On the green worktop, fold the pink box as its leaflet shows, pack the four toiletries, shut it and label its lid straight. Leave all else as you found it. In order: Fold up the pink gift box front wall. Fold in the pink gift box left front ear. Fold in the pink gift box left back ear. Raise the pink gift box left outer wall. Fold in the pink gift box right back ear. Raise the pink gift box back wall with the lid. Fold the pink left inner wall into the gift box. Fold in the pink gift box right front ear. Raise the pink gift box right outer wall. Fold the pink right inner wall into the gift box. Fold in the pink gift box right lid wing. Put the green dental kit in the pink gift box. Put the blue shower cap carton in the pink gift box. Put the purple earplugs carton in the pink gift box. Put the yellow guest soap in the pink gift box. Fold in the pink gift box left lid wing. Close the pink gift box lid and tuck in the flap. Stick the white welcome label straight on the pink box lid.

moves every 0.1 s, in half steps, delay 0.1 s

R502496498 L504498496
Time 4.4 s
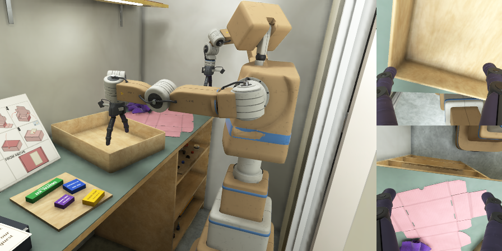C521 R537595636500600500471500404126t500426646i500574647e590513639 L439619515500600500529500596126t500575646i500426647e487564477

hold
hold
R502498496
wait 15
R502490498e494488496 L504490496
R502476498e495466490 L504476496e504494504
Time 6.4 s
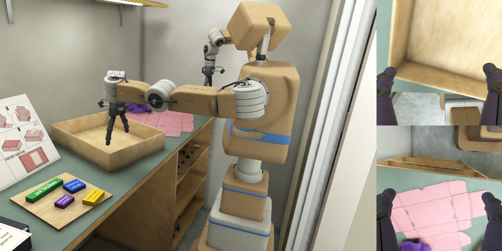C521 R537595636500600500471500404126t500426646i500574647e591512638 L439619515500600500529500596126t500575646i500426647e487563477

R502460496e495448486 L506460494e510494509
R502452496e495442486 L506452494e515500513
R502450496e495444488 L506450496e523508519
R502456498e492448492 L506458496e525510517
R502472498e490462495 L504474496e520512509
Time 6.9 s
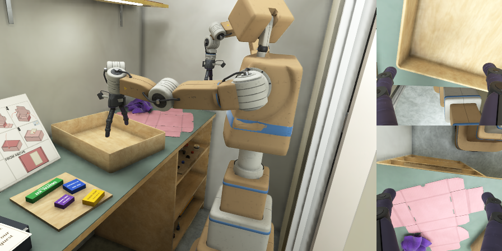C521 R537585636500600500471500404126t500426646i500574647e591500635 L439609515500600500529500596126t500575646i500426647e491564480

Re492482496 Le512514503
L504498498
hold
hold
R502496496 L502496496
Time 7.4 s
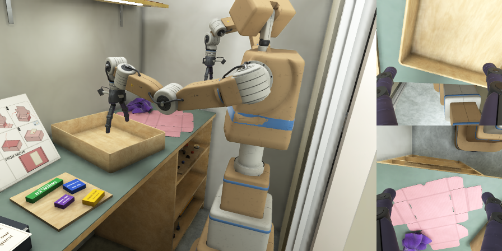C521 R537582636500600500471500404126t500426646i500574647e591495634 L439607515500600500529500596126t500575646i500426647e494567482

Rt500509500i500491500 L502496496t500491500i500510500
Rt500512500i500488500 L502494496t500488500i500512500
Rt500511500i500489500 Lt500489500i500511500
Rt500508499i500490499 Lt500492500i500511500
Rt500506500i500496500 Lt500493500i500511500
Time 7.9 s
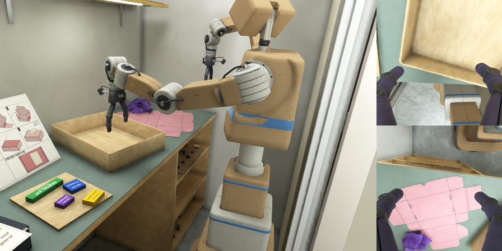C521 R537582636500600500471500404105t500439646i500560647e591495634 L439606515500600500529500596105t500561646i500440647e494567482

Rt500505500i500496500 Li500511500
Rt500499501i500492501 Lt500494500i500511500
Rt500497500i500498500 Lt500494500i500511497
Rt500502500i500493500 Lt500493500i500511493
R502494496t500516500i500480499 L504496494t500492500i500512487
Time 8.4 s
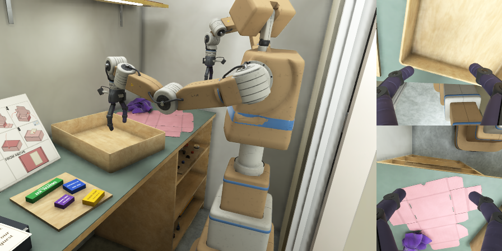C521 R537582636500600500471500404096t500441647i500553647e591495634 L439606515500600500529500596077t500551646i500458644e494567482

R504494494t500504500i500497500 L506494492t500492498i500510487
Rt500498499i500508499 Lt500492495i500504493
R502496496 Lt500492491i500502495
Lt500491489
Lt500496493i500501498
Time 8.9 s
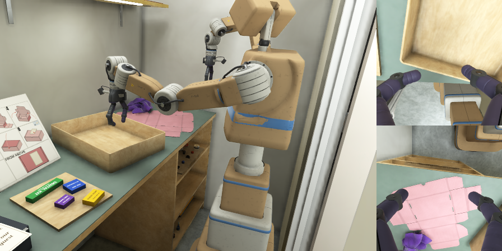C521 R537582635500600500471500404094t500444646i500555646e591495634 L439606514500600500529500596054t500538638i500468631e494568482

Ri500501500 Lt500497496
Lt500498497
R504498498500502502500 Lt500497496
R504498500498504504500 Lt500498501i500504499
R506500504496504504500e508500502 Lt500501502i500501500
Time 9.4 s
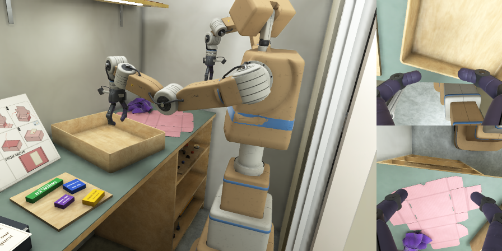C521 R537582636499600499470499405095t500444646i500556646e592495635 L439606514500600500529500596048t500533632i500468630e494568482

R506500506496506506500 Lt500499499
R508502506496508508500e520504503 Lt500499497i500498500
R508504506493510512500e526506503
R508506506489512513500e530510508 Li500499500
R508508506487514513500e532516510 Lt500500499
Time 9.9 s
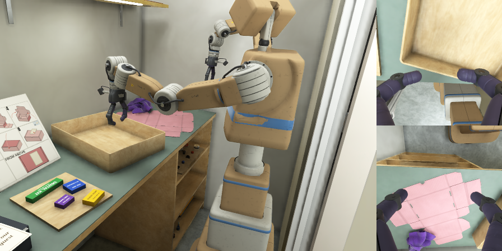C521 R538583638491599494464491407095t500444646i500556646e597496636 L439606514500600500529500596048t500533631i500468630e494568482

R508510504487514515500e536520510
R506512500485514517500e539524510
R504514498483514519500e541528512
R500516494479516521500e541534514
R495516488477516523500e539538514
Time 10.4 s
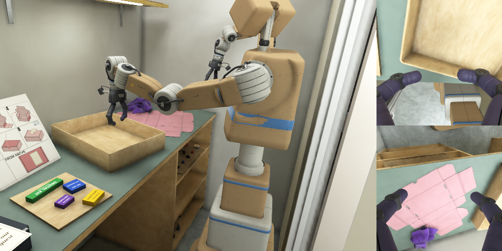C521 R539587639474595481455471416095t500444646i500556646e609502638 L439606514500600500529500596048t500533630i500468630e494568482

R491518481475514523500e537544514
R487518473473514525500e535550514
R484520465469514522500
R484524459465516520500
R485526453461516518500
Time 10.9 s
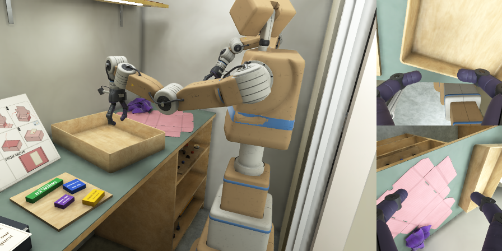C521 R534593632452579462453440435095t500444646i500556646e620514642 L439606514500600500529500596048t500533630i500468630e494567481

R483524447459516516500e513562517
R481520443457514514500e509566517
R479514439457512514500e497560516
R478508435457510512500e493556516
R478504433455510512500e491560514
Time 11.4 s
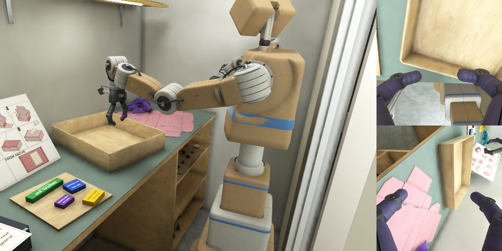C521 R528598617436552443457415470095t500444646i500556646e623530646 L439606514500600500529500596048t500533630i500468630e494567481

R480500431455508510500e483556513
R482494431458504508500e477550513 Le498496500
R486492435460504506500e471542512
R480498427464498502500e449542515
R463516410478482493500e415548521
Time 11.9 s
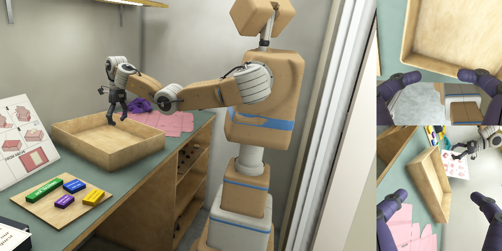C521 R521597596431520431462408511095t500444646i500556646e615546650 L439606514500600500529500596048t500533630i500468630e494568481

R448532397499468488500e379538523
R448538397515462487500e363520512
R453536401525460487500e354498500
R463534410531464488500e361484486
R468532422537466490500e365470472
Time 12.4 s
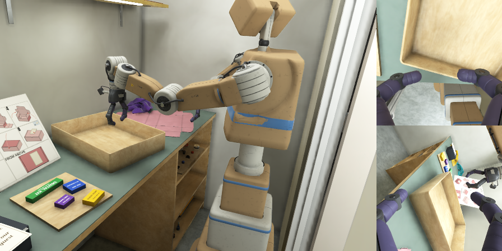C521 R508607569460536416452414487095t500444646i500556646e580550651 L439606514500600500529500596048t500533630i500468630e494568482

R470530434540468494500e372458461
R471530450544472498500e383450451
R470528464548474501500e395442444
R469520478550478505500e408436433
R468514490550482507500e422434430
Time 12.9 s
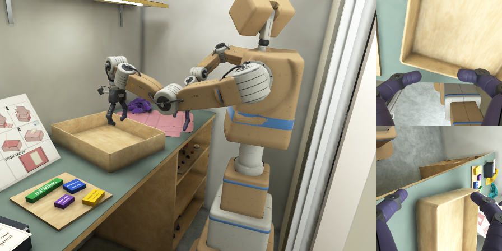C521 R501616558480566427458427446095t500444646i500556646e554540641 L439606514500600500529500596048t500533630i500468630e495568482

R466510500550484509500e432434424
R462504506549486511500e442436421
R459496512547488515500e454442421
R459490516543490514500e466446424
R461484520541492514500e472450422
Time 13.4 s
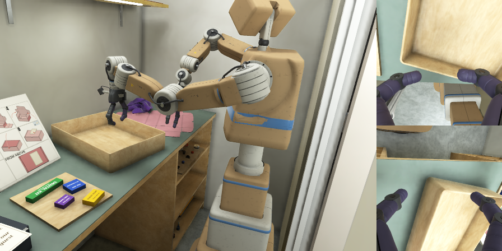C521 R489619562479591463476459412095t500444646i500556646e536519618 L439606514500600500529500596048t500533630i500468630e495568482

R463480520537494516500e480458431
R463476518535494516500e486464435
R467474516531494514500e489472441
R471474514527496514500e493476450
R475476513521498513500e494482456
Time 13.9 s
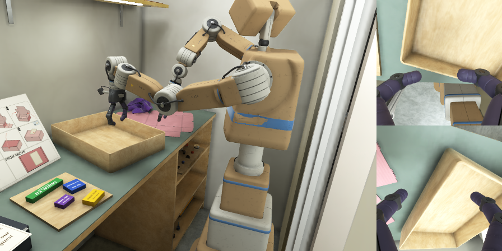C521 R479614567469594489485483403095t500444646i500556646e533510604 L439606514500600500529500596048t500533630i500468630e495568482

R481480509518498509500
R488484505514498507500
R492488504508500504500
R496492502504500504500
hold
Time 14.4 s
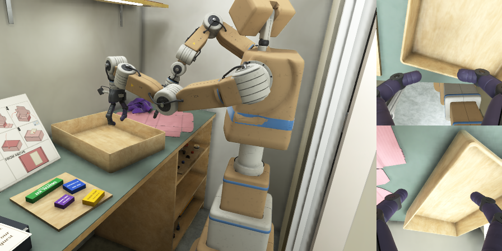C521 R475610570463593500487495401095t500444646i500556646e533506596 L439606514500600500529500596048t500533630i500468630e495568482

hold
hold
hold
R504498500
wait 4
L502498498500504502500
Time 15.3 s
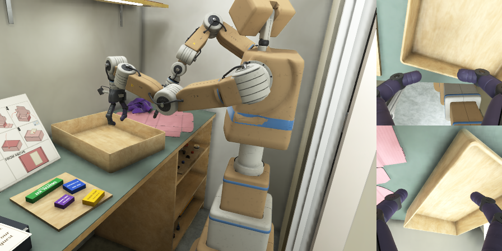C521 R475610570462592500487495401095t500444646i500556646e533506596 L439606514500600500529500596048t500533630i500468630e495568482

L498500494500510506500
L495502490498516508500
L493502488495526512500
L491504487495534516500e503524488
L491506487493542518500e507532484
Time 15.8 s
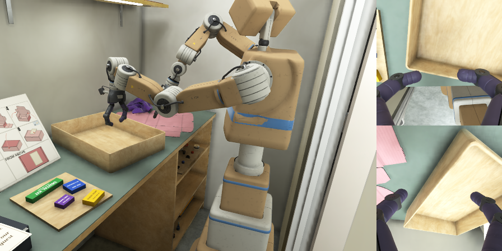C521 R475610570462592500487495401095t500444646i500556646e533506596 L437607512492600498544505590048t500533630i500468630e496572480

L493506488489552519500e509534482
L492502494483564525500e511538479
L488484507474578539500e509538474
L474448527467582554500e500520472
L467412550464576568500
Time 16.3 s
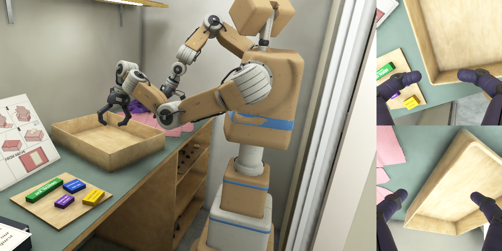C521 R475610570462593500487495401095t500444646i500556646e533506596 L433607511468595494578529555048t500533630i500468630e498581476

L472394573466570574500
L493396596470572574500
L519410619480578569500e462452470
L551442629487582553500e460438472
L582486619484584533500e462430472
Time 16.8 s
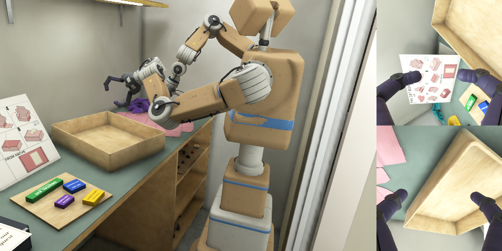C521 R475610570462592500487495401095t500444646i500556646e533506596 L428581535416553514551585487048t500533630i500468630e491575467

L603528592475584513500e463422474
L619556559464582500500e471412480
L619574519452574491500e479410487
L606586476441562487500e486406495
L580586434437546484500e496408498
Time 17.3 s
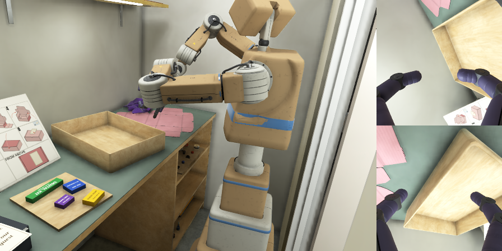C521 R475610570462592500487495401095t500444646i500556646e533506596 L456590557439553558510578438048t500533630i500468630e483554462

R502498500 L557578405435534486500e500412500
L540560394436526490500e506422502
L530540397442522493500e510430507
L521524407450518495500e512442509
L513512419458514498500e512452509
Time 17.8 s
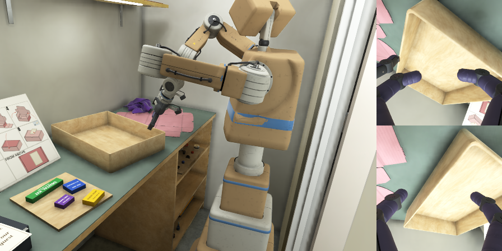C521 R475610570462593500487495401095t500444646i500556646e533506596 L472612530462587530487528405048t500533630i500468630e484529462

L507504438468508496500e510466507
L504498464480504497500e508478506
L503498484
hold
hold
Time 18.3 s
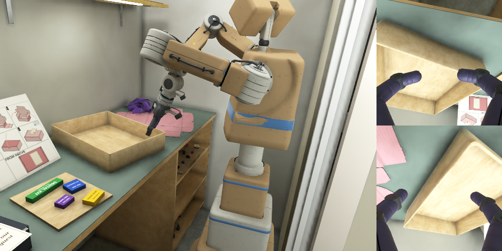C521 R475610570462592500487495401095t500444646i500556646e533506596 L473614518465592515481508402048t500533630i500468630e485524463

hold
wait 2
L502496502
L502496504
hold
hold
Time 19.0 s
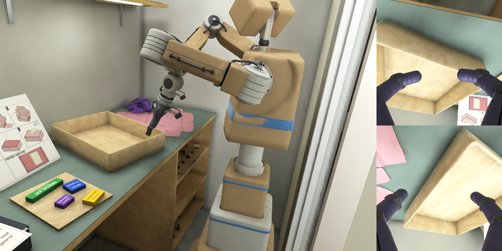C521 R475610570462592500487495401095t500444646i500556646e533506596 L473613518465593514482508402048t500533630i500468630e485524463

hold
B503498498
B510492495
B520485490
B527479486
B532475484
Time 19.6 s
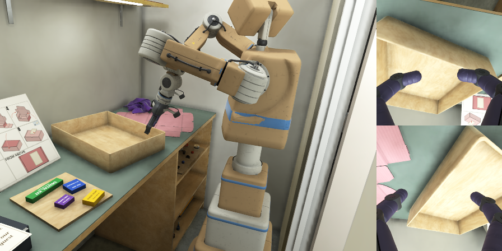C521 R473610575462592501485495401095t500444646i500556646e531506601 L470613523465592515480509402048t500533630i500468630e481524469

B533475483
R506496498500500500500 B529478485
L506496494 B523483488
B514489493
B506494497
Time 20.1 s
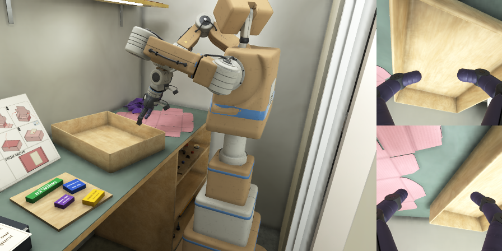C521 R465610599462593503480495402095t500444646i500556646e525506619 L459614547466593517475508404048t500533630i500468630e468524491

B501490499
B500479499
B500467499
B501455498
B502447497
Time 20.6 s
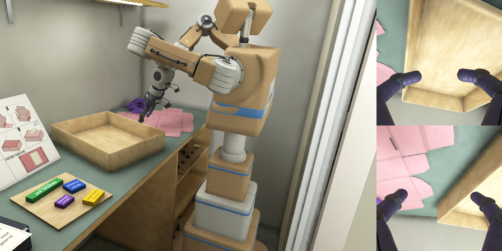C521 R467610607462593504479496402095t500444646i500556646e528506630 L461614556466592518474509404048t500533630i500468630e470524502

B502440496
B502437496
B502437497
B502438497
B501442497
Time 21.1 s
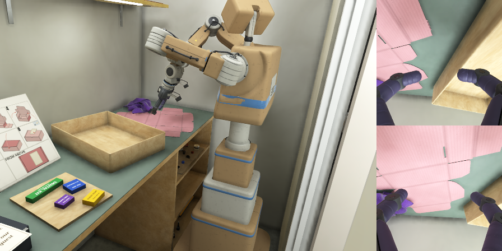C521 R479610640462593504478495403095t500444646i500556646e539506660 L472614589466592518473508404048t500533630i500468630e480524533

B501451497
B501459497
B501470498
B501483499
hold
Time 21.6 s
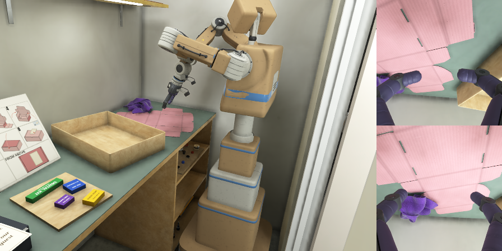C521 R489610666462593504477495403095t500444646i500556646e549506685 L482614614466592518472508404048t500533630i500468630e488524558

R500496496
hold
hold
hold
hold
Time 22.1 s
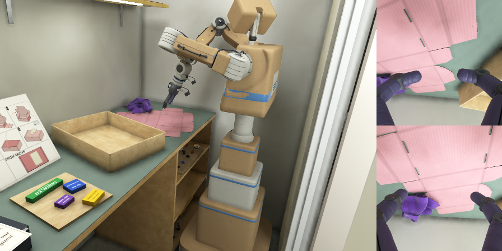C521 R489610666462593504477495403095t500444646i500556646e550506685 L482614614467592518472508404048t500533630i500468630e489524559

hold
hold
R491510512500496502500e493522518 L486510505500496504500
R476524529500492502500e490544537 L465524514502492508500
R459540548500488504500e487570553 L442540527501488512500
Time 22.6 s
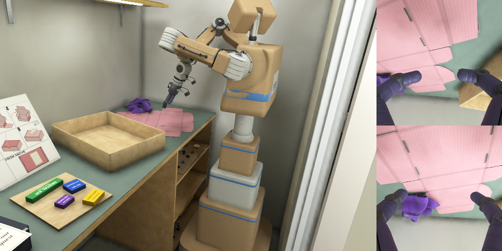C521 R487612667462592503479495402095t500444646i500556646e549510689 L479615615464592517473508404048t500533630i500468630e489526561

R451552559500484506500e489586559 L428552532501486516500
R448558563500482506500e493594554 L422556536503484516500
R448558563500482508500e494598542 L420556534503484518500
R446556563500482508500e494600528 L420556534503484518500
R449556561502484508500e493600512 L424554534505484518500
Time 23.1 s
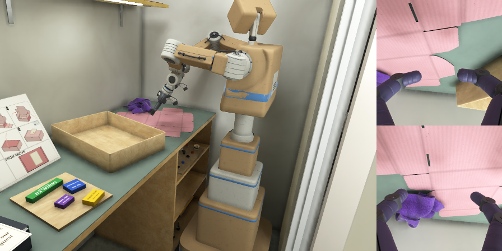C521 R473627684458591497494494400095t500444646i500556646e547534702 L458630625450586512486506401048t500533630i500468630e492541573

R459564550502488506500e490598491 L436562527505488516500e530596540
R472566533500492504500e487586475 L453566517503492510500e533598526
R485556513 L476560503502496506500e529578518
R496538500 L494544498e522554509
R502522496 L502528496502500502500e514536503
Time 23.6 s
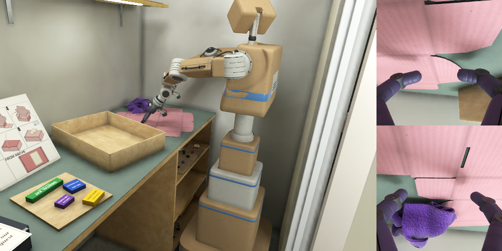C521 R464644694456590493503493400095t500444646i500556646e545553698 L445647630442581509494507400048t500533630i500468630e500561579

R502514494 L504518496
R502506496
hold
Lt500500501
Rt500500501
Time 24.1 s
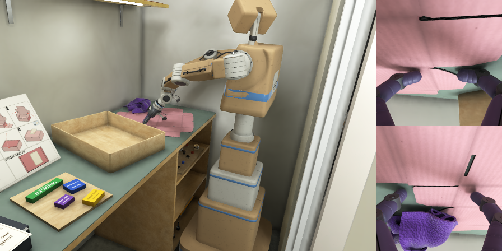C521 R464646694455589494503494400096t500443645i500556646e545555697 L445650630441580509494507400048t500532629i500468630e501564580

Li500500501
hold
Re493494490 Lt500501502
hold
Re491490485 Li500499501
hold
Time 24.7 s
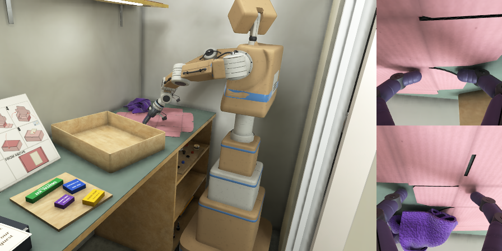C521 R464646694455589494502495400096t500443646i500556646e544553696 L445650630441580509494507400048t500532630i500468631e501564580

hold
hold
R511500491 L510502497
R519498485 L518502497
R521498479498502500500t500501500 L521502491
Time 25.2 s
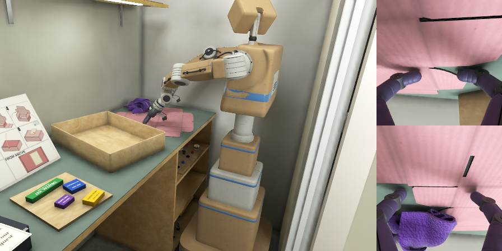C521 R465646693455589494503495400097t500442646i500556646e543551696 L445650630441580509494507400048t500532630i500468631e501563579

R521498477498504500500t500502500 L519502483500502498500
R526498473498504500500t500503500e507502514 L515502477500506498500
R530498470498506498500e509506517 L514502473500508500500
R534498466498510498500e511506517 L516502471500508500500t500503502
R536498462498512500500e511508517 L516502471502510498500i500501500
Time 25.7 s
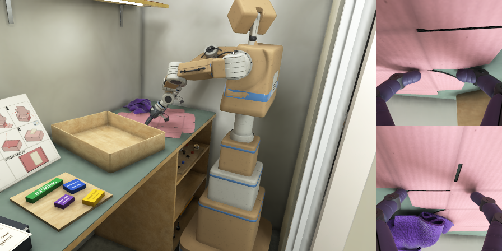C521 R471646687455589496498495400097t500443646i500556646e545548700 L449650626441580511490507401047t500531630i500467631e496561574

R540498460498512500500t500503500e509510515 L514502471500512498500i500501499
R540498462498512500500e507510510 L514502473500512498500
R540498462498514500500e504510504 L513502475500514500500
R540498464498514498500 L515502475502514500500
R538498466500512498500 L513502477502514498500
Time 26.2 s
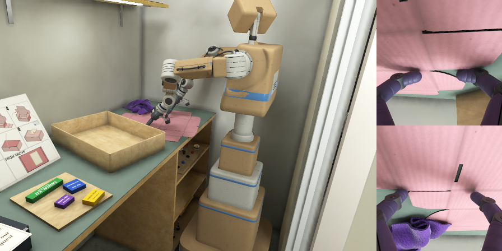C521 R481646678454589501486494401095t500444646i500556646e548549704 L452650620443580518478506403046t500531630i500468630e490558565

R534500468500512500500 L513502481500512498500
R525498475498510500500t500500501 L511502485500508498500
R521498483498506500500 L509502488500506498500
R513500491500504500500 L506502492
R506498496 L504500494
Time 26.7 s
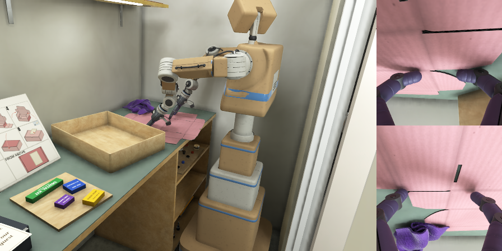C521 R488646672455589505478494403095t500444646i500556646e547550703 L454650617445580523470507405047t500531630i500468630e487556559

R502492500 L502492496
R500482500 L500478496
R502472494498500496500t500500499 L512464497502500496500
R507470480498500492500t500499499 L534458494503498488500t500499499
R518480457499502484500 L565462490505496480500e493468488
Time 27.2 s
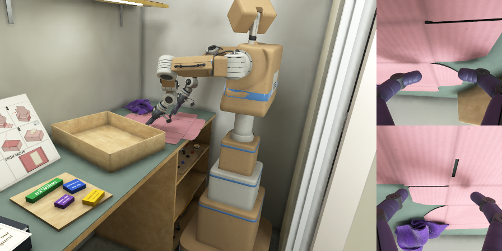C521 R489642670458590504478494403095t500444646i500556646e547547703 L457644616448582523471509405049t500534632i500468630e485551556

R528490435499502476500t500499500 L591468485505494474500t500499498
R532496426502502472500e464494428 L601470484506492472500
R532498424502502472500e466498422 L603470484506492470500
R528498435499502478500e477500439 L605472484506492470500
R521498455499502484500 L605476486504492470500
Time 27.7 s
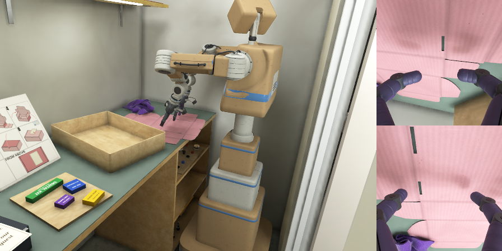C521 R496641653478597505475499403096t500443646i500556646e540546689 L481637613467591526480520404048t500533630i500468630e484546553

R513498479 L605486494504492472500
R506500494 L606500498503490474500
L606512504503488476500e512520533
L606518510505488478500
R502496500 L606522510505488480500
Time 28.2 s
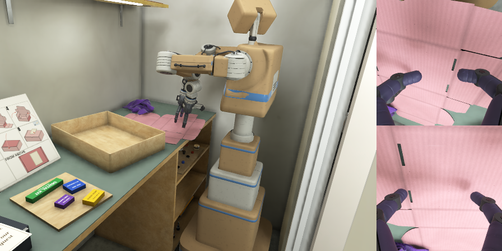C521 R498642649483598505475500403096t500443646i500556646e538546683 L512637612488595529496528404048t500533630i500468630e486549559

L602522510505488480500
L586518507503490484500
L562510505503494488500
L534504502
R502498500500500498500
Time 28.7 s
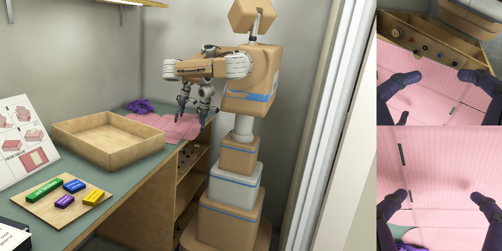C521 R498641649483598505475500403096t500443646i500556646e538546683 L532642614497595531507531405048t500533630i500468630e491558567

hold
R502498498500500500500
R502500500 L502498500
R500510504500498500500 L502508502500498500500
R498520508500496500500 L500520504
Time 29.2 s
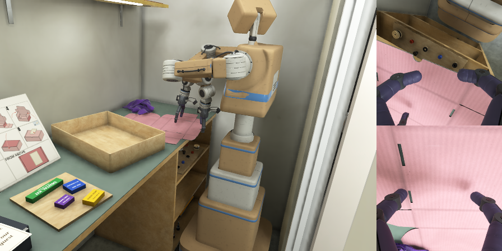C521 R498642649483599504475500403096t500443646i500556646e538546683 L532642614497595531507531405048t500533630i500468630e491558567

R498522506 L498528508500498500500
R500522502 L498532508500498500500
R502518500 L498532504500498500500e502522492
R504516500 L496528502e501516490
R504518500 L486518503
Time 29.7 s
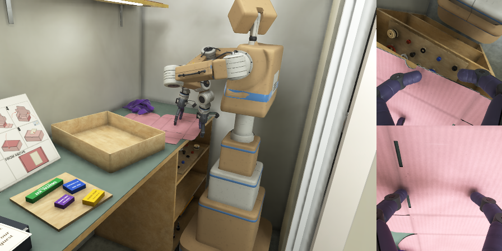C521 R497646650483598504476500403096t500443646i500555646e538549683 L531651616497595530509531405048t500533630i500468630e492565566

Ri500501501 L480500505
Ri500501502 L486474503
Rt500501501 L490450503
L484442503t500499500
R504518500502500500500i500502502 L474442507t500498500
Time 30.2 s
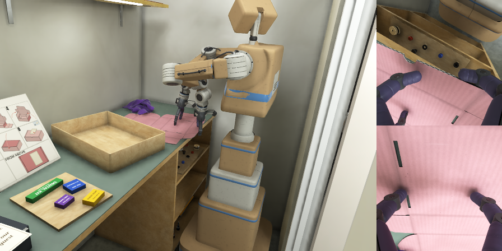C521 R497646650483598503476499403096t500443646i500555646e538549683 L527646617497595531509531405050t500534631i500468630e490561564

Rt500501501 L463448510500502502500
L457454512500506502500
L451466513500514504500t500497499
L451476513500522508500t500496499e491470483
L453488513499528510500e493472488
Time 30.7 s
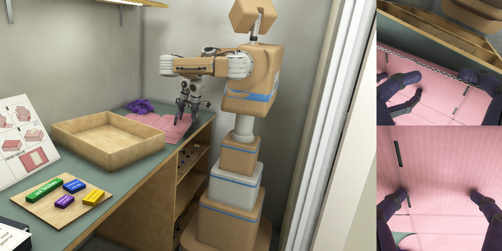C521 R497646650482598503476499403096t500443646i500555647e538549683 L516635620497595531499531405049t500533630i500468630e486550559

L457498512499532510500e497486490
Ri500503501 L457508512499532512500e497500490
L457518512499528510500
L461526510500520506500
L465530508500512504500
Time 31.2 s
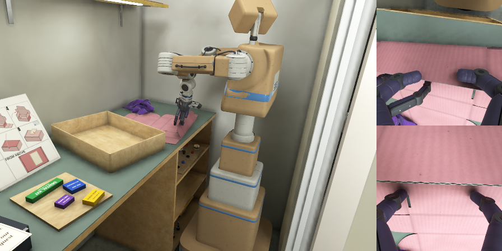C521 R497646650482598503476499403096t500443646i500555647e538549683 L505638623498595531474529408046t500531630i500468630e485550557

L476526507
L484522505t500501502
Rt500502500 L486518505t500502503
Ri500504500 Lt500503504
hold
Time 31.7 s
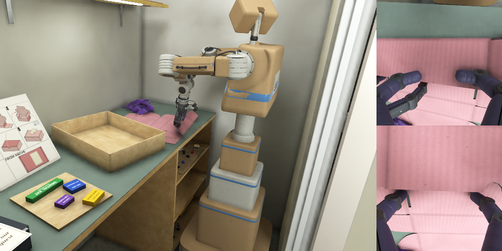C521 R497646650482598504476499403096t500443646i500556647e538550683 L502641623497596529473527408045t500530628i500468630e486551558

Lt500503504
hold
Rt500501501
hold
L490514503
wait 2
L490516505t500503504
hold
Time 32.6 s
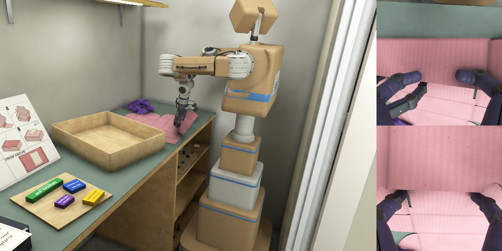C521 R497646650482598504475499403096t500444646i500556646e538550683 L502641623496596528473526407045t500530628i500468630e486551559

Lt500502504
hold
hold
L490516505
hold
L490518505
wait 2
L490518505
hold
L490520505
Rt500500501i500504501
hold
L488520505
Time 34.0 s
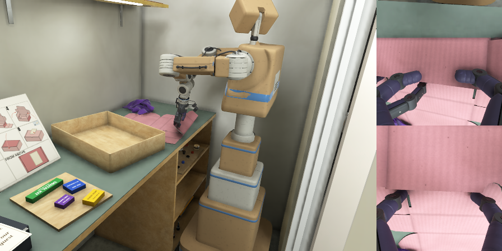C521 R497646650482598504475499403095t500444647i500556647e538550683 L502641623496596527473525407044t500529628i500468630e486551559

Rt500501500
Rt500500499
hold
L488522505
L492518506
L508496500508500496500
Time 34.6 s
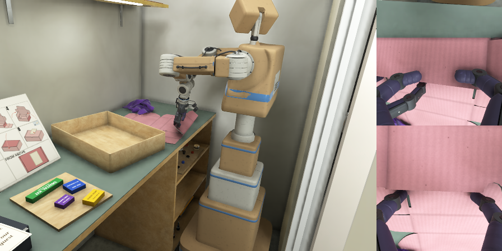C521 R497646650481598503476499403096t500443645i500556647e538550684 L502641623495596527473525407044t500529628i500468630e486551559

Rt500500501 L528470496508494494500
L547462491509482490500
L553464487507472488500t500502501e498484498
Ri500505500 L547472483503466488500e498490500
L535480480501466488500e498496498
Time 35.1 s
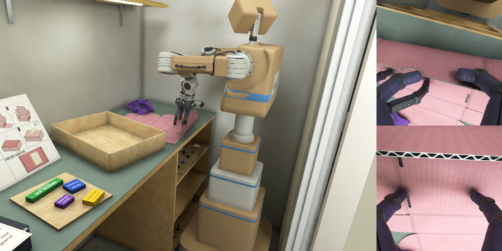C521 R497646650482598503476499403096t500443646i500556647e538549684 L511634621496595531490530405047t500532632i500468630e486548558

L518486471499466486500t500501499e495494486
L502488462495466486500t500500498e489492473
L494486456495466486500
L490488455495466488500
L492492464495474490500
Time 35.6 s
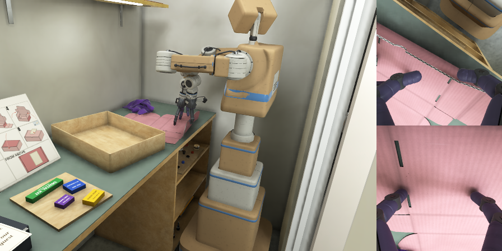C521 R497646650482598504476499403096t500444646i500556647e538549683 L513630612499596527526527407047t500532630i500468630e484547554

Rt500500501i500505500 L495494474494482492500
L499496486496490496500
hold
L502498500500500500500
hold
L500498498
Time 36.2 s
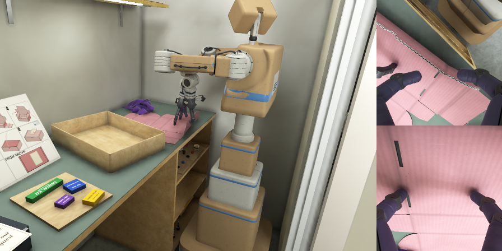C521 R497646650482598504475500403096t500443646i500556646e538549683 L512629607501597525538522410047t500532630i500468630e483546549

Ri500505500 L493500482498504498500
L488506463494506496500
L486528459494506496500
L486552467496506496500
L483568483
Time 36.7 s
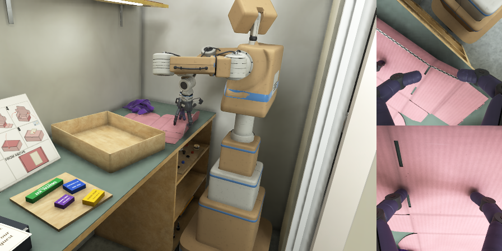C521 R497646650482598504475500403096t500443646i500556646e538549683 L509636599505598521534518408047t500532630i500468630e482550540

Rt500501500 L478564499500506500500
Ri500506500 L463540510500512504500
L449512519502518504500e500496504
L454500530506526506500e499488512
L468498538508532506500
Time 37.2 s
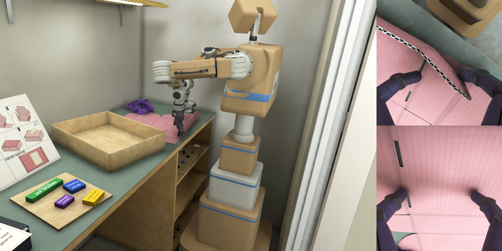C521 R497646650482598504476500403096t500444646i500556646e538549683 L499645601506598521524519405048t500533630i500468630e483555539

L482498541510532507500
L492498542510532507500
L504498540514532507500
L512496539518530505500
Ri500505501 L518494537522526503500
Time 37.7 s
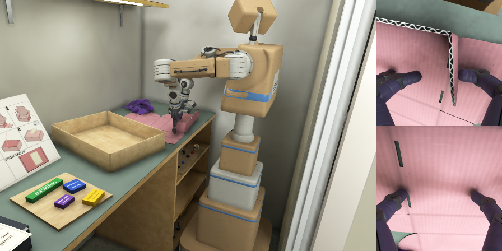C521 R497646650482598504476500403096t500444646i500556646e538549683 L496645612508595529493529405048t500533630i500468630e483555544

L526492539526522499500
L536490540527514491500
Rt500500501 L544490536523508485500
Rt500500501 L550492531513502485500e504514506
Rt500500501 L549496521503500486500
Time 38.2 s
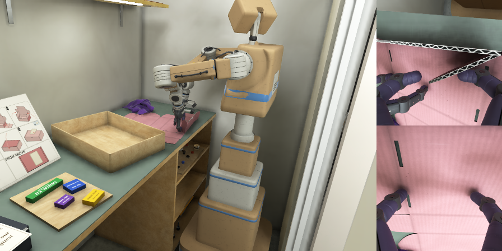C521 R497646650482598504476499403096t500443646i500556647e538549683 L505643623519587546482549415048t500533630i500468630e484560541

Rt500501500 L532498510498500492500
Lt500500501
Ri500506500
hold
hold
L498500498498500502500t500500501
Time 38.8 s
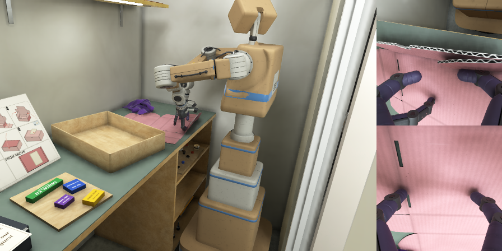C521 R497646650482598504476499403096t500444646i500556647e538549683 L510643625523586546484550415048t500533630i500468630e484561544

L471502486491500512500
L442502471485500521500t500500501
L434502458479500523500
L441500449475500519500
L437496444475500515500t500500499
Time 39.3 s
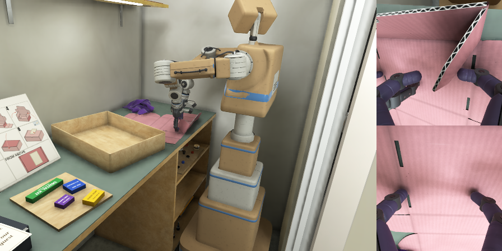C521 R497646650482598504476499403096t500444646i500556646e538549683 L497644616509594532477534409048t500533632i500468630e483554545

Rt500500501 L429492442477500511500
L423486446485500513500
L418484453493500518500t500500499e495468474
L412490469497500522500
L411494485499500524500
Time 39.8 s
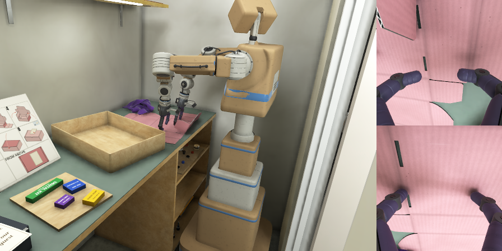C521 R497646650482598504476499403096t500443646i500556647e538549683 L475641603496598522473520406048t500533630i500468630e482547541

L424496494499498520500
L448498497497498514500
Ri500506500 L472498498497500510500
L492498500500500504500
hold
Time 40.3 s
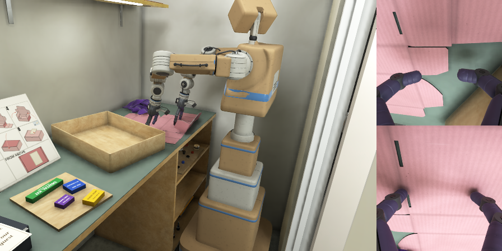C521 R497646650482598504476499403096t500443646i500556647e538549683 L462641602484597520472515405048t500533630i500468630e482546541

hold
Rt500500499
hold
L502498502
Rt500500501i500506501
hold
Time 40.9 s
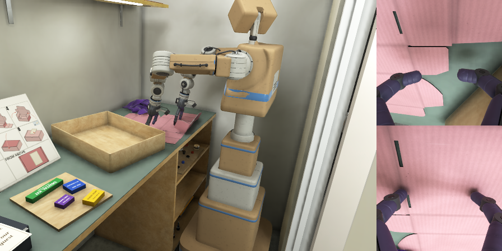C521 R497646650482598503476499403096t500443645i500556646e538549684 L462641602484597520472516405048t500533630i500468630e482547541

hold
L502518494t500489500i500511500
Ri500507500 L501538490500500502500t500497500i500506499
L500542494t500498500i500503500
L502536504t500496500i500505500
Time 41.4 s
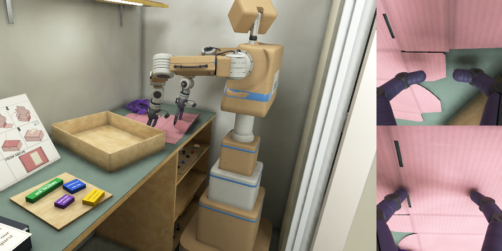C521 R497646650482598503476499403096t500443646i500556647e538549684 L462648601484597520472515405037t500528630i500474630e482551542

Rt500500501 L505520516t500495500i500504501
L509506523500498500500
L509504517t500498501i500502500
Ri500507499 L506500508t500501500i500504498
L506488506t500494498i500512494
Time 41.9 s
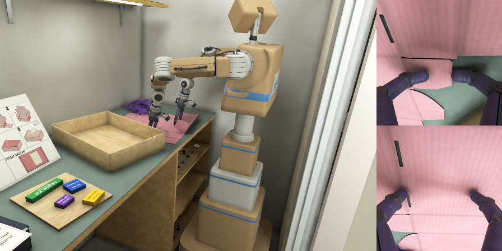C521 R497646650482598504476499403096t500443646i500555647e538549683 L462650604483597519473515405029t500524629i500479630e483553545

L506474508t500489495i500519490
L505458514t500489495i500514493e498470506
Ri500508500 L509450525t500497501i500491505
Rt500501500 L512452535t500498502
L514456541
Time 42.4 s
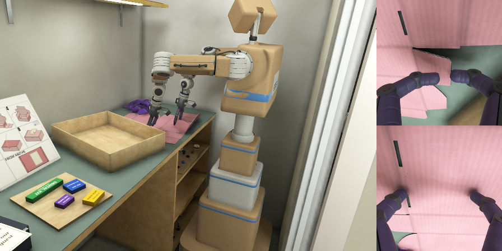C521 R497646650482598504476500403096t500443646i500555646e538549683 L463641607484597520473515405023t500525630i500485628e483546547

L513464547
L515472553t500493500
Ri500508500 L517482559t500492500
L517496557
Ri500508500 L515508551
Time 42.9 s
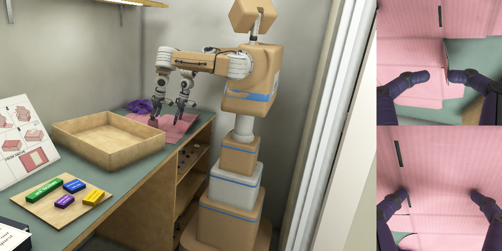C521 R497646650482598504476499403096t500444646i500556646e538549683 L466633619484597520473515405020t500516627i500480630e485543557

L515518547t500503504
L514524543t500506505
L512528541t500505503
L512532535t500504502
L510536529t500503501
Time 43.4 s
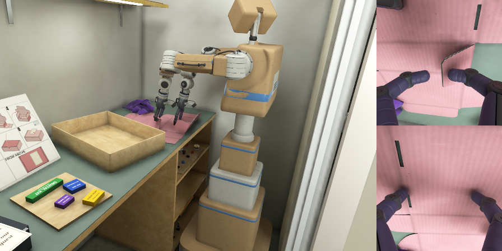C521 R497646651482598504476499403096t500444646i500557646e538549683 L469641631484597520473515405025t500521632i500479630e491549569

L509540523
L505538516
Ri500507500 L504524508t500500499
hold
Rt500499500
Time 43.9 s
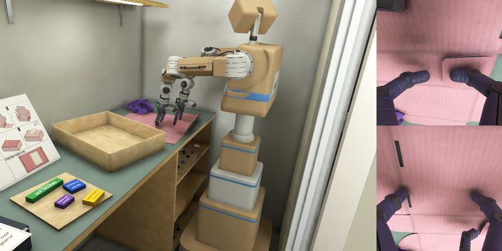C521 R497646650482598504476499403096t500444646i500556646e538549683 L470648634484597520473515405026t500522629i500479630e494555574

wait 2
Rt500499501 L504498500
L499470486t500500503
Ri500507500 L494440466e468448456
L491432443500500498500e461444440
L492442425498500496500t500499499e464454426
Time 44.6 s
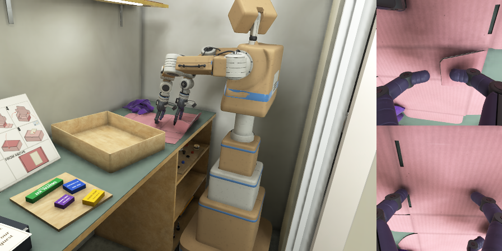C521 R497646650482598504476500403096t500444646i500556646e538549683 L469640630484597520473515405026t500522632i500479630e489547566

L501458416498500494500
L513472411498500492500
L533492410497500490500t500500499
Rt500499500 L547506412497500490500
L553512415497500490500
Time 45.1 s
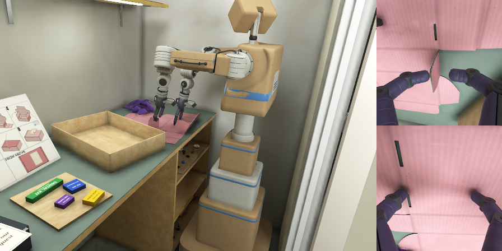C521 R497646650482598504476499403096t500444646i500556647e538549683 L473633607489598519474515405025t500521630i500479630e482542543

L555514415497500490500e496506432
L555514417497500490500e500506434
L555514417497500490500e504510432
L555514415497500488500e508512430
L552514421497500490500e510508432
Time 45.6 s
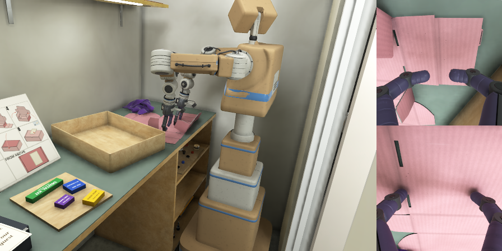C521 R497646650482598504476499403096t500443646i500556647e538549683 L486637586497599517475516404025t500521630i500479630e482544527

L546512434496502492500e511510447
L530506458498500494500e508502462
L517502477498500496500e505502480
Le500500494
L502498500
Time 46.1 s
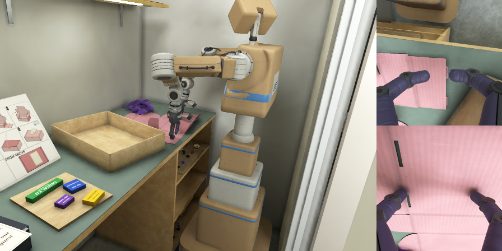C521 R497646650482598504476499403096t500443646i500556647e538549684 L496640571503599515476516404025t500521630i500479630e484546514

hold
L502502502
L502520504
Ri500508500 L502538504
L502546506
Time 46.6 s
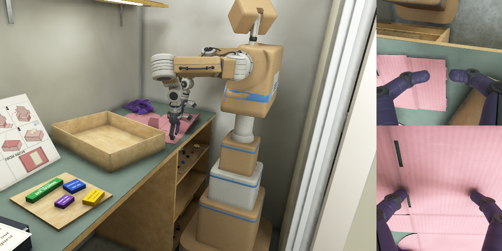C521 R497646650482598504476499403096t500443646i500556647e538550684 L496642571504599515476515404025t500521630i500479630e484547515

L504544508
L507526518
L509508527
Rt500501500 L507500520
L505498514t500498501
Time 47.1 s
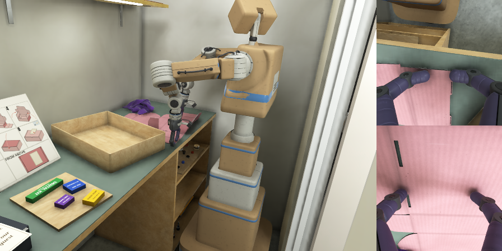C521 R497646650482598504476499403096t500443646i500555647e538550684 L497650574503599514476514404029t500525629i500479630e483553520

Ri500509500 L503490512t500496501
L505480512504500498500t500495500
L505470512510500499500t500492499
L503462512514500497500t500490497
Rt500501501 L505458516520500495500t500489496
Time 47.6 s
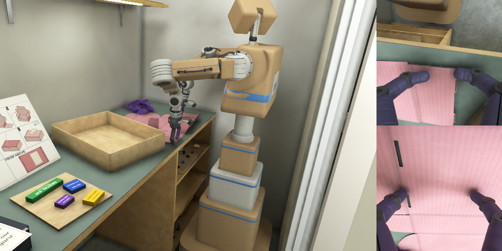C521 R497646650482598503476499403096t500443646i500556647e538550684 L497646575504598518476518405032t500528633i500479630e484551516

L505454520522500495500t500487495
Ri500509499 L507450524524500493500t500486495
Ri500510499 L507450526526500493500t500487495e519486451
Rt500502501 L505468520518502497500t500490496e512488469
Lt500501500
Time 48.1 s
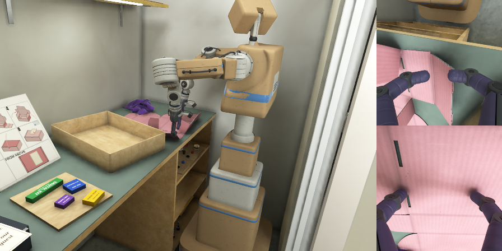C521 R497646650482598504476499403096t500444646i500556647e538549683 L498634580509593536477538410019t500515628i500479630e488547505

L502496500502500500500t500506502
Lt500507503
L502498498t500505502
L501510490492500502500
L497524480484500503500
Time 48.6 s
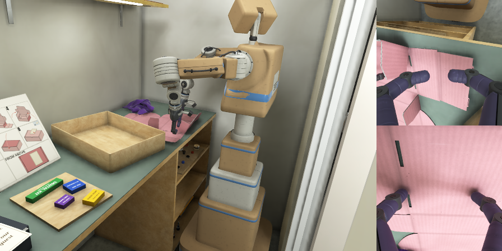C521 R497646651482598504476500403096t500444646i500557646e538549683 L498634580509592538477539411024t500520630i500479630e488547504

Ri500508500 L494538470476500507500
L494550464469500508500
Rt500500499 L497556476476500507500
Rt500500499 L500556492486498503500
L504534506494500502500
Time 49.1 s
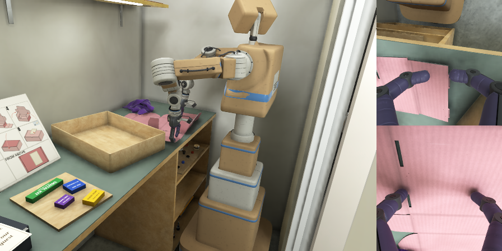C521 R497646650482598504476499403096t500444646i500556646e538549683 L497646572505598518476519405026t500522630i500479630e485551513

Rt500500501 L505510516498500502500
L507498520
L507496520
L507486518
L505474516506500498500
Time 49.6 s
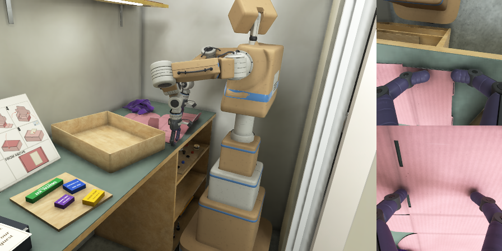C521 R497646650482598503476499403096t500443646i500556647e538549684 L497650575504599514476515404030t500526631i500479630e483553520

Rt500501501 L505464514512500497500t500494499
L505456514518500497500t500492498
L505450518524500495500t500490497e513478449
L507446522526500493500t500489496
L508444531526500493500t500490497
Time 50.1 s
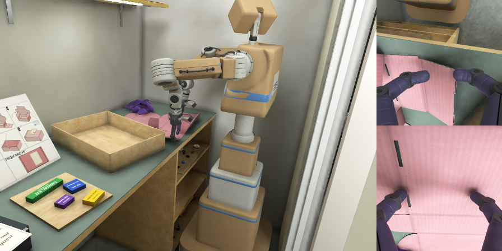C521 R497646650482598504476499403096t500443646i500556647e538549684 L498640577506596528477528407029t500525631i500479630e486548509

Rt500502500 L510442537526500493500t500492498
Ri500509499 L512444545522500493500
Ri500509499 L513448553514502497500t500498500
L517456561t500500501
L520464569496500502500t500501500
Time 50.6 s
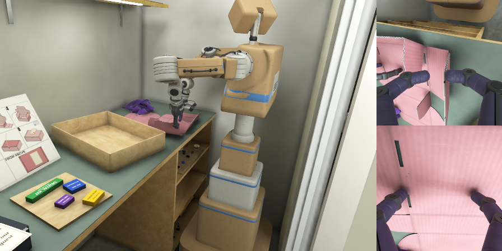C521 R497646650482598504476499403096t500444646i500556646e538549684 L500627587511589543478545413020t500516629i500479630e487546506

Rt500501501 L522478577484500503500t500502500e469466622
L523490583476500505500t500503500e479460655
L523502583472500506500t500503501
Ri500508500 L522510579473500509500t500503502
L522512575477500509500
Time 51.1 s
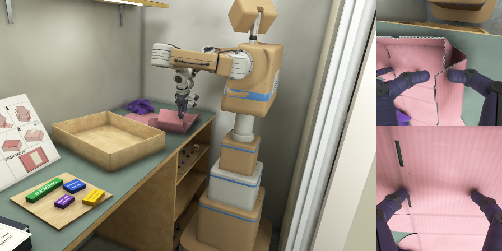C521 R497646651482598504476500403096t500444646i500557646e538549683 L505623607508595529477530407023t500519629i500479630e482537540

L519510563482500507500t500502502
L507494516490500503500
L496474470
Rt500499500i500507500 L489466449500500500500
L487464449
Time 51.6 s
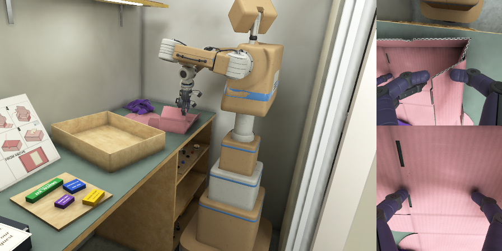C521 R497646651482598504476500403096t500444646i500557646e538549683 L507622614504599515476516404026t500522631i500479630e486533556

Ri500507500 L492460462t500500499
Ri500507500 L495456476e500464470
L497460486t500499499
Ri500507500 L499470490
L500482494
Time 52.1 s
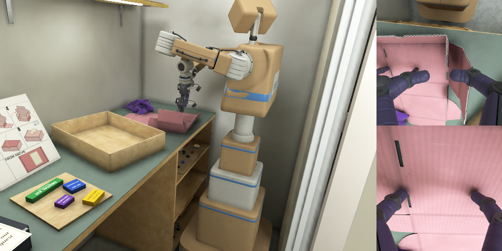C521 R497646650482598504476499403096t500444646i500556647e538549683 L505611607504599515476516404026t500522630i500479630e485526548

hold
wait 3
Rt500499501
L500500498
Ri500506500
hold
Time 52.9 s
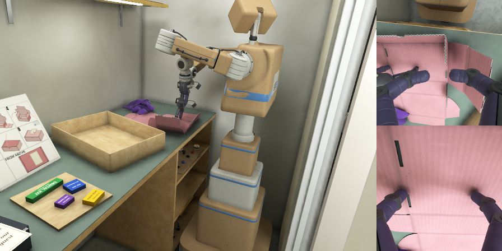C521 R497646650482598504476499403096t500443646i500556647e538549683 L505610606504599515476515404026t500522630i500479630e485525548

hold
R506498498i500507500 L496500506498502502500t500512501i500488501
R504480500500500498500 L491500510498504504500t500515508i500476516
R500476500t500501500i500501500 L496498508t500528515i500467516
Rt500509500i500485501 Lt500525513i500476511
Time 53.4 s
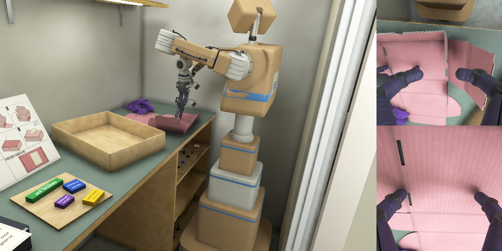C521 R497644651483599504476499403103t500443647i500562647e538548684 L503611607503599514474514404054t500534635i500464640e485525549

Rt500519500i500468500 Lt500519507i500484503
Rt500528498i500456496
Rt500492499i500507499 Li500496500
Lt500502500
R502498502 Lt500502500
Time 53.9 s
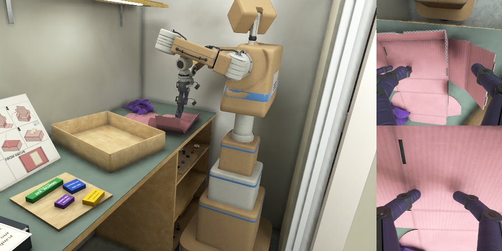C521 R497643650483598504476500403077t500451647i500544648e538547684 L503611607502599514474514405098t500557646i500442647e486525550

hold
hold
hold
R502496502t500502500i500499500 L500500502
R501488510t500515495i500488499 L491502512496504504500
R501478518t500514497 L483504521494508508500
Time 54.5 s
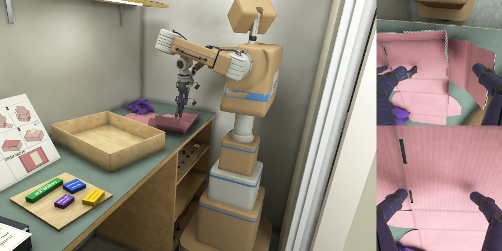C521 R497643651483598504476500403093t500445646i500555647e538547684 L503611608502599514474514405100t500559646i500442647e486525551

R498464532i500488496 L478506527493508510500
R496456540t500505497i500487487 L476506527494508508500
R491462546500502498500t500510492i500487485 L476506527494508508500e518490541
R485470547t500513488i500489489 L476506527493508510500e524482543
R481482549500500496500i500490495 L476506527495508510500e524488543
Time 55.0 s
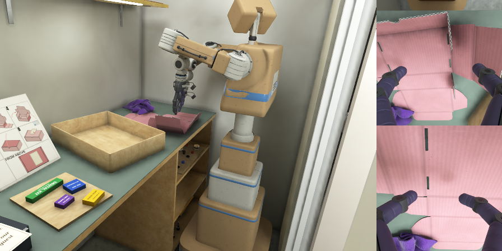C521 R495635659483599504476500403056t500462640i500534636e540541690 L497613614497600507466506406100t500559646i500442647e489524560

R477494549498500494500i500490498 L480506527495510510500e520500541
R475500549498500492500t500501498i500494499 L486512531497512512500
R475506551498500494500t500502499i500496500 L496518536501516514500
R479510549492500498500t500505499i500498500 L506524540507522518500
R481516547488498499500 L513532547511528521500
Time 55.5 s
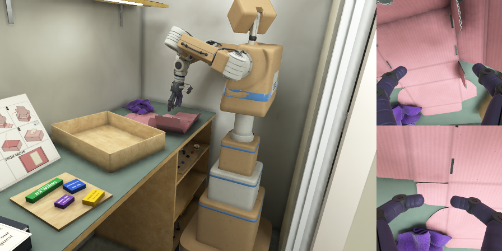C521 R488634674489599502476499403033t500472630i500522631e541542692 L492617624486599506454499411100t500559646i500442646e496524573

R483520545486498501500t500507498i500493497 L519538547513530521500
R488522541484498503500t500501500i500497499 L518542539513526519500
R490518532486500503500t500504498i500491496 L515556527509518513500
R495512520492500504500t500500501i500503501 L507568514506508506500
R499504510496500502500i500504502 L504574504e499568512
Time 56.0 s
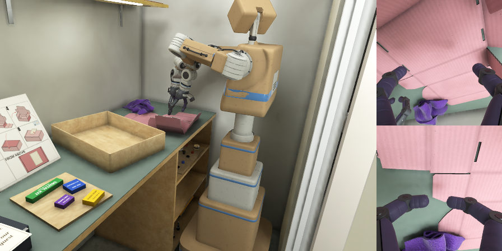C521 R484640685489599489477486404022t500478629i500517629e542547695 L495628635474595518436498423100t500559646i500442646e498532579

R502500502 L502568498e496576500
L502556496e494568494
L502544496
L502530496
L502520496
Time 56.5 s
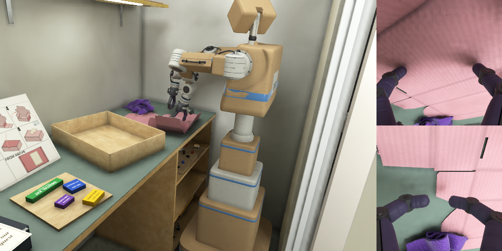C521 R483641686488598487477484404025t500479630i500521631e543548695 L495646636474594520436499423099t500559646i500443646e498549580

hold
Li500499502
hold
Lt500499501
Li500499502
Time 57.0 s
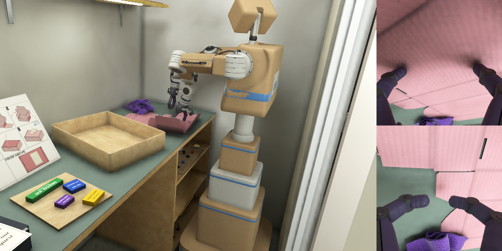C521 R483641686488598487477484404025t500479630i500521631e543549695 L495646636474594522436500423100t500559645i500443645e497549579

hold
R502496498
Li500498502
R502496498 L500518496
hold
Li500498502
hold
R500508498500500502500
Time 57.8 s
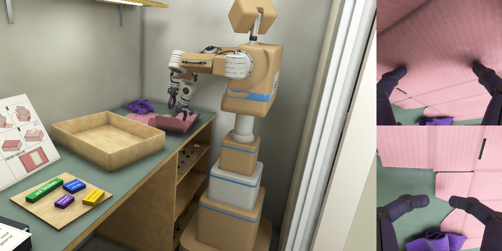C521 R483641686488598487477484404025t500479630i500521631e543548695 L495646636475594522436501424100t500559646i500442647e497549579

R500528494502498504500
R500542492502500506500
R501544490502500506500 Li500497501
R499530486
R495512478
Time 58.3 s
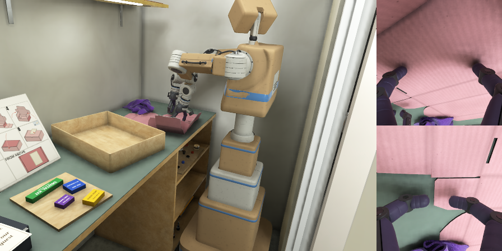C521 R483649684485598488478485404026t500479630i500521631e543554694 L495646636475594522436501424099t500558646i500442647e497549579

R497500480
R499498488
R500492492
R500478492498500498500t500503500
R499464490t500504499
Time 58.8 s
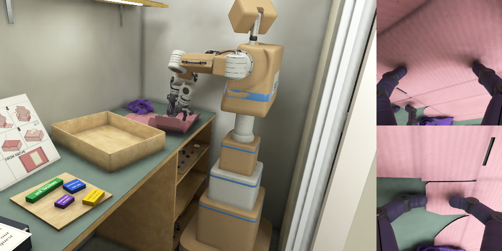C521 R482649681484598488478485404029t500475631i500521631e542554692 L495646636475594522436501424099t500559646i500442647e497549579

R499454484t500505499
R497452476t500506498 Li500496501
R494454468500498502500t500507497e496464496
R492460460500498504500t500507497
R491466451500500506500t500507498 Li500496500
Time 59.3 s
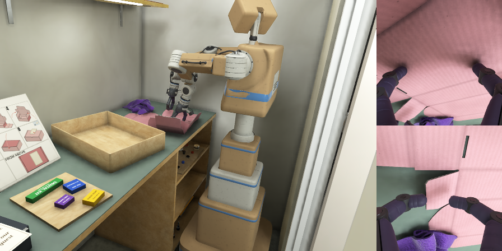C521 R481638677484598489478485404027t500477630i500521631e541545693 L495646636475594522436501424099t500559646i500443647e497549579

R491478447500500508500t500505499
R491490449501500510500
R491498449502500508500t500500502
R491508449t500498503 Li500496501
R493518454500500502500t500497504
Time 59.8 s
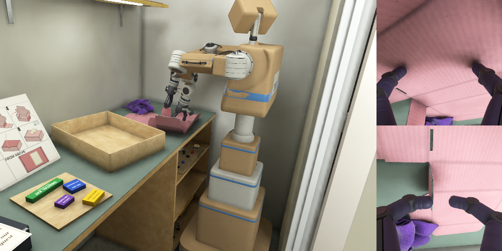C521 R477634664477597490479485403020t500484627i500521631e540545688 L495646636474594522436500423100t500558646i500442646e497549579

R492526456t500495504
R492532462t500495503 Lt500501500
R492536465
R496540472t500497501
R497542480
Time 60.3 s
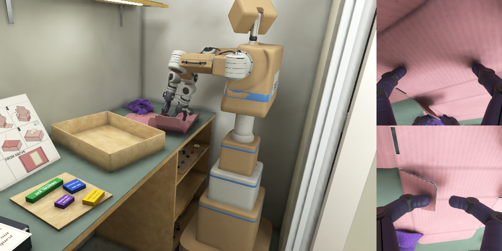C521 R475643653477597490479485403026t500479631i500521631e537552678 L495646636475594522436500423100t500558646i500442646e497549579

R499532488
Rt500499500
hold
R502502498t500500501
Lt500501501
hold
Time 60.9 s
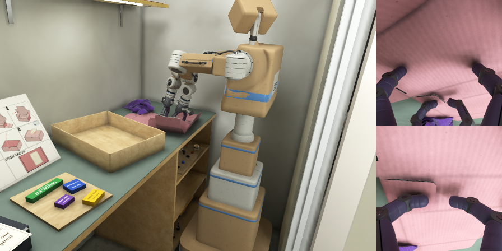C521 R474648651476597490479485403027t500477630i500521631e537555675 L495646636475594522436501424100t500558646i500442647e497549579

R506484506 Lt500502500
R509456523t500501501
R511444549
R514460567502500500500
R512482571504500498500
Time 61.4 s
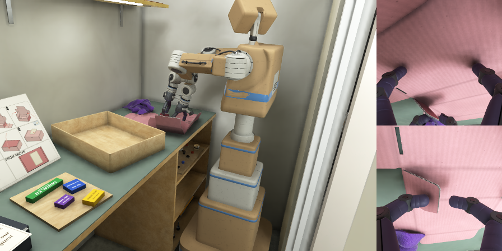C521 R476639660476597491479486403026t500478631i500521631e539549686 L495646636475594522436501424100t500558646i500442647e497549579

R509500563504502498500t500500499
R506506544504502498500e507496512
hold
R502498502
hold
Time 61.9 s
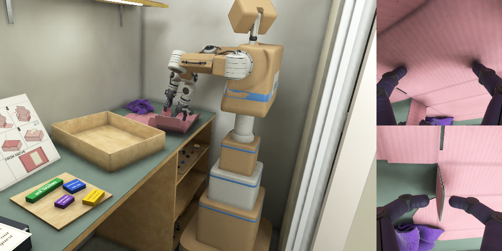C521 R477640670477597493478488403026t500478630i500521631e540548690 L495646636475594522436501424100t500559646i500442647e497549579

hold
Li500495500
hold
hold
R502500500
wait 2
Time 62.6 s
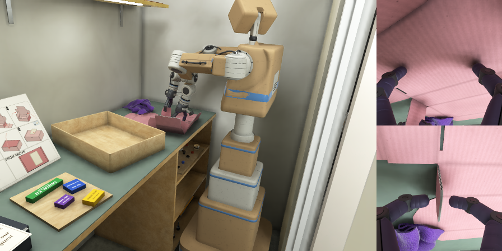C521 R477640670477597493478488403026t500478630i500521631e540548690 L495646636475594522436500423100t500558646i500442646e497549579

hold
Rt500505500i500495500
hold
Ri500495500
Rt500503500i500495500
Ri500495500
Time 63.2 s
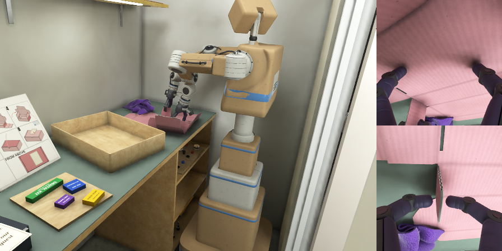C521 R477640670477597493478488403015t500483630i500515631e540548689 L495646636475594522436500423100t500558646i500442646e497549579

Rt500503500i500495500
Rt500503500i500495500
Rt500504500i500495500 Li500495501
Rt500504500i500495500
Rt500504500i500495500
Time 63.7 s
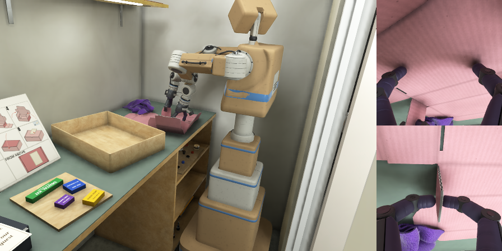C521 R477640670477597493478488403004t500488630i500509631e540548689 L495646636475594522436500423100t500558646i500442646e497549579

Rt500504500i500496500 Lt500502501
Rt500501499i500496498
Rt500506495i500488491
Rt500511491i500481484
Rt500513490i500479483 Lt500503499i500494500
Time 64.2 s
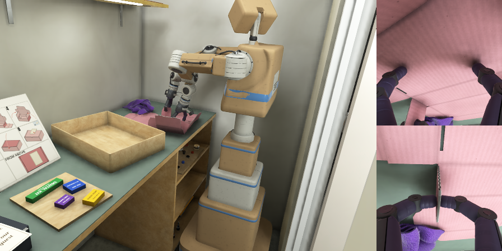C521 R477640670477597493478488403000t500491629i500505630e540548689 L495646636474594522436500423099t500558647i500442647e497549579

Rt500514491i500479484
hold
hold
hold
Lt500502500
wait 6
R506494498
R512490497
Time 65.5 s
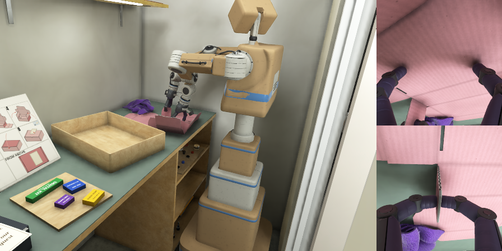C521 R477640670477597494478488403000t500491629i500505630e540548690 L495646636475594522435501424100t500559646i500442647e497549579

R522488495
R531488492
R539490488498502498500 Li500494500
R545494486496506496500
R547500483494514492500
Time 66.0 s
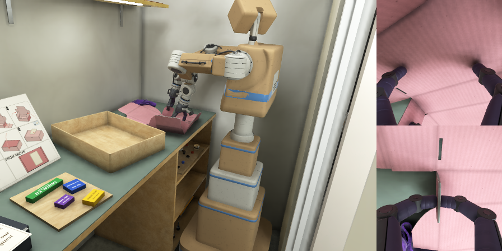C521 R482638668477597494477488403000t500491630i500505630e542545695 L495646636475594522435500424100t500559646i500442646e497549579

R545508478493520488500
R539514478491524483500
R533518480491528479500
R525518481491528477500
R523520481491528475500
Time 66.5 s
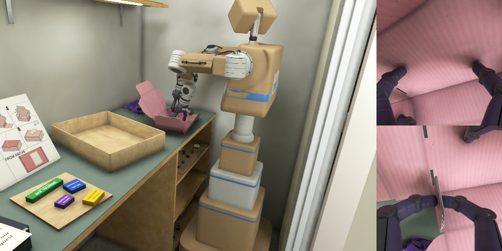C521 R492640663488599491456487411000t500491630i500506630e542548694 L495646636475594522435500424100t500559646i500442646e497549579

R517520485491528475500
R513518487493526478500
R511518489495524478500
R509518490495520478500
R506514494497512486500 L502508498
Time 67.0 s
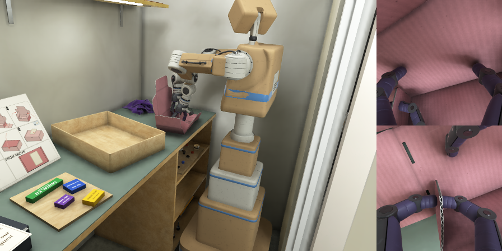C521 R495644660504599487436493423000t500491630i500505630e539552684 L495646636475594522435500424100t500559646i500442646e497549579

R506512498498504494500t500514489i500479486 L502496496494498502500
L504474496494494500500i500496501
L506452494496490498500t500499500i500499500
R506508502 L505440486494482492500t500498500i500504500
L503438478493476488500i500505500
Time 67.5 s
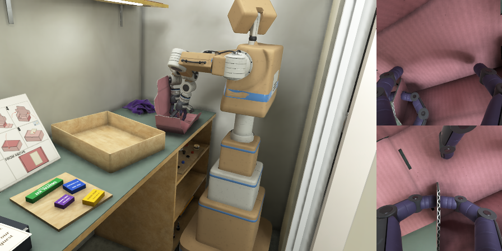C521 R495645659510598485433496426000t500491630i500505629e537554676 L495640634476595518440500420106t500560646i500437647e497544579

L501438474493472486500i500504500
L501440476493472486500
L501450480495476488500e497464490
L503466486496484492500e500466494
L502480492498492496500
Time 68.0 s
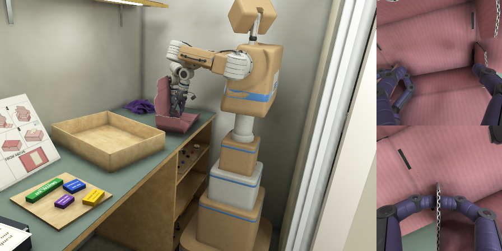C521 R495645659510598485433496426000t500491630i500505629e537554676 L496626628484598509459501409101t500559646i500441647e495536576

L502492496498498498500
Rt500515489i500480487
hold
L500498496t500496500i500505500
L499490480500494498500t500490500i500511500e491488483
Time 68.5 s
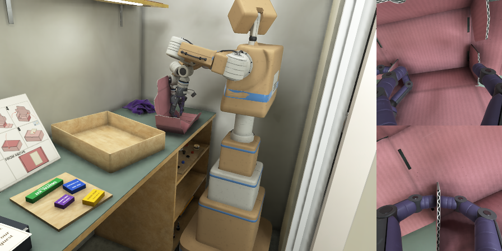C521 R495646659510598485433496426000t500491630i500505629e537554676 L496624627486599507462501408100t500559646i500442647e495533575

L500480458498488496500t500490500i500511500e486472469
L500468430498482494500t500492500i500512498e479456447
L497458408496476492500t500495500i500512492e474450426
L498456400497474490500t500496499i500505497e475458416
L498460396497474490500t500495496i500504494
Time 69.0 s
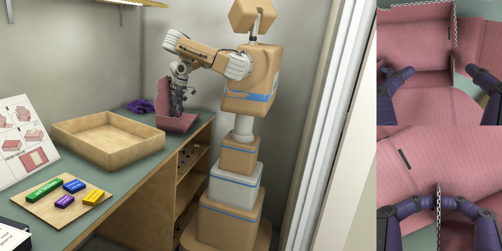C521 R495646659510598485433496426000t500491629i500505629e537554676 L495618613489599505474502403073t500547646i500458644e491525564

L500476396500474492500t500493492
L502492392504472494500t500497501i500510495
Ri500480488 L500500388508470494500t500500501i500501499
L500506394510472495500t500497499i500503500
L503528416514476493500t500489496i500509498e505536378
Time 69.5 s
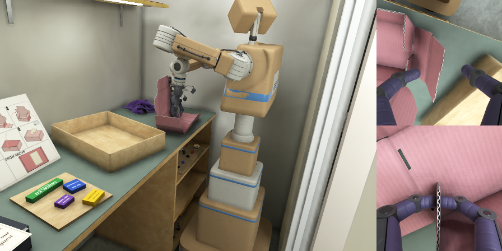C521 R495646659510598485433496426000t500491629i500505629e537554676 L495613581494600508503508400059t500541644i500465638e485524526

L505552446521480491500t500498496i500498500
L506564472525482489500t500503498i500495500
L508564492529484490500t500505498i500492501
L513548517531486490500i500496501
L518532539533486490500
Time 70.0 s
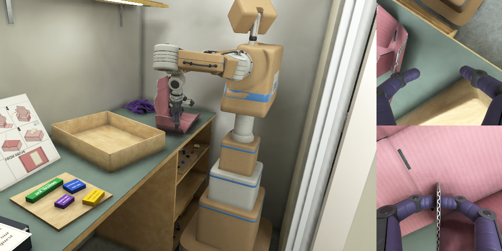C521 R495646659510598485432496426000t500491629i500505629e537554676 L496628572501596529522528407059t500539638i500463638e489541501

L521518555531482490500
L525508559527476487500
L531500562523472485500
L537492562521470485500
L539488558521472483500
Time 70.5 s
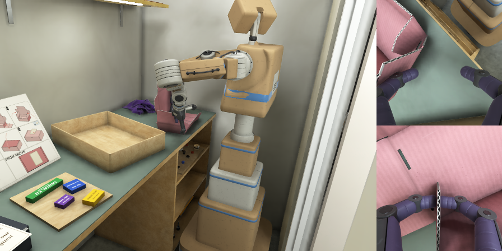C521 R495646659510598485432496426000t500491629i500505629e537554676 L501632585503587550542545421060t500539638i500462639e490550500

Rt500515488i500481489 L539488556521474481500
L537490556521476479500
L533490560521478479500
L521496559519478481500
L505502556513480483500e494526534
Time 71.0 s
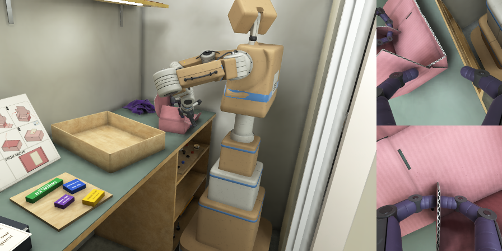C521 R495646659510598485432496426000t500491629i500505629e537554676 L511629601503575566567547443060t500539638i500462639e489559505

L484506543499488490500
L468508528486498497500i500497501
L469510520476502497500
L473512515470502494500i500496501
L483512511464500494500t500499500
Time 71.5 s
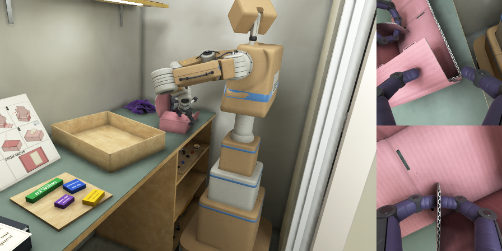C521 R495646659510598485432496426000t500491629i500505629e537554676 L507631611504577564576539448059t500539638i500463638e485558517

L492514508460500496500i500497501
L496516504458498496500
L498520502458498498500
L498522500458502500500i500499501
L500526500458504500500e518482603
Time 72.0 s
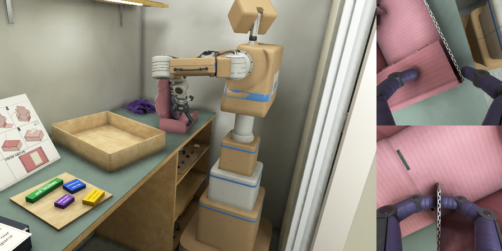C521 R495646659510598485433496426000t500491629i500505629e537554676 L504636613508593535578516440062t500539638i500460638e482550541

L502530498460506502500t500499500i500501501e525492598
L504532496464508504500e531498590
L504526492476516507500i500502501e526500568
L505518490487524511500i500503500e518504539
L503512488495532512500i500503500e509502519
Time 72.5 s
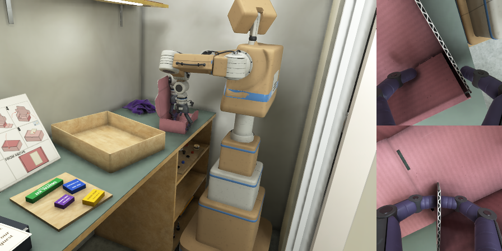C521 R495646659510598485433496426000t500491629i500506630e537554676 L504644611505600501571497430062t500538638i500459639e489548566

L495506490500536508500i500504500
L486502493502538504500i500504500
L482500495500538502500i500504500
L480498495500536502500
L482498495500534500500i500503499
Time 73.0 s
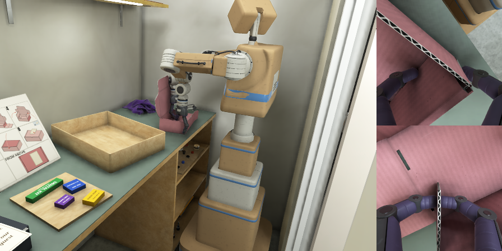C521 R495646659510598485433496426000t500491629i500506630e537554676 L501646609500600500543500410059t500538638i500462639e489546566

L490498497500522500500i500502499
hold
hold
L488506501500514500500t500498498i500500499
L476512503500530500500t500496494i500499500
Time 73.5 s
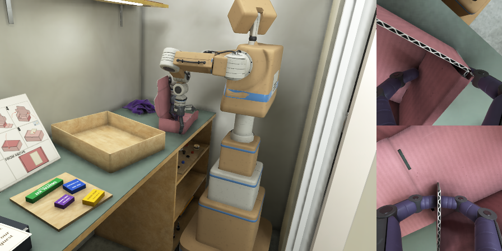C521 R495646659510598485433496426000t500491629i500506630e537554676 L499646609500600500529500404059t500538638i500463639e489546566

L474508505500536500500t500496494
L476500507500536500500e505488512
L477496509500536500500t500499498
L479496509500538500500t500499498
L486498507500538500500t500499501i500504499
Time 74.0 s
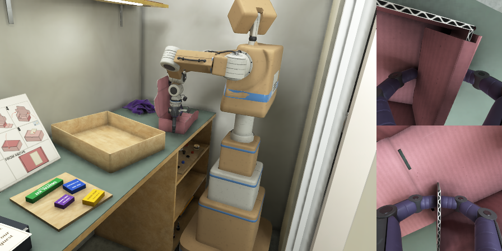C521 R495646659510598485433496426000t500491629i500506630e537554676 L492648611500600500499500400056t500534632i500461639e490544568

L492498506500534500500t500496504i500515497
L498498506500520500500t500489502i500526493
L502498504502506502500t500484497i500532488
L502498502502500506500i500524491
L502498500503500512500t500486491i500522482
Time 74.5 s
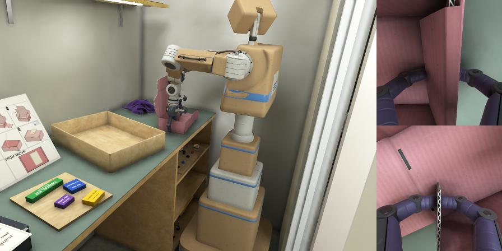C521 R495646659510598485433496426000t500491629i500506630e537554677 L490648613500600500475500403027t500523633i500480634e491543570

L502496498505500518500t500476487i500527481
L502496496505498520500
L502496496507498526500t500479489i500522486e500510500
L502496500508500531500t500486492i500514492
L500496498508500533500
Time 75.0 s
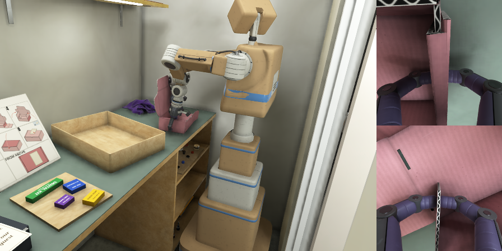C521 R495646660510598485432496427000t500491629i500506630e537554677 L489648612480598505476500403005t500513629i500491628e491544570

L502496496508500533500
R508502496 L502496496508498533500t500485490i500518489e517522525
R508500496 L500496496508498533500e517534523
R508496496 L502496496508500531500
R508496496 L502498496506500528500i500520487
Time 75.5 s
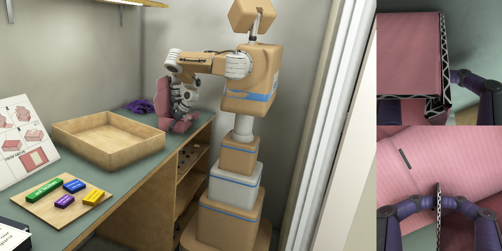C521 R495645660510598485432496426000t500491629i500506630e537554677 L488648611455589511476500403004t500511629i500490629e494548575

L502498500503500520500
R506498498 L504500500501498510500
L502500500502498504500
hold
hold
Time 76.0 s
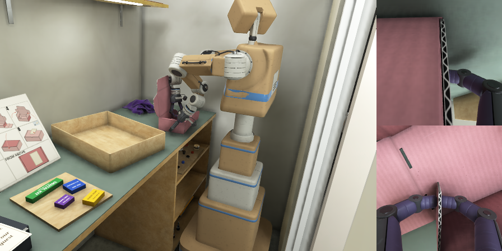C521 R495645660510598485432496426000t500491629i500505630e537554677 L488648611443581515475500403004t500511629i500490630e499553580

hold
L496504500500502500500
L490510501500504502500
L492512502
L496516500500500500500e495522488
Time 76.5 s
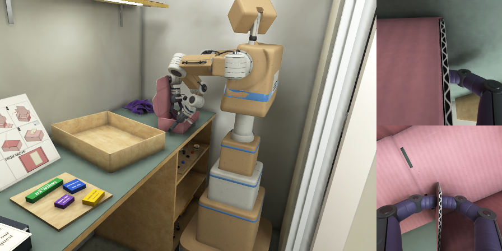C521 R495645660510598485432496427000t500491629i500505630e537554677 L487648611443581516473500404004t500511629i500490629e498553579

L496518500e495528486
L496520500e499528490
hold
hold
L498516498t500489494i500516491
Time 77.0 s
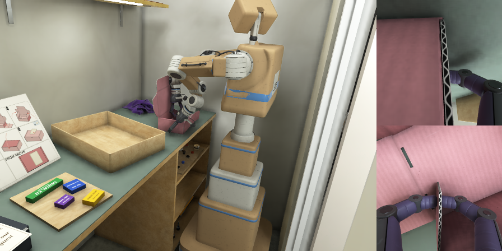C521 R495645660510598485432496427000t500491629i500505630e537554677 L487649612444581516472500404005t500511628i500490628e496555577

Lt500496498i500506497
Lt500501500i500499500
Lt500503500i500497500
Lt500504501i500496501
Lt500503500
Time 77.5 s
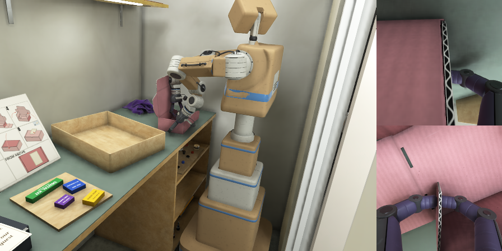C521 R495645660510598485432496427000t500491629i500505630e537554677 L487649612445582516473500404009t500514628i500489628e496555577

hold
Lt500501501i500497501
L496510498t500501501
R502498494 L494500500i500497501
R502496494 L494490500500502504500t500501501i500498501
L496480500490498493500
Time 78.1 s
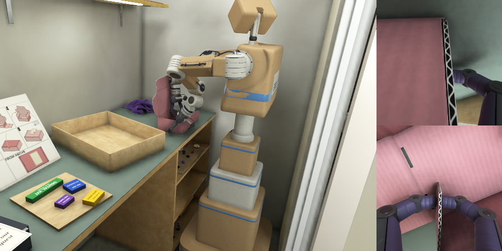C521 R495645660510598485432496427000t500491629i500505630e537554677 L487649612445582516473500404016t500517629i500484630e496555576

R504496498500500500500 L500470498479492483500i500499501
L502464498473490476500e500460506
L502464500473490474500e507454514
L502468500473492474500e511458517
L504474500475494477500
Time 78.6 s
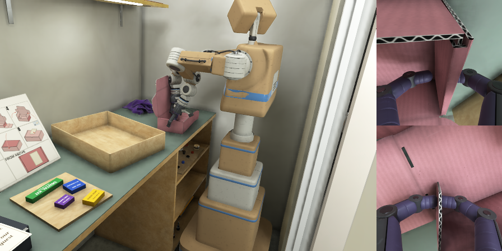C521 R495645659511598485432496426000t500491629i500505630e537554677 L486642611461592495478485404018t500518630i500483631e496546578

L504480500481496481500
L502486500485498485500e515494519
Le511494515
L502496498
hold
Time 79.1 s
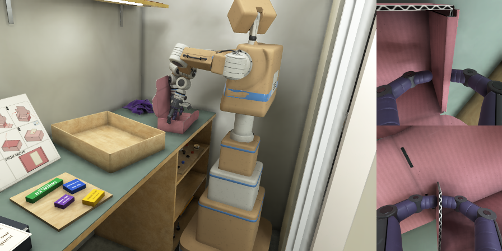C521 R495645659511598485432496427000t500491629i500505630e537554677 L487638611473595481477475406018t500518630i500483631e499542582

hold
hold
hold
R508496496 L502498496
hold
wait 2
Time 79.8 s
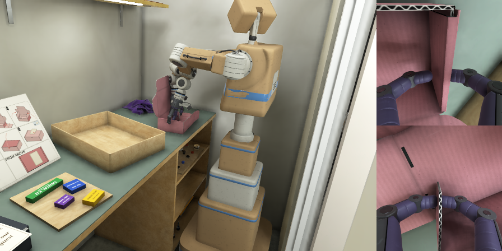C521 R495645659511598485432496426000t500491629i500505630e537553677 L487638611473595481477475406018t500518630i500483631e499541582

Li500505500
L502500498
Li500505500
Li500505500
Li500505500
Li500505500
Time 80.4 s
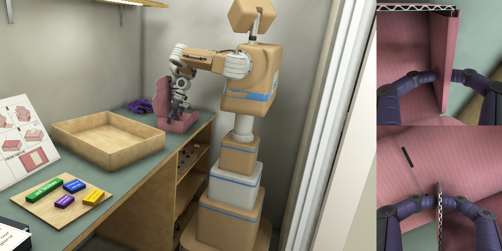C521 R495645659511598485432496426000t500491629i500505631e537553677 L487639611473595481477475406012t500518630i500489631e499542582

Li500505500
Lt500497499i500502498
Lt500493497i500507495
Lt500490495i500512491
Lt500490494i500514490 B500501500
Ri500480487 Lt500490495i500515491 B500509500
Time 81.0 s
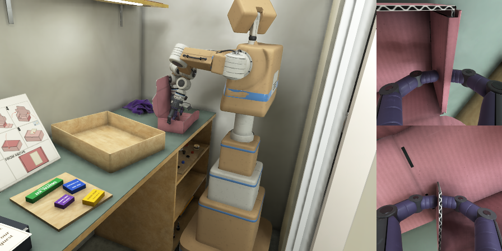C521 R495645659511598485432496426000t500491629i500505631e537553677 L487639611473595481477475406007t500516630i500492630e499542582

B500524500
B499539500
L497498488500498500500 B499548500
B499549500
B499545501
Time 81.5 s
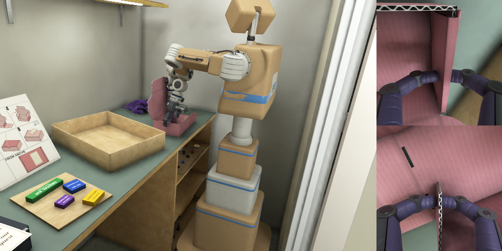C521 R490645645511598485432496426000t500491629i500505631e532553663 L481639597473595482478475406007t500515630i500492631e493542567

B499531501
B500516500
hold
hold
hold
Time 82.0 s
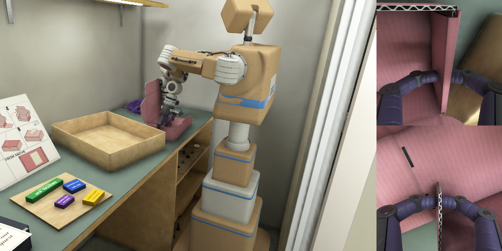C521 R485645632511598485432496426000t500491629i500506631e527553651 L476639584473595481478475406007t500515630i500492631e489542555

hold
hold
hold
hold
L502496498500500500500t500492496i500514492
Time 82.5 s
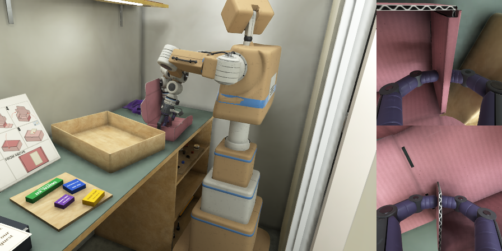C521 R485645632511598485432496426000t500491629i500505631e527553650 L476639584473595481478475406007t500515630i500492631e489542555

L502494498t500497498i500506497
R504496498 L502490498502500500500t500501500i500499500
L502486498504502498500t500503500i500497500
L502478498506506496500t500505500i500495500
L502470500508512496500t500513500i500483499
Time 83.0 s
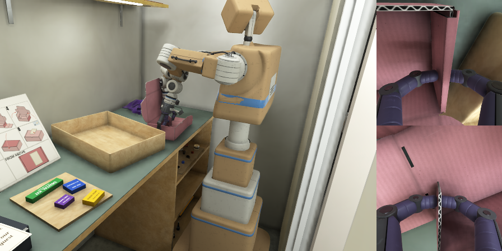C521 R485645632511598485432496426000t500491629i500505631e527553650 L476637584474595484476478406011t500518630i500490631e486539552

L502464500508522494500t500518503i500478500
L504462502506530492500t500512501
L506466508506534492500t500505500
L505478512506536494500
L507488518506536494500t500499500
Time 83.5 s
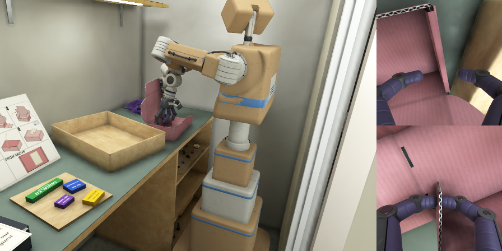C521 R485645632511598485432496426000t500491629i500505631e527553650 L477628586477597497452486413049t500534631i500469631e482532544

L509494523504536494500t500499499
L509498523504536494500
L509502523504538494500
Ri500479486 L509514523504536494500
L507530524506534494500e498518502
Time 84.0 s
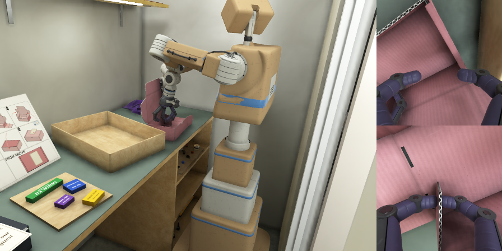C521 R484645632511598485432496426000t500491629i500505631e527553650 L479629593483598508425493435048t500533630i500468631e481532542

L505550526506534494500
L505564526504532494500
L505564522504526494500
L503554514504518496500
L504544506502510498500
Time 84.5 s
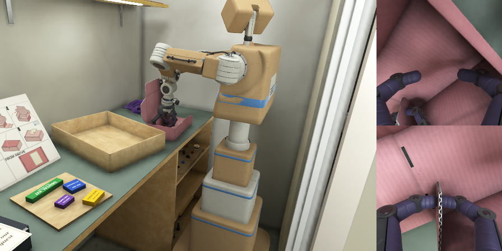C521 R484645632511598485432496426000t500491629i500505631e527553650 L480642599492599515410499457048t500533630i500468631e481541545

L502536502
L502526500
L502516498
L502514498
hold
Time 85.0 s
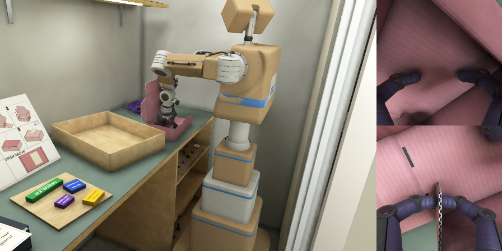C521 R485645632511598485432496426000t500491629i500505631e527553650 L480650600493598516408500461049t500533628i500467628e482548546

Lt500500503i500501503
hold
Rt500511492i500484489 Li500501504
Rt500504498i500494497 L504512494
R506494498t500499500i500501500 L505512490t500500504i500502505
R508494500500494504500t500497500i500503500
R510494505502484508500t500495500i500505500 L505514490
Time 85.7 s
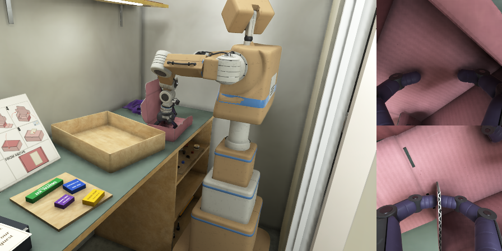C521 R485644632510598485434495425001t500489630i500507631e527553652 L480650600493598516408500461049t500533630i500467630e482547546

R510490507501476514500t500484500i500519499
R512486509501470516500t500476502i500526499
R511480511501468518500t500483500i500521499
R511476511503468518500t500492500i500511500 Li500501504
R509470511505468520500t500499500 Lt500499503
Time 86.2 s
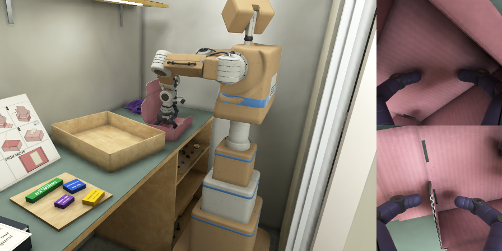C521 R487641635498599488458489410047t500467631i500531630e531549667 L480650600493598516408500461048t500533630i500468630e482547545

R509464511505472520500
R515448511505484514500
R524438509503498510500t500500499
R534456504498516502500
R542482496492528494500
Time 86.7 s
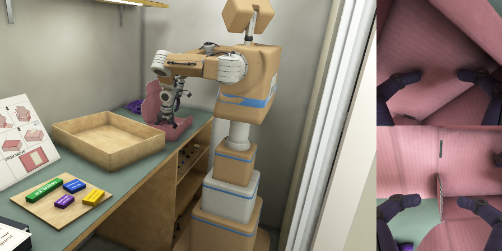C521 R492629638487599490467486407048t500467630i500532631e538541679 L480650600493598516408500461048t500532630i500468631e482547545

R544498492491534489500 Lt500500502
R542502492491536489500e515504519 Li500501503
R544502492493536490500e517508519
R544500492493536490500e517508519 Lt500499502
R544500492490534491500
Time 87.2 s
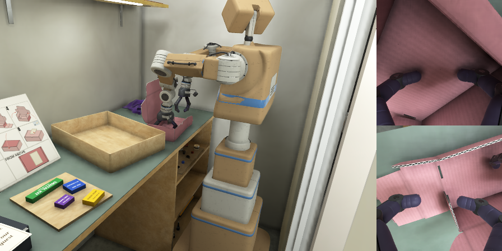C521 R504629637491599486437484424048t500467630i500532631e543544685 L480650600493598516408500461048t500533630i500468631e482547545

R544502492490534491500
R544502492491536489500
R542506492493534490500
R532530494494524494500 Lt500498502
R518558495496514496500
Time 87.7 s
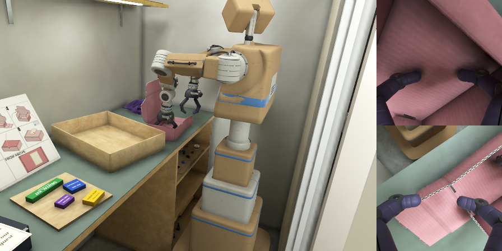C521 R514631635494598481417484446048t500467630i500532631e547547689 L480650600493598516408500461048t500533630i500468631e482547545

R500566502498500500500
R484558507500488502500
R467532514502476506500
R455510518502468508500
R450498505502464508500 Lt500498502
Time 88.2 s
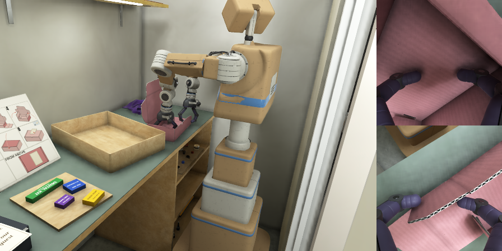C521 R511645638494598479422483439048t500467630i500532631e548556689 L480650600493598516408500461048t500532630i500468631e482547545

R450496491499464510500
R457498478497464512500t500501500
R466498468495464512500 Lt500498502
R474496461493466514500e487496485
R482494459489468515500e492498494 Li500501502
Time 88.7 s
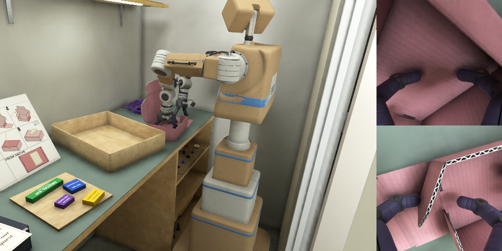C521 R498645633492596474452473416048t500467630i500532631e542555682 L480650600493598516408500461048t500532630i500467631e482547545

R494492456483470515500
R501490450479474513500
R509490442474482507500 Lt500498502
R517490441472492500500
R527494445480498493500t500502500
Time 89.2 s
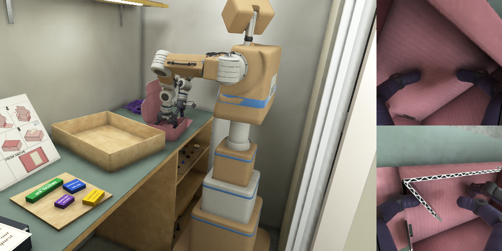C521 R499643619491588453472453417048t500467630i500532631e544559683 L480650600493598516408500461048t500531630i500467630e482547545

R533496454491498489500 Li500502503
R524496471496500492500
hold
R504498496t500501500
R502500498500500500500 Li500502503
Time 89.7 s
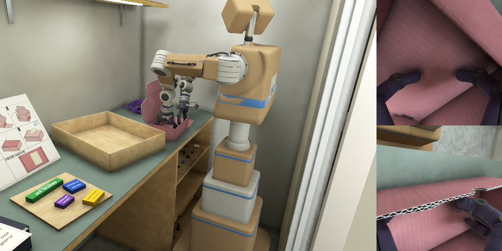C521 R503643612496586449470450419048t500468630i500532631e543560682 L480650600493598516408500461047t500530630i500467630e482547545

hold
R500498502502500500500t500500501
R483500525512500505500 Lt500500502i500503503
R465502552524500509500
R466502566530500508500t500500501
R476500571532500504500t500499500
R480496577530500500500t500500499e483464487 Lt500500502
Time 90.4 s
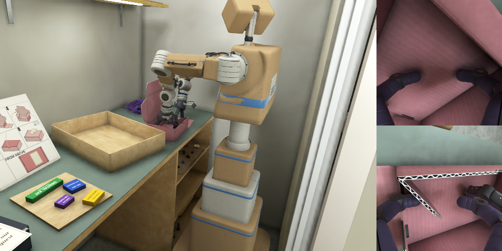C521 R498643622492592461473461412048t500468631i500532631e541556681 L480650600494598516408500461047t500531630i500467630e482547545

R483490581524500495500
R497486586517500491500
R515484589509500486500
R527484590505500484500
R531484586505498482500
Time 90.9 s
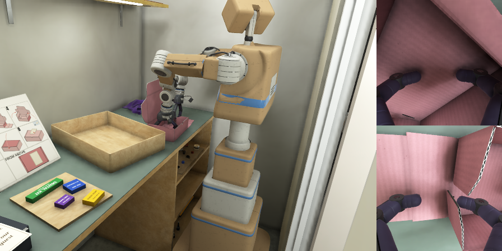C521 R497641648499598479471479406048t500468631i500532631e542548684 L480650600494598516408500461047t500531630i500468630e482547545

R526486570503498486500 Lt500500502
R517488549503500490500
R509492523
R504496504 Lt500500502
hold
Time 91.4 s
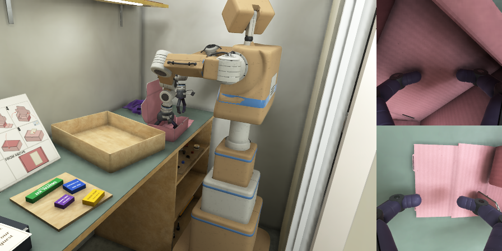C521 R502639662508598481470484406048t500468631i500532631e544545686 L480650600494598516408500461047t500531630i500468630e482547545

hold
hold
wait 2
R496498496 Lt500501502i500502504
hold
hold
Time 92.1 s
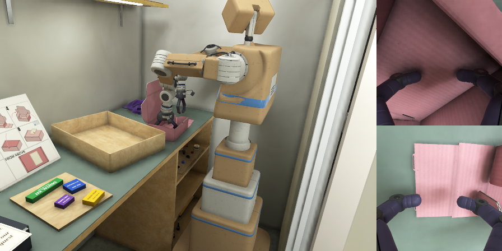C521 R501639662508598481470484406048t500468631i500532631e543545685 L480650600494598516408501461047t500531630i500468630e482547545

hold
R501482484 Lt500500502i500501504
R498464466500502502500
R489452447502504504500e491470489
R482450435506504508500
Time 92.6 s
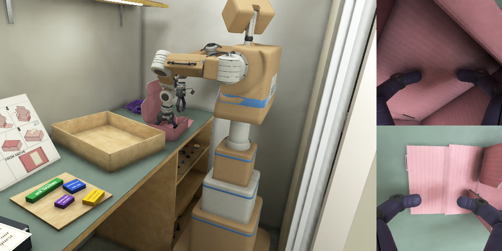C521 R500633656506598481469484406048t500468631i500532631e542541684 L480650600494598516408501461047t500532630i500468630e482547545

R464466428511502519500 Li500500504
R448486425515502527500
R446508431515500527500
R451526441513500523500
R474556465507500514500
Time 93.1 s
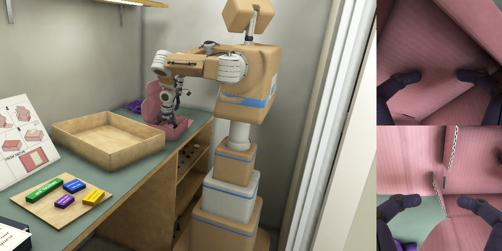C521 R489631639488599492470489405048t500468631i500532631e537540677 L480650600494598516408501461047t500531630i500468630e482547545

R497580482 Lt500499502i500500504
R505566478490498505500
R504540462480498507500 Li500500504
R497514454473496511500e515524521 Li500500504
R487496453469494512500 Lt500500502
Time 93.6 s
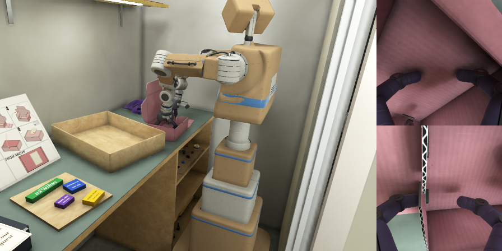C521 R486646631481597484472479406048t500467631i500532631e535552673 L480650600494598516408501461047t500531630i500468630e482547545

R470488458465494512500
R458488466467496510500 Li500499504
R449490475478498507500
R451492483490498505500
R470494490
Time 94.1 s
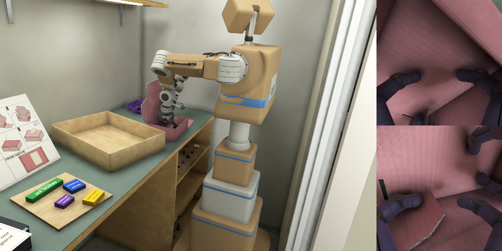C521 R475643621474588460479454414048t500467631i500532631e536557674 L480650600494598516408501461047t500531630i500468630e482547545

R492498496
R498498498
R498498498500500500500
hold
Rt500501500 Li500498504
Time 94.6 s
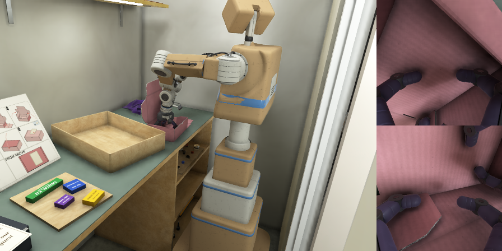C521 R474643620474587459478453414048t500467630i500532631e536558673 L480650600494598516408501461046t500531630i500468630e482547545

Rt500501499
hold
Li500497504
R504496500502500500500
R532498508512502497500
R559500517524502493500t500501501
R560498529529504490500t500501501 Lt500501502
R544490534531504490500t500500501
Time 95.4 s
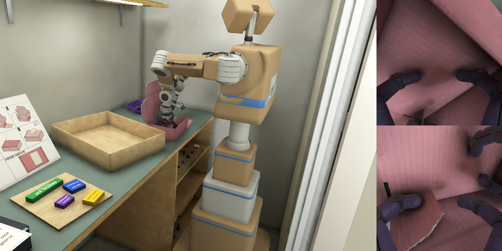C521 R480644622475591467477462411048t500468630i500532631e537556675 L480650600494598516408501461046t500531630i500468630e482547545

R526468535529504490500 Li500497504
R514446533525504491500e481444481
R514436535519502489500
R520438541513502487500
R533456554501500480500
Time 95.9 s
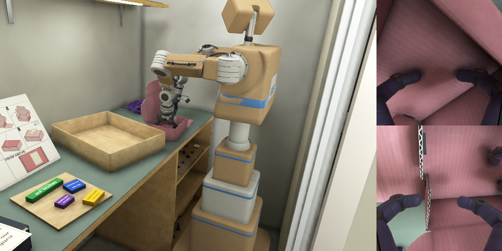C521 R488633634484598491471486405047t500468630i500532631e535541675 L480650600494598516408501461046t500531630i500468630e481547545

R546478567489500475500
R552494575485500473500
R550508573487500475500 Li500496504
R542526570491500481500 Lt500501502
R532542568
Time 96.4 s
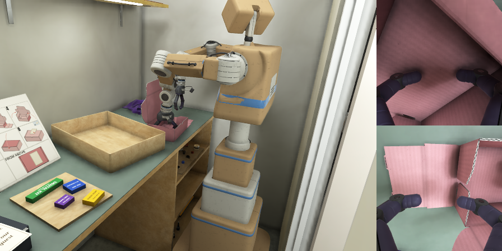C521 R500630653505598482468484407047t500468630i500532631e543541685 L480650600494598516408501461046t500531630i500468630e481547545

R521540553498500496500 Li500496505
R514532537500500496500 Lt500502502
R507516516
hold
Li500495505
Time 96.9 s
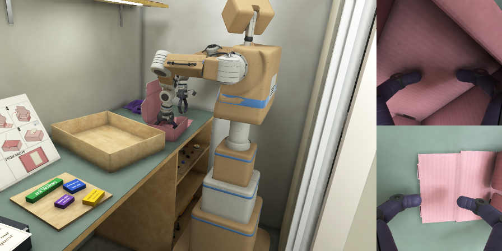C521 R504639663508598480467484407047t500468630i500532631e546545688 L480650600494598516408501461046t500531630i500468630e481547545

R500496498
R500498500t500505500i500494500
R502500506t500501500i500498499
R501504512500498500500t500505498i500490497 Lt500501502i500494505
R503516520t500506500i500495500
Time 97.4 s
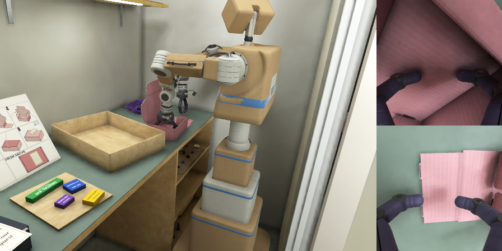C521 R504640665508598481468484407041t500470630i500528630e546546688 L480650600494598516408501461046t500531630i500468630e481547545

R503530524500498500500t500506500
R501544514i500497502e491522487 Li500494506
R500550498t500502500
R497532482t500502500i500497500
R494510472t500502498i500493497
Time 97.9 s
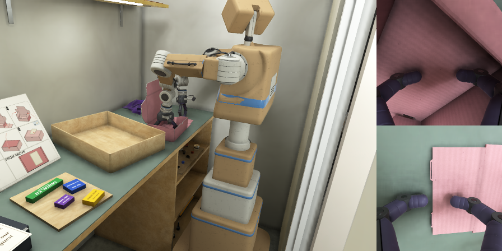C521 R504650667509598480469484406028t500477630i500522631e544551685 L480650600494598516408501461046t500531630i500468630e481547545

R495498478t500507497i500485493 Li500493506
Rt500512495i500482491
R499488488t500504500i500505502
R497476484498498502500
R497466482492500504500t500503500i500513506
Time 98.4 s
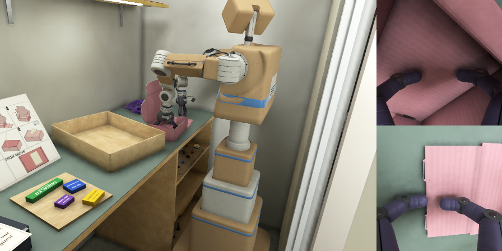C521 R504649666509598481469485406020t500475631i500512627e543551685 L480650600494598516408501461046t500531630i500468630e481547545

R497462484486502505500t500506498 Li500492506
R497460484482502505500t500509497
R497456482480502507500t500511496 Lt500500503
R495450478476502507500t500511496
R493452476476502507500t500511496 Lt500500502i500492506
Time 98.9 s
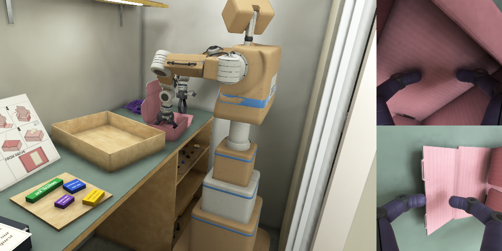C521 R503638663503594466468468411027t500477630i500521630e549547691 L480650600494598516408501461046t500531630i500468630e481547545

R495468482484502505500 Lt500501502
Rt500499500
Rt500495502
R502496498 Lt500502502
R502498500t500497501
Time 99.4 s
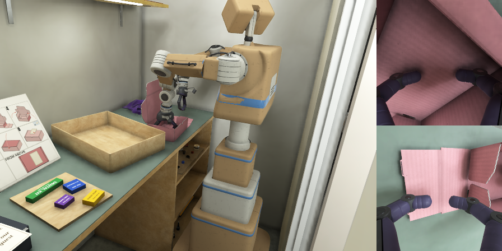C521 R502634660501591459468461414024t500480629i500521630e551546693 L480650600494598516408501461046t500530630i500468630e481547545

R504510506506498498500
R507524514514498495500 Lt500502502i500492505
R511538525524496493500
R512550531531496492500 Lt500502502
R511558523525498491500
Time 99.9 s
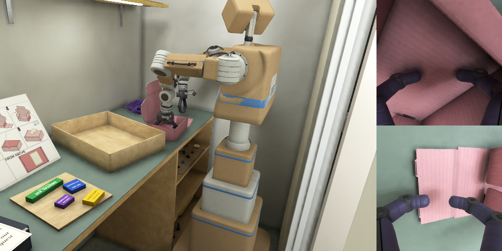C521 R503641665505596471468474409025t500479630i500521630e549547691 L480650600494598516408501461046t500531630i500468630e481547545

R506554508516498495500 Lt500503502
R499532488
R493508476
R495498480
R497496484
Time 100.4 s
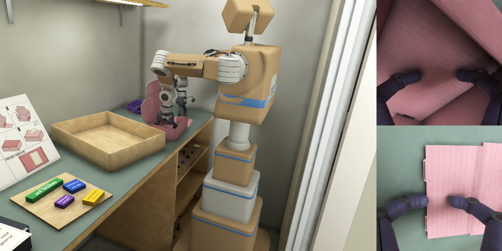C521 R504650666509598481469485406028t500476630i500521630e543552685 L480650600494598516408501461046t500531630i500468630e481547545

R499488486t500503500 Li500491506
R499478486498500502500t500504500
R499468486492500504500t500506499 Li500490506
R499464486486502503500t500508498
R497458484482502505500t500509497e513482519
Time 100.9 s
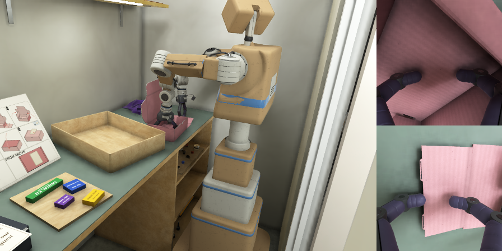C521 R503646665507597478468481407031t500473632i500521630e545550686 L480650600494598516408501461046t500531630i500468630e481547545

R495456482480502507500t500509497e517482521
R495452478475502509500t500509497e527484524
R493450478473504509500e525490523
R495466484484502505500
Rt500503500
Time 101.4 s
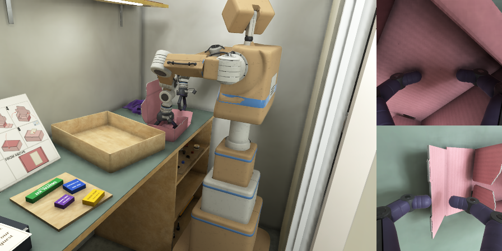C521 R502635661501592460467463413022t500482628i500521630e551546693 L480650600494598516408501461046t500531630i500468630e481547545

Rt500501501 Li500489506
R500496494498500500500t500500501
Rt500499501
R500494492t500499501
R495476478492500504500t500498501
R490458461488502507500
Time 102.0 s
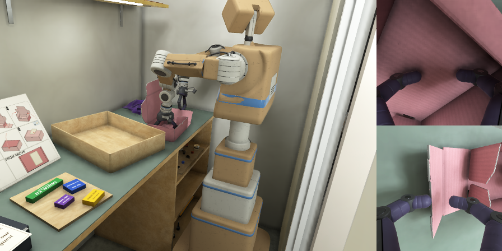C521 R502633660500591459467461414023t500481629i500521630e552545694 L480650600494598516408501461046t500531630i500468630e481547545

R487452449490502507500t500499501 Li500489506
R485456445498500508500
R483466437505500510500
R482476431514500509500
R480486427522498505500
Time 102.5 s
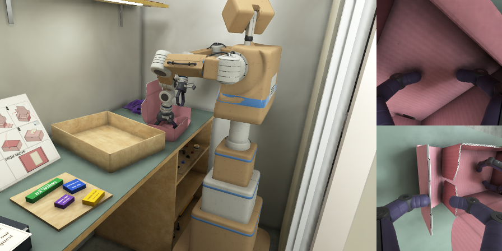C521 R498624648493589456470456416026t500479631i500521630e552543694 L480650600494598516408501461046t500531630i500468630e481547545

R480496423526498503500
R478504423526500499500 Li500488506
R480508427526500495500
R482512431522500495500t500500499
R485510441518500495500
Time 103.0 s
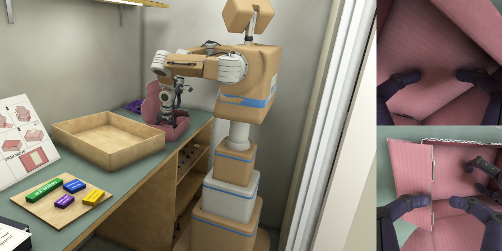C521 R491624627494598479471478407025t500479631i500521630e534540672 L480650600494598516408501461046t500531630i500468630e481547545

R497492486510500497500e482484465
R510472531e511474517
R519466551 Lt500504502
R517464549
R512458535t500500501 Li500489507
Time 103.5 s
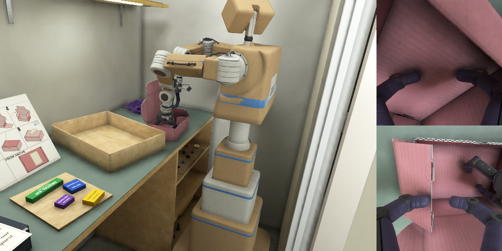C521 R492620628495599485471484406026t500479629i500521630e534535672 L480650600494598517408501461046t500530630i500467630e481547545

R509454525e517460515
R512460533500500496500e519458515
R516472545498500494500e521474521
R518486545498500492500
R514492539498500492500
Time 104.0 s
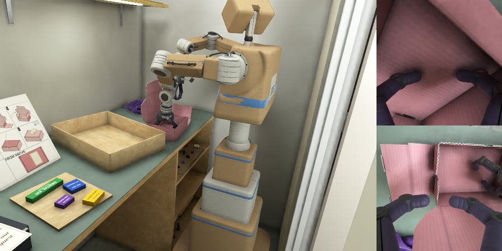C521 R495611639497599484470484406026t500479630i500521630e540527679 L480650600494598517408501461046t500531630i500468630e481547545

R507496520
R504498506
R502498498 Li500487506
hold
R502500500t500496500i500504500
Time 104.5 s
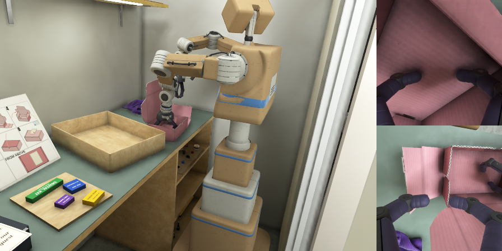C521 R497610644501599483470484406026t500479630i500521630e542526681 L480650600494598517408501461046t500531630i500468630e481547545

R509506519498500500500 Li500487507
R516516541496500498500
R522528567494500496500
R529536586494500494500
R531538592492502494500
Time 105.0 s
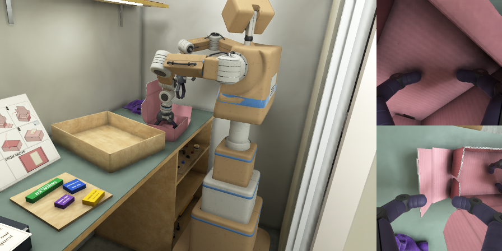C521 R501615656503598480469482407033t500475630i500525631e548531689 L480650600494598517408501461047t500531630i500468630e481547545

R529542584492502494500
R521558555
R509570521498500500500
R497562488490502501500
R492548467480504505500
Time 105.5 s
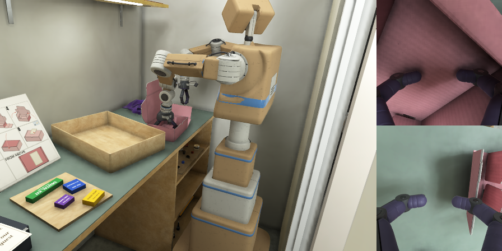C521 R506631671507596474468477408033t500475630i500525631e551541692 L480650600494598517408501461047t500531630i500468630e481547545

R489534453471504508500
R485518443467504510500e508534504
R482496433467506510500
R480478427471506510500 Lt500502502i500486506
R478468425479504511500i500501500
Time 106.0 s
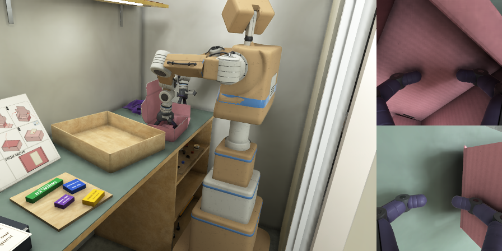C521 R502636657499587450467453418033t500475630i500525631e552548694 L480650600494598517408501461047t500531630i500468630e481547545

R478466425487502513500
R478476429495502516500
R478486429501500518500
R481502437503500516500
R485516449505500512500
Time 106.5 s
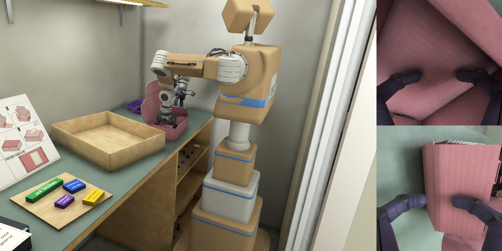C521 R495630636486581443473441424033t500475630i500524630e553553694 L480650600494598517408501461047t500531630i500467630e481547545

R490522467518500503500i500501501 Li500487507
R497522484530500494500e454482461
R498522492537500490500i500502502 Lt500503502
R500526494539500488500
R500528496539500488500i500502502
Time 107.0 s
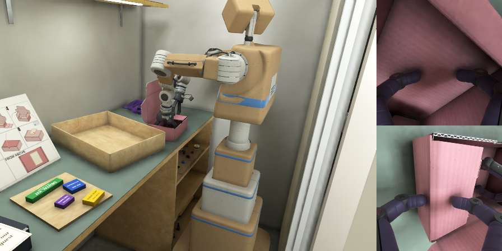C521 R493636631488592462473460412035t500474630i500525630e542550683 L480650600494598517408501461047t500531630i500467630e481547545

R502530498539500488500i500501502
R502534502539500488500
R504538504537502488500t500501499i500499501
R504532502529502492500
R502520502518500495500i500497500 Lt500504502
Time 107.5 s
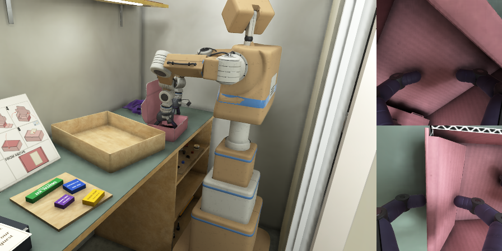C521 R493646632498600494470493405036t500475630i500528632e531551665 L480650600494598517408501461047t500531630i500467630e481547545

hold
R502502502504500498500i500497499
R504500500502500500500t500499501i500497499
R502498500i500497499
Ri500497499
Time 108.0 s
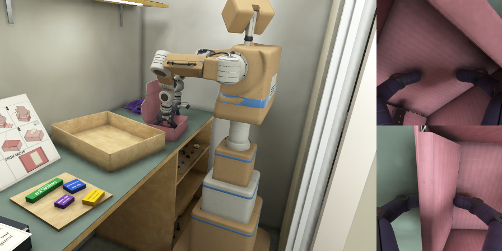C521 R493648632500600500470500405035t500475630i500526631e529551661 L480650600494598517408501461047t500531630i500468630e481547545

Rt500504500i500498499
R498498502502500506500t500505500i500499499
R496496504503500512500
R498496504505500516500t500498499
R500498502507500520500t500503497i500488495
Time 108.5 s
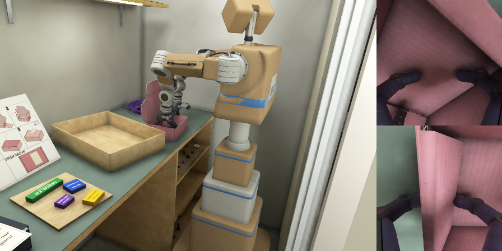C521 R492648633492600502470500405033t500478630i500527631e530551664 L480650600494598517408501461047t500531630i500468630e481547545

R504498504509500525500t500509495i500480491
R506498506510500529500t500514493i500475487e507498516
R504498506510500531500t500510495i500480490
R504498508510500531500t500512495i500479490
R504498508510500531500t500512494
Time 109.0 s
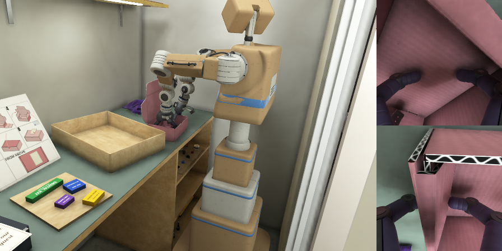C521 R492647634466594510470500405017t500483628i500517628e532552668 L480650600494598517408501461047t500531630i500467631e481547545

R504498508510500531500t500512494i500481490
R504498504510500529500t500512494i500482491
R504498500509500527500t500511495i500484492 Li500487506
R502498498505500518500t500511495i500484493 Lt500503502
R502500498502500508500t500512494i500483491
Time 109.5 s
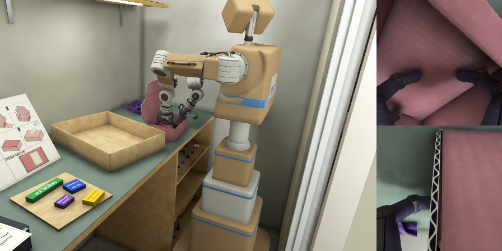C521 R492647635445582517470500405005t500489628i500510627e533556667 L480650600494598517408501461047t500531630i500467630e481547545

Rt500513493i500482490
R500502500i500481489
hold
hold
R502510498
R502516498
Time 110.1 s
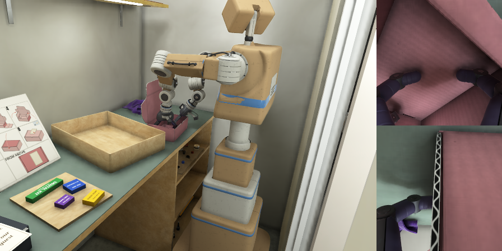C521 R492647635444581517470499405004t500489628i500511628e533556668 L480650600494598517408501461047t500531630i500467630e481547545

R502520498
R502522498
R504520498
R504518498
hold
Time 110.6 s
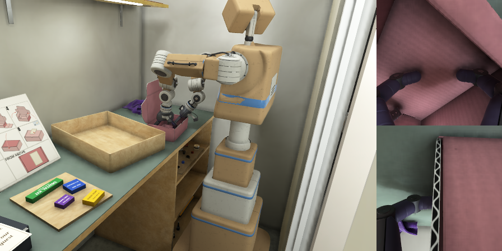C521 R492649635444581517470499405005t500489628i500511628e533558668 L480650600494598517408501461047t500531630i500467630e481547545

hold
R502516498502500502500t500511494i500483490
Rt500505498i500492497e497508490
R502514498t500499500i500500501
Rt500497500i500502500
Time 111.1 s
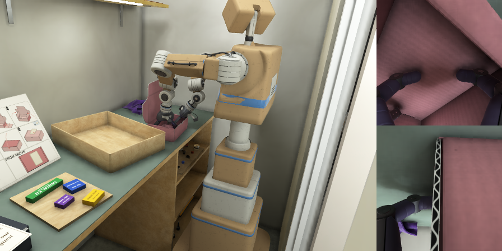C521 R492649635444581517470500405005t500489628i500511628e533557667 L480650600494598517408501461047t500531630i500467630e481548545

Rt500496500i500504500
Lt500502502i500488506
hold
Rt500499501i500502501
Rt500498501
R502512500t500498502i500502502
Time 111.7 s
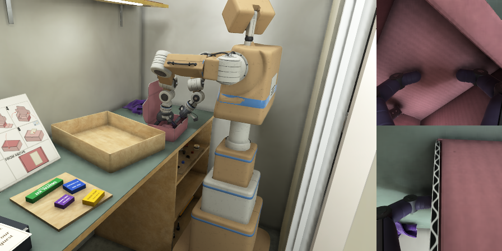C521 R492649635445582517470500405015t500484629i500515629e533557667 L480650600494598517408501461047t500531630i500467630e481547545

hold
Rt500499501
hold
Ri500501500
Lt500503502
hold
R502502500502500502500
R502488500500500498500
R500466500498500494500
R500444498497500488500
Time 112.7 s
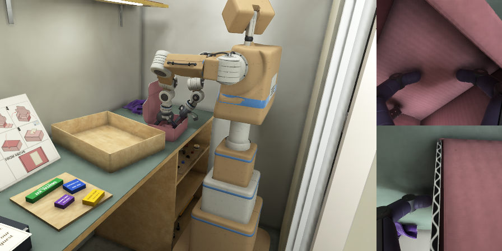C521 R492649635447583516470500405018t500483630i500517630e533556668 L480650600494598517408501461047t500531630i500467630e481547545

R502436498495500480500 Li500489506
R502438500491502475500
R502440502492502471500e503444512
R502442504492500467500e504446506 Le506512508
R503452522490498471500e515460523
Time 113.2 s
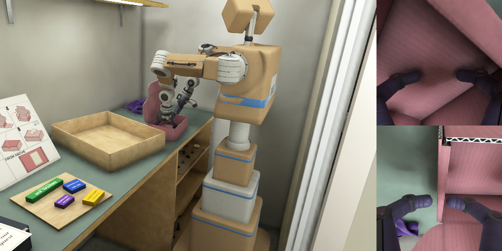C521 R493632636467594511470500405018t500483630i500517630e534540671 L480650600494598517408501461047t500531630i500467630e481547545

R507460550487498473500e528470542
R510472577489498477500
R511480589491496481500
R511480595491496481500
R513480595491498481500
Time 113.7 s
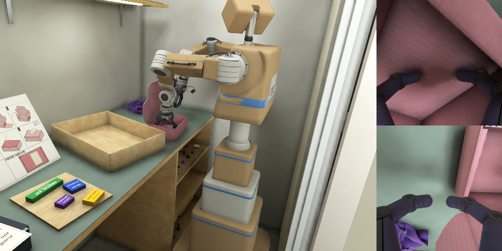C521 R495624653488599501472497404018t500483630i500517630e543534684 L480650600494598517408501461047t500531630i500467630e481547545

R510484579493498486500
R507488556495498490500
R504492530496498494500 Li500489506
R504496508
hold
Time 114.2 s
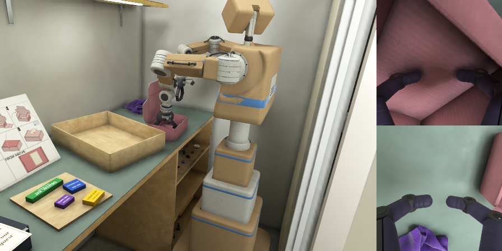C521 R497621669498600494473494404018t500483630i500517630e547533688 L480650600494598517408501461047t500531630i500467630e481547545

hold
hold
Rt500495505i500505505
Rt500481513i500520514
Rt500463517i500541517
Rt500451511i500545512
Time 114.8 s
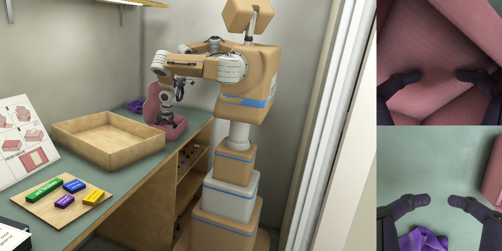C521 R497621669498600494474494404030t500477636i500523636e547533688 L480650600494598517408501461047t500531630i500467630e481547545

Ri500538503
Rt500478498i500522498
Ri500510498 Li500490506
Rt500497499
R500496500
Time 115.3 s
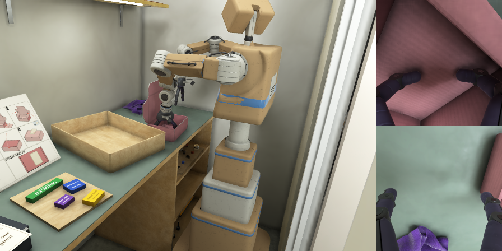C521 R497621669498600494474494404126t500426646i500573647e547533688 L480650600494598517408501461047t500531630i500467630e481547545

R487492509502498500500
R471488520502496500500 Lt500502502
R445488525502488502500
R422490526502480506500
R421492508502478506500
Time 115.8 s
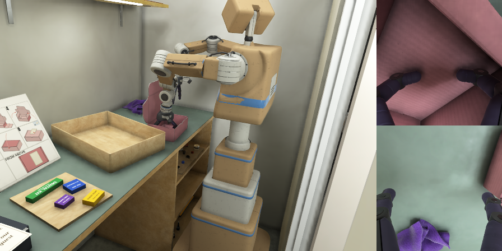C521 R490620674498600495478495403126t500425646i500574647e542533683 L480650600494598517408501461047t500531630i500468630e481547545

R435492482502478502500
R474492466502488498500
R514492463500502498500
R546496468500512498500
R560498473500520500500e540484564
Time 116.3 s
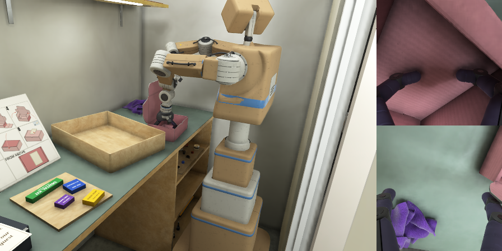C521 R479618670498600495490495401126t500425646i500574647e533534669 L480650600494598517408501461047t500531630i500467630e481547545

R558498469500524502500e539484554
R554498461500528502500e532488540
R549500453498532502500
R539502448498534502500i500505498
R531504444498534504500e502498502
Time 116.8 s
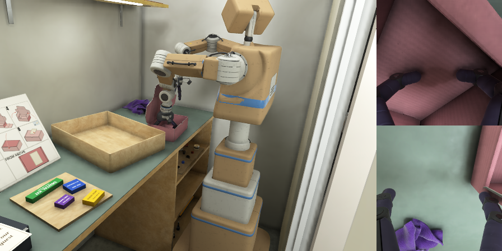C521 R492619661495600496466495406126t500425646i500569648e543531683 L480650600494598517408501461047t500531630i500467630e481547545

R521506443498534504500i500508497e494498494
R509508442498536506500i500508497e487504485
R499508444500534506500i500508497e481514481
R487508447500532506500i500507497e475514473
R477506451498530508500
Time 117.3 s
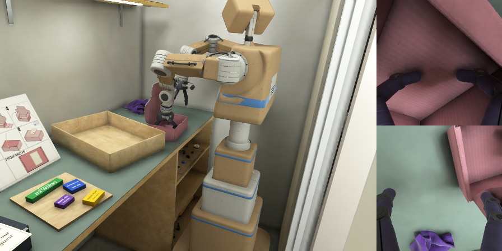C521 R496621646488599498435491424126t500425646i500573647e540533680 L480650600494598517408501461047t500531630i500468630e481547545

R466504462498526508500i500506497
R461504476500522508500i500506497
R473502486500514506500
R490498495
R498498500i500504498
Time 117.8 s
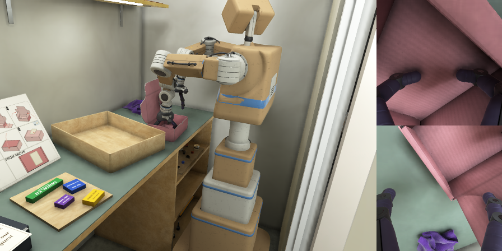C521 R488623638482598500422486439126t500425646i500575646e536535674 L480650600494598517408501461047t500531630i500467630e481547545

hold
hold
R502496500i500503498
R519494511500490496500
R541494526502476492500i500503499 Li500490505
R544494540503468490500i500501500
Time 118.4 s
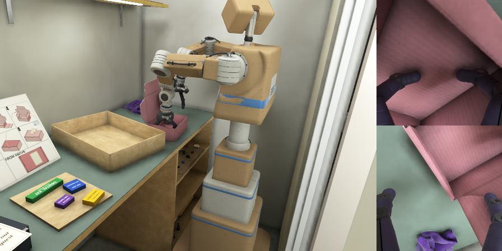C521 R491622640484599499426487434126t500425646i500577645e536534675 L480650600494598517408501461047t500531630i500467630e481547545

R535492548501466490500
R523492553501466490500i500499501 L504504492
R517494559501464490500i500498501 L504490492
R511492555500464494500i500497502 L506462492496496500500i500491505
R512488545500466496500 L508432494492490500500t500500499
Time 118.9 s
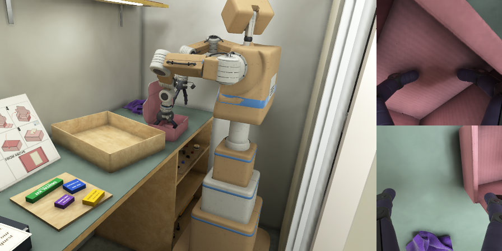C521 R498621655493600496451493413126t500425646i500577645e544532685 L480648599494599516408501461055t500533632i500461634e481546544

R515486525502466500500i500498501e512480507 L513414487490480497500i500506497
R516484503502464504500e512480507 L517410475490474495500i500509496
R517482487500466506500 L519418453494474496500i500508496
R517480479500466506500 L518430433498478496500
R520482467502468506500 L507450418500494496500i500502499
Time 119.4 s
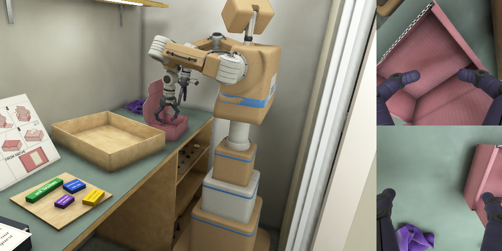C521 R502617657492599494485492401126t500425646i500574647e550527689 L484625590495599509418501442049t500533630i500467632e479530537

R525482453504472504500 L491468407498514498500i500501499
R530484434506478502500 L481478401496526498500
R533486416510482501500 L477482401496528500500
R537484404512484499500 L474486398496528500500
R537484404512486499500 L467488404496526500500e499486414
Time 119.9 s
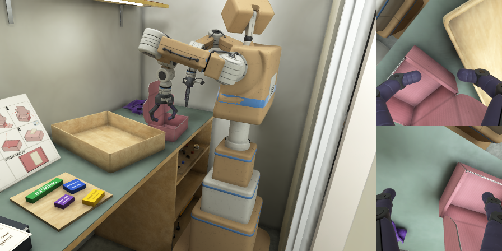C521 R509613642490599498504498400126t500425646i500574647e546524685 L480620567497600508409500458048t500533630i500468631e474525517

R530488422510488499500e462472428 L461492410496526500500e502488420
R523492443506492500500e475466439 L455494415496526500500
R516494469502496500500e488480461 L446496419494526500500
Re499492488 L440500423494526500500
L436500426496528500500
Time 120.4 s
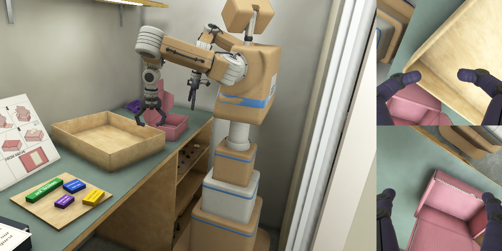C521 R515611626490599504512505401126t500425646i500574647e537517668 L466619543499600505402500481048t500533630i500468631e475523494

R502498502 L436500426496528502500e509514454
L436500424496528502500e506518462
L438500424496526502500
L436500424496528502500e503516482
L438500426496528502500e501516490
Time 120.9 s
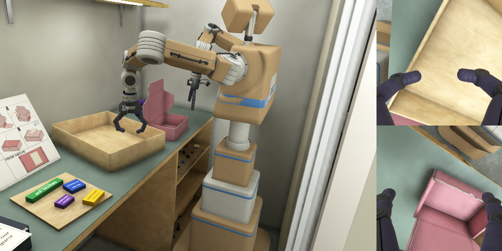C521 R515611626490599504512505401126t500425646i500574647e537516667 L448620522500600503400500507048t500533630i500468631e478526482

L449500439496522502500
L462498456496516502500
L479498477498510502500
hold
L502496500
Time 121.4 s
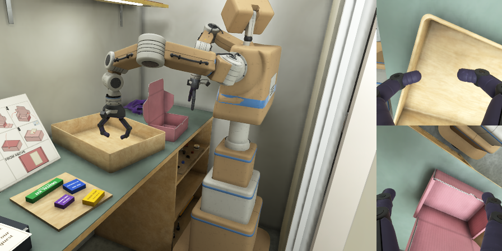C521 R515611626490599504512505401126t500425646i500574647e537516668 L437620509501600501403500523048t500533630i500468631e478528480

L504496500
hold
hold
L504496504
R504498502
L506496504
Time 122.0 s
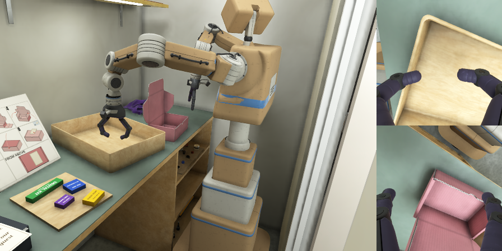C521 R515611626490599504512505401126t500425646i500574647e537516668 L437620509500600500403500522048t500533630i500468631e478528480

hold
hold
L502496500
Lt500503504i500497504
Lt500512511i500485512
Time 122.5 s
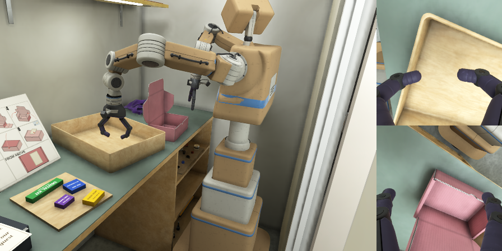C521 R515611626490599504512505401126t500425646i500574647e537516668 L437620510500600500403500522048t500533630i500468631e478528480

Lt500528516i500470516
Lt500534512i500468512
Li500474504
Lt500515499i500486500
Lt500507499
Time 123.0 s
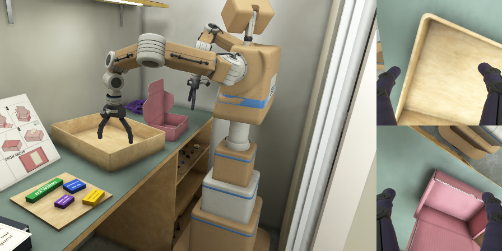C521 R515611626490599504512505401126t500425646i500574647e537516668 L437620510500600500403500522126t500571647i500428647e478528480

Lt500504499
Rt500503500i500496500 Lt500498500i500504500
R504496502t500512500i500488500 Lt500487500i500512500
R504494502t500512500 L504494500i500512500
Rt500510499i500490499 Lt500490500i500511500
Rt500507499i500490499 Lt500494500i500511500
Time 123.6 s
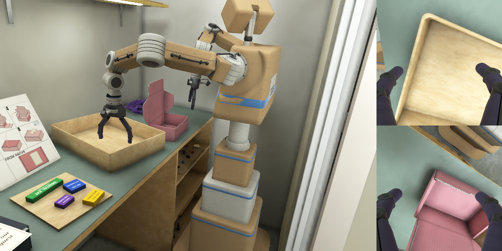C521 R515611626490599504512505401107t500438646i500562647e538516668 L437620509500600500403500522106t500561646i500439647e478528480

Rt500506500i500489500 Lt500495500i500511500
Rt500506500i500488500 Lt500495500i500511500
Rt500506500i500488500 Lt500494500i500511500
Rt500507500i500488500 Lt500493500i500512500 B500502500
Rt500508500i500488500 Lt500492500i500512500 B501511502
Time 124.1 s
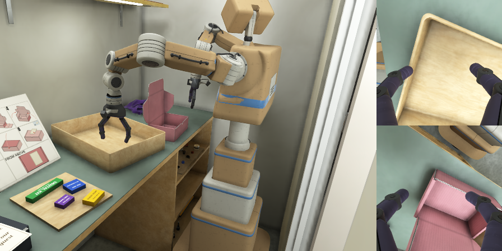C521 R515611626490599504512505401083t500447646i500546647e538516668 L437620509500600500403500522083t500554647i500454647e478528480

Rt500508500i500489500 Lt500492500i500512500 B502524506
Rt500508500i500495500 Lt500492500i500510500 B502532508
Rt500508500i500496500 Lt500492500i500505500 B502529506
Rt500508500 Lt500492500i500504500 B501517503
R505498510500500500500t500501500i500495499 Lt500489500 B500509500
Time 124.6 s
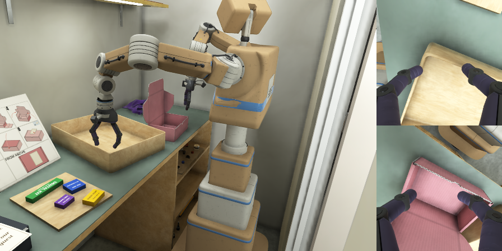C521 R507611611491599504514505401058t500460646i500535647e530516655 L432621493501600501402500520056t500540647i500467647e474528466

Rt500509499i500484497 Lt500498499i500507499 B499512497
Rt500502500i500498500 Lt500498500i500501500 B498523493
Rt500511499i500489498 Lt500497500 B498534490
Rt500500501i500508502 B498543488
Ri500507501 B498550486
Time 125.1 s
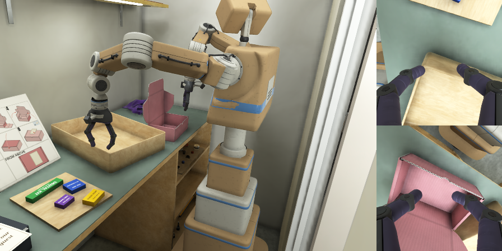C521 R506611604490599504512505401040t500468645i500525645e529516647 L428620487500600500403500523047t500534646i500470647e469528459

B497557484
B497559483
R504498500i500502500 B497562482
B497560483
B497558483
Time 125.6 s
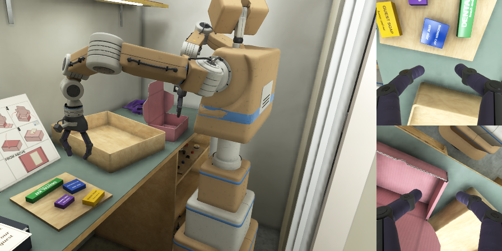C521 R498611577491599505506505400051t500465646i500533647e524516620 L413620466500600500404500529045t500532647i500470647e453528437

B497553485
B497548486
B498539489
B498531491
B499520495
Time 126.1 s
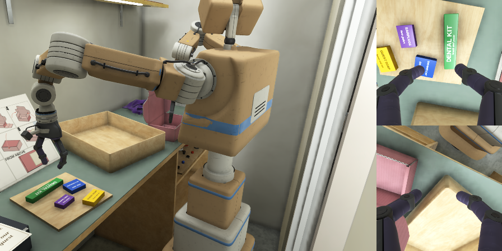C521 R490611555491599505500505400052t500465646i500534646e518516595 L399620449500600501406500534045t500532647i500470647e436528415

B500509498
hold
hold
hold
hold
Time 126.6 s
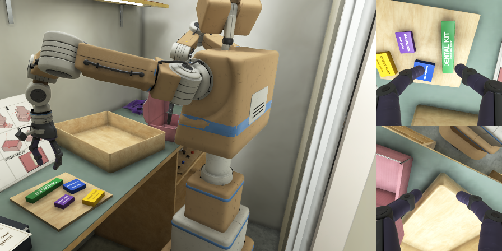C521 R490611554491599505500505400052t500465646i500534646e517516593 L398619448500600500406500534045t500532647i500470647e434528414

hold
hold
hold
L496516504
L488538507e487538525
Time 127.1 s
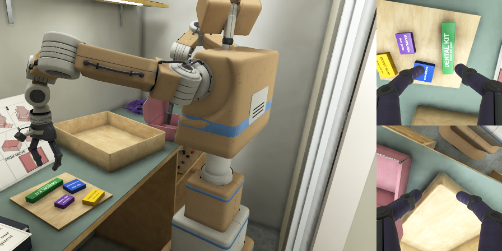C521 R489611554491599505500505400052t500465646i500534646e517516592 L397621448500600500406500534045t500532647i500470647e434529414

L483556509e484552527
L481564509e486554533
L490564505e490550528
L500558504
L504548500
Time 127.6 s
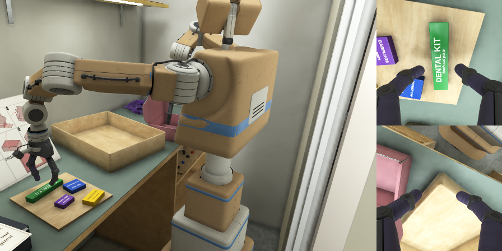C521 R489611554491599505500505400052t500465646i500534646e517516592 L393639450501600500406501534045t500532647i500470647e431542421

L504534500500500502500
L504516500
L502502500
hold
hold
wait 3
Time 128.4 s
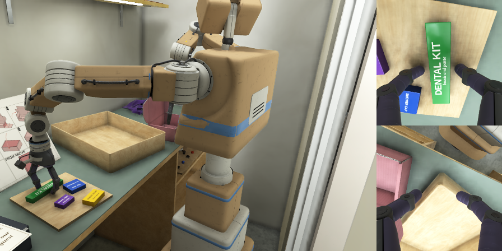C521 R489611554491599505500505400052t500465646i500534646e517516592 L393644450500600500406500534045t500532647i500470647e431545422

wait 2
Lt500487500i500512500
L504498500
Lt500487500i500513500
Lt500491500i500509500
Lt500496498i500506498
L504496500t500493496i500511495
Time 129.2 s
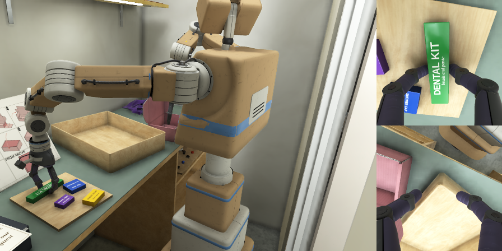C521 R489611554491599505500505400052t500465646i500534646e517516592 L393644450500600500406500534026t500520648i500478648e431545422

L504484500t500491495i500515493
L504464502
L512438507500494500500t500490496i500514495
L523418511500486500500t500490497i500514496
L543416522500478500500
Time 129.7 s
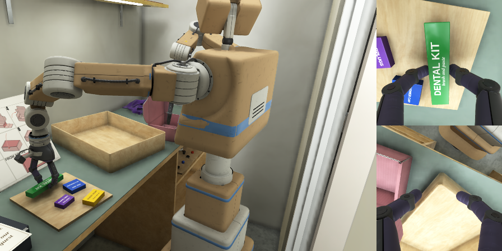C521 R489611554491599505500505400052t500465646i500534646e517516592 L394635451500600500405500531025t500520646i500479646e432538418

L562426534498474500500
L576444542498474498500e504468498
L583462549500474498500e504466506
L591480553500472498500e501470520
L597492553500472498500e498478532
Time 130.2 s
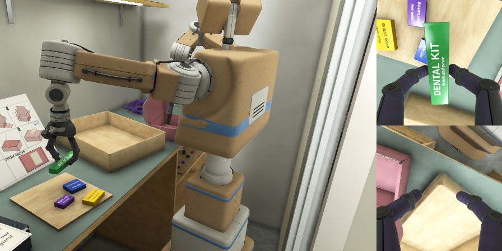C521 R489611554491599505500505400052t500465646i500534646e517516592 L412620461499600500400499508025t500520646i500479647e434529416

L597496553500474498500
L597498555500472498500
L595500555500472498500
L593500553500474498500
L578500542500480498500e499492560
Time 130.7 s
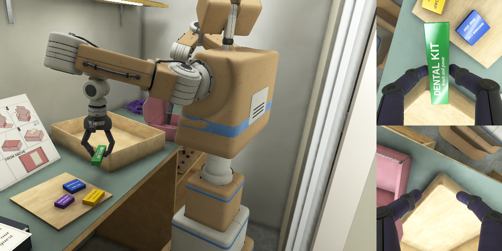C521 R489611554491599505500505400052t500465646i500534646e517516592 L435619474499600500401499485025t500520646i500479647e432528426

L554498529500486498500e503482546
L529498516500492498500e504486528
L512498505
hold
hold
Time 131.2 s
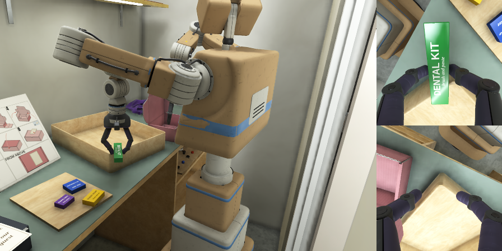C521 R489611554491599505500505400052t500465646i500534646e517516592 L447620481500600499404499473025t500520646i500479647e433525437

hold
hold
L502498500
hold
L502498500
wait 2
B500498497
B501493487
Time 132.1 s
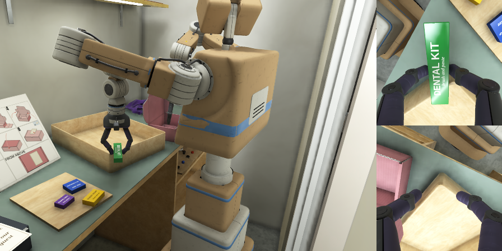C521 R489611554491599505500505400052t500465646i500534646e518516593 L447620481500600500404500474025t500520646i500479647e433525437

B501486473
B502479459
B502473448
B502468438
B502465432
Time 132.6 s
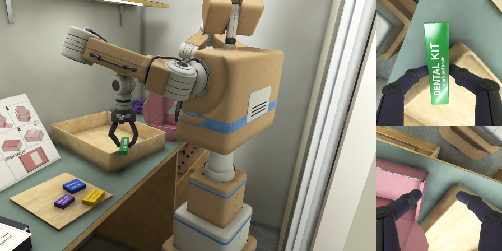C521 R504611571492599506486505401052t500465646i500534646e541516607 L451620505500600500401500488025t500520646i500479647e431525467

B502462428
B502462428
B502463430
B502465434
B501470442
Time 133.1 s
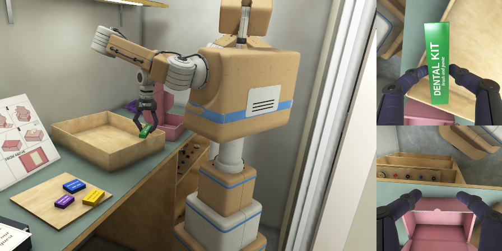C521 R534611594494599508462505408052t500465646i500534646e574516618 L467620542500600500401500512025t500520646i500479647e437525506

B501476453
B501482466
B501489479
hold
hold
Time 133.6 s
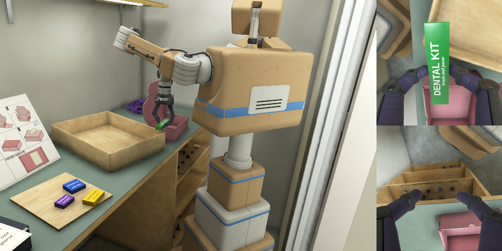C521 R557611605495599509448505415052t500465646i500534646e599516622 L482620565499600500404500528025t500520646i500479647e446525533

hold
hold
hold
L509498521
L514500545
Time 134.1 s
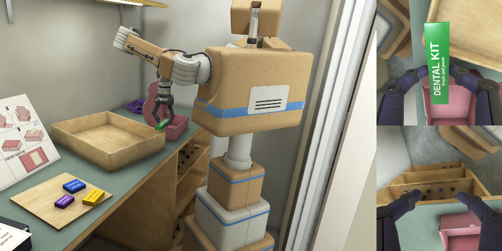C521 R556611604495599509448505415052t500465646i500534646e599516622 L481620564500600500404500528025t500520646i500479647e446525533

L518500571500502500500
L523502589
L527502598
L527502600502502500500
L527500600
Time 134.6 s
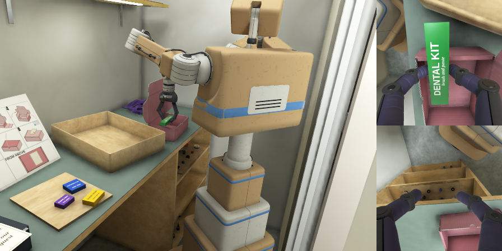C521 R556611604495599509448505415052t500465646i500534646e599516622 L487621587500600499404500529025t500520646i500479647e461528550

L525502598
L523508593502502502500
L518518581
L507540552
L495560524504500500500
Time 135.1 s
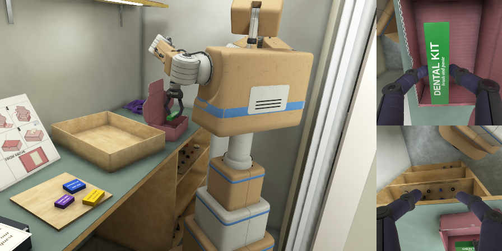C521 R556611604495599509448505415052t500465646i500534646e599516622 L492624610500600498405500530025t500520646i500479647e480534561

L490568507
L488564501
L492550500
L494538498
L496528496
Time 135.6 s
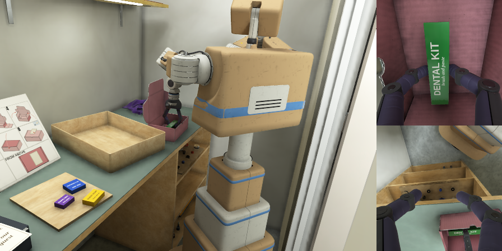C521 R556611604495599509448505415052t500465646i500534646e599516622 L490642614500600500405500530025t500520646i500479647e487548564

L498520496
L498508496
hold
hold
hold
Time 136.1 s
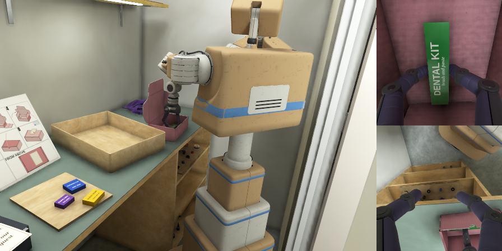C521 R556611604495599509448505415052t500465646i500534646e599516622 L489646614500600500405500530025t500520646i500479647e488551564

hold
hold
L500496492
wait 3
Lt500495499i500508498
L500492496t500499500i500501500
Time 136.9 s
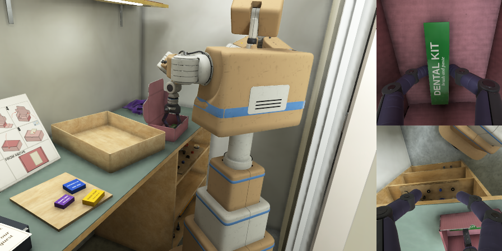C521 R556611604495599509448505415052t500465646i500534646e599516622 L489645614500600500405500530025t500520646i500479647e487551564

L502480494t500502500i500498500
L504464492t500504500i500496500
L508438492t500506499i500495499
L513416491
L509412478500498500500i500498500
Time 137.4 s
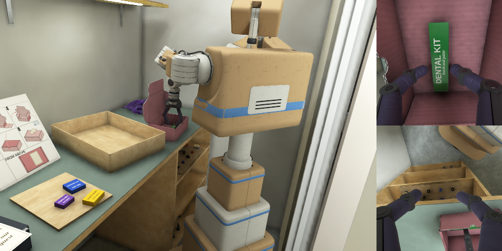C521 R556611604495599509448505415052t500465646i500534646e599516622 L491633613500600501405499530036t500526646i500474646e483541563

L502422464500494500500
L490450433502488500500
L479478407504480498500
L474490394506476498500e405480437
L472494390506476500500e418480433
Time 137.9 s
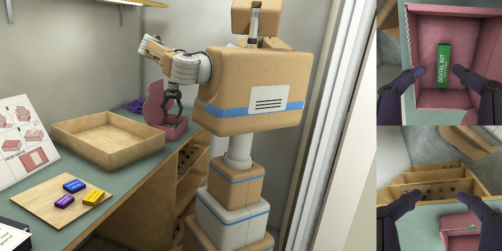C521 R556611604495599509448505415052t500465646i500534646e599516622 L489622598499600504402498519038t500527646i500473647e466532554

L474494390506476498500e426490430
L474494392504474498500
L472496392504474500500
L468496396504474500500
L459496412504476500500
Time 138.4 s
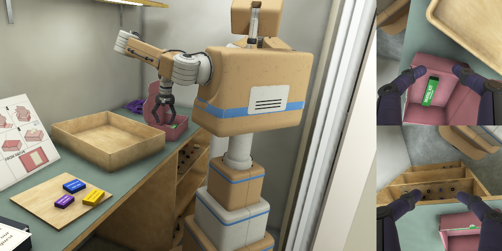C521 R556611604495599509448505415052t500465646i500534646e599516622 L480620567497599512400498493038t500527646i500473647e443529530

L446498427504476500500
L431498452506476500500
L415496471506474500500
L405498487506476500500e479510415
L402498497506476500500
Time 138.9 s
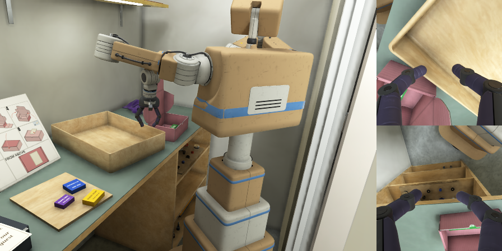C521 R556611604495599509448505415052t500465646i500534646e599516622 L461620556495599516404499473038t500527646i500473647e434532510

L420496502506482502500
L440496503504486502500
L470496502502492502500
hold
hold
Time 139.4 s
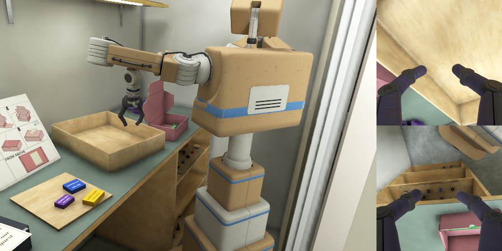C521 R556611604495599509448505415052t500465646i500534646e599516623 L445620556492598519408500460038t500527646i500473647e432534496

hold
hold
hold
L504498500
L506498502
L506496502
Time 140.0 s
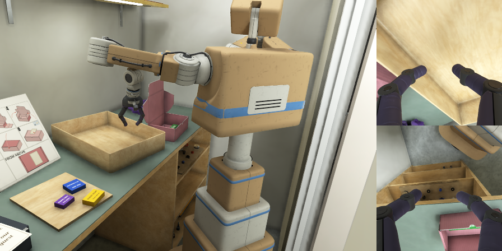C521 R556611604495599509448505415052t500465646i500534646e599516623 L445620556492598519408500460038t500527646i500473647e432534497

L504496502
hold
hold
hold
B500504507
B499511520
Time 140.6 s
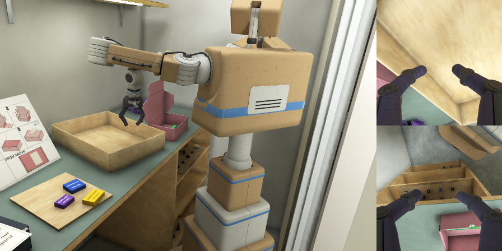C521 R555611604495599509449505414052t500465646i500534646e598516622 L445620556491598519408500460038t500527646i500473647e432534496

B497519534
B496525547
B495531558
B494536566
B493539571
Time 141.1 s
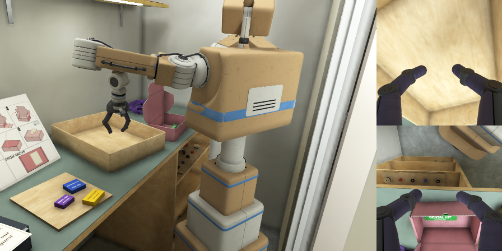C521 R532611593494599508463505407052t500465646i500534646e576516619 L431620528489598517416500446038t500527646i500473647e428534471

B492540574
B493540572
B493539570
B494534563
B495528552
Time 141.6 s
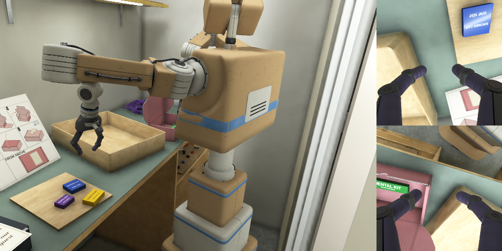C521 R496611562492599506491505401052t500465646i500534646e528516599 L418620471484598514435500424038t500527646i500473647e433534413

B496523542
B498515528
B499507514
hold
hold
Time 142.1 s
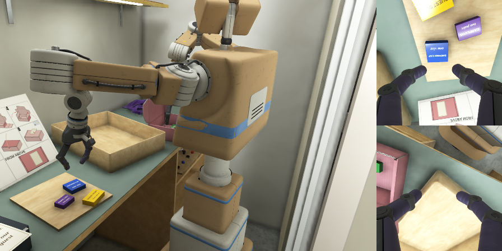C521 R488611552491599505500505400052t500465646i500534646e516516591 L418620454483598512442500418038t500527646i500473647e438534397

hold
hold
hold
hold
hold
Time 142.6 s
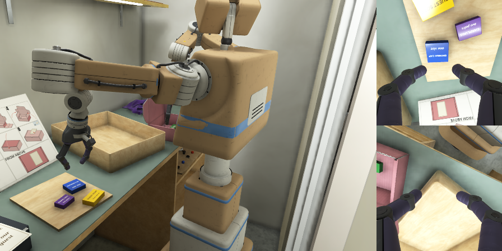C521 R488611552491599505500505400052t500465646i500534646e515516590 L418620453483598512442500418038t500527646i500473647e438534396

L500510506t500503501i500497500
L493524512t500515501i500485500
L489536515t500516500i500484500
L487542517
L489548515
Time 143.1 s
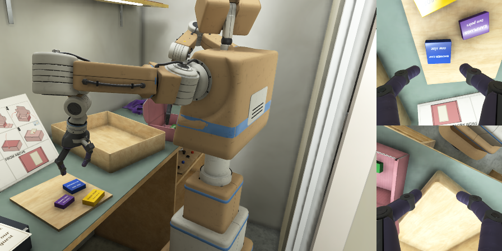C521 R488611552491599505500505400052t500465646i500534646e515516590 L415628457483598511442500418067t500542646i500459647e435537401

L495548510
L500548504
L502546500
L502538500
L502528500
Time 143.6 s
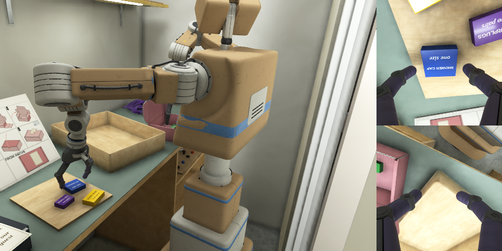C521 R488611552491599505500505400052t500465646i500534646e515516590 L414641458484598511442500418070t500544646i500457647e434543404

L504514500
hold
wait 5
L502496500
hold
hold
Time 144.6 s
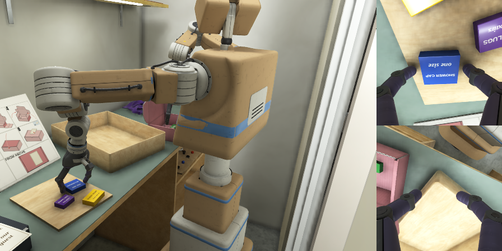C521 R488611552491599505500505400052t500465646i500534646e515516590 L414644458483598512442500418070t500544646i500457647e434546405

L502498500t500488500i500512500
L502500500
Lt500488500i500512500
Lt500488500i500512500
Lt500499500i500502499
L502496498t500497499i500508498
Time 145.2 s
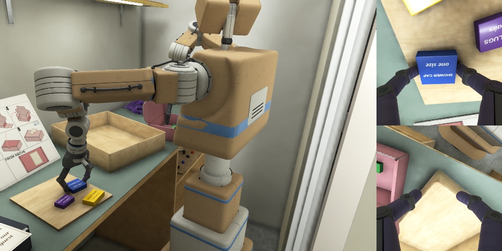C521 R488611552491599505500505400052t500465646i500534646e515516590 L414644458483598512442500418051t500531647i500463647e434546404

L502486498t500495498i500514497
L504466500500498502500t500492498i500515497e500482498
L510442507500486500500t500490498e498468506
L519424513500472500500e495460516
L537422526500458500500e490460537
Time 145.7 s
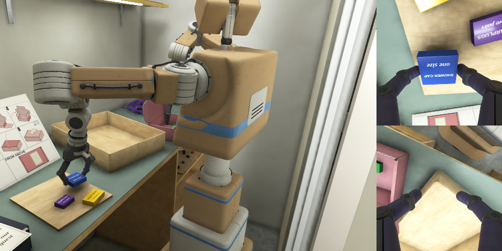C521 R488611552491599505500505400052t500465646i500534646e515516590 L415635458482598511449500414050t500532646i500466646e434542404

L552430537500448500500e485458557
L566444546498444500500e483446587
L573458550498444500500e490438614
L581474555498444500500e499444628
L583488555500444498500e513450633
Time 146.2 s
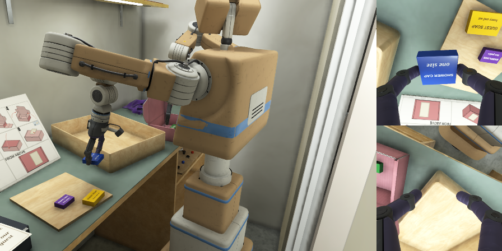C521 R488611552491599505500505400052t500465646i500534646e515516590 L433620471478598500500500400050t500532646i500466646e431525429

L568498544500454498500e516472605
L550498531500466500500
L527498516500482500500
hold
hold
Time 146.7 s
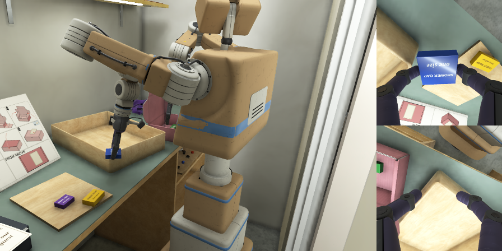C521 R488611552491599505500505400052t500465646i500534646e515516590 L444620478479598494526500403050t500532646i500466646e434521447

hold
hold
hold
B500498497
B501494487
B502487474
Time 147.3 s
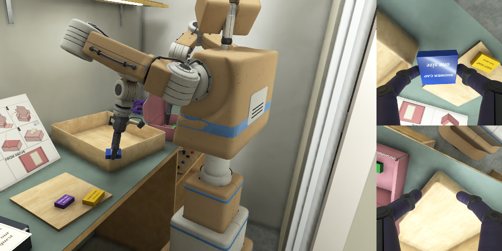C521 R488611553491599505499505400052t500465646i500534646e518516592 L444620479480598495525500403050t500532646i500466646e434521449

B502479461
B502473449
B502468439
B503465433
B503462428
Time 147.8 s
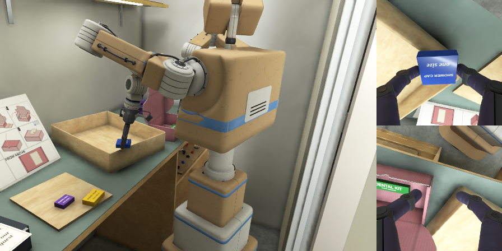C521 R508611574492599507481505402052t500465646i500534646e546516608 L450620510479598498507500400050t500532646i500466646e436521485

L502498498 B502462426
B502462427
B503463431
B503468439
B502473447
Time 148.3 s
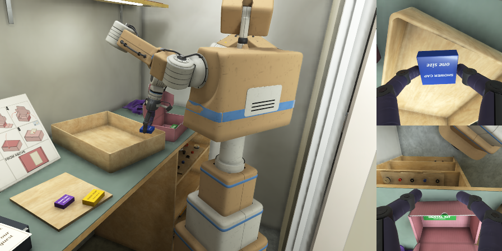C521 R538611596494599508458505409052t500465646i500534646e579516619 L467620547479598503482500402050t500532646i500466646e445521523

B502478457
B501484471
B500492486
hold
hold
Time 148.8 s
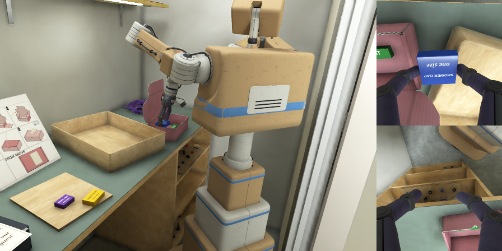C521 R558611605495599509446505416052t500465646i500534646e602516621 L481620567479598506469500405050t500532646i500466646e455521545

hold
hold
hold
hold
hold
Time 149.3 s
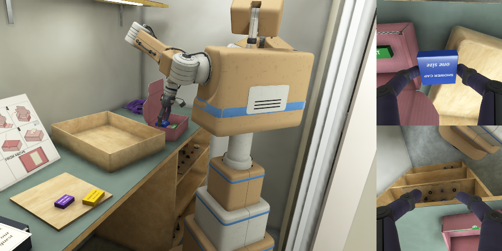C521 R558611604495599509446505416052t500465646i500534646e602516621 L481620566480598506469500405050t500532646i500466646e456521545

L502498502
L501498520
L500500542
L500500568
L499502590
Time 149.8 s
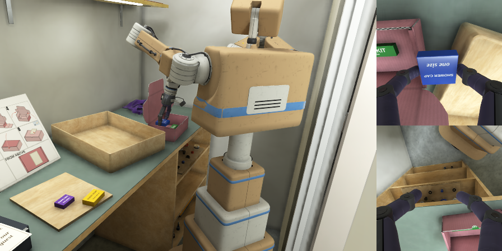C521 R558611604495599509446505416052t500465646i500534646e602516621 L480620573480598506469499405050t500532646i500466646e457522546

L499502598
L498502600502498500500
L499502598e554514539
L499504598502500500500
L499508592
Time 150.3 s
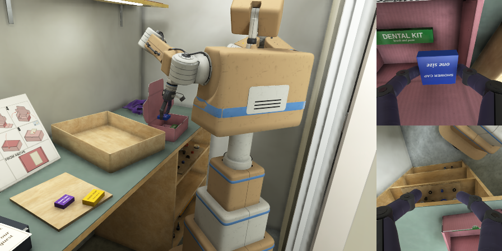C521 R558611604495599509446505416052t500465646i500534646e602516621 L479622603480598505470499405050t500532646i500466646e471527558

L498518578
L495540550
L497562522
L496568504
L496562498
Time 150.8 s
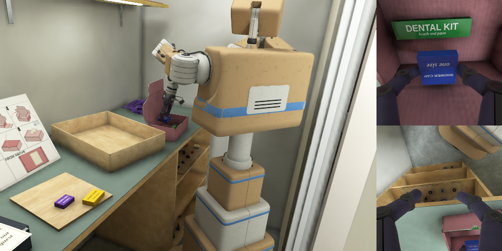C521 R558611604495599509446505416052t500465646i500534646e602516621 L479633615480598505470499405050t500532646i500466646e481537564

L498550498
L498538498
L498526498
L498518496
L500508496e504522500
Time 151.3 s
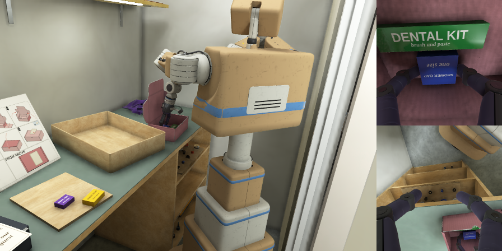C521 R558611604495599509446505416052t500465646i500534646e602516621 L478645615480598506470500405050t500532646i500466646e483548565

hold
Lt500489497i500513498
hold
hold
hold
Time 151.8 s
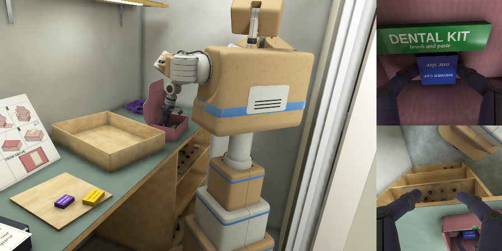C521 R558611604495599509446505416052t500465646i500534646e602516621 L478646615480598506470500405049t500531646i500465647e483550564

hold
L500496496t500492498i500511498
L500494496t500497500i500504500
L502482496t500501500i500499500
L502464496t500503500i500497500
L502438494t500505500i500496500
L504418492t500507500i500496500
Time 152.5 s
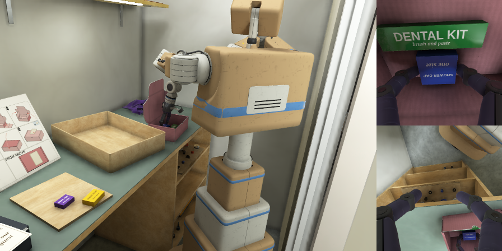C521 R558611604495599509446505416052t500465646i500534646e602516621 L478640615480598506470500405054t500534646i500463647e481544564

L505412482i500498500
L504422466498502498500t500503500i500500499
L502446436496510496500i500501500e446446469
L499474408496516496500e428458456
L496490392496516494500e429464450
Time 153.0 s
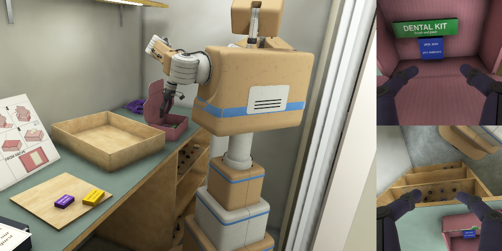C521 R558611604495599509446505416052t500465646i500534646e602516621 L479622606482598507465500406062t500539646i500461646e467529556

L496494388494516494500e435474448
L496496388492518494500e441480447
L498496390494518494500e443490445
L498494392494516494500e447492443
L494494393494516494500
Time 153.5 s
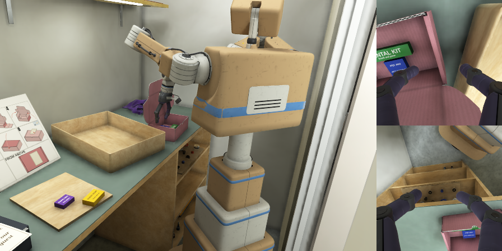C521 R558611604495599509446505416052t500465646i500534646e602516621 L478621579487599507451500413062t500539646i500461647e453524544

L482496399492518494500
L467498408492518494500
L448498421494518496500
L431498436494518496500
L419498447494516494500
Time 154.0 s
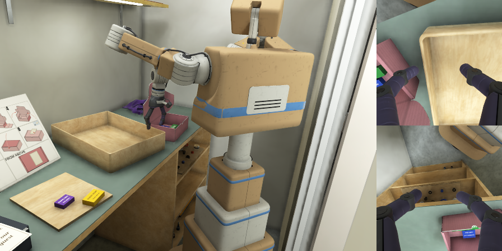C521 R558611604495599509446505416052t500465646i500534646e602516621 L470620554493600505438499422062t500539646i500461647e439524523

L408498455494516494500
L402496459496518496500
L406496461496518498500
L426498468496514498500
L445498477496510500500
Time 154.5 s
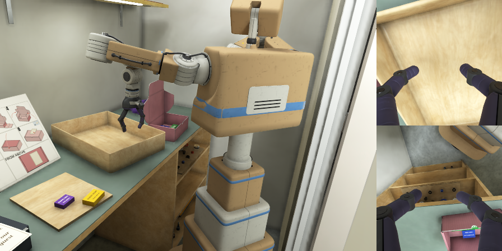C521 R557611604495599509446505416052t500465646i500534646e602516622 L446620542500600502426501433062t500539646i500461647e432531494

L473496488
L494496496500502502500
hold
hold
hold
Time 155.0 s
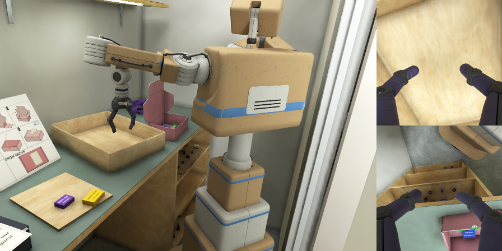C521 R558611604495599509446505416052t500465646i500534646e602516622 L438620539500600500423500436062t500539646i500461647e431533490

hold
hold
L502496500
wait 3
B500502503
B499507513
L502498498 B498514526
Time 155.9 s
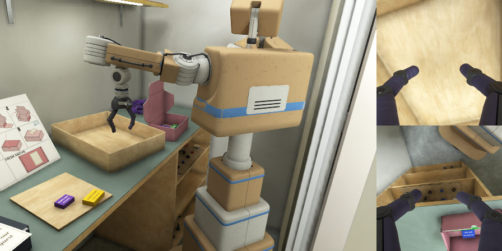C521 R557611604495599509446505416052t500465646i500534646e601516621 L437620538500600500423500436062t500539646i500461647e431533489

B497521539
B495528552
B494534562
B493538569
B492540573
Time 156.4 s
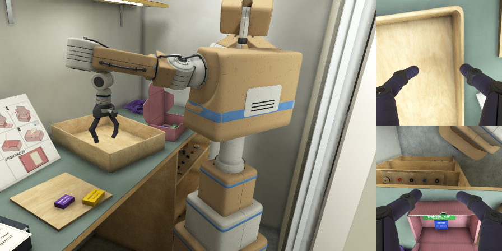C521 R531611591494599508463505407052t500465646i500534646e575516617 L426620505500600500436500423062t500539646i500461647e429533460

B492540574
B493539572
B493536567
B494533562
B495527550
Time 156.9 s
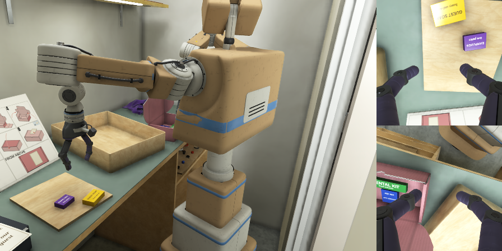C521 R495611561492599506491505401052t500465646i500534646e527516598 L420620448500600500461500408062t500539646i500461647e437533402

B496521538
B498515527
B499506512
hold
hold
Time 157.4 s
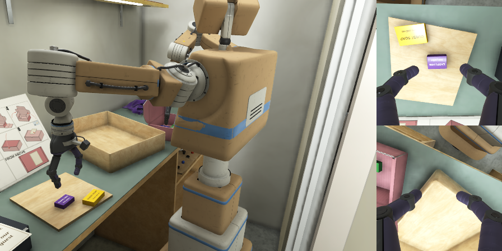C521 R487611551491599505499505400052t500465646i500534646e516516590 L421620432500600500469500405062t500539646i500461647e442532387

hold
hold
hold
hold
hold
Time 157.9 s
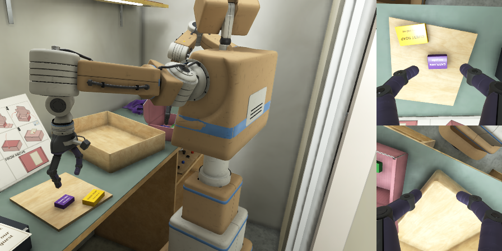C521 R487611551491599505499505400052t500465646i500534646e515516590 L421620432500600500469500405062t500539646i500461647e442533387

L494514508t500502500i500498500
L481534513
L475552517
L475560517
L485562511e480532529
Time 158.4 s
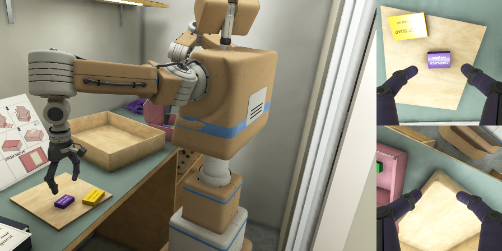C521 R487611552491599505499505400052t500465646i500534646e515516590 L417629435501600500469500405065t500541646i500460647e439535392

L496560504e489544517
L502550500e494542508
L504536500
L504516502
L504502500
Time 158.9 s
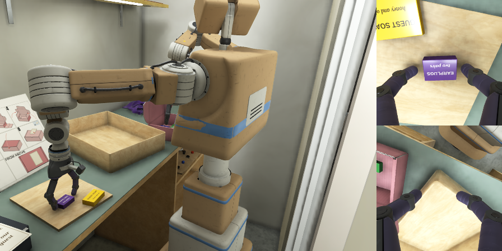C521 R487611551491599505499505400052t500465646i500534646e515516590 L415644436500600500469500405065t500541646i500459647e436543396

hold
L502496500
Lt500494500i500506500
L502498502t500488500i500512500
Lt500488500i500512500
L504498500t500488500i500512500
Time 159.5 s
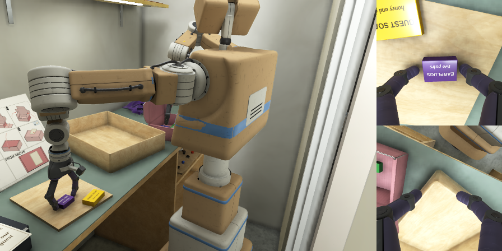C521 R487611551491599505499505400052t500465646i500534646e515516590 L415644436500600500469500405055t500536646i500464647e436544396

Lt500499500i500502500
Lt500497499i500507498
L502496500t500494498i500513497
L502482500t500491497i500515496
L504464502i500513497
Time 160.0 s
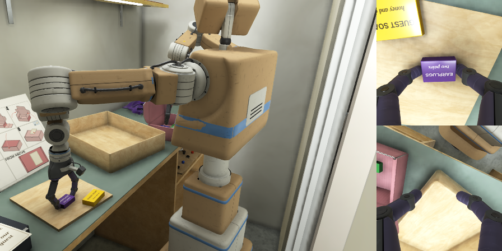C521 R487611551491599505499505400052t500465646i500534646e515516590 L415644436500600500469500405046t500531646i500469647e436544396

L510440509498492500500t500490498i500514497
L515420519498484500500
L526420537500478500500
L539428558500474500500e486462533
L548444573500470500500e481452555
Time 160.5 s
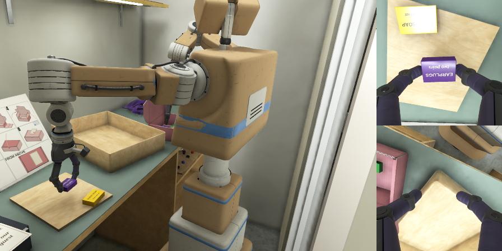C521 R487611551491599505499505400052t500465646i500534646e515516590 L419627442499600500482500402044t500530646i500469647e436536397

L552460579500470498500e478456567
L555478583498470498500e477464583
L559490587500470498500
L561500586500472500500
L559500587502472500500
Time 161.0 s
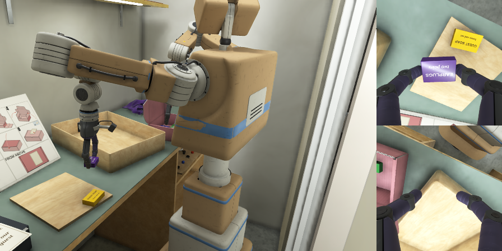C521 R487611552491599505499505400052t500465646i500534646e515516590 L433620464500600499509499400044t500530646i500469647e430527420

L548498571502476498500
L537498552500482498500
L521498527
L508498506502498500500
hold
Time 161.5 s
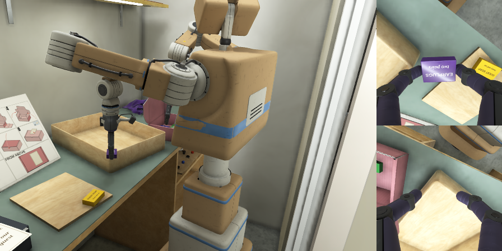C521 R487611552491599505499505400052t500465646i500534646e515516590 L442620478500600499524499403044t500530646i500469647e429528433

hold
hold
hold
hold
L500496498
hold
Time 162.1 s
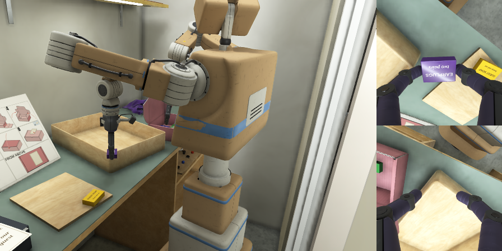C521 R487611552491599505499505400052t500465646i500534646e515516590 L442620478500600500524500403044t500530646i500469647e429528432

hold
hold
B500498497
B501493487
B501486474
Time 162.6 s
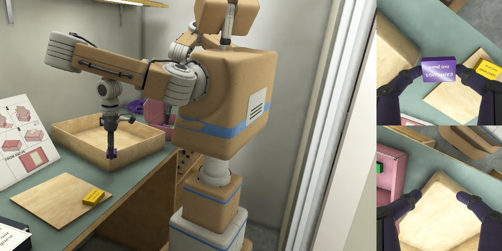C521 R488611552491599505498505400052t500465646i500534646e516516590 L442620479500600500524500403044t500530646i500469647e429528432

B502478461
B502471449
B502466439
B502462432
B503459427
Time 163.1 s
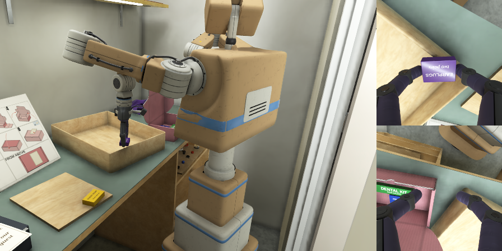C521 R511611577493599507478505403052t500465646i500534646e547516608 L451620515500600500503500400044t500530646i500469647e429528472

B503459426
B502460428
B502461431
B502466440
B502471448
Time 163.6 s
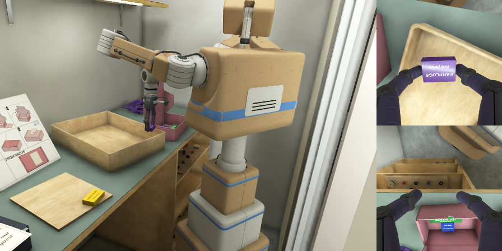C521 R546611600494599509453505412052t500465646i500534646e588516620 L472620555500600500477500403044t500530646i500469647e439528520

B502477459
B501485473
B500493487
hold
hold
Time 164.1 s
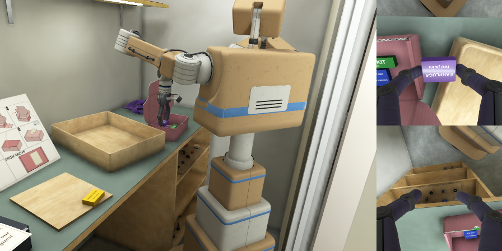C521 R559611605495599509445505416052t500465646i500534646e603516622 L481620567500600500468500405044t500530646i500469647e445528535

hold
L504498500
hold
hold
hold
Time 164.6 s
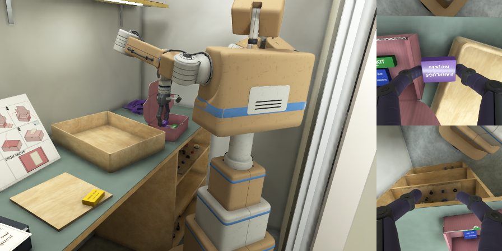C521 R559611605495599509445505416052t500465646i500534646e603516622 L481620567500600500468500405044t500530646i500469647e445528535

L511498519
L520500543
L530502566500498500500
L537502584
L541502594
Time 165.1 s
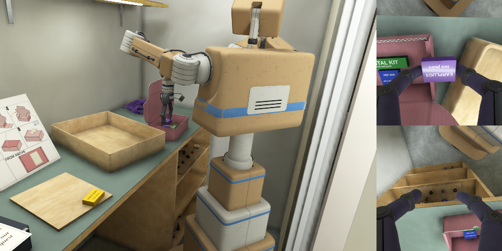C521 R559611605495599509445505416052t500465646i500534646e603516622 L487621581500600499469499405044t500530646i500469647e454529546

L541504592502498500500
L537508584
L534518574
L523542549
L509562521e529540520
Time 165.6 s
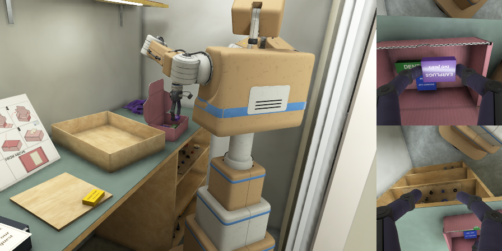C521 R559611605495599509445505416052t500465646i500534646e603516622 L496627602500600499470499405044t500530646i500469647e471535560

L502568506e517540513
L500562498
L500552496
L500540496
L500528496
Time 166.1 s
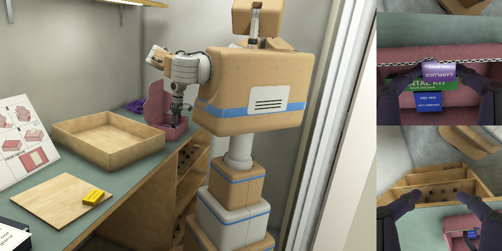C521 R559611605495599509445505416052t500465646i500534646e603516622 L496643603500600500470500405044t500530646i500469647e474545562

L500518498
L500508498
hold
hold
L500496496t500493498i500511498
L500492496t500498500i500504500
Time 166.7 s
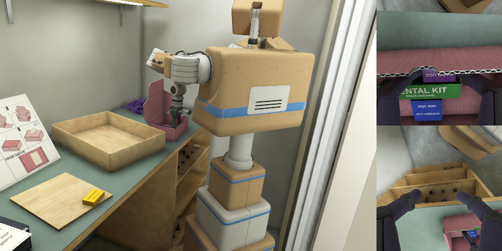C521 R559611605495599509445505416052t500465646i500534646e603516622 L496646603500600500470500405044t500530646i500469647e475547562

L500480498t500501500i500499500
L502464498t500503500i500497500
L502440498t500505500i500495500
L500420496t500506500i500495500
L495414486t500504500i500497500
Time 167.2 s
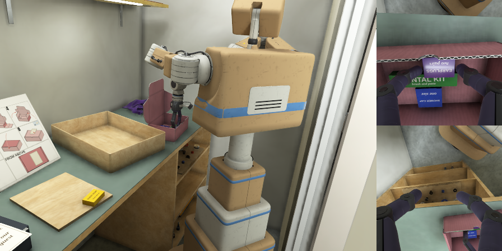C521 R559611605495599509445505416052t500465646i500534646e603516622 L496634603500600500470500405055t500536646i500465647e472539561

L492418471500504500500t500501500
L481446445498512500500e456458467
L468474418498518500500e440470455
L463490402498520500500
L464494398498520500500
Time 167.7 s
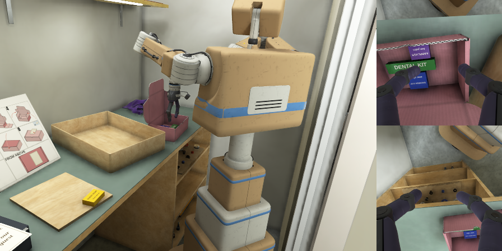C521 R559611605495599509445505416052t500465646i500534646e603516622 L491621590500600501461501408057t500537646i500463647e462530553

L462494398498520500500
L463494400498520500500
L461494400498520500500
L457496403498520500500e448496419
L451496405498522500500e455496411
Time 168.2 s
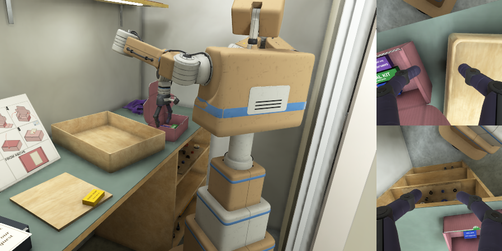C521 R559611605495599509445505416052t500465646i500534646e603516622 L478620560500600501443501418057t500537646i500463647e442528529

L447496409498522500500
L441496417498520500500
L436498420498518502500
L449498437498516502500
L464498456498512500500
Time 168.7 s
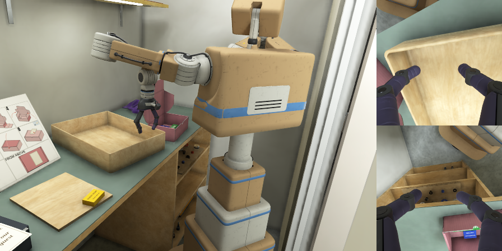C521 R559611605495599509445505416052t500465646i500534646e603516622 L462620538500600501428501430057t500537646i500463647e433531499

L483498477
L496496492
L502496500500500502500
hold
hold
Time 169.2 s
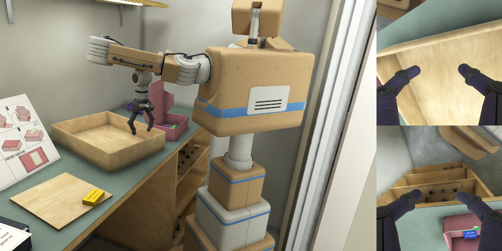C521 R559611605495599509445505416052t500465646i500534646e603516622 L460620536500600500427500432057t500537646i500463647e432533495

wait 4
L504496498
hold
hold
hold
B499504507
B498510519
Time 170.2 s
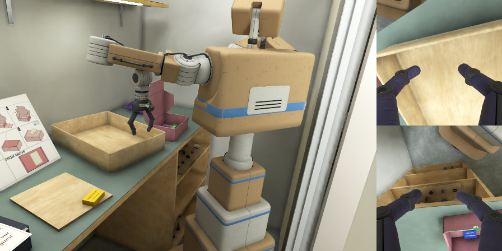C521 R558611605495599509446505416052t500465646i500534646e602516622 L460620535500600500427500431057t500537646i500463647e432533493

B497517533
L498500496 B496524545
B495530556
B494535565
B492537571
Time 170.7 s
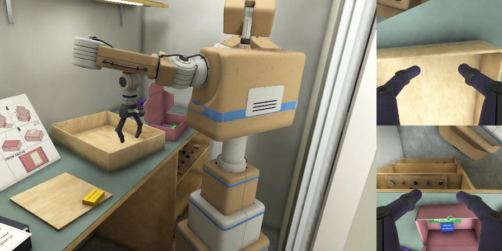C521 R536611594494599508460505409052t500465646i500534646e581516619 L450620510500600500439500421057t500537646i500463647e429533470

B491539575
B492540575
B493538571
B493535567
B493531560
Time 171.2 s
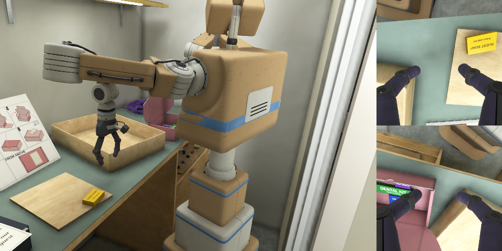C521 R499611565492599506488505401052t500465646i500534646e532516600 L442620459500600501465501406057t500537646i500463647e435533411

B495527550
B497521538
B498513524
B499505511
hold
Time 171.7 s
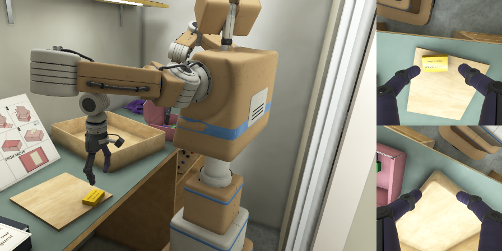C521 R487611550491599505501505400052t500465646i500534646e516516590 L443620438500600501477501403057t500537646i500463647e442532390

hold
hold
hold
hold
hold
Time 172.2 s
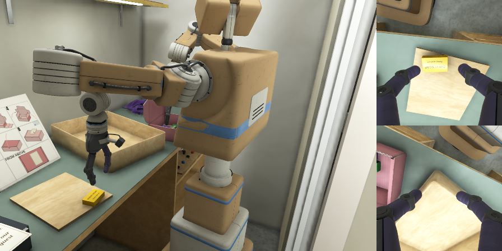C521 R487611550491599505501505400052t500465646i500534646e515516589 L443620438500600500477500403057t500537646i500463647e443533389

hold
hold
hold
L492516508t500505500i500496500
L479534515t500513500i500488500
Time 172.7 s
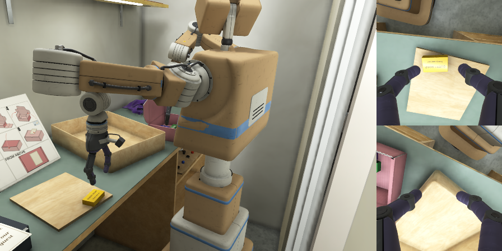C521 R488611550491599505501505400052t500465646i500534646e515516589 L442622439500600500477500403058t500538646i500463647e442533390

L471550520t500512500
L469560522500498502500
L481566517
L496562508
L502550500
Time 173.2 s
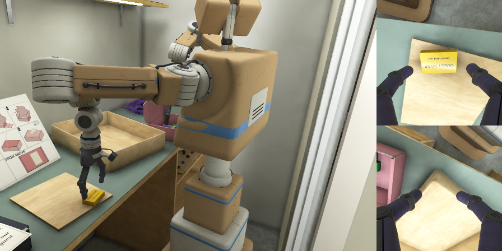C521 R487611550491599505501505400052t500465646i500534646e515516589 L436637443500600500477500403081t500549646i500452647e437539397

L502536500
L504518500
hold
L502496500500500500500
L502496500
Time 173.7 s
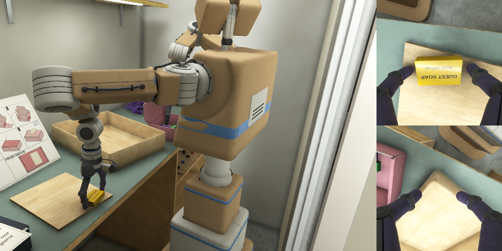C521 R487611550491599505501505400052t500465646i500534646e515516589 L436644443500600500477500403081t500550646i500452647e436544398

Lt500493500i500505500
L504498500t500487500i500511500
L502500500i500511500
Lt500491500i500511500
Lt500501500i500503500
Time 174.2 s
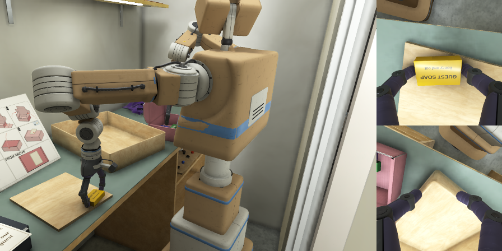C521 R487611550491599505501505400052t500465646i500534646e515516589 L436644443500600500477500403063t500538646i500459647e436544398

L502498500t500498499i500506499
L502496500t500494499i500511499
L502484500t500490498i500514498
L504468502500502500500e498480502
Re500500500 L506448506500514500500t500489499i500514498e500468502
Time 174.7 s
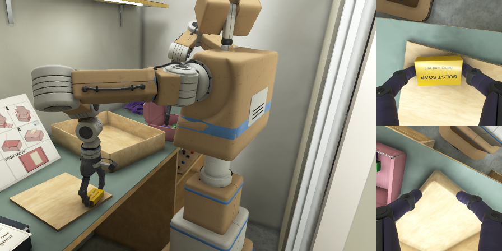C521 R487611550491599505501505400052t500465646i500534646e515516589 L436641443500600500477500403061t500538646i500461647e437542398

L505436514500526500500
L509432525500540500500
L510436537500552500500
L513446549498556500500
L517454561498558500500
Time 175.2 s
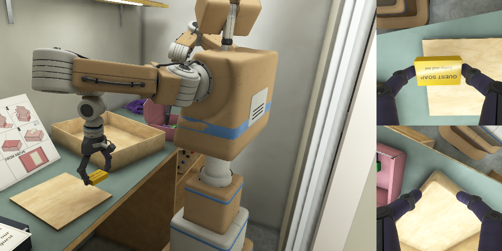C521 R487611550491599505501505400052t500465646i500534646e515516589 L438625451500600500442500419061t500538646i500460647e435533403

L518466569500556500500e484468573
L518476571500556500500
L518484573500556500500
L520494571500554500500
L517498559502544500500
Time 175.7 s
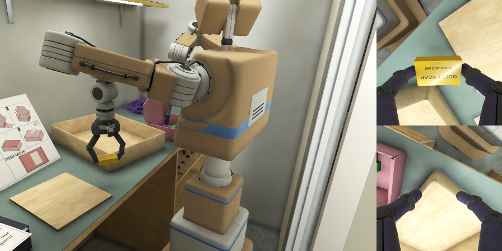C521 R487611550491599505501505400052t500465646i500534646e515516589 L442620470500600500409499460061t500538646i500460647e432527424

L514498543502532500500
L509498523500516500500
hold
L502498500502500500500
hold
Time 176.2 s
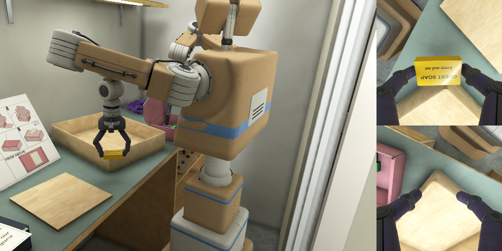C521 R487611550491599505501505400052t500465646i500534646e515516589 L444620476500600500403500474061t500538646i500460647e432527430

hold
hold
hold
L502496498
hold
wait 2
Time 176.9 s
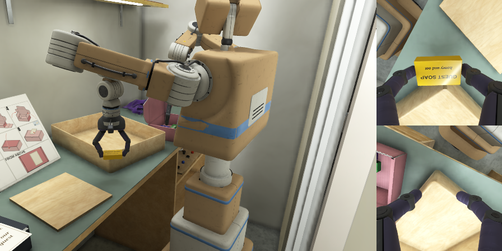C521 R487611550491599505501505400052t500465646i500534646e515516589 L444620475500600501403500474061t500538646i500460647e432527429

B500498497
B501493488
B502486474
L504496504498500500500 B503479460
B503472449
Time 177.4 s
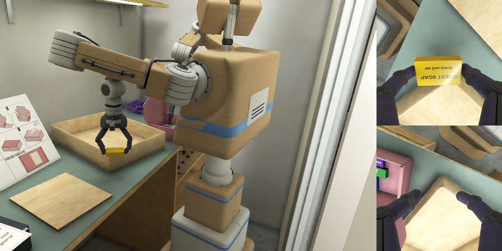C521 R494611559492599506493505400052t500465646i500534646e525516596 L445620488500600500402500481061t500538646i500460647e430527443

B503467441
B503462433
B503460428
B503459425
B504460427
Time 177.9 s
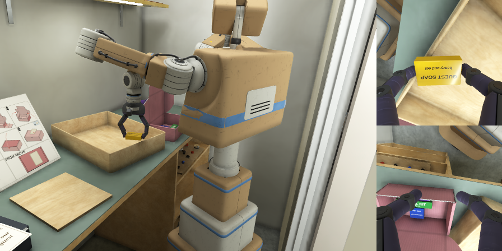C521 R524611587493599508469505405052t500465646i500534646e562516615 L458620530500600500400500506061t500538646i500460647e432527490

B504461430
B503464435
B502469445
B502476456
B502482468
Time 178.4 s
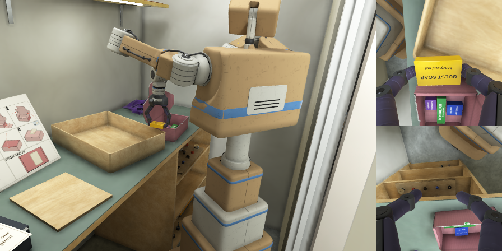C521 R553611604495599509449505414052t500465646i500534646e593516622 L477620562500600500404500527061t500538646i500460647e441527526

B502489481
hold
hold
hold
hold
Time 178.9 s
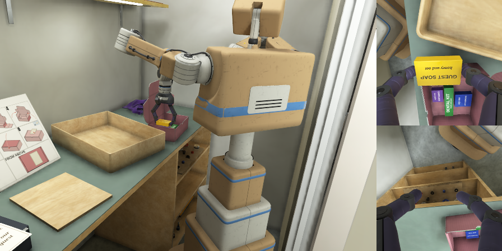C521 R560611607495599509445505416052t500465646i500534646e604516623 L481620569500600500405500532061t500538646i500460647e446527537

hold
L507498520
L510502543
L514504567500498500500
L517506583
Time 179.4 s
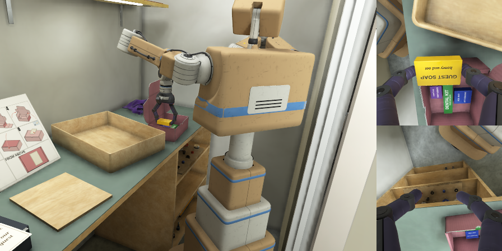C521 R560611607495599509445505416052t500465646i500534646e604516623 L483621575500600500405500531061t500538646i500460647e448528540

L517514583502498502500
L512526567502498502500
L502548540
L493564516
L492564504
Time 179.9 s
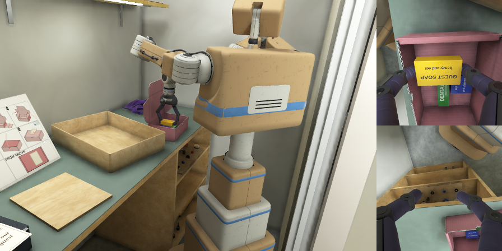C521 R560611607495599509445505416052t500465646i500534646e604516623 L485632593500600499405500530061t500538646i500460647e459536553

L492558500
L494544500
L496534500e506522504
L498526500e508514506
L498518498
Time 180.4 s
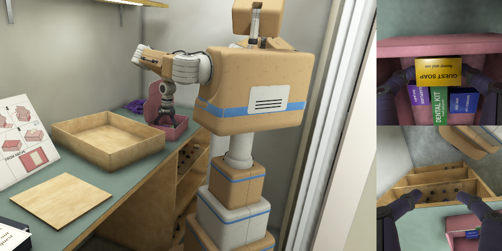C521 R560611607495599509445505416052t500465646i500534646e604516623 L483644593500600500405500530061t500538646i500460647e460544555

L500508498
hold
hold
hold
L498500496
L498496494
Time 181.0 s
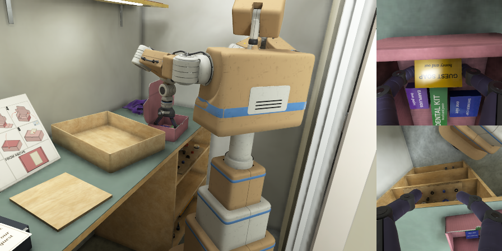C521 R560611607495599509445505416052t500465646i500534646e604516623 L483645593500600500405500530061t500538646i500460646e460544555

L498498492
L498502494
L500502496
L502502496
L502502498
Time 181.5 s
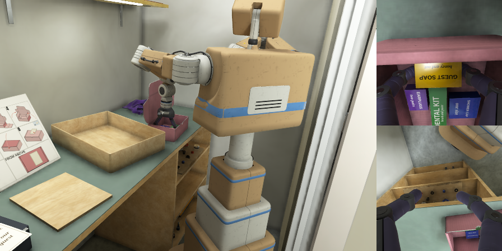C521 R560611607495599509445505416052t500465646i500534646e604516623 L482645593500600500405500530061t500538646i500460646e460544554

hold
hold
hold
R506500500 L500496498t500495499i500508499
R510502503 L502494498t500499500i500500501
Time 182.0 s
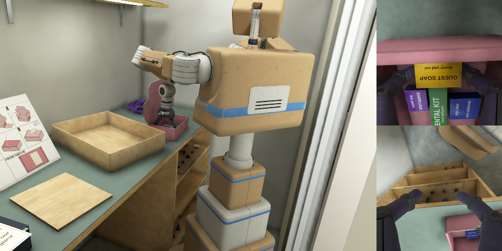C521 R560611607495599509445505416052t500465646i500534646e604516623 L482646593500600500405500530061t500538646i500460646e460544554

L504482498t500502500i500498500
L506466498t500504500i500496500
R502498498 L510444497t500507500i500495500
L514424497i500496500
L520412493i500499500
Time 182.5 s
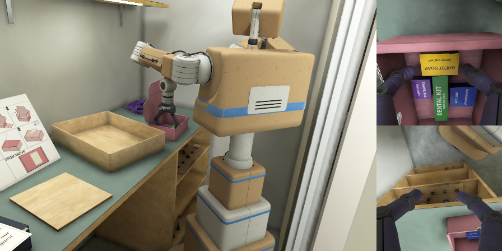C521 R561612607495599509445505416052t500465646i500534646e605516624 L484635593499600500405499530073t500544646i500455647e459538553

L531408488t500501500
L549426477504500502500
L570444468508500504500e520456505
L582454462508502504500e537448514
L584460461508502504500e543452516
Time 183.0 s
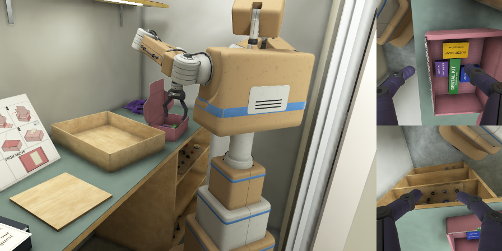C521 R561611607495599509445505416052t500465646i500534646e605516624 L499616586497600506405495530074t500545646i500455647e463523553

L570468466506500502500e543470516
L549476475504500502500
L525488487
hold
L502498498
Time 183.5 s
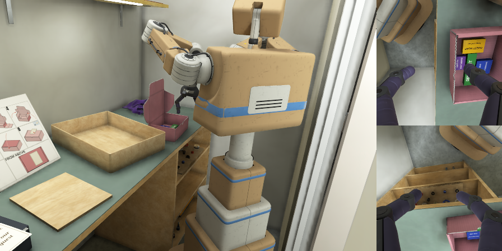C521 R561612607495599509445505416052t500465646i500534646e605516624 L510611581495599509405492530074t500545646i500455647e470518556

hold
hold
B501500506
B502501518
B504502530
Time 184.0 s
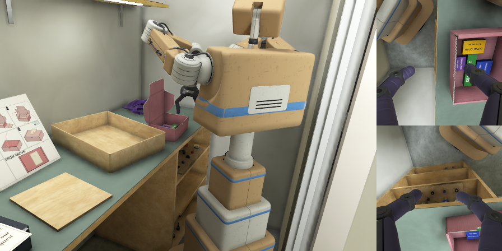C521 R559612607495599509447505415052t500465646i500534646e602516625 L508611580495599509404492528074t500545646i500455647e469518554

B506503542
B507503553
B508504561
B509504568
B510505574
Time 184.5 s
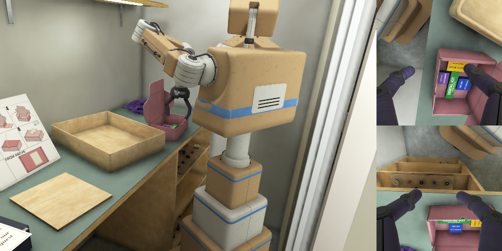C521 R541612606494599508463505407052t500465646i500534646e584516631 L496611570493599508401492511074t500545646i500455647e463518540

B510505576
B510505576
B510505575
B509505569
B508504564
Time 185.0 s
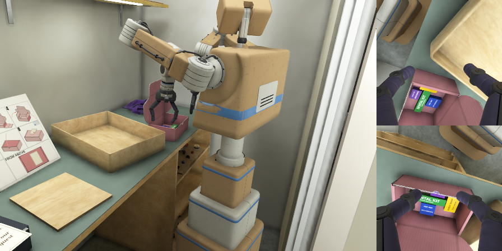C521 R514612598492599506491505401052t500465646i500534646e548516633 L481611551491599506402493482074t500545646i500455647e458518512

B508504557
B507503546
B505502534
B503501523
hold
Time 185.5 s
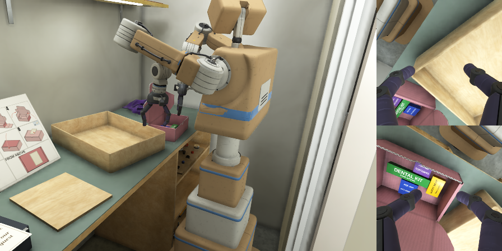C521 R498612589491599504508505400052t500465646i500534646e524516629 L474612537491599504407493465074t500545646i500455647e458518493

B500492503
B500477502
B500462504
B500454505
B500456504
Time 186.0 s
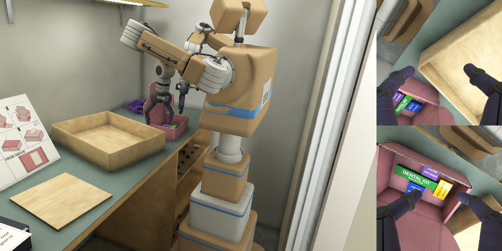C521 R502612598491599504510505401052t500465646i500534646e525516638 L479611546490599504407493464074t500545646i500455647e463518500

B500465503
B500479502
hold
L499498490
hold
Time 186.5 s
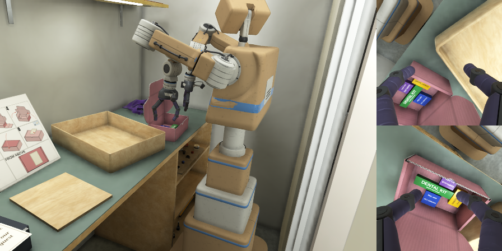C521 R506612610491599504511505401052t500465646i500534646e529516650 L484611557490599504408492463074t500545646i500455647e469518511

hold
hold
hold
hold
hold
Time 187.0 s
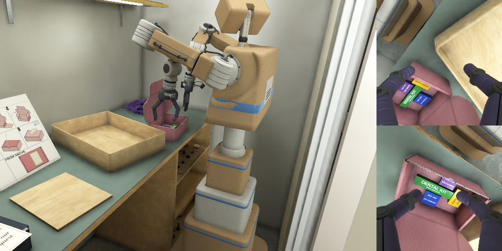C521 R507612610491599504511505401052t500465646i500534646e530516651 L484611557490599504408492463074t500545646i500455647e469518512

R502500504500492498500 L496500498500492500500t500512500i500488500
R501504510500484496500 L492502498500484498500t500524500i500476500
R499508516498474494500 L486504497502476496500t500527500i500474500
R499512520498466494500 L480506495502470494500i500481499
R499512522498464494500 L480508493502468494500t500507499
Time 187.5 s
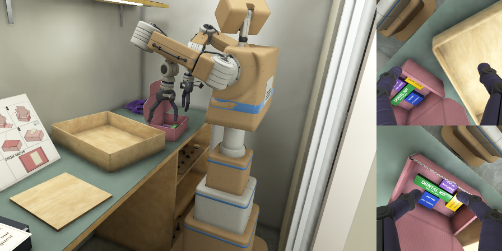C521 R506613612494600502526504404052t500465646i500534646e530517653 L481612556492600503413495450123t500571647i500431647e468520511

R497512522498462492500 L480508493502466496500t500502500
R491514522500462492500 L478508495502466496500
R483516519500462494500 L478508495502466494500
R471516514500462498500 L478508495502466494500
R463518510500464500500 L480506495500468496500
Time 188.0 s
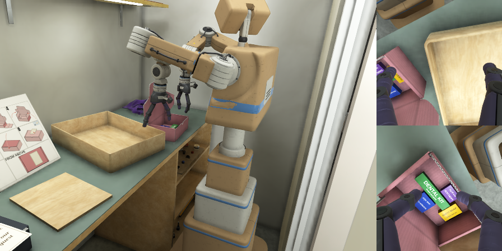C521 R503618618500600500558500419052t500465646i500534646e531521656 L475615555496600503433500425126t500575646i500426646e466524506

R457522510500462500500 L478506493500468496500
R458530508500466502500 L478508495502466496500
R472558506500478502500e477538479 L478508495502466494500
R488584505e477552481 L480506495502468494500
R496590504e481564487 L484504495502474496500
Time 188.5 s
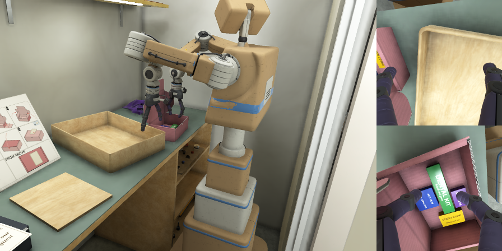C521 R493630621501600500578499437052t500465646i500534646e527527652 L468618554501600504460504408126t500575647i500426646e464528503

R500576504 L490502497502482498500
R502558502 L498500498500490500500
R502538500
R504526498
R504518500
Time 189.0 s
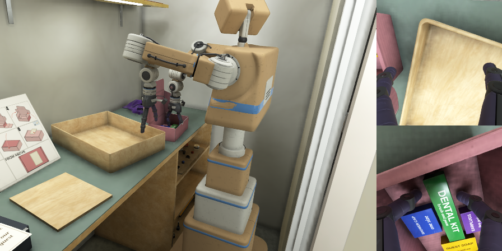C521 R492646621500600500578500437052t500466646i500534646e523540650 L467619554501600505471505404126t500575647i500426646e463529501

R504518500
hold
Ri500500502
hold
L498498500
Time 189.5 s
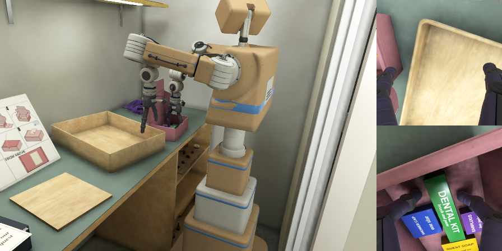C521 R492646621499600500578500437052t500466646i500535645e523541650 L466619553501600505471505404126t500575647i500426646e463530501

Ri500499503 L478498497500504500500e500494496
L454498493500508500500e500494496
L428498498502512502500e500496498
L412500503502518504500
L415498523502524508500
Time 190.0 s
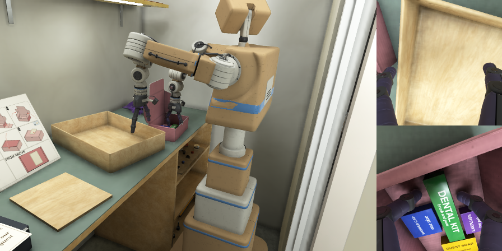C521 R492646621500600500578500437052t500466646i500534646e523541650 L454619553501600505464505407126t500575647i500426646e463529500

Rt500499501i500499503 L430494540502526508500
L475492545500516502500
L524492537498504496500
L553494517498494498500
L562496495500484500500
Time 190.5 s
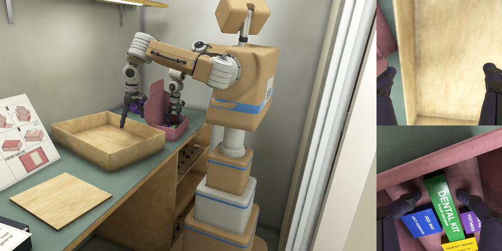C521 R492646621500600499578499437052t500465646i500534646e523540650 L448618562501600505453505412126t500575647i500426647e466529511

L567498492502476500500
L568500498502470500500
Ri500500502 L568500508500466502500e500502502
L565502518502464502500i500496499e505500518
L558504529504464502500i500495498e510494531
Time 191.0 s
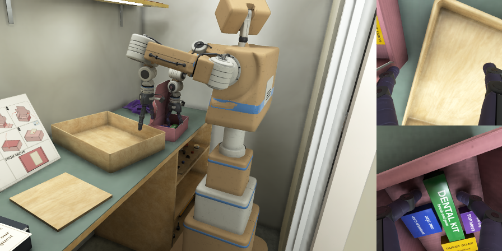C521 R492646621500600499578499437052t500465646i500534647e523540650 L465619562497600506481506402126t500575647i500430648e465530508

L550506537504464504500i500493498e514496541
L540506540504464504500i500493497e516504545
L531508548504464504500i500493497
Ri500501502 L519508553506466506500
L507506554506468506500
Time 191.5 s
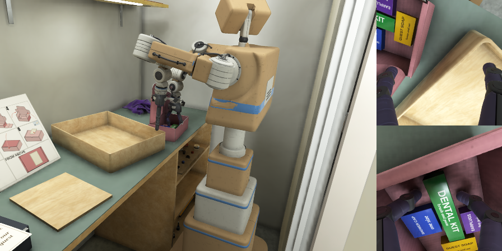C521 R492646621500600499578499437052t500465646i500534646e523541650 L474621572491599508511509401126t500575647i500427647e468530518

L491504552506472506500i500494497
L480504541506478506500
L485502523504488504500i500494497
L496498506502496502500
L498498500t500499500
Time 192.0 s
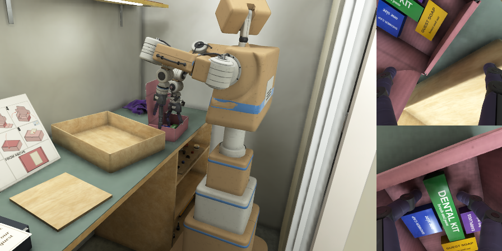C521 R492646621500600499578499437052t500466646i500534646e523541650 L472623582485598509530513405126t500575646i500425646e473533528

R504520498502500500500
Li500496499
Rt500499500 L502498494500502500500
L509494474498514498500
L517492453494526494500i500498499
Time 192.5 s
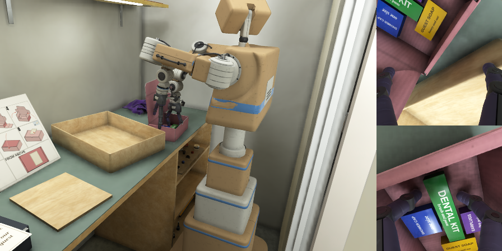C521 R492646621500600499578499437052t500465646i500534646e523541649 L472622581486598510527513405126t500573647i500423646e473534528

L509492438492532492500
L499494438494536492500i500501500
R504518500i500501503 L487494439494536492500e479486445
R504516500 L479492443494534494500i500502501e483484447
R506498498t500499501 L475490451496534496500i500503501e487488451
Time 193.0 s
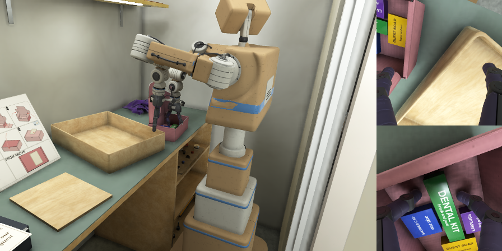C521 R492646621501600499578499437052t500466646i500534646e523541649 L471621564495600507494507400126t500575646i500423645e466530511

R506476498 L476484461500536498500e489486449
R506442496i500502501 L485474477508534500500e493482452
R508414494t500501500i500500499 L492466494514530505500
R510406495i500499498 L496462504518530505500
R514410495500502500500 L498462508518530505500
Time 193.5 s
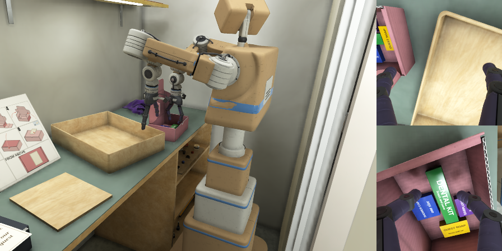C521 R493633621500600500578500437053t500465647i500535648e525532651 L467615560497599516466514407126t500575646i500426646e464526500

R537430490500510500500 L495462510518530505500
R561452487500518500500 L495462510518530505500
R561470489500518498500 L496462508518530505500
R551480491500514498500e512484509 L498462508518530505500
R528490494500508498500 L498468508516524505500
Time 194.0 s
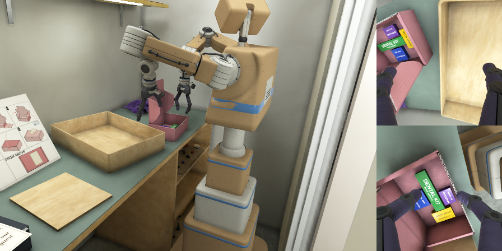C521 R506618618499600500569501428052t500465646i500534647e532520657 L465604563500594534438527426126t500575646i500426646e464523487

L498478506510516503500
L500488502506508500500
R502498500
L502498500
hold
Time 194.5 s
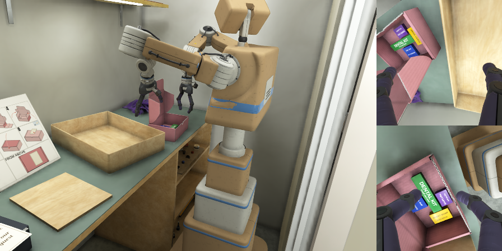C521 R507618618500600500569500427052t500465646i500534647e532520656 L464601564502592539432530433126t500575646i500426646e464523483

R504498504498500502500t500495500i500505500 L504496500500502502500t500495500i500507501
R513498521492494504500t500483500i500517500 L504486506504508504500t500488500i500513501
R524498545486486505500 L503472514510516509500i500512500
R534500574477478509500 L507456524515526515500t500491499i500510499
R537502588469474512500i500505499 L508444531517532519500t500493499i500510499
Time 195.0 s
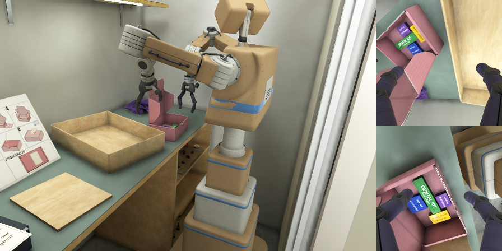C521 R509618624497600492574497432081t500450647i500548647e538521665 L464597566501590543425529440108t500563647i500439647e464522483

R518504581463474514500 L506440534519534519500t500494500i500511500
R490508566461476516500 L504440534521536519500t500494500i500512500e507486488
R461514548459480516500 L502442530521536519500t500493500i500512500e507486488
R444518535459482516500 L502442530523536519500t500492500i500512500
R447524517467486514500 L502452534523536521500t500492500i500512500
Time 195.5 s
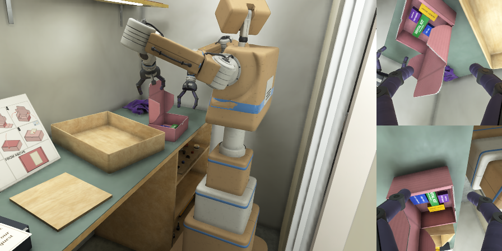C521 R507620642490589456587487453086t500448646i500551647e563531685 L466581576502581559406521474081t500553646i500455647e466518479

R460528496477490511500 L502462540523534523500t500492500i500512500
R475530475490496505500 L501474548523530525500t500492500i500512500
R486530465 L501486552523528527500t500492500i500505500
R494528472500500502500 L501492554522526529500t500491500i500505500
R497522484 L499494558524526531500t500488500
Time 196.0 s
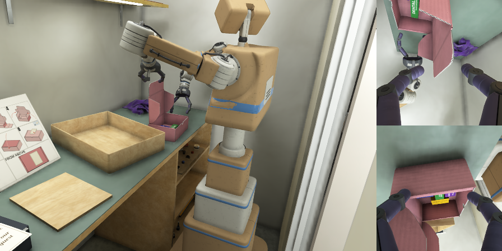C521 R498630638488581443591486461086t500448646i500551647e556542683 L465574591504567574400497508053t500539646i500469647e465521483

R500516492e486506495 L499496558524526531500t500499500
R502514496 L499498556522526529500t500497499i500509498
L497506546519522523500t500499500i500502500
R504510498 L500516536515518517500t500493499i500505499e493530524
Ri500495502 L501532518510510509500t500496501i500496501e493530514
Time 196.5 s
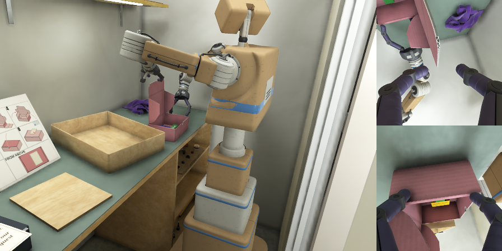C521 R498631637489581442591485461090t500448646i500555645e555542682 L465575605508553584408471527040t500532646i500475646e463528491

L504542502504502500500t500499500i500501500e494532506
Ri500494502 L504538496t500499500i500496500e496526504
Ri500493502 L502530496498500498500t500499500i500498500
Ri500492503 L502514498498500498500
hold
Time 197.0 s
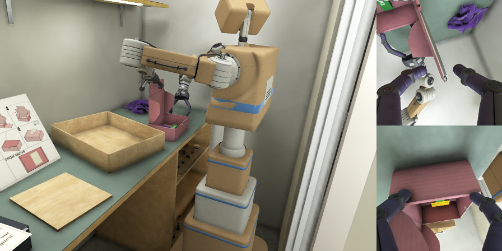C521 R498631637489580442591484461089t500448646i500554646e555542682 L465584606509553585408471528039t500529646i500473646e462533492

Ri500492503
Ri500491502
hold
Ri500491501
Ri500490501 L500496498
hold
Ri500490501
Ri500489501
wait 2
L500500496t500495500i500504500
Ri500488502
L502500498t500495500i500504500
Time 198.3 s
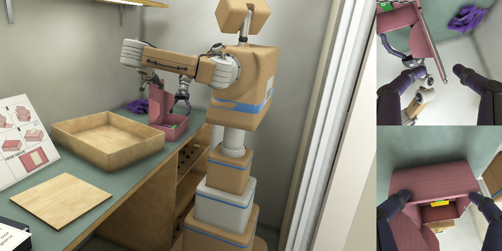C521 R498631637489580441591484461088t500448646i500553646e554542682 L465584606509553584408471528036t500526646i500474646e462533492

Lt500495500i500504500
Ri500487501 Lt500495500i500504500
Lt500495500i500504500
Lt500495500i500504500
Ri500487501 Lt500495500i500504500
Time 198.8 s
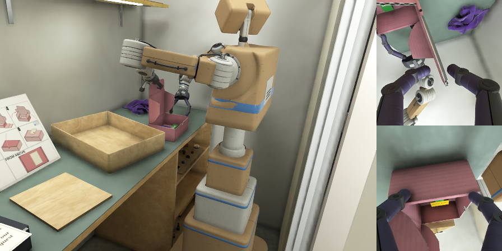C521 R498631637490580441591483461087t500448646i500552646e554542682 L465584606509553584408471528022t500519646i500480646e462533492

Ri500487501 Lt500495500i500504500
Ri500486501 Lt500495500i500504500
Lt500495500i500504500
L502498498502500502500t500495500i500504500
L502496498504500508500t500495500i500504500
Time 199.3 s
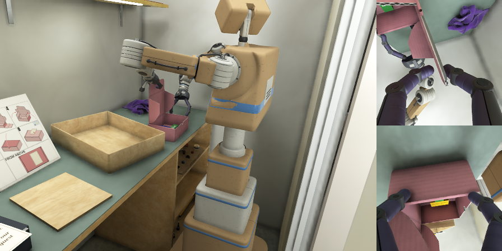C521 R498631637490580441591483461087t500448646i500552646e554542682 L465584606509553584408471528010t500512646i500485646e462533492

L504496496505500516500t500495500i500504500
Ri500485501 L504498496507500524500t500496500i500504500
L506498496510500533500t500499500i500501500
L506498496510500535500t500490495i500515494
L508500496510500535500t500481489i500527485
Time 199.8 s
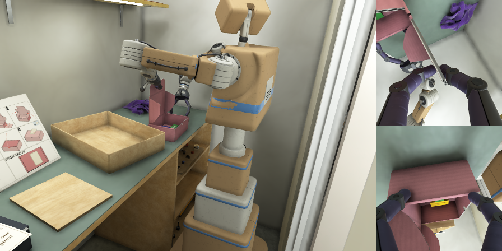C521 R498631637490580441591483461087t500448646i500552646e554542682 L465584606498548588417451525002t500507647i500488647e461535490

Ri500485501 L510500497512500535500t500475484i500535477
L512502497512500535500
Ri500484501 L512502497512500535500i500535478
L512504495512500537500e498530502
L512506495510498537500
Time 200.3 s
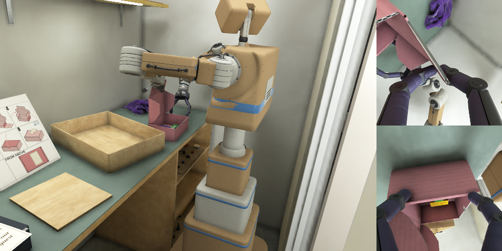C521 R498631637490580441591483461087t500448646i500552646e554543682 L468585605485536592437425519000t500506646i500489646e461541489

L512506495510498537500
L514510495512500537500
L514514495512500537500
L514518495512500537500
L516524495512498537500
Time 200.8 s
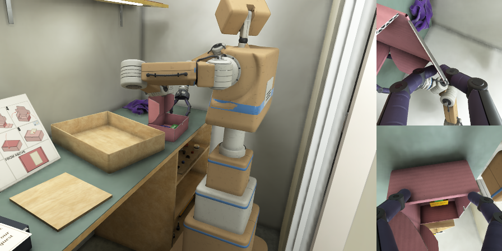C521 R498631637490580441591483461087t500448646i500552646e555543682 L471587604477522595461409512000t500506646i500490646e461552490

L518534493510498533500
Ri500484502 L520540493509500527500e523568513
L516536493505500516500
L512528493504500508500
Ri500483501 L508518494
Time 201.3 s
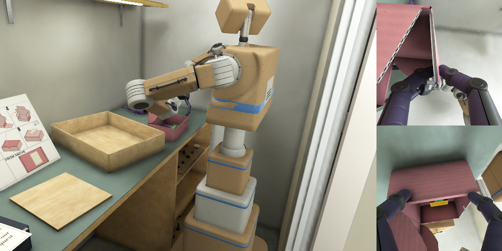C521 R498631637490580441591484461087t500448646i500552647e554542682 L475594603472508596486401505000t500505645i500492646e466570492

L504508496
L502504498500500500500
hold
hold
L502506496498500492500t500484491i500524486
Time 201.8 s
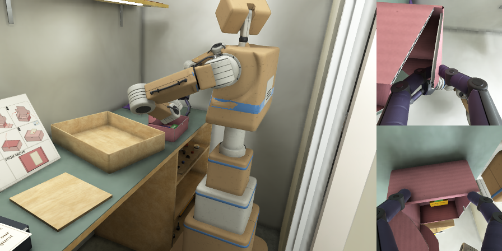C521 R498631637490580441591483461087t500448646i500551647e554542682 L476596603472507596488401504000t500504645i500492646e467573492

L506512496495500486500t500495498i500508497
L506516496493500482500t500501500i500499500
Ri500483500 L508516496493500478500t500503500i500497500
L510512499490496471500t500505499i500494499
L512506501486494463500t500509499i500490500
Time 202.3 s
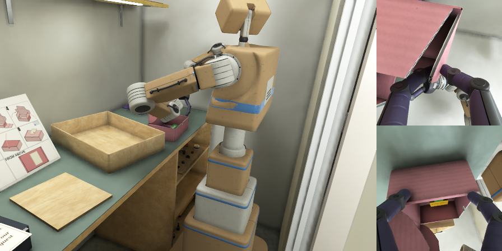C521 R498631637490580441591483461086t500448646i500551647e554542682 L477599602472516595473404508004t500511646i500490646e466570492

L512504503484492461500t500509499i500493500
L510502505482492461500t500507500i500496501e481434517
L510500505480492461500t500504500
L510502505480492461500t500501500
Ri500483501 L508502504478490463500t500498500
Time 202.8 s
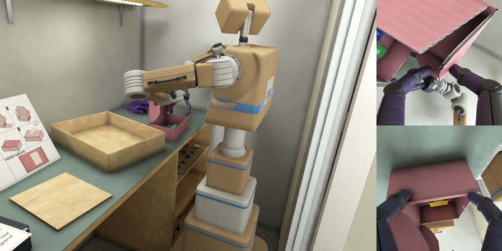C521 R498631637490580441591483461086t500448646i500551646e554543682 L480601603475539589441421518025t500524646i500482646e462555496

L504502504476490465500t500496500
L502504502480492471500t500494500
L502504500483494477500t500493499
L502504500491498485500t500492499
Lt500493499
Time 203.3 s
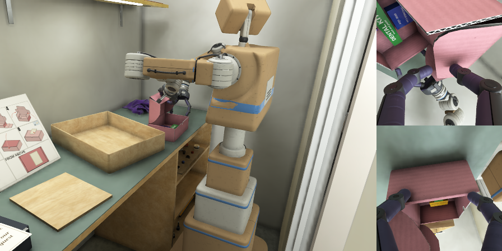C521 R498631637490580441591483461086t500448646i500551646e554543682 L481601604481557580422442523023t500522646i500482646e462544503

Lt500494499
L500502498498500498500
hold
L502502498
L502498498498500498500t500504500i500494500
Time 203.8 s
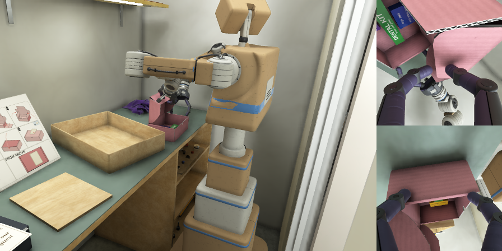C521 R498631637490580441591483461086t500448646i500551646e554543682 L481601604481558579421443523018t500517646i500482646e462544503

L500484502492500494500t500519500i500482500
L496464504487498489500t500523500
L490438507481494483500t500521499e515416525
L485422509477492477500t500513499e521408523
Ri500482501 L475420511475492473500t500502500
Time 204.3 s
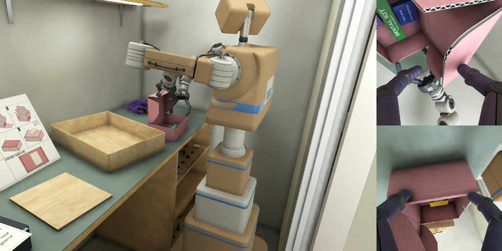C521 R498631637490580441591483461087t500448646i500551646e554543682 L479595604485566574417451526056t500538646i500466647e464533506

L467430512478494471500t500495501
L459456514484496469500
L453480511488498469500
L462510508492500471500t500498500
L476534505495500478500
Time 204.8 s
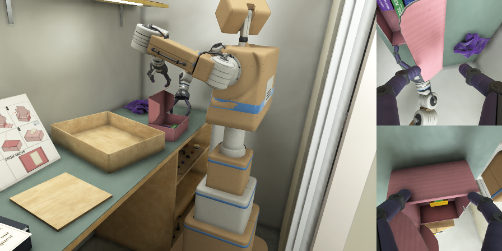C521 R498631637490580441591483461087t500448646i500551646e554542682 L469581608504580559405484528057t500537646i500464647e468523512

L498542500495500482500
L518540493495500484500
L529542488495500482500
L533542486495500482500
Ri500482501 L535540486
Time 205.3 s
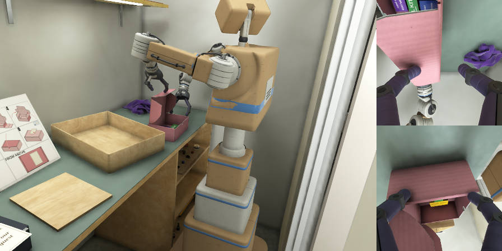C521 R498631637490580441591483461086t500448646i500551646e554542682 L472592608519581555404503528056t500537646i500464646e466531514

L537538486500500496500
L537534488
L535532488500500504500
L533532488502500508500
L531530490504500508500
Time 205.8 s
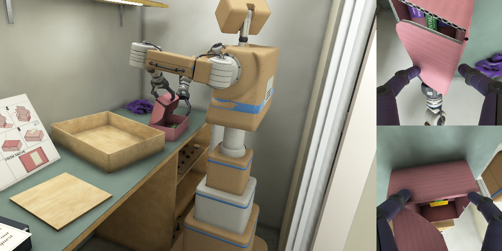C521 R498631637490580441591483461086t500448646i500551646e554542682 L480602605521581555404506528057t500537646i500464646e465537512

L529530490504500508500i500500501
L527532489503500510500i500502500
L527538489503500516500t500495499i500508499e502512506
Ri500486501 L527540491505500520500t500494499i500511498
Ri500487501 L529544490507500526500
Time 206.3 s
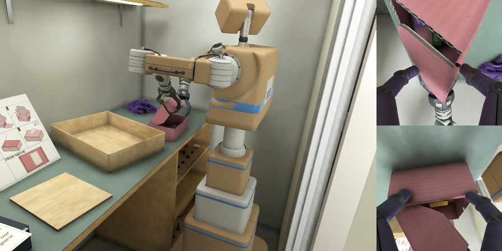C521 R499631637490580441591484462083t500448646i500548647e554542682 L487610603513581557404495528059t500538646i500462647e464542511

Ri500488501 L527550489508500531500t500495500i500509499
L523550491510500533500
Ri500489501 L521546491508500529500
L514534493507500522500t500498500
Ri500490501 L510522495505500516500t500500501i500504499
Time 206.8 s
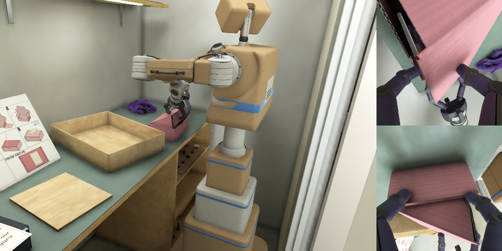C521 R499631637489580441591484462083t500448646i500548647e554542682 L494623601490576564410466527051t500534645i500466646e466551516

Ri500491501 Lt500501500i500502500
L500504498i500501500
Ri500491501 Li500501500
Ri500492501 Lt500501500i500501500
R500506496 Li500501500
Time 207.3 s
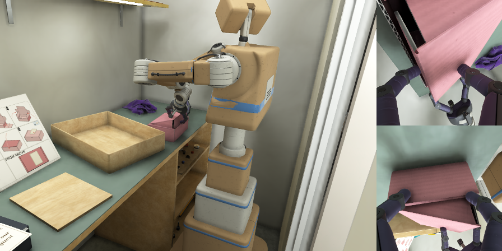C521 R498631637489580441591484462084t500448646i500549647e554542682 L495625601486575565412461526055t500536645i500464646e467553517

R502500498i500493502 L502500498498500496500t500500501i500501500
R504492502i500493501 L508500496497500488500t500501500i500499500
R505478510i500494501 L510500495493500480500t500502500i500496500
R507460516i500497500 L512500495491500473500t500504499i500494500
R509444523i500506499 L512500495492500469500t500509500i500489500
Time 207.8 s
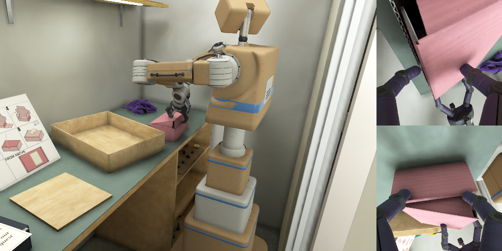C521 R499627640488581443591486461078t500448646i500543648e558539684 L497626600497578562407474527063t500541646i500462646e466553515

R511436527i500508499 L510504495492500469500t500509500
R509444523 L506508496492500469500t500507500
R507460516i500504499 L502512498492500469500t500504500
R504478506 L500512498493500476500
L500510496495500482500t500501501
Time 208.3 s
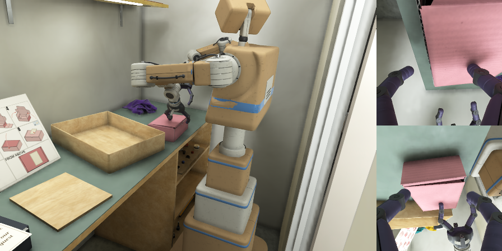C521 R501616646487581443591487461086t500448646i500550647e563533685 L499628600518581556404502528081t500551645i500453646e466555512

L500506496497500490500t500500501
Lt500499501
R502498498 Lt500498501
Lt500497501
hold
Lt500496501
hold
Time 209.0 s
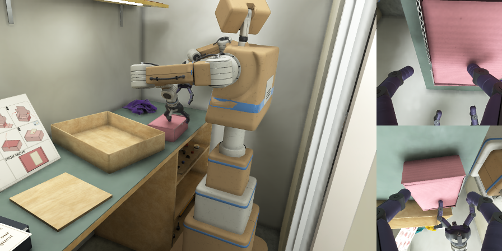C521 R501615646488581443591486461086t500448646i500551646e562533685 L499628600520581556404504528080t500550646i500453646e465556511

Lt500496500
Lt500496500
R500498496 Lt500495500
L504506496
R502496496
R502496496 Lt500495500
Lt500494500
R503496488504504498500t500513500i500488500 L504500496
R505494474510508497500 L506486496498502498500
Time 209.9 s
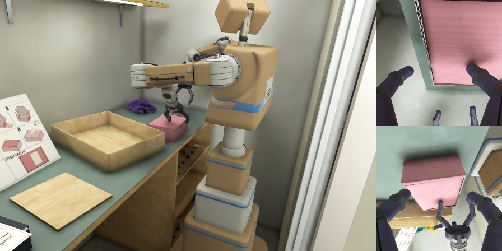C521 R501615646488581443591486461086t500448646i500551646e562533685 L498628600520581556404505528079t500549646i500453646e465556511

R508492458518514495500i500488500 L507468490496502502500e497464510
R509490440524522493500t500504499i500488500 L505450480489500511500t500501500e499442518
R510488428529526492500t500503499i500488500 L506444466483498519500t500503500e506428528
R512486427531526490500t500507500i500498500 L505448454475498525500
R512488427531526490500t500508499i500491498 L491460437469492522500t500502500
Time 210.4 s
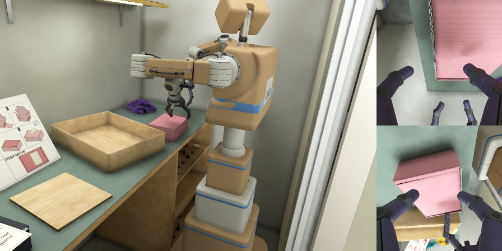C521 R503614632485592464581491442053t500462646i500532647e556527681 L500619594512587547404498528076t500546646i500453646e466540517

R510488428531526492500t500503500i500497500e416454429 L476472425469480514500
R510490426531526492500t500505500 L465480414471470508500t500501500
R510490424531526490500t500509499i500489498 L459486410472468504500
R510490434529524492500t500503500i500499500 L459488410472468504500e503456482
R509492450520520493500t500506499i500489498 L459488412472468504500e509442482
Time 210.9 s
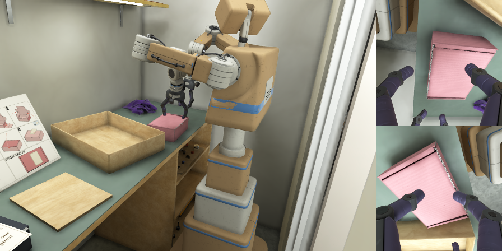C521 R505612615487599492567503425039t500471646i500527646e537517662 L492613575497597525401494510078t500547646i500453646e467530515

R508494468512512497500t500497501i500505501 L464490424476472505500e511444483
L473492440480478503500e509462486
L484494463486488501500
L495496484
L500496496498498502500
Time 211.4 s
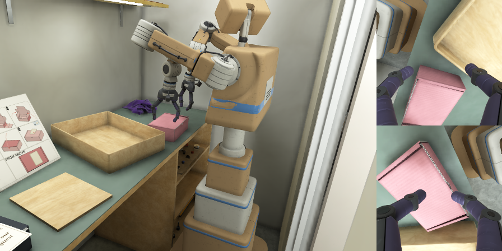C521 R506611609490599504559509420039t500472646i500527646e530514649 L483612556491599504401491489078t500547646i500453646e469518511

hold
L502498500500500500500
R502498498
hold
B500505502
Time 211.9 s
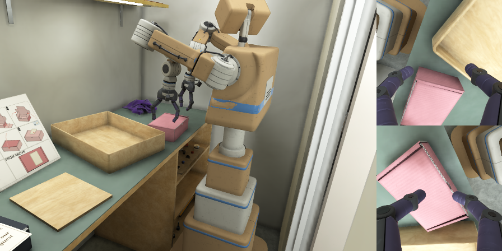C521 R506611609490599504559509420040t500471646i500528646e530514649 L483611556490599504401491489078t500547646i500453646e469518511

B499513506
B498523511
B498532515
B497541519
B496548523
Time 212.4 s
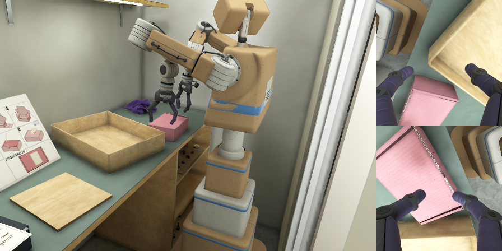C521 R500611595490599503562509422040t500471646i500528646e521514633 L479611542490599503402491485078t500547646i500453646e466518493

B495555527
B495560529
B495564530
B494568531
B494569532
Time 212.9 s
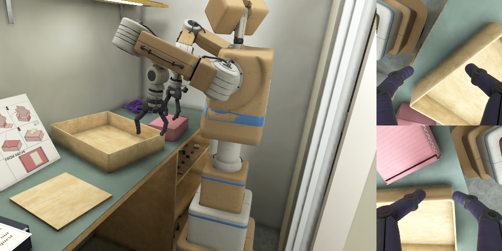C521 R488611562489599502569509429040t500471646i500528646e506514605 L472611507490599503403491476078t500547646i500453646e464518460

B494569533
B494566532
B494563530
B495558528
B495552525
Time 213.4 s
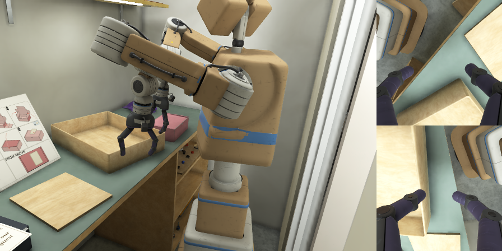C521 R477611517489599501577509437040t500471646i500528646e490514562 L468612460490599502407491464078t500547646i500453646e466518413

B496546522
B497539518
B498530514
B499521510
B499511505
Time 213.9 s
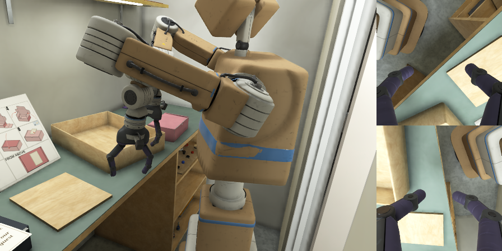C521 R473611487489599501582509444040t500471646i500528646e482514534 L468612430489599501410491457078t500547646i500453646e470518384

hold
hold
hold
hold
hold
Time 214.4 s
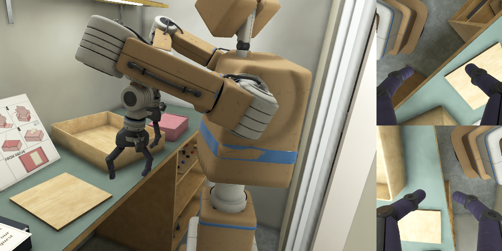C521 R473611485489599500583509444040t500471646i500528646e482514530 L468611427489599500410491457078t500547646i500453646e470518380

hold
hold
L482498491504506506500t500494500i500507500
L461498480505514512500t500488500i500513500
L438500468509520517500
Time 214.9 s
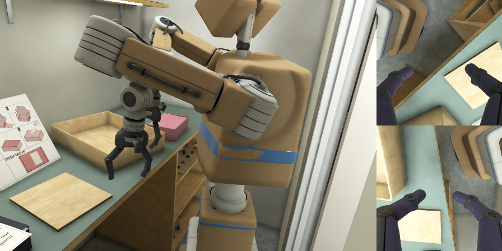C521 R473611485489599500583509444040t500471646i500528646e482514530 L467612427488599502410490458076t500546646i500454646e470518378

L420500462513526521500t500489500i500512500
L416500455515528525500t500489500i500512500
L419500449515528527500t500488500i500512500
L435500436515530527500t500488500i500512500
L452500423514532529500t500496499i500505499e557538371
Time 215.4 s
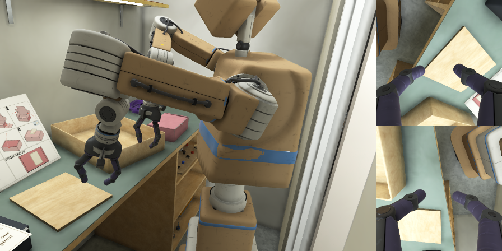C521 R473611484489599500583509444040t500471646i500528646e482514530 L443612415470593519406473480035t500526646i500474646e475526349

L467500410516532529500t500488496i500517494e584546360
L477500405518534529500t500496499i500505499e601556369
L487502407516536531500t500488497i500515495
L497502412516536533500t500501501i500500502
L508502422518538533500t500504502i500494503
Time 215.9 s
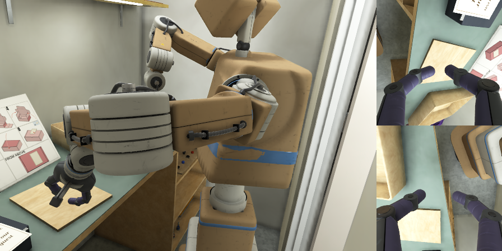C521 R473611484489599500583509444040t500471646i500528646e482514530 L435613391457578545413450503007t500513643i500489643e502539318

L514500429520540535500
L508500430520540535500
L494502428520540535500
L476502423520540537500
L464500426518538535500
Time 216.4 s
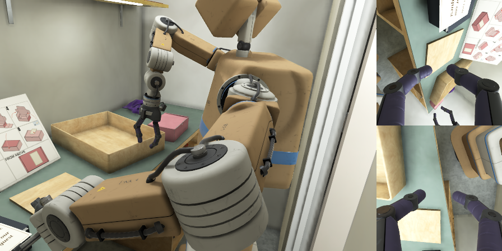C521 R473611484489599500583509444040t500471646i500528646e482514531 L435613371457553573438424519021t500519646i500481646e515547312

L465500438514532529500
L478500459511524519500
L491498479505512510500
L500496496
hold
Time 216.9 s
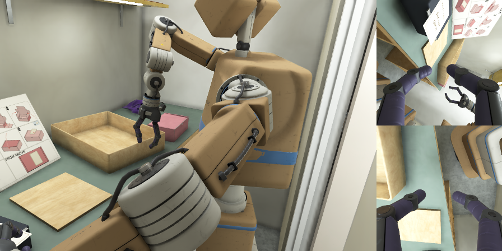C521 R472611484489599500583509444040t500471646i500528646e482514531 L429614358466538586458412523021t500519646i500481646e505553317

L502496504500500500500
L502496502
hold
hold
hold
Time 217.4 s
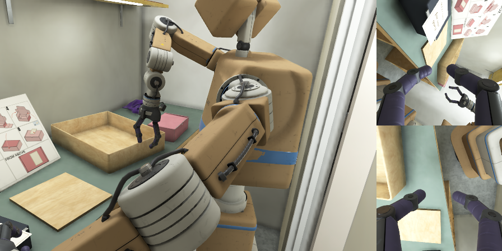C521 R473611484489599500583509444040t500471646i500528646e482514531 L429614358466538586459412522021t500519646i500481646e505554317

L504494504
L504494506
hold
hold
hold
L496508508502500508500
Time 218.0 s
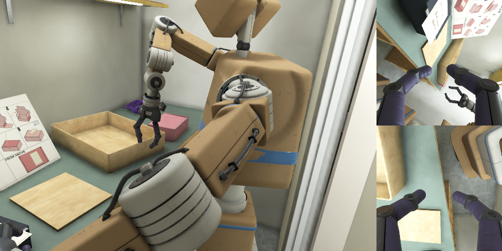C521 R473611484489599500583509444040t500471646i500528646e482514531 L429614359466538586459412522021t500519646i500481646e505553316

L489522515505502516500
L481540521509504525500
L474550527508504531500
L474554531510504533500
L474552531510504531500
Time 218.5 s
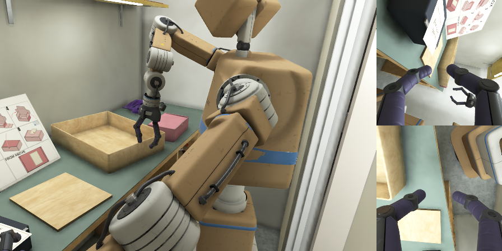C521 R473611484489599500583509444040t500471646i500528646e482514531 L422624364463523590481403517021t500519646i500481646e498574328

L478544531507500524500
L480528537505498518500
L480510537503498510500
L482496535e468492536
L486492527e484484505
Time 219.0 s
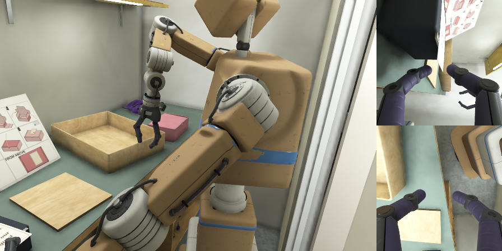C521 R473611484489599500583509444040t500471646i500528646e482514530 L416632372460513591494401512021t500519646i500481646e488586349

L493490520e497488484
L499492512e501494484
Le500500496
hold
hold
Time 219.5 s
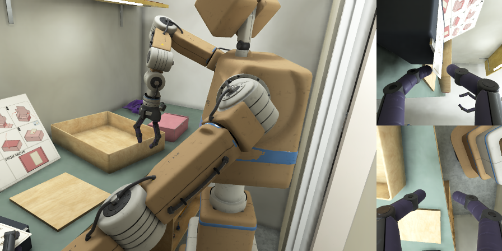C521 R473611484489599500583509444040t500471646i500528646e482514530 L414631375460514591494401513021t500519646i500481646e488584346

L504496504t500495500i500505500
L504498502e486506527
Lt500495500i500505500e487506525
L506494504t500495500i500505500
Lt500495500i500505500
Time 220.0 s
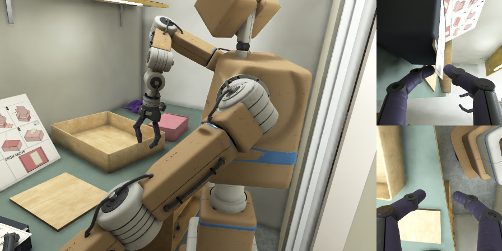C521 R473611484489599500583509444040t500471646i500528646e482514530 L414632375460514591494401513010t500513646i500486647e487585350

Lt500495500i500505500
Lt500495500i500505500
Lt500495500i500505500
L506488502502500504500t500501500i500505500
L508480500504500506500t500497498i500504498
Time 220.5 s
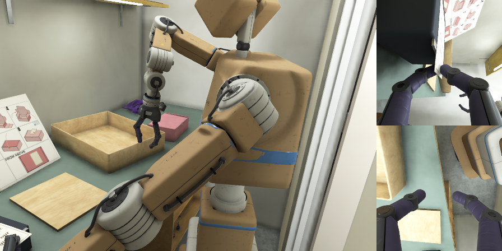C521 R473611484489599500583509444040t500471646i500528646e482514530 L414631375460513591495401512000t500508647i500493647e487585350

L508472498507500510500t500493496i500510494
L510468497509500511500t500487494i500515491e509496482
L512460495508500506500i500516491e529484444
L515452489504500500500t500488494i500516492
L517446489504500498500
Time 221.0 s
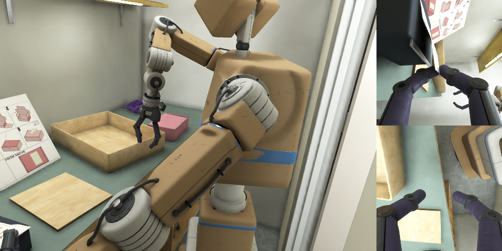C521 R473611484489599500583509444040t500471646i500528646e482514530 L415623372460505591501400506000t500506645i500495645e493582338

L519444491504500496500
L517452513504496496500
L520462541502486494500
L522472571500478494500
L523480595498474496500
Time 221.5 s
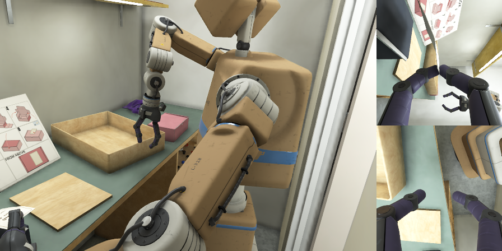C521 R473611484489599500583509444040t500471646i500528646e482514531 L419613379452505587496400504000t500506645i500495645e508576323

L522486609498472496500
L522488611500470496500
L522488613500468496500
L522486609498468494500
L522488609498470494500
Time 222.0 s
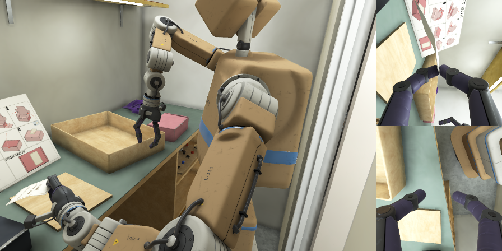C521 R473611484489599500583509444040t500471646i500528646e482514530 L424610408430509571490401503000t500506645i500495645e514583324

L522488611498470494500
L520490609498468494500
L520488609498468496500
L522490609498468494500
L520492607498470494500e508578675
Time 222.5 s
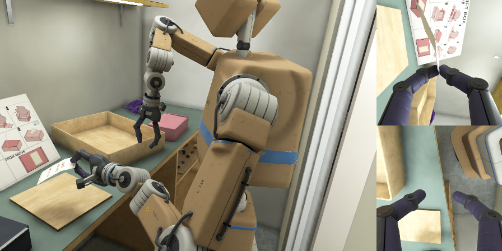C521 R473611484489599500583509444040t500471646i500528646e482514530 L428607434414513550485401500000t500506645i500495645e512601344

L519492597498474494500e464530652
L516492577498478496500e412478609
L508494542498486498500e416462567
L501496512e458478528
hold
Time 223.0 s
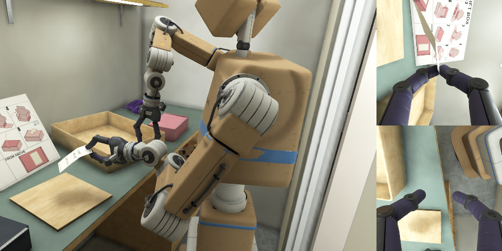C521 R472611485489599500583509444040t500471646i500528646e482514530 L431606453408517534481402498000t500506645i500495645e501606377

hold
L502496498
hold
hold
L500498496
hold
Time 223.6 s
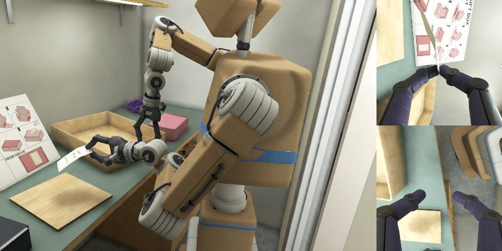C521 R473611485489599500583509444040t500471646i500528646e482514530 L431606453407518534481402498000t500506645i500495645e500606378

hold
hold
B500498497
B501493489
B502486478
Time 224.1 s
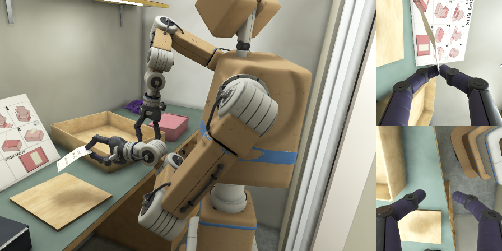C521 R473611485489599500582509444040t500471646i500528646e482514531 L431606454408517534481402498000t500506645i500495645e499606378

B502478467
B502472457
B503466448
B503460438
B503456432
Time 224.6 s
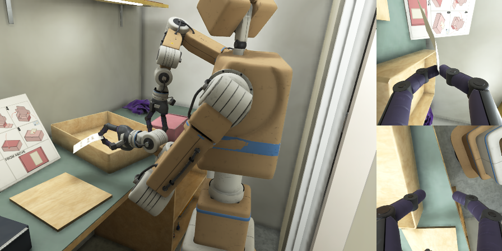C521 R479611511489599502572509432040t500471646i500528646e494514552 L433606487414517548481402501000t500506645i500495645e490606398

B503453427
B502450423
B502449422
B503448420
B503449421
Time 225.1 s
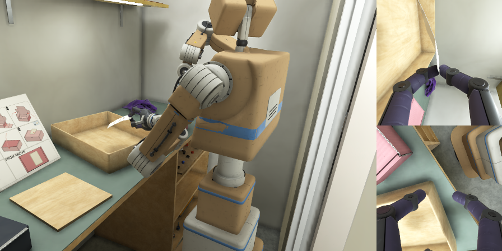C521 R505611559490599505548509413040t500471646i500528646e534514596 L453606550433517572482402507000t500506645i500495645e480606452

B503452426
B503454431
B502460438
B502464445
B502470454
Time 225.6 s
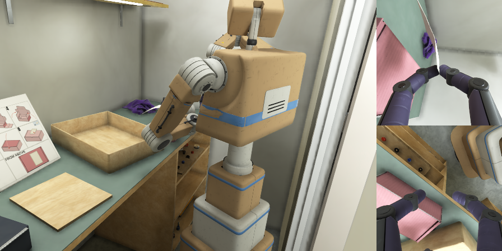C521 R533611589492599507526509404040t500471646i500528646e566514616 L481606592452518586485402511000t500506645i500495645e483606486

B502476463
B502483474
B501490484
hold
hold
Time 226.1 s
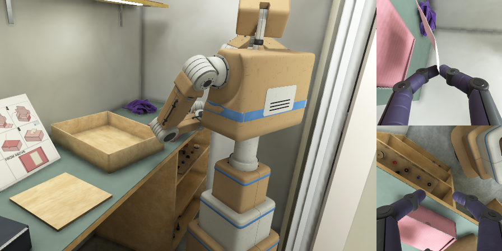C521 R548611599492599508516509402040t500471646i500528646e587514623 L496607608461518590486402513000t500506645i500495645e487606506

hold
hold
hold
hold
hold
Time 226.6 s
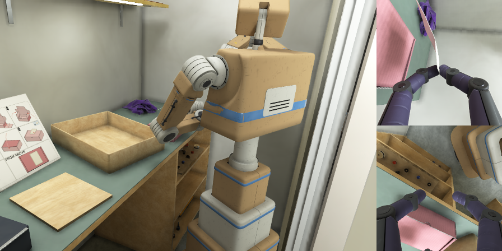C521 R547611599493599508516509402040t500471646i500528646e587514624 L496606608461518590486402513000t500506645i500495645e488606506

L502506498
L502518500500502498500
L502530504
L500538504498502498500
L502538502498502498500
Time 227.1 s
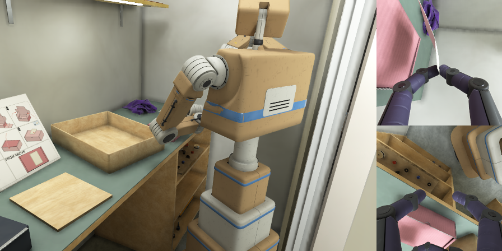C521 R547611599493599508516509402040t500471646i500528646e587514624 L496613609462518591485402513000t500506645i500495645e487606504

L504534500498502494500
L508528496497500486500
L510522495493500478500
L512516495489500473500
L510512495489500473500
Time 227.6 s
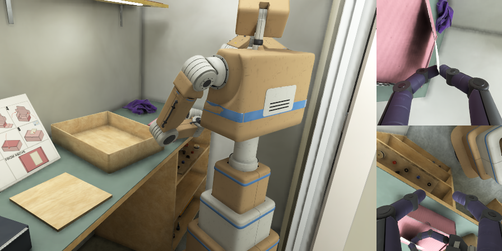C521 R547611599493599508516509402040t500471646i500528646e587514624 L497621608465526590473405517000t500506645i500495645e488607503

L506508496491500477500
L504504496495502484500
L504500496497502490500
hold
hold
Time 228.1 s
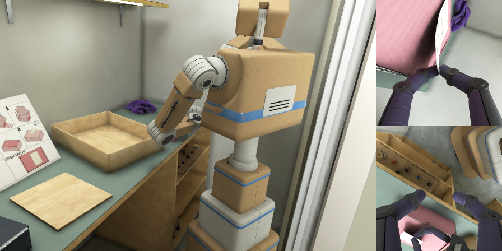C521 R547611599493599508516509402040t500471646i500528646e587514624 L499623608471537588458412523000t500506645i500495645e486607501

hold
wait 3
Lt500488494i500515493
hold
hold
L500494500499498490500t500494497i500508496
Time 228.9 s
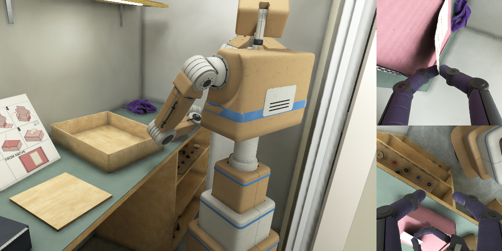C521 R547611599493599508516509402040t500471646i500528646e587514624 L499623608471537588458412523000t500506645i500494645e486607501

L496492502497496478500t500501500i500501500
L494490502498496470500t500502500i500498500
L494492502496496466500t500504500i500496500
L494494502494496464500t500511500i500489500
L494496500492496465500t500515500i500482500
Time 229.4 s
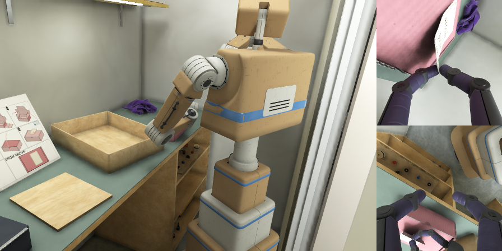C521 R547611599493599508516509402040t500471646i500528646e587514624 L497622609478546586437426524001t500509645i500492646e484606498

L496500500490498465500i500481500
L498504500490500465500t500506500i500484500
L498508500488502467500i500489500
L498508500488502465500t500501501
L498510498488502465500i500498501
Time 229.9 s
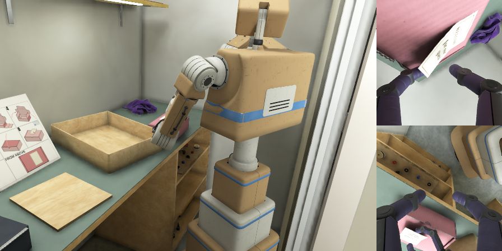C521 R547611599493599508516509402040t500471646i500528646e587514624 L496624609493559581417452528036t500523646i500470646e494610500

L498510498488502465500i500501501
L498510500486500465500i500503501
L498510500486500465500i500504501
L498510500488502467500i500505501
L500510498488502467500i500505500
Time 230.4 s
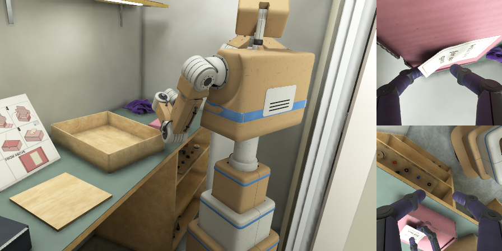C521 R547611599493599508516509402040t500471646i500528646e587514624 L495627609514566574406485531036t500524646i500472647e497607511

L502510498490502471500i500505500e467476524
L500508498491500475500e461478514
L498506496493500486500i500503500
L500508496i500503499
Li500504499
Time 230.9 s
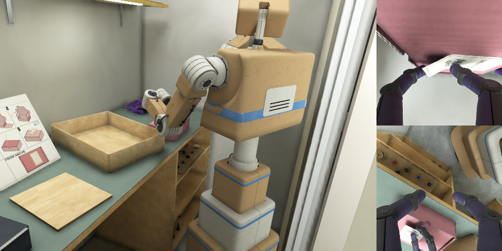C521 R547611599493599508516509402040t500471646i500528646e587514624 L495629609529566569406507532032t500524646i500476647e491603514

Lt500499500
Li500504499
hold
Lt500506500i500498499
L508508492496500496500t500509500i500494499
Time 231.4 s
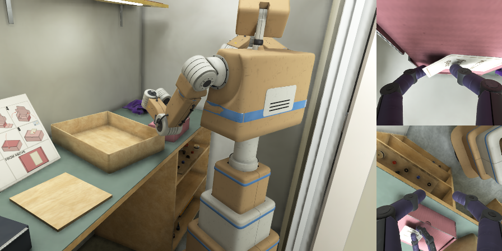C521 R547611599493599508516509402040t500471646i500528646e587514624 L495629610529566569406507532031t500524646i500476647e491603514

L515508491494500494500t500511500i500493499e492498498
Lt500510501i500490500
L504506494t500511502i500488501
Lt500512502
L500508496498500498500t500511502i500497501
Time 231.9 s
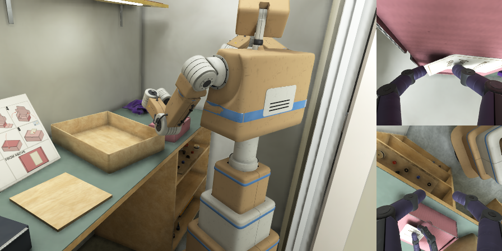C521 R547611599493599508516509402040t500471646i500528646e587514624 L497628609530566568406510532043t500529645i500469646e491603514

Lt500511502i500501501
hold
L498508498t500502502i500505500
L498500498t500499502i500505500
L496494498t500498502i500505500e486492501
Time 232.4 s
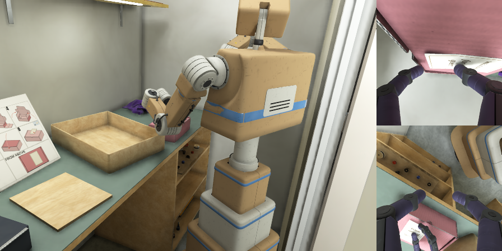C521 R547611599493599508516509402040t500471646i500528646e587514624 L497628609531566569406510533043t500529645i500470647e490603514

L492486502500500504500t500498500i500506499e474488501
L482482505502500508500t500490497i500516496e466484500
L469488508503500510500t500499500i500501500e464482496
L461496512505500512500i500497501
L469506508503500510500
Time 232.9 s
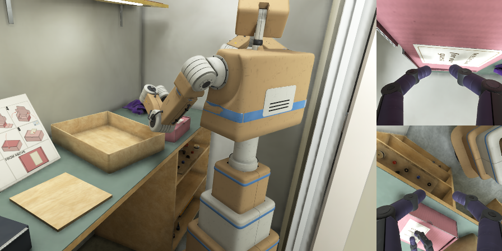C521 R547611599493599508516509402040t500471646i500528646e587514624 L492626610527567569405505532027t500523645i500480645e483599514

L482514503502500506500
L494514500502500504500i500498500
L500512498
L502508498
Lt500501500
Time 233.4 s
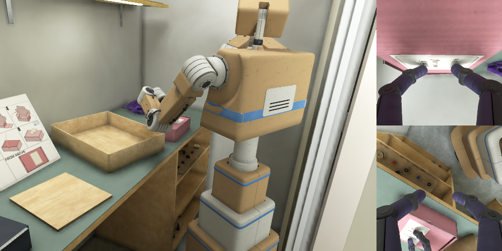C521 R547611599493599508516509402040t500471646i500528646e587514624 L488629612524567571405499533035t500526646i500474647e483600512

hold
hold
Lt500509501i500494500
L504502496t500523500i500482500
L502494498t500540499i500471500
L500484496500500502500t500541497i500474500
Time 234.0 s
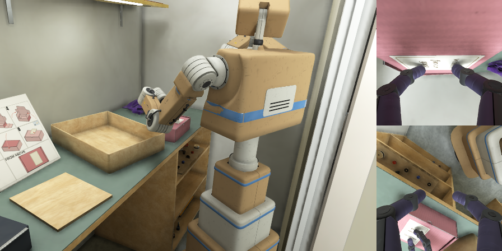C521 R547611599493599508516509402040t500471646i500528646e587514624 L488629612524567571406499533055t500536646i500464647e482600512

L499464488502500504500t500528496
L497448474502500506500t500502500e468484490
L491442447502500506500t500491502e442476467
L484440421502500506500t500489503e425470444
L479438409502502504500i500499500e420460433
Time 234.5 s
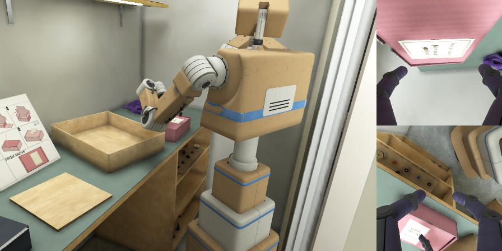C521 R547611599493599508516509402040t500471646i500528646e587514624 L487620606520567572405494532105t500564645i500443647e476597509

L481442413502502504500e422450432
L486452429500502504500e437450442
L493466450500502502500e458460458
L498482472e479478477
Le492492494
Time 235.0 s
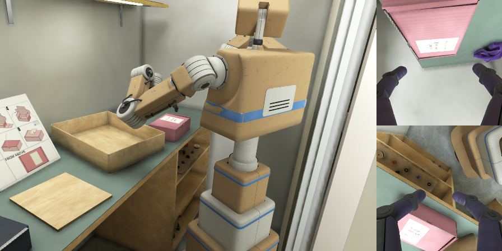C521 R547611599493599508516509402040t500471646i500528646e587514624 L481606585517566573406489532100t500559646i500442647e458586491

hold
L504496500
hold
hold
hold
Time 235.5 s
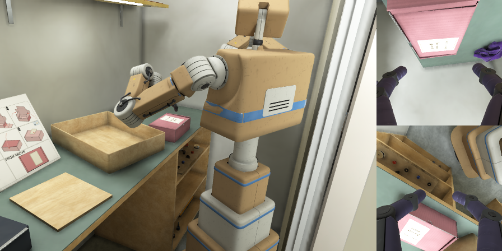C521 R547611599493599508516509402040t500471646i500528646e587514624 L481606585518566573406490532100t500559646i500442647e457585491

hold
hold
hold
hold
hold
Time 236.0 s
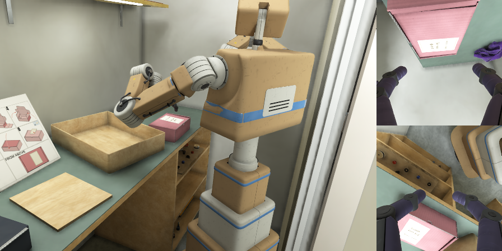C521 R547611599493599508516509402040t500471646i500528646e587514624 L481606585518566573406490532100t500559646i500442647e457585491

done
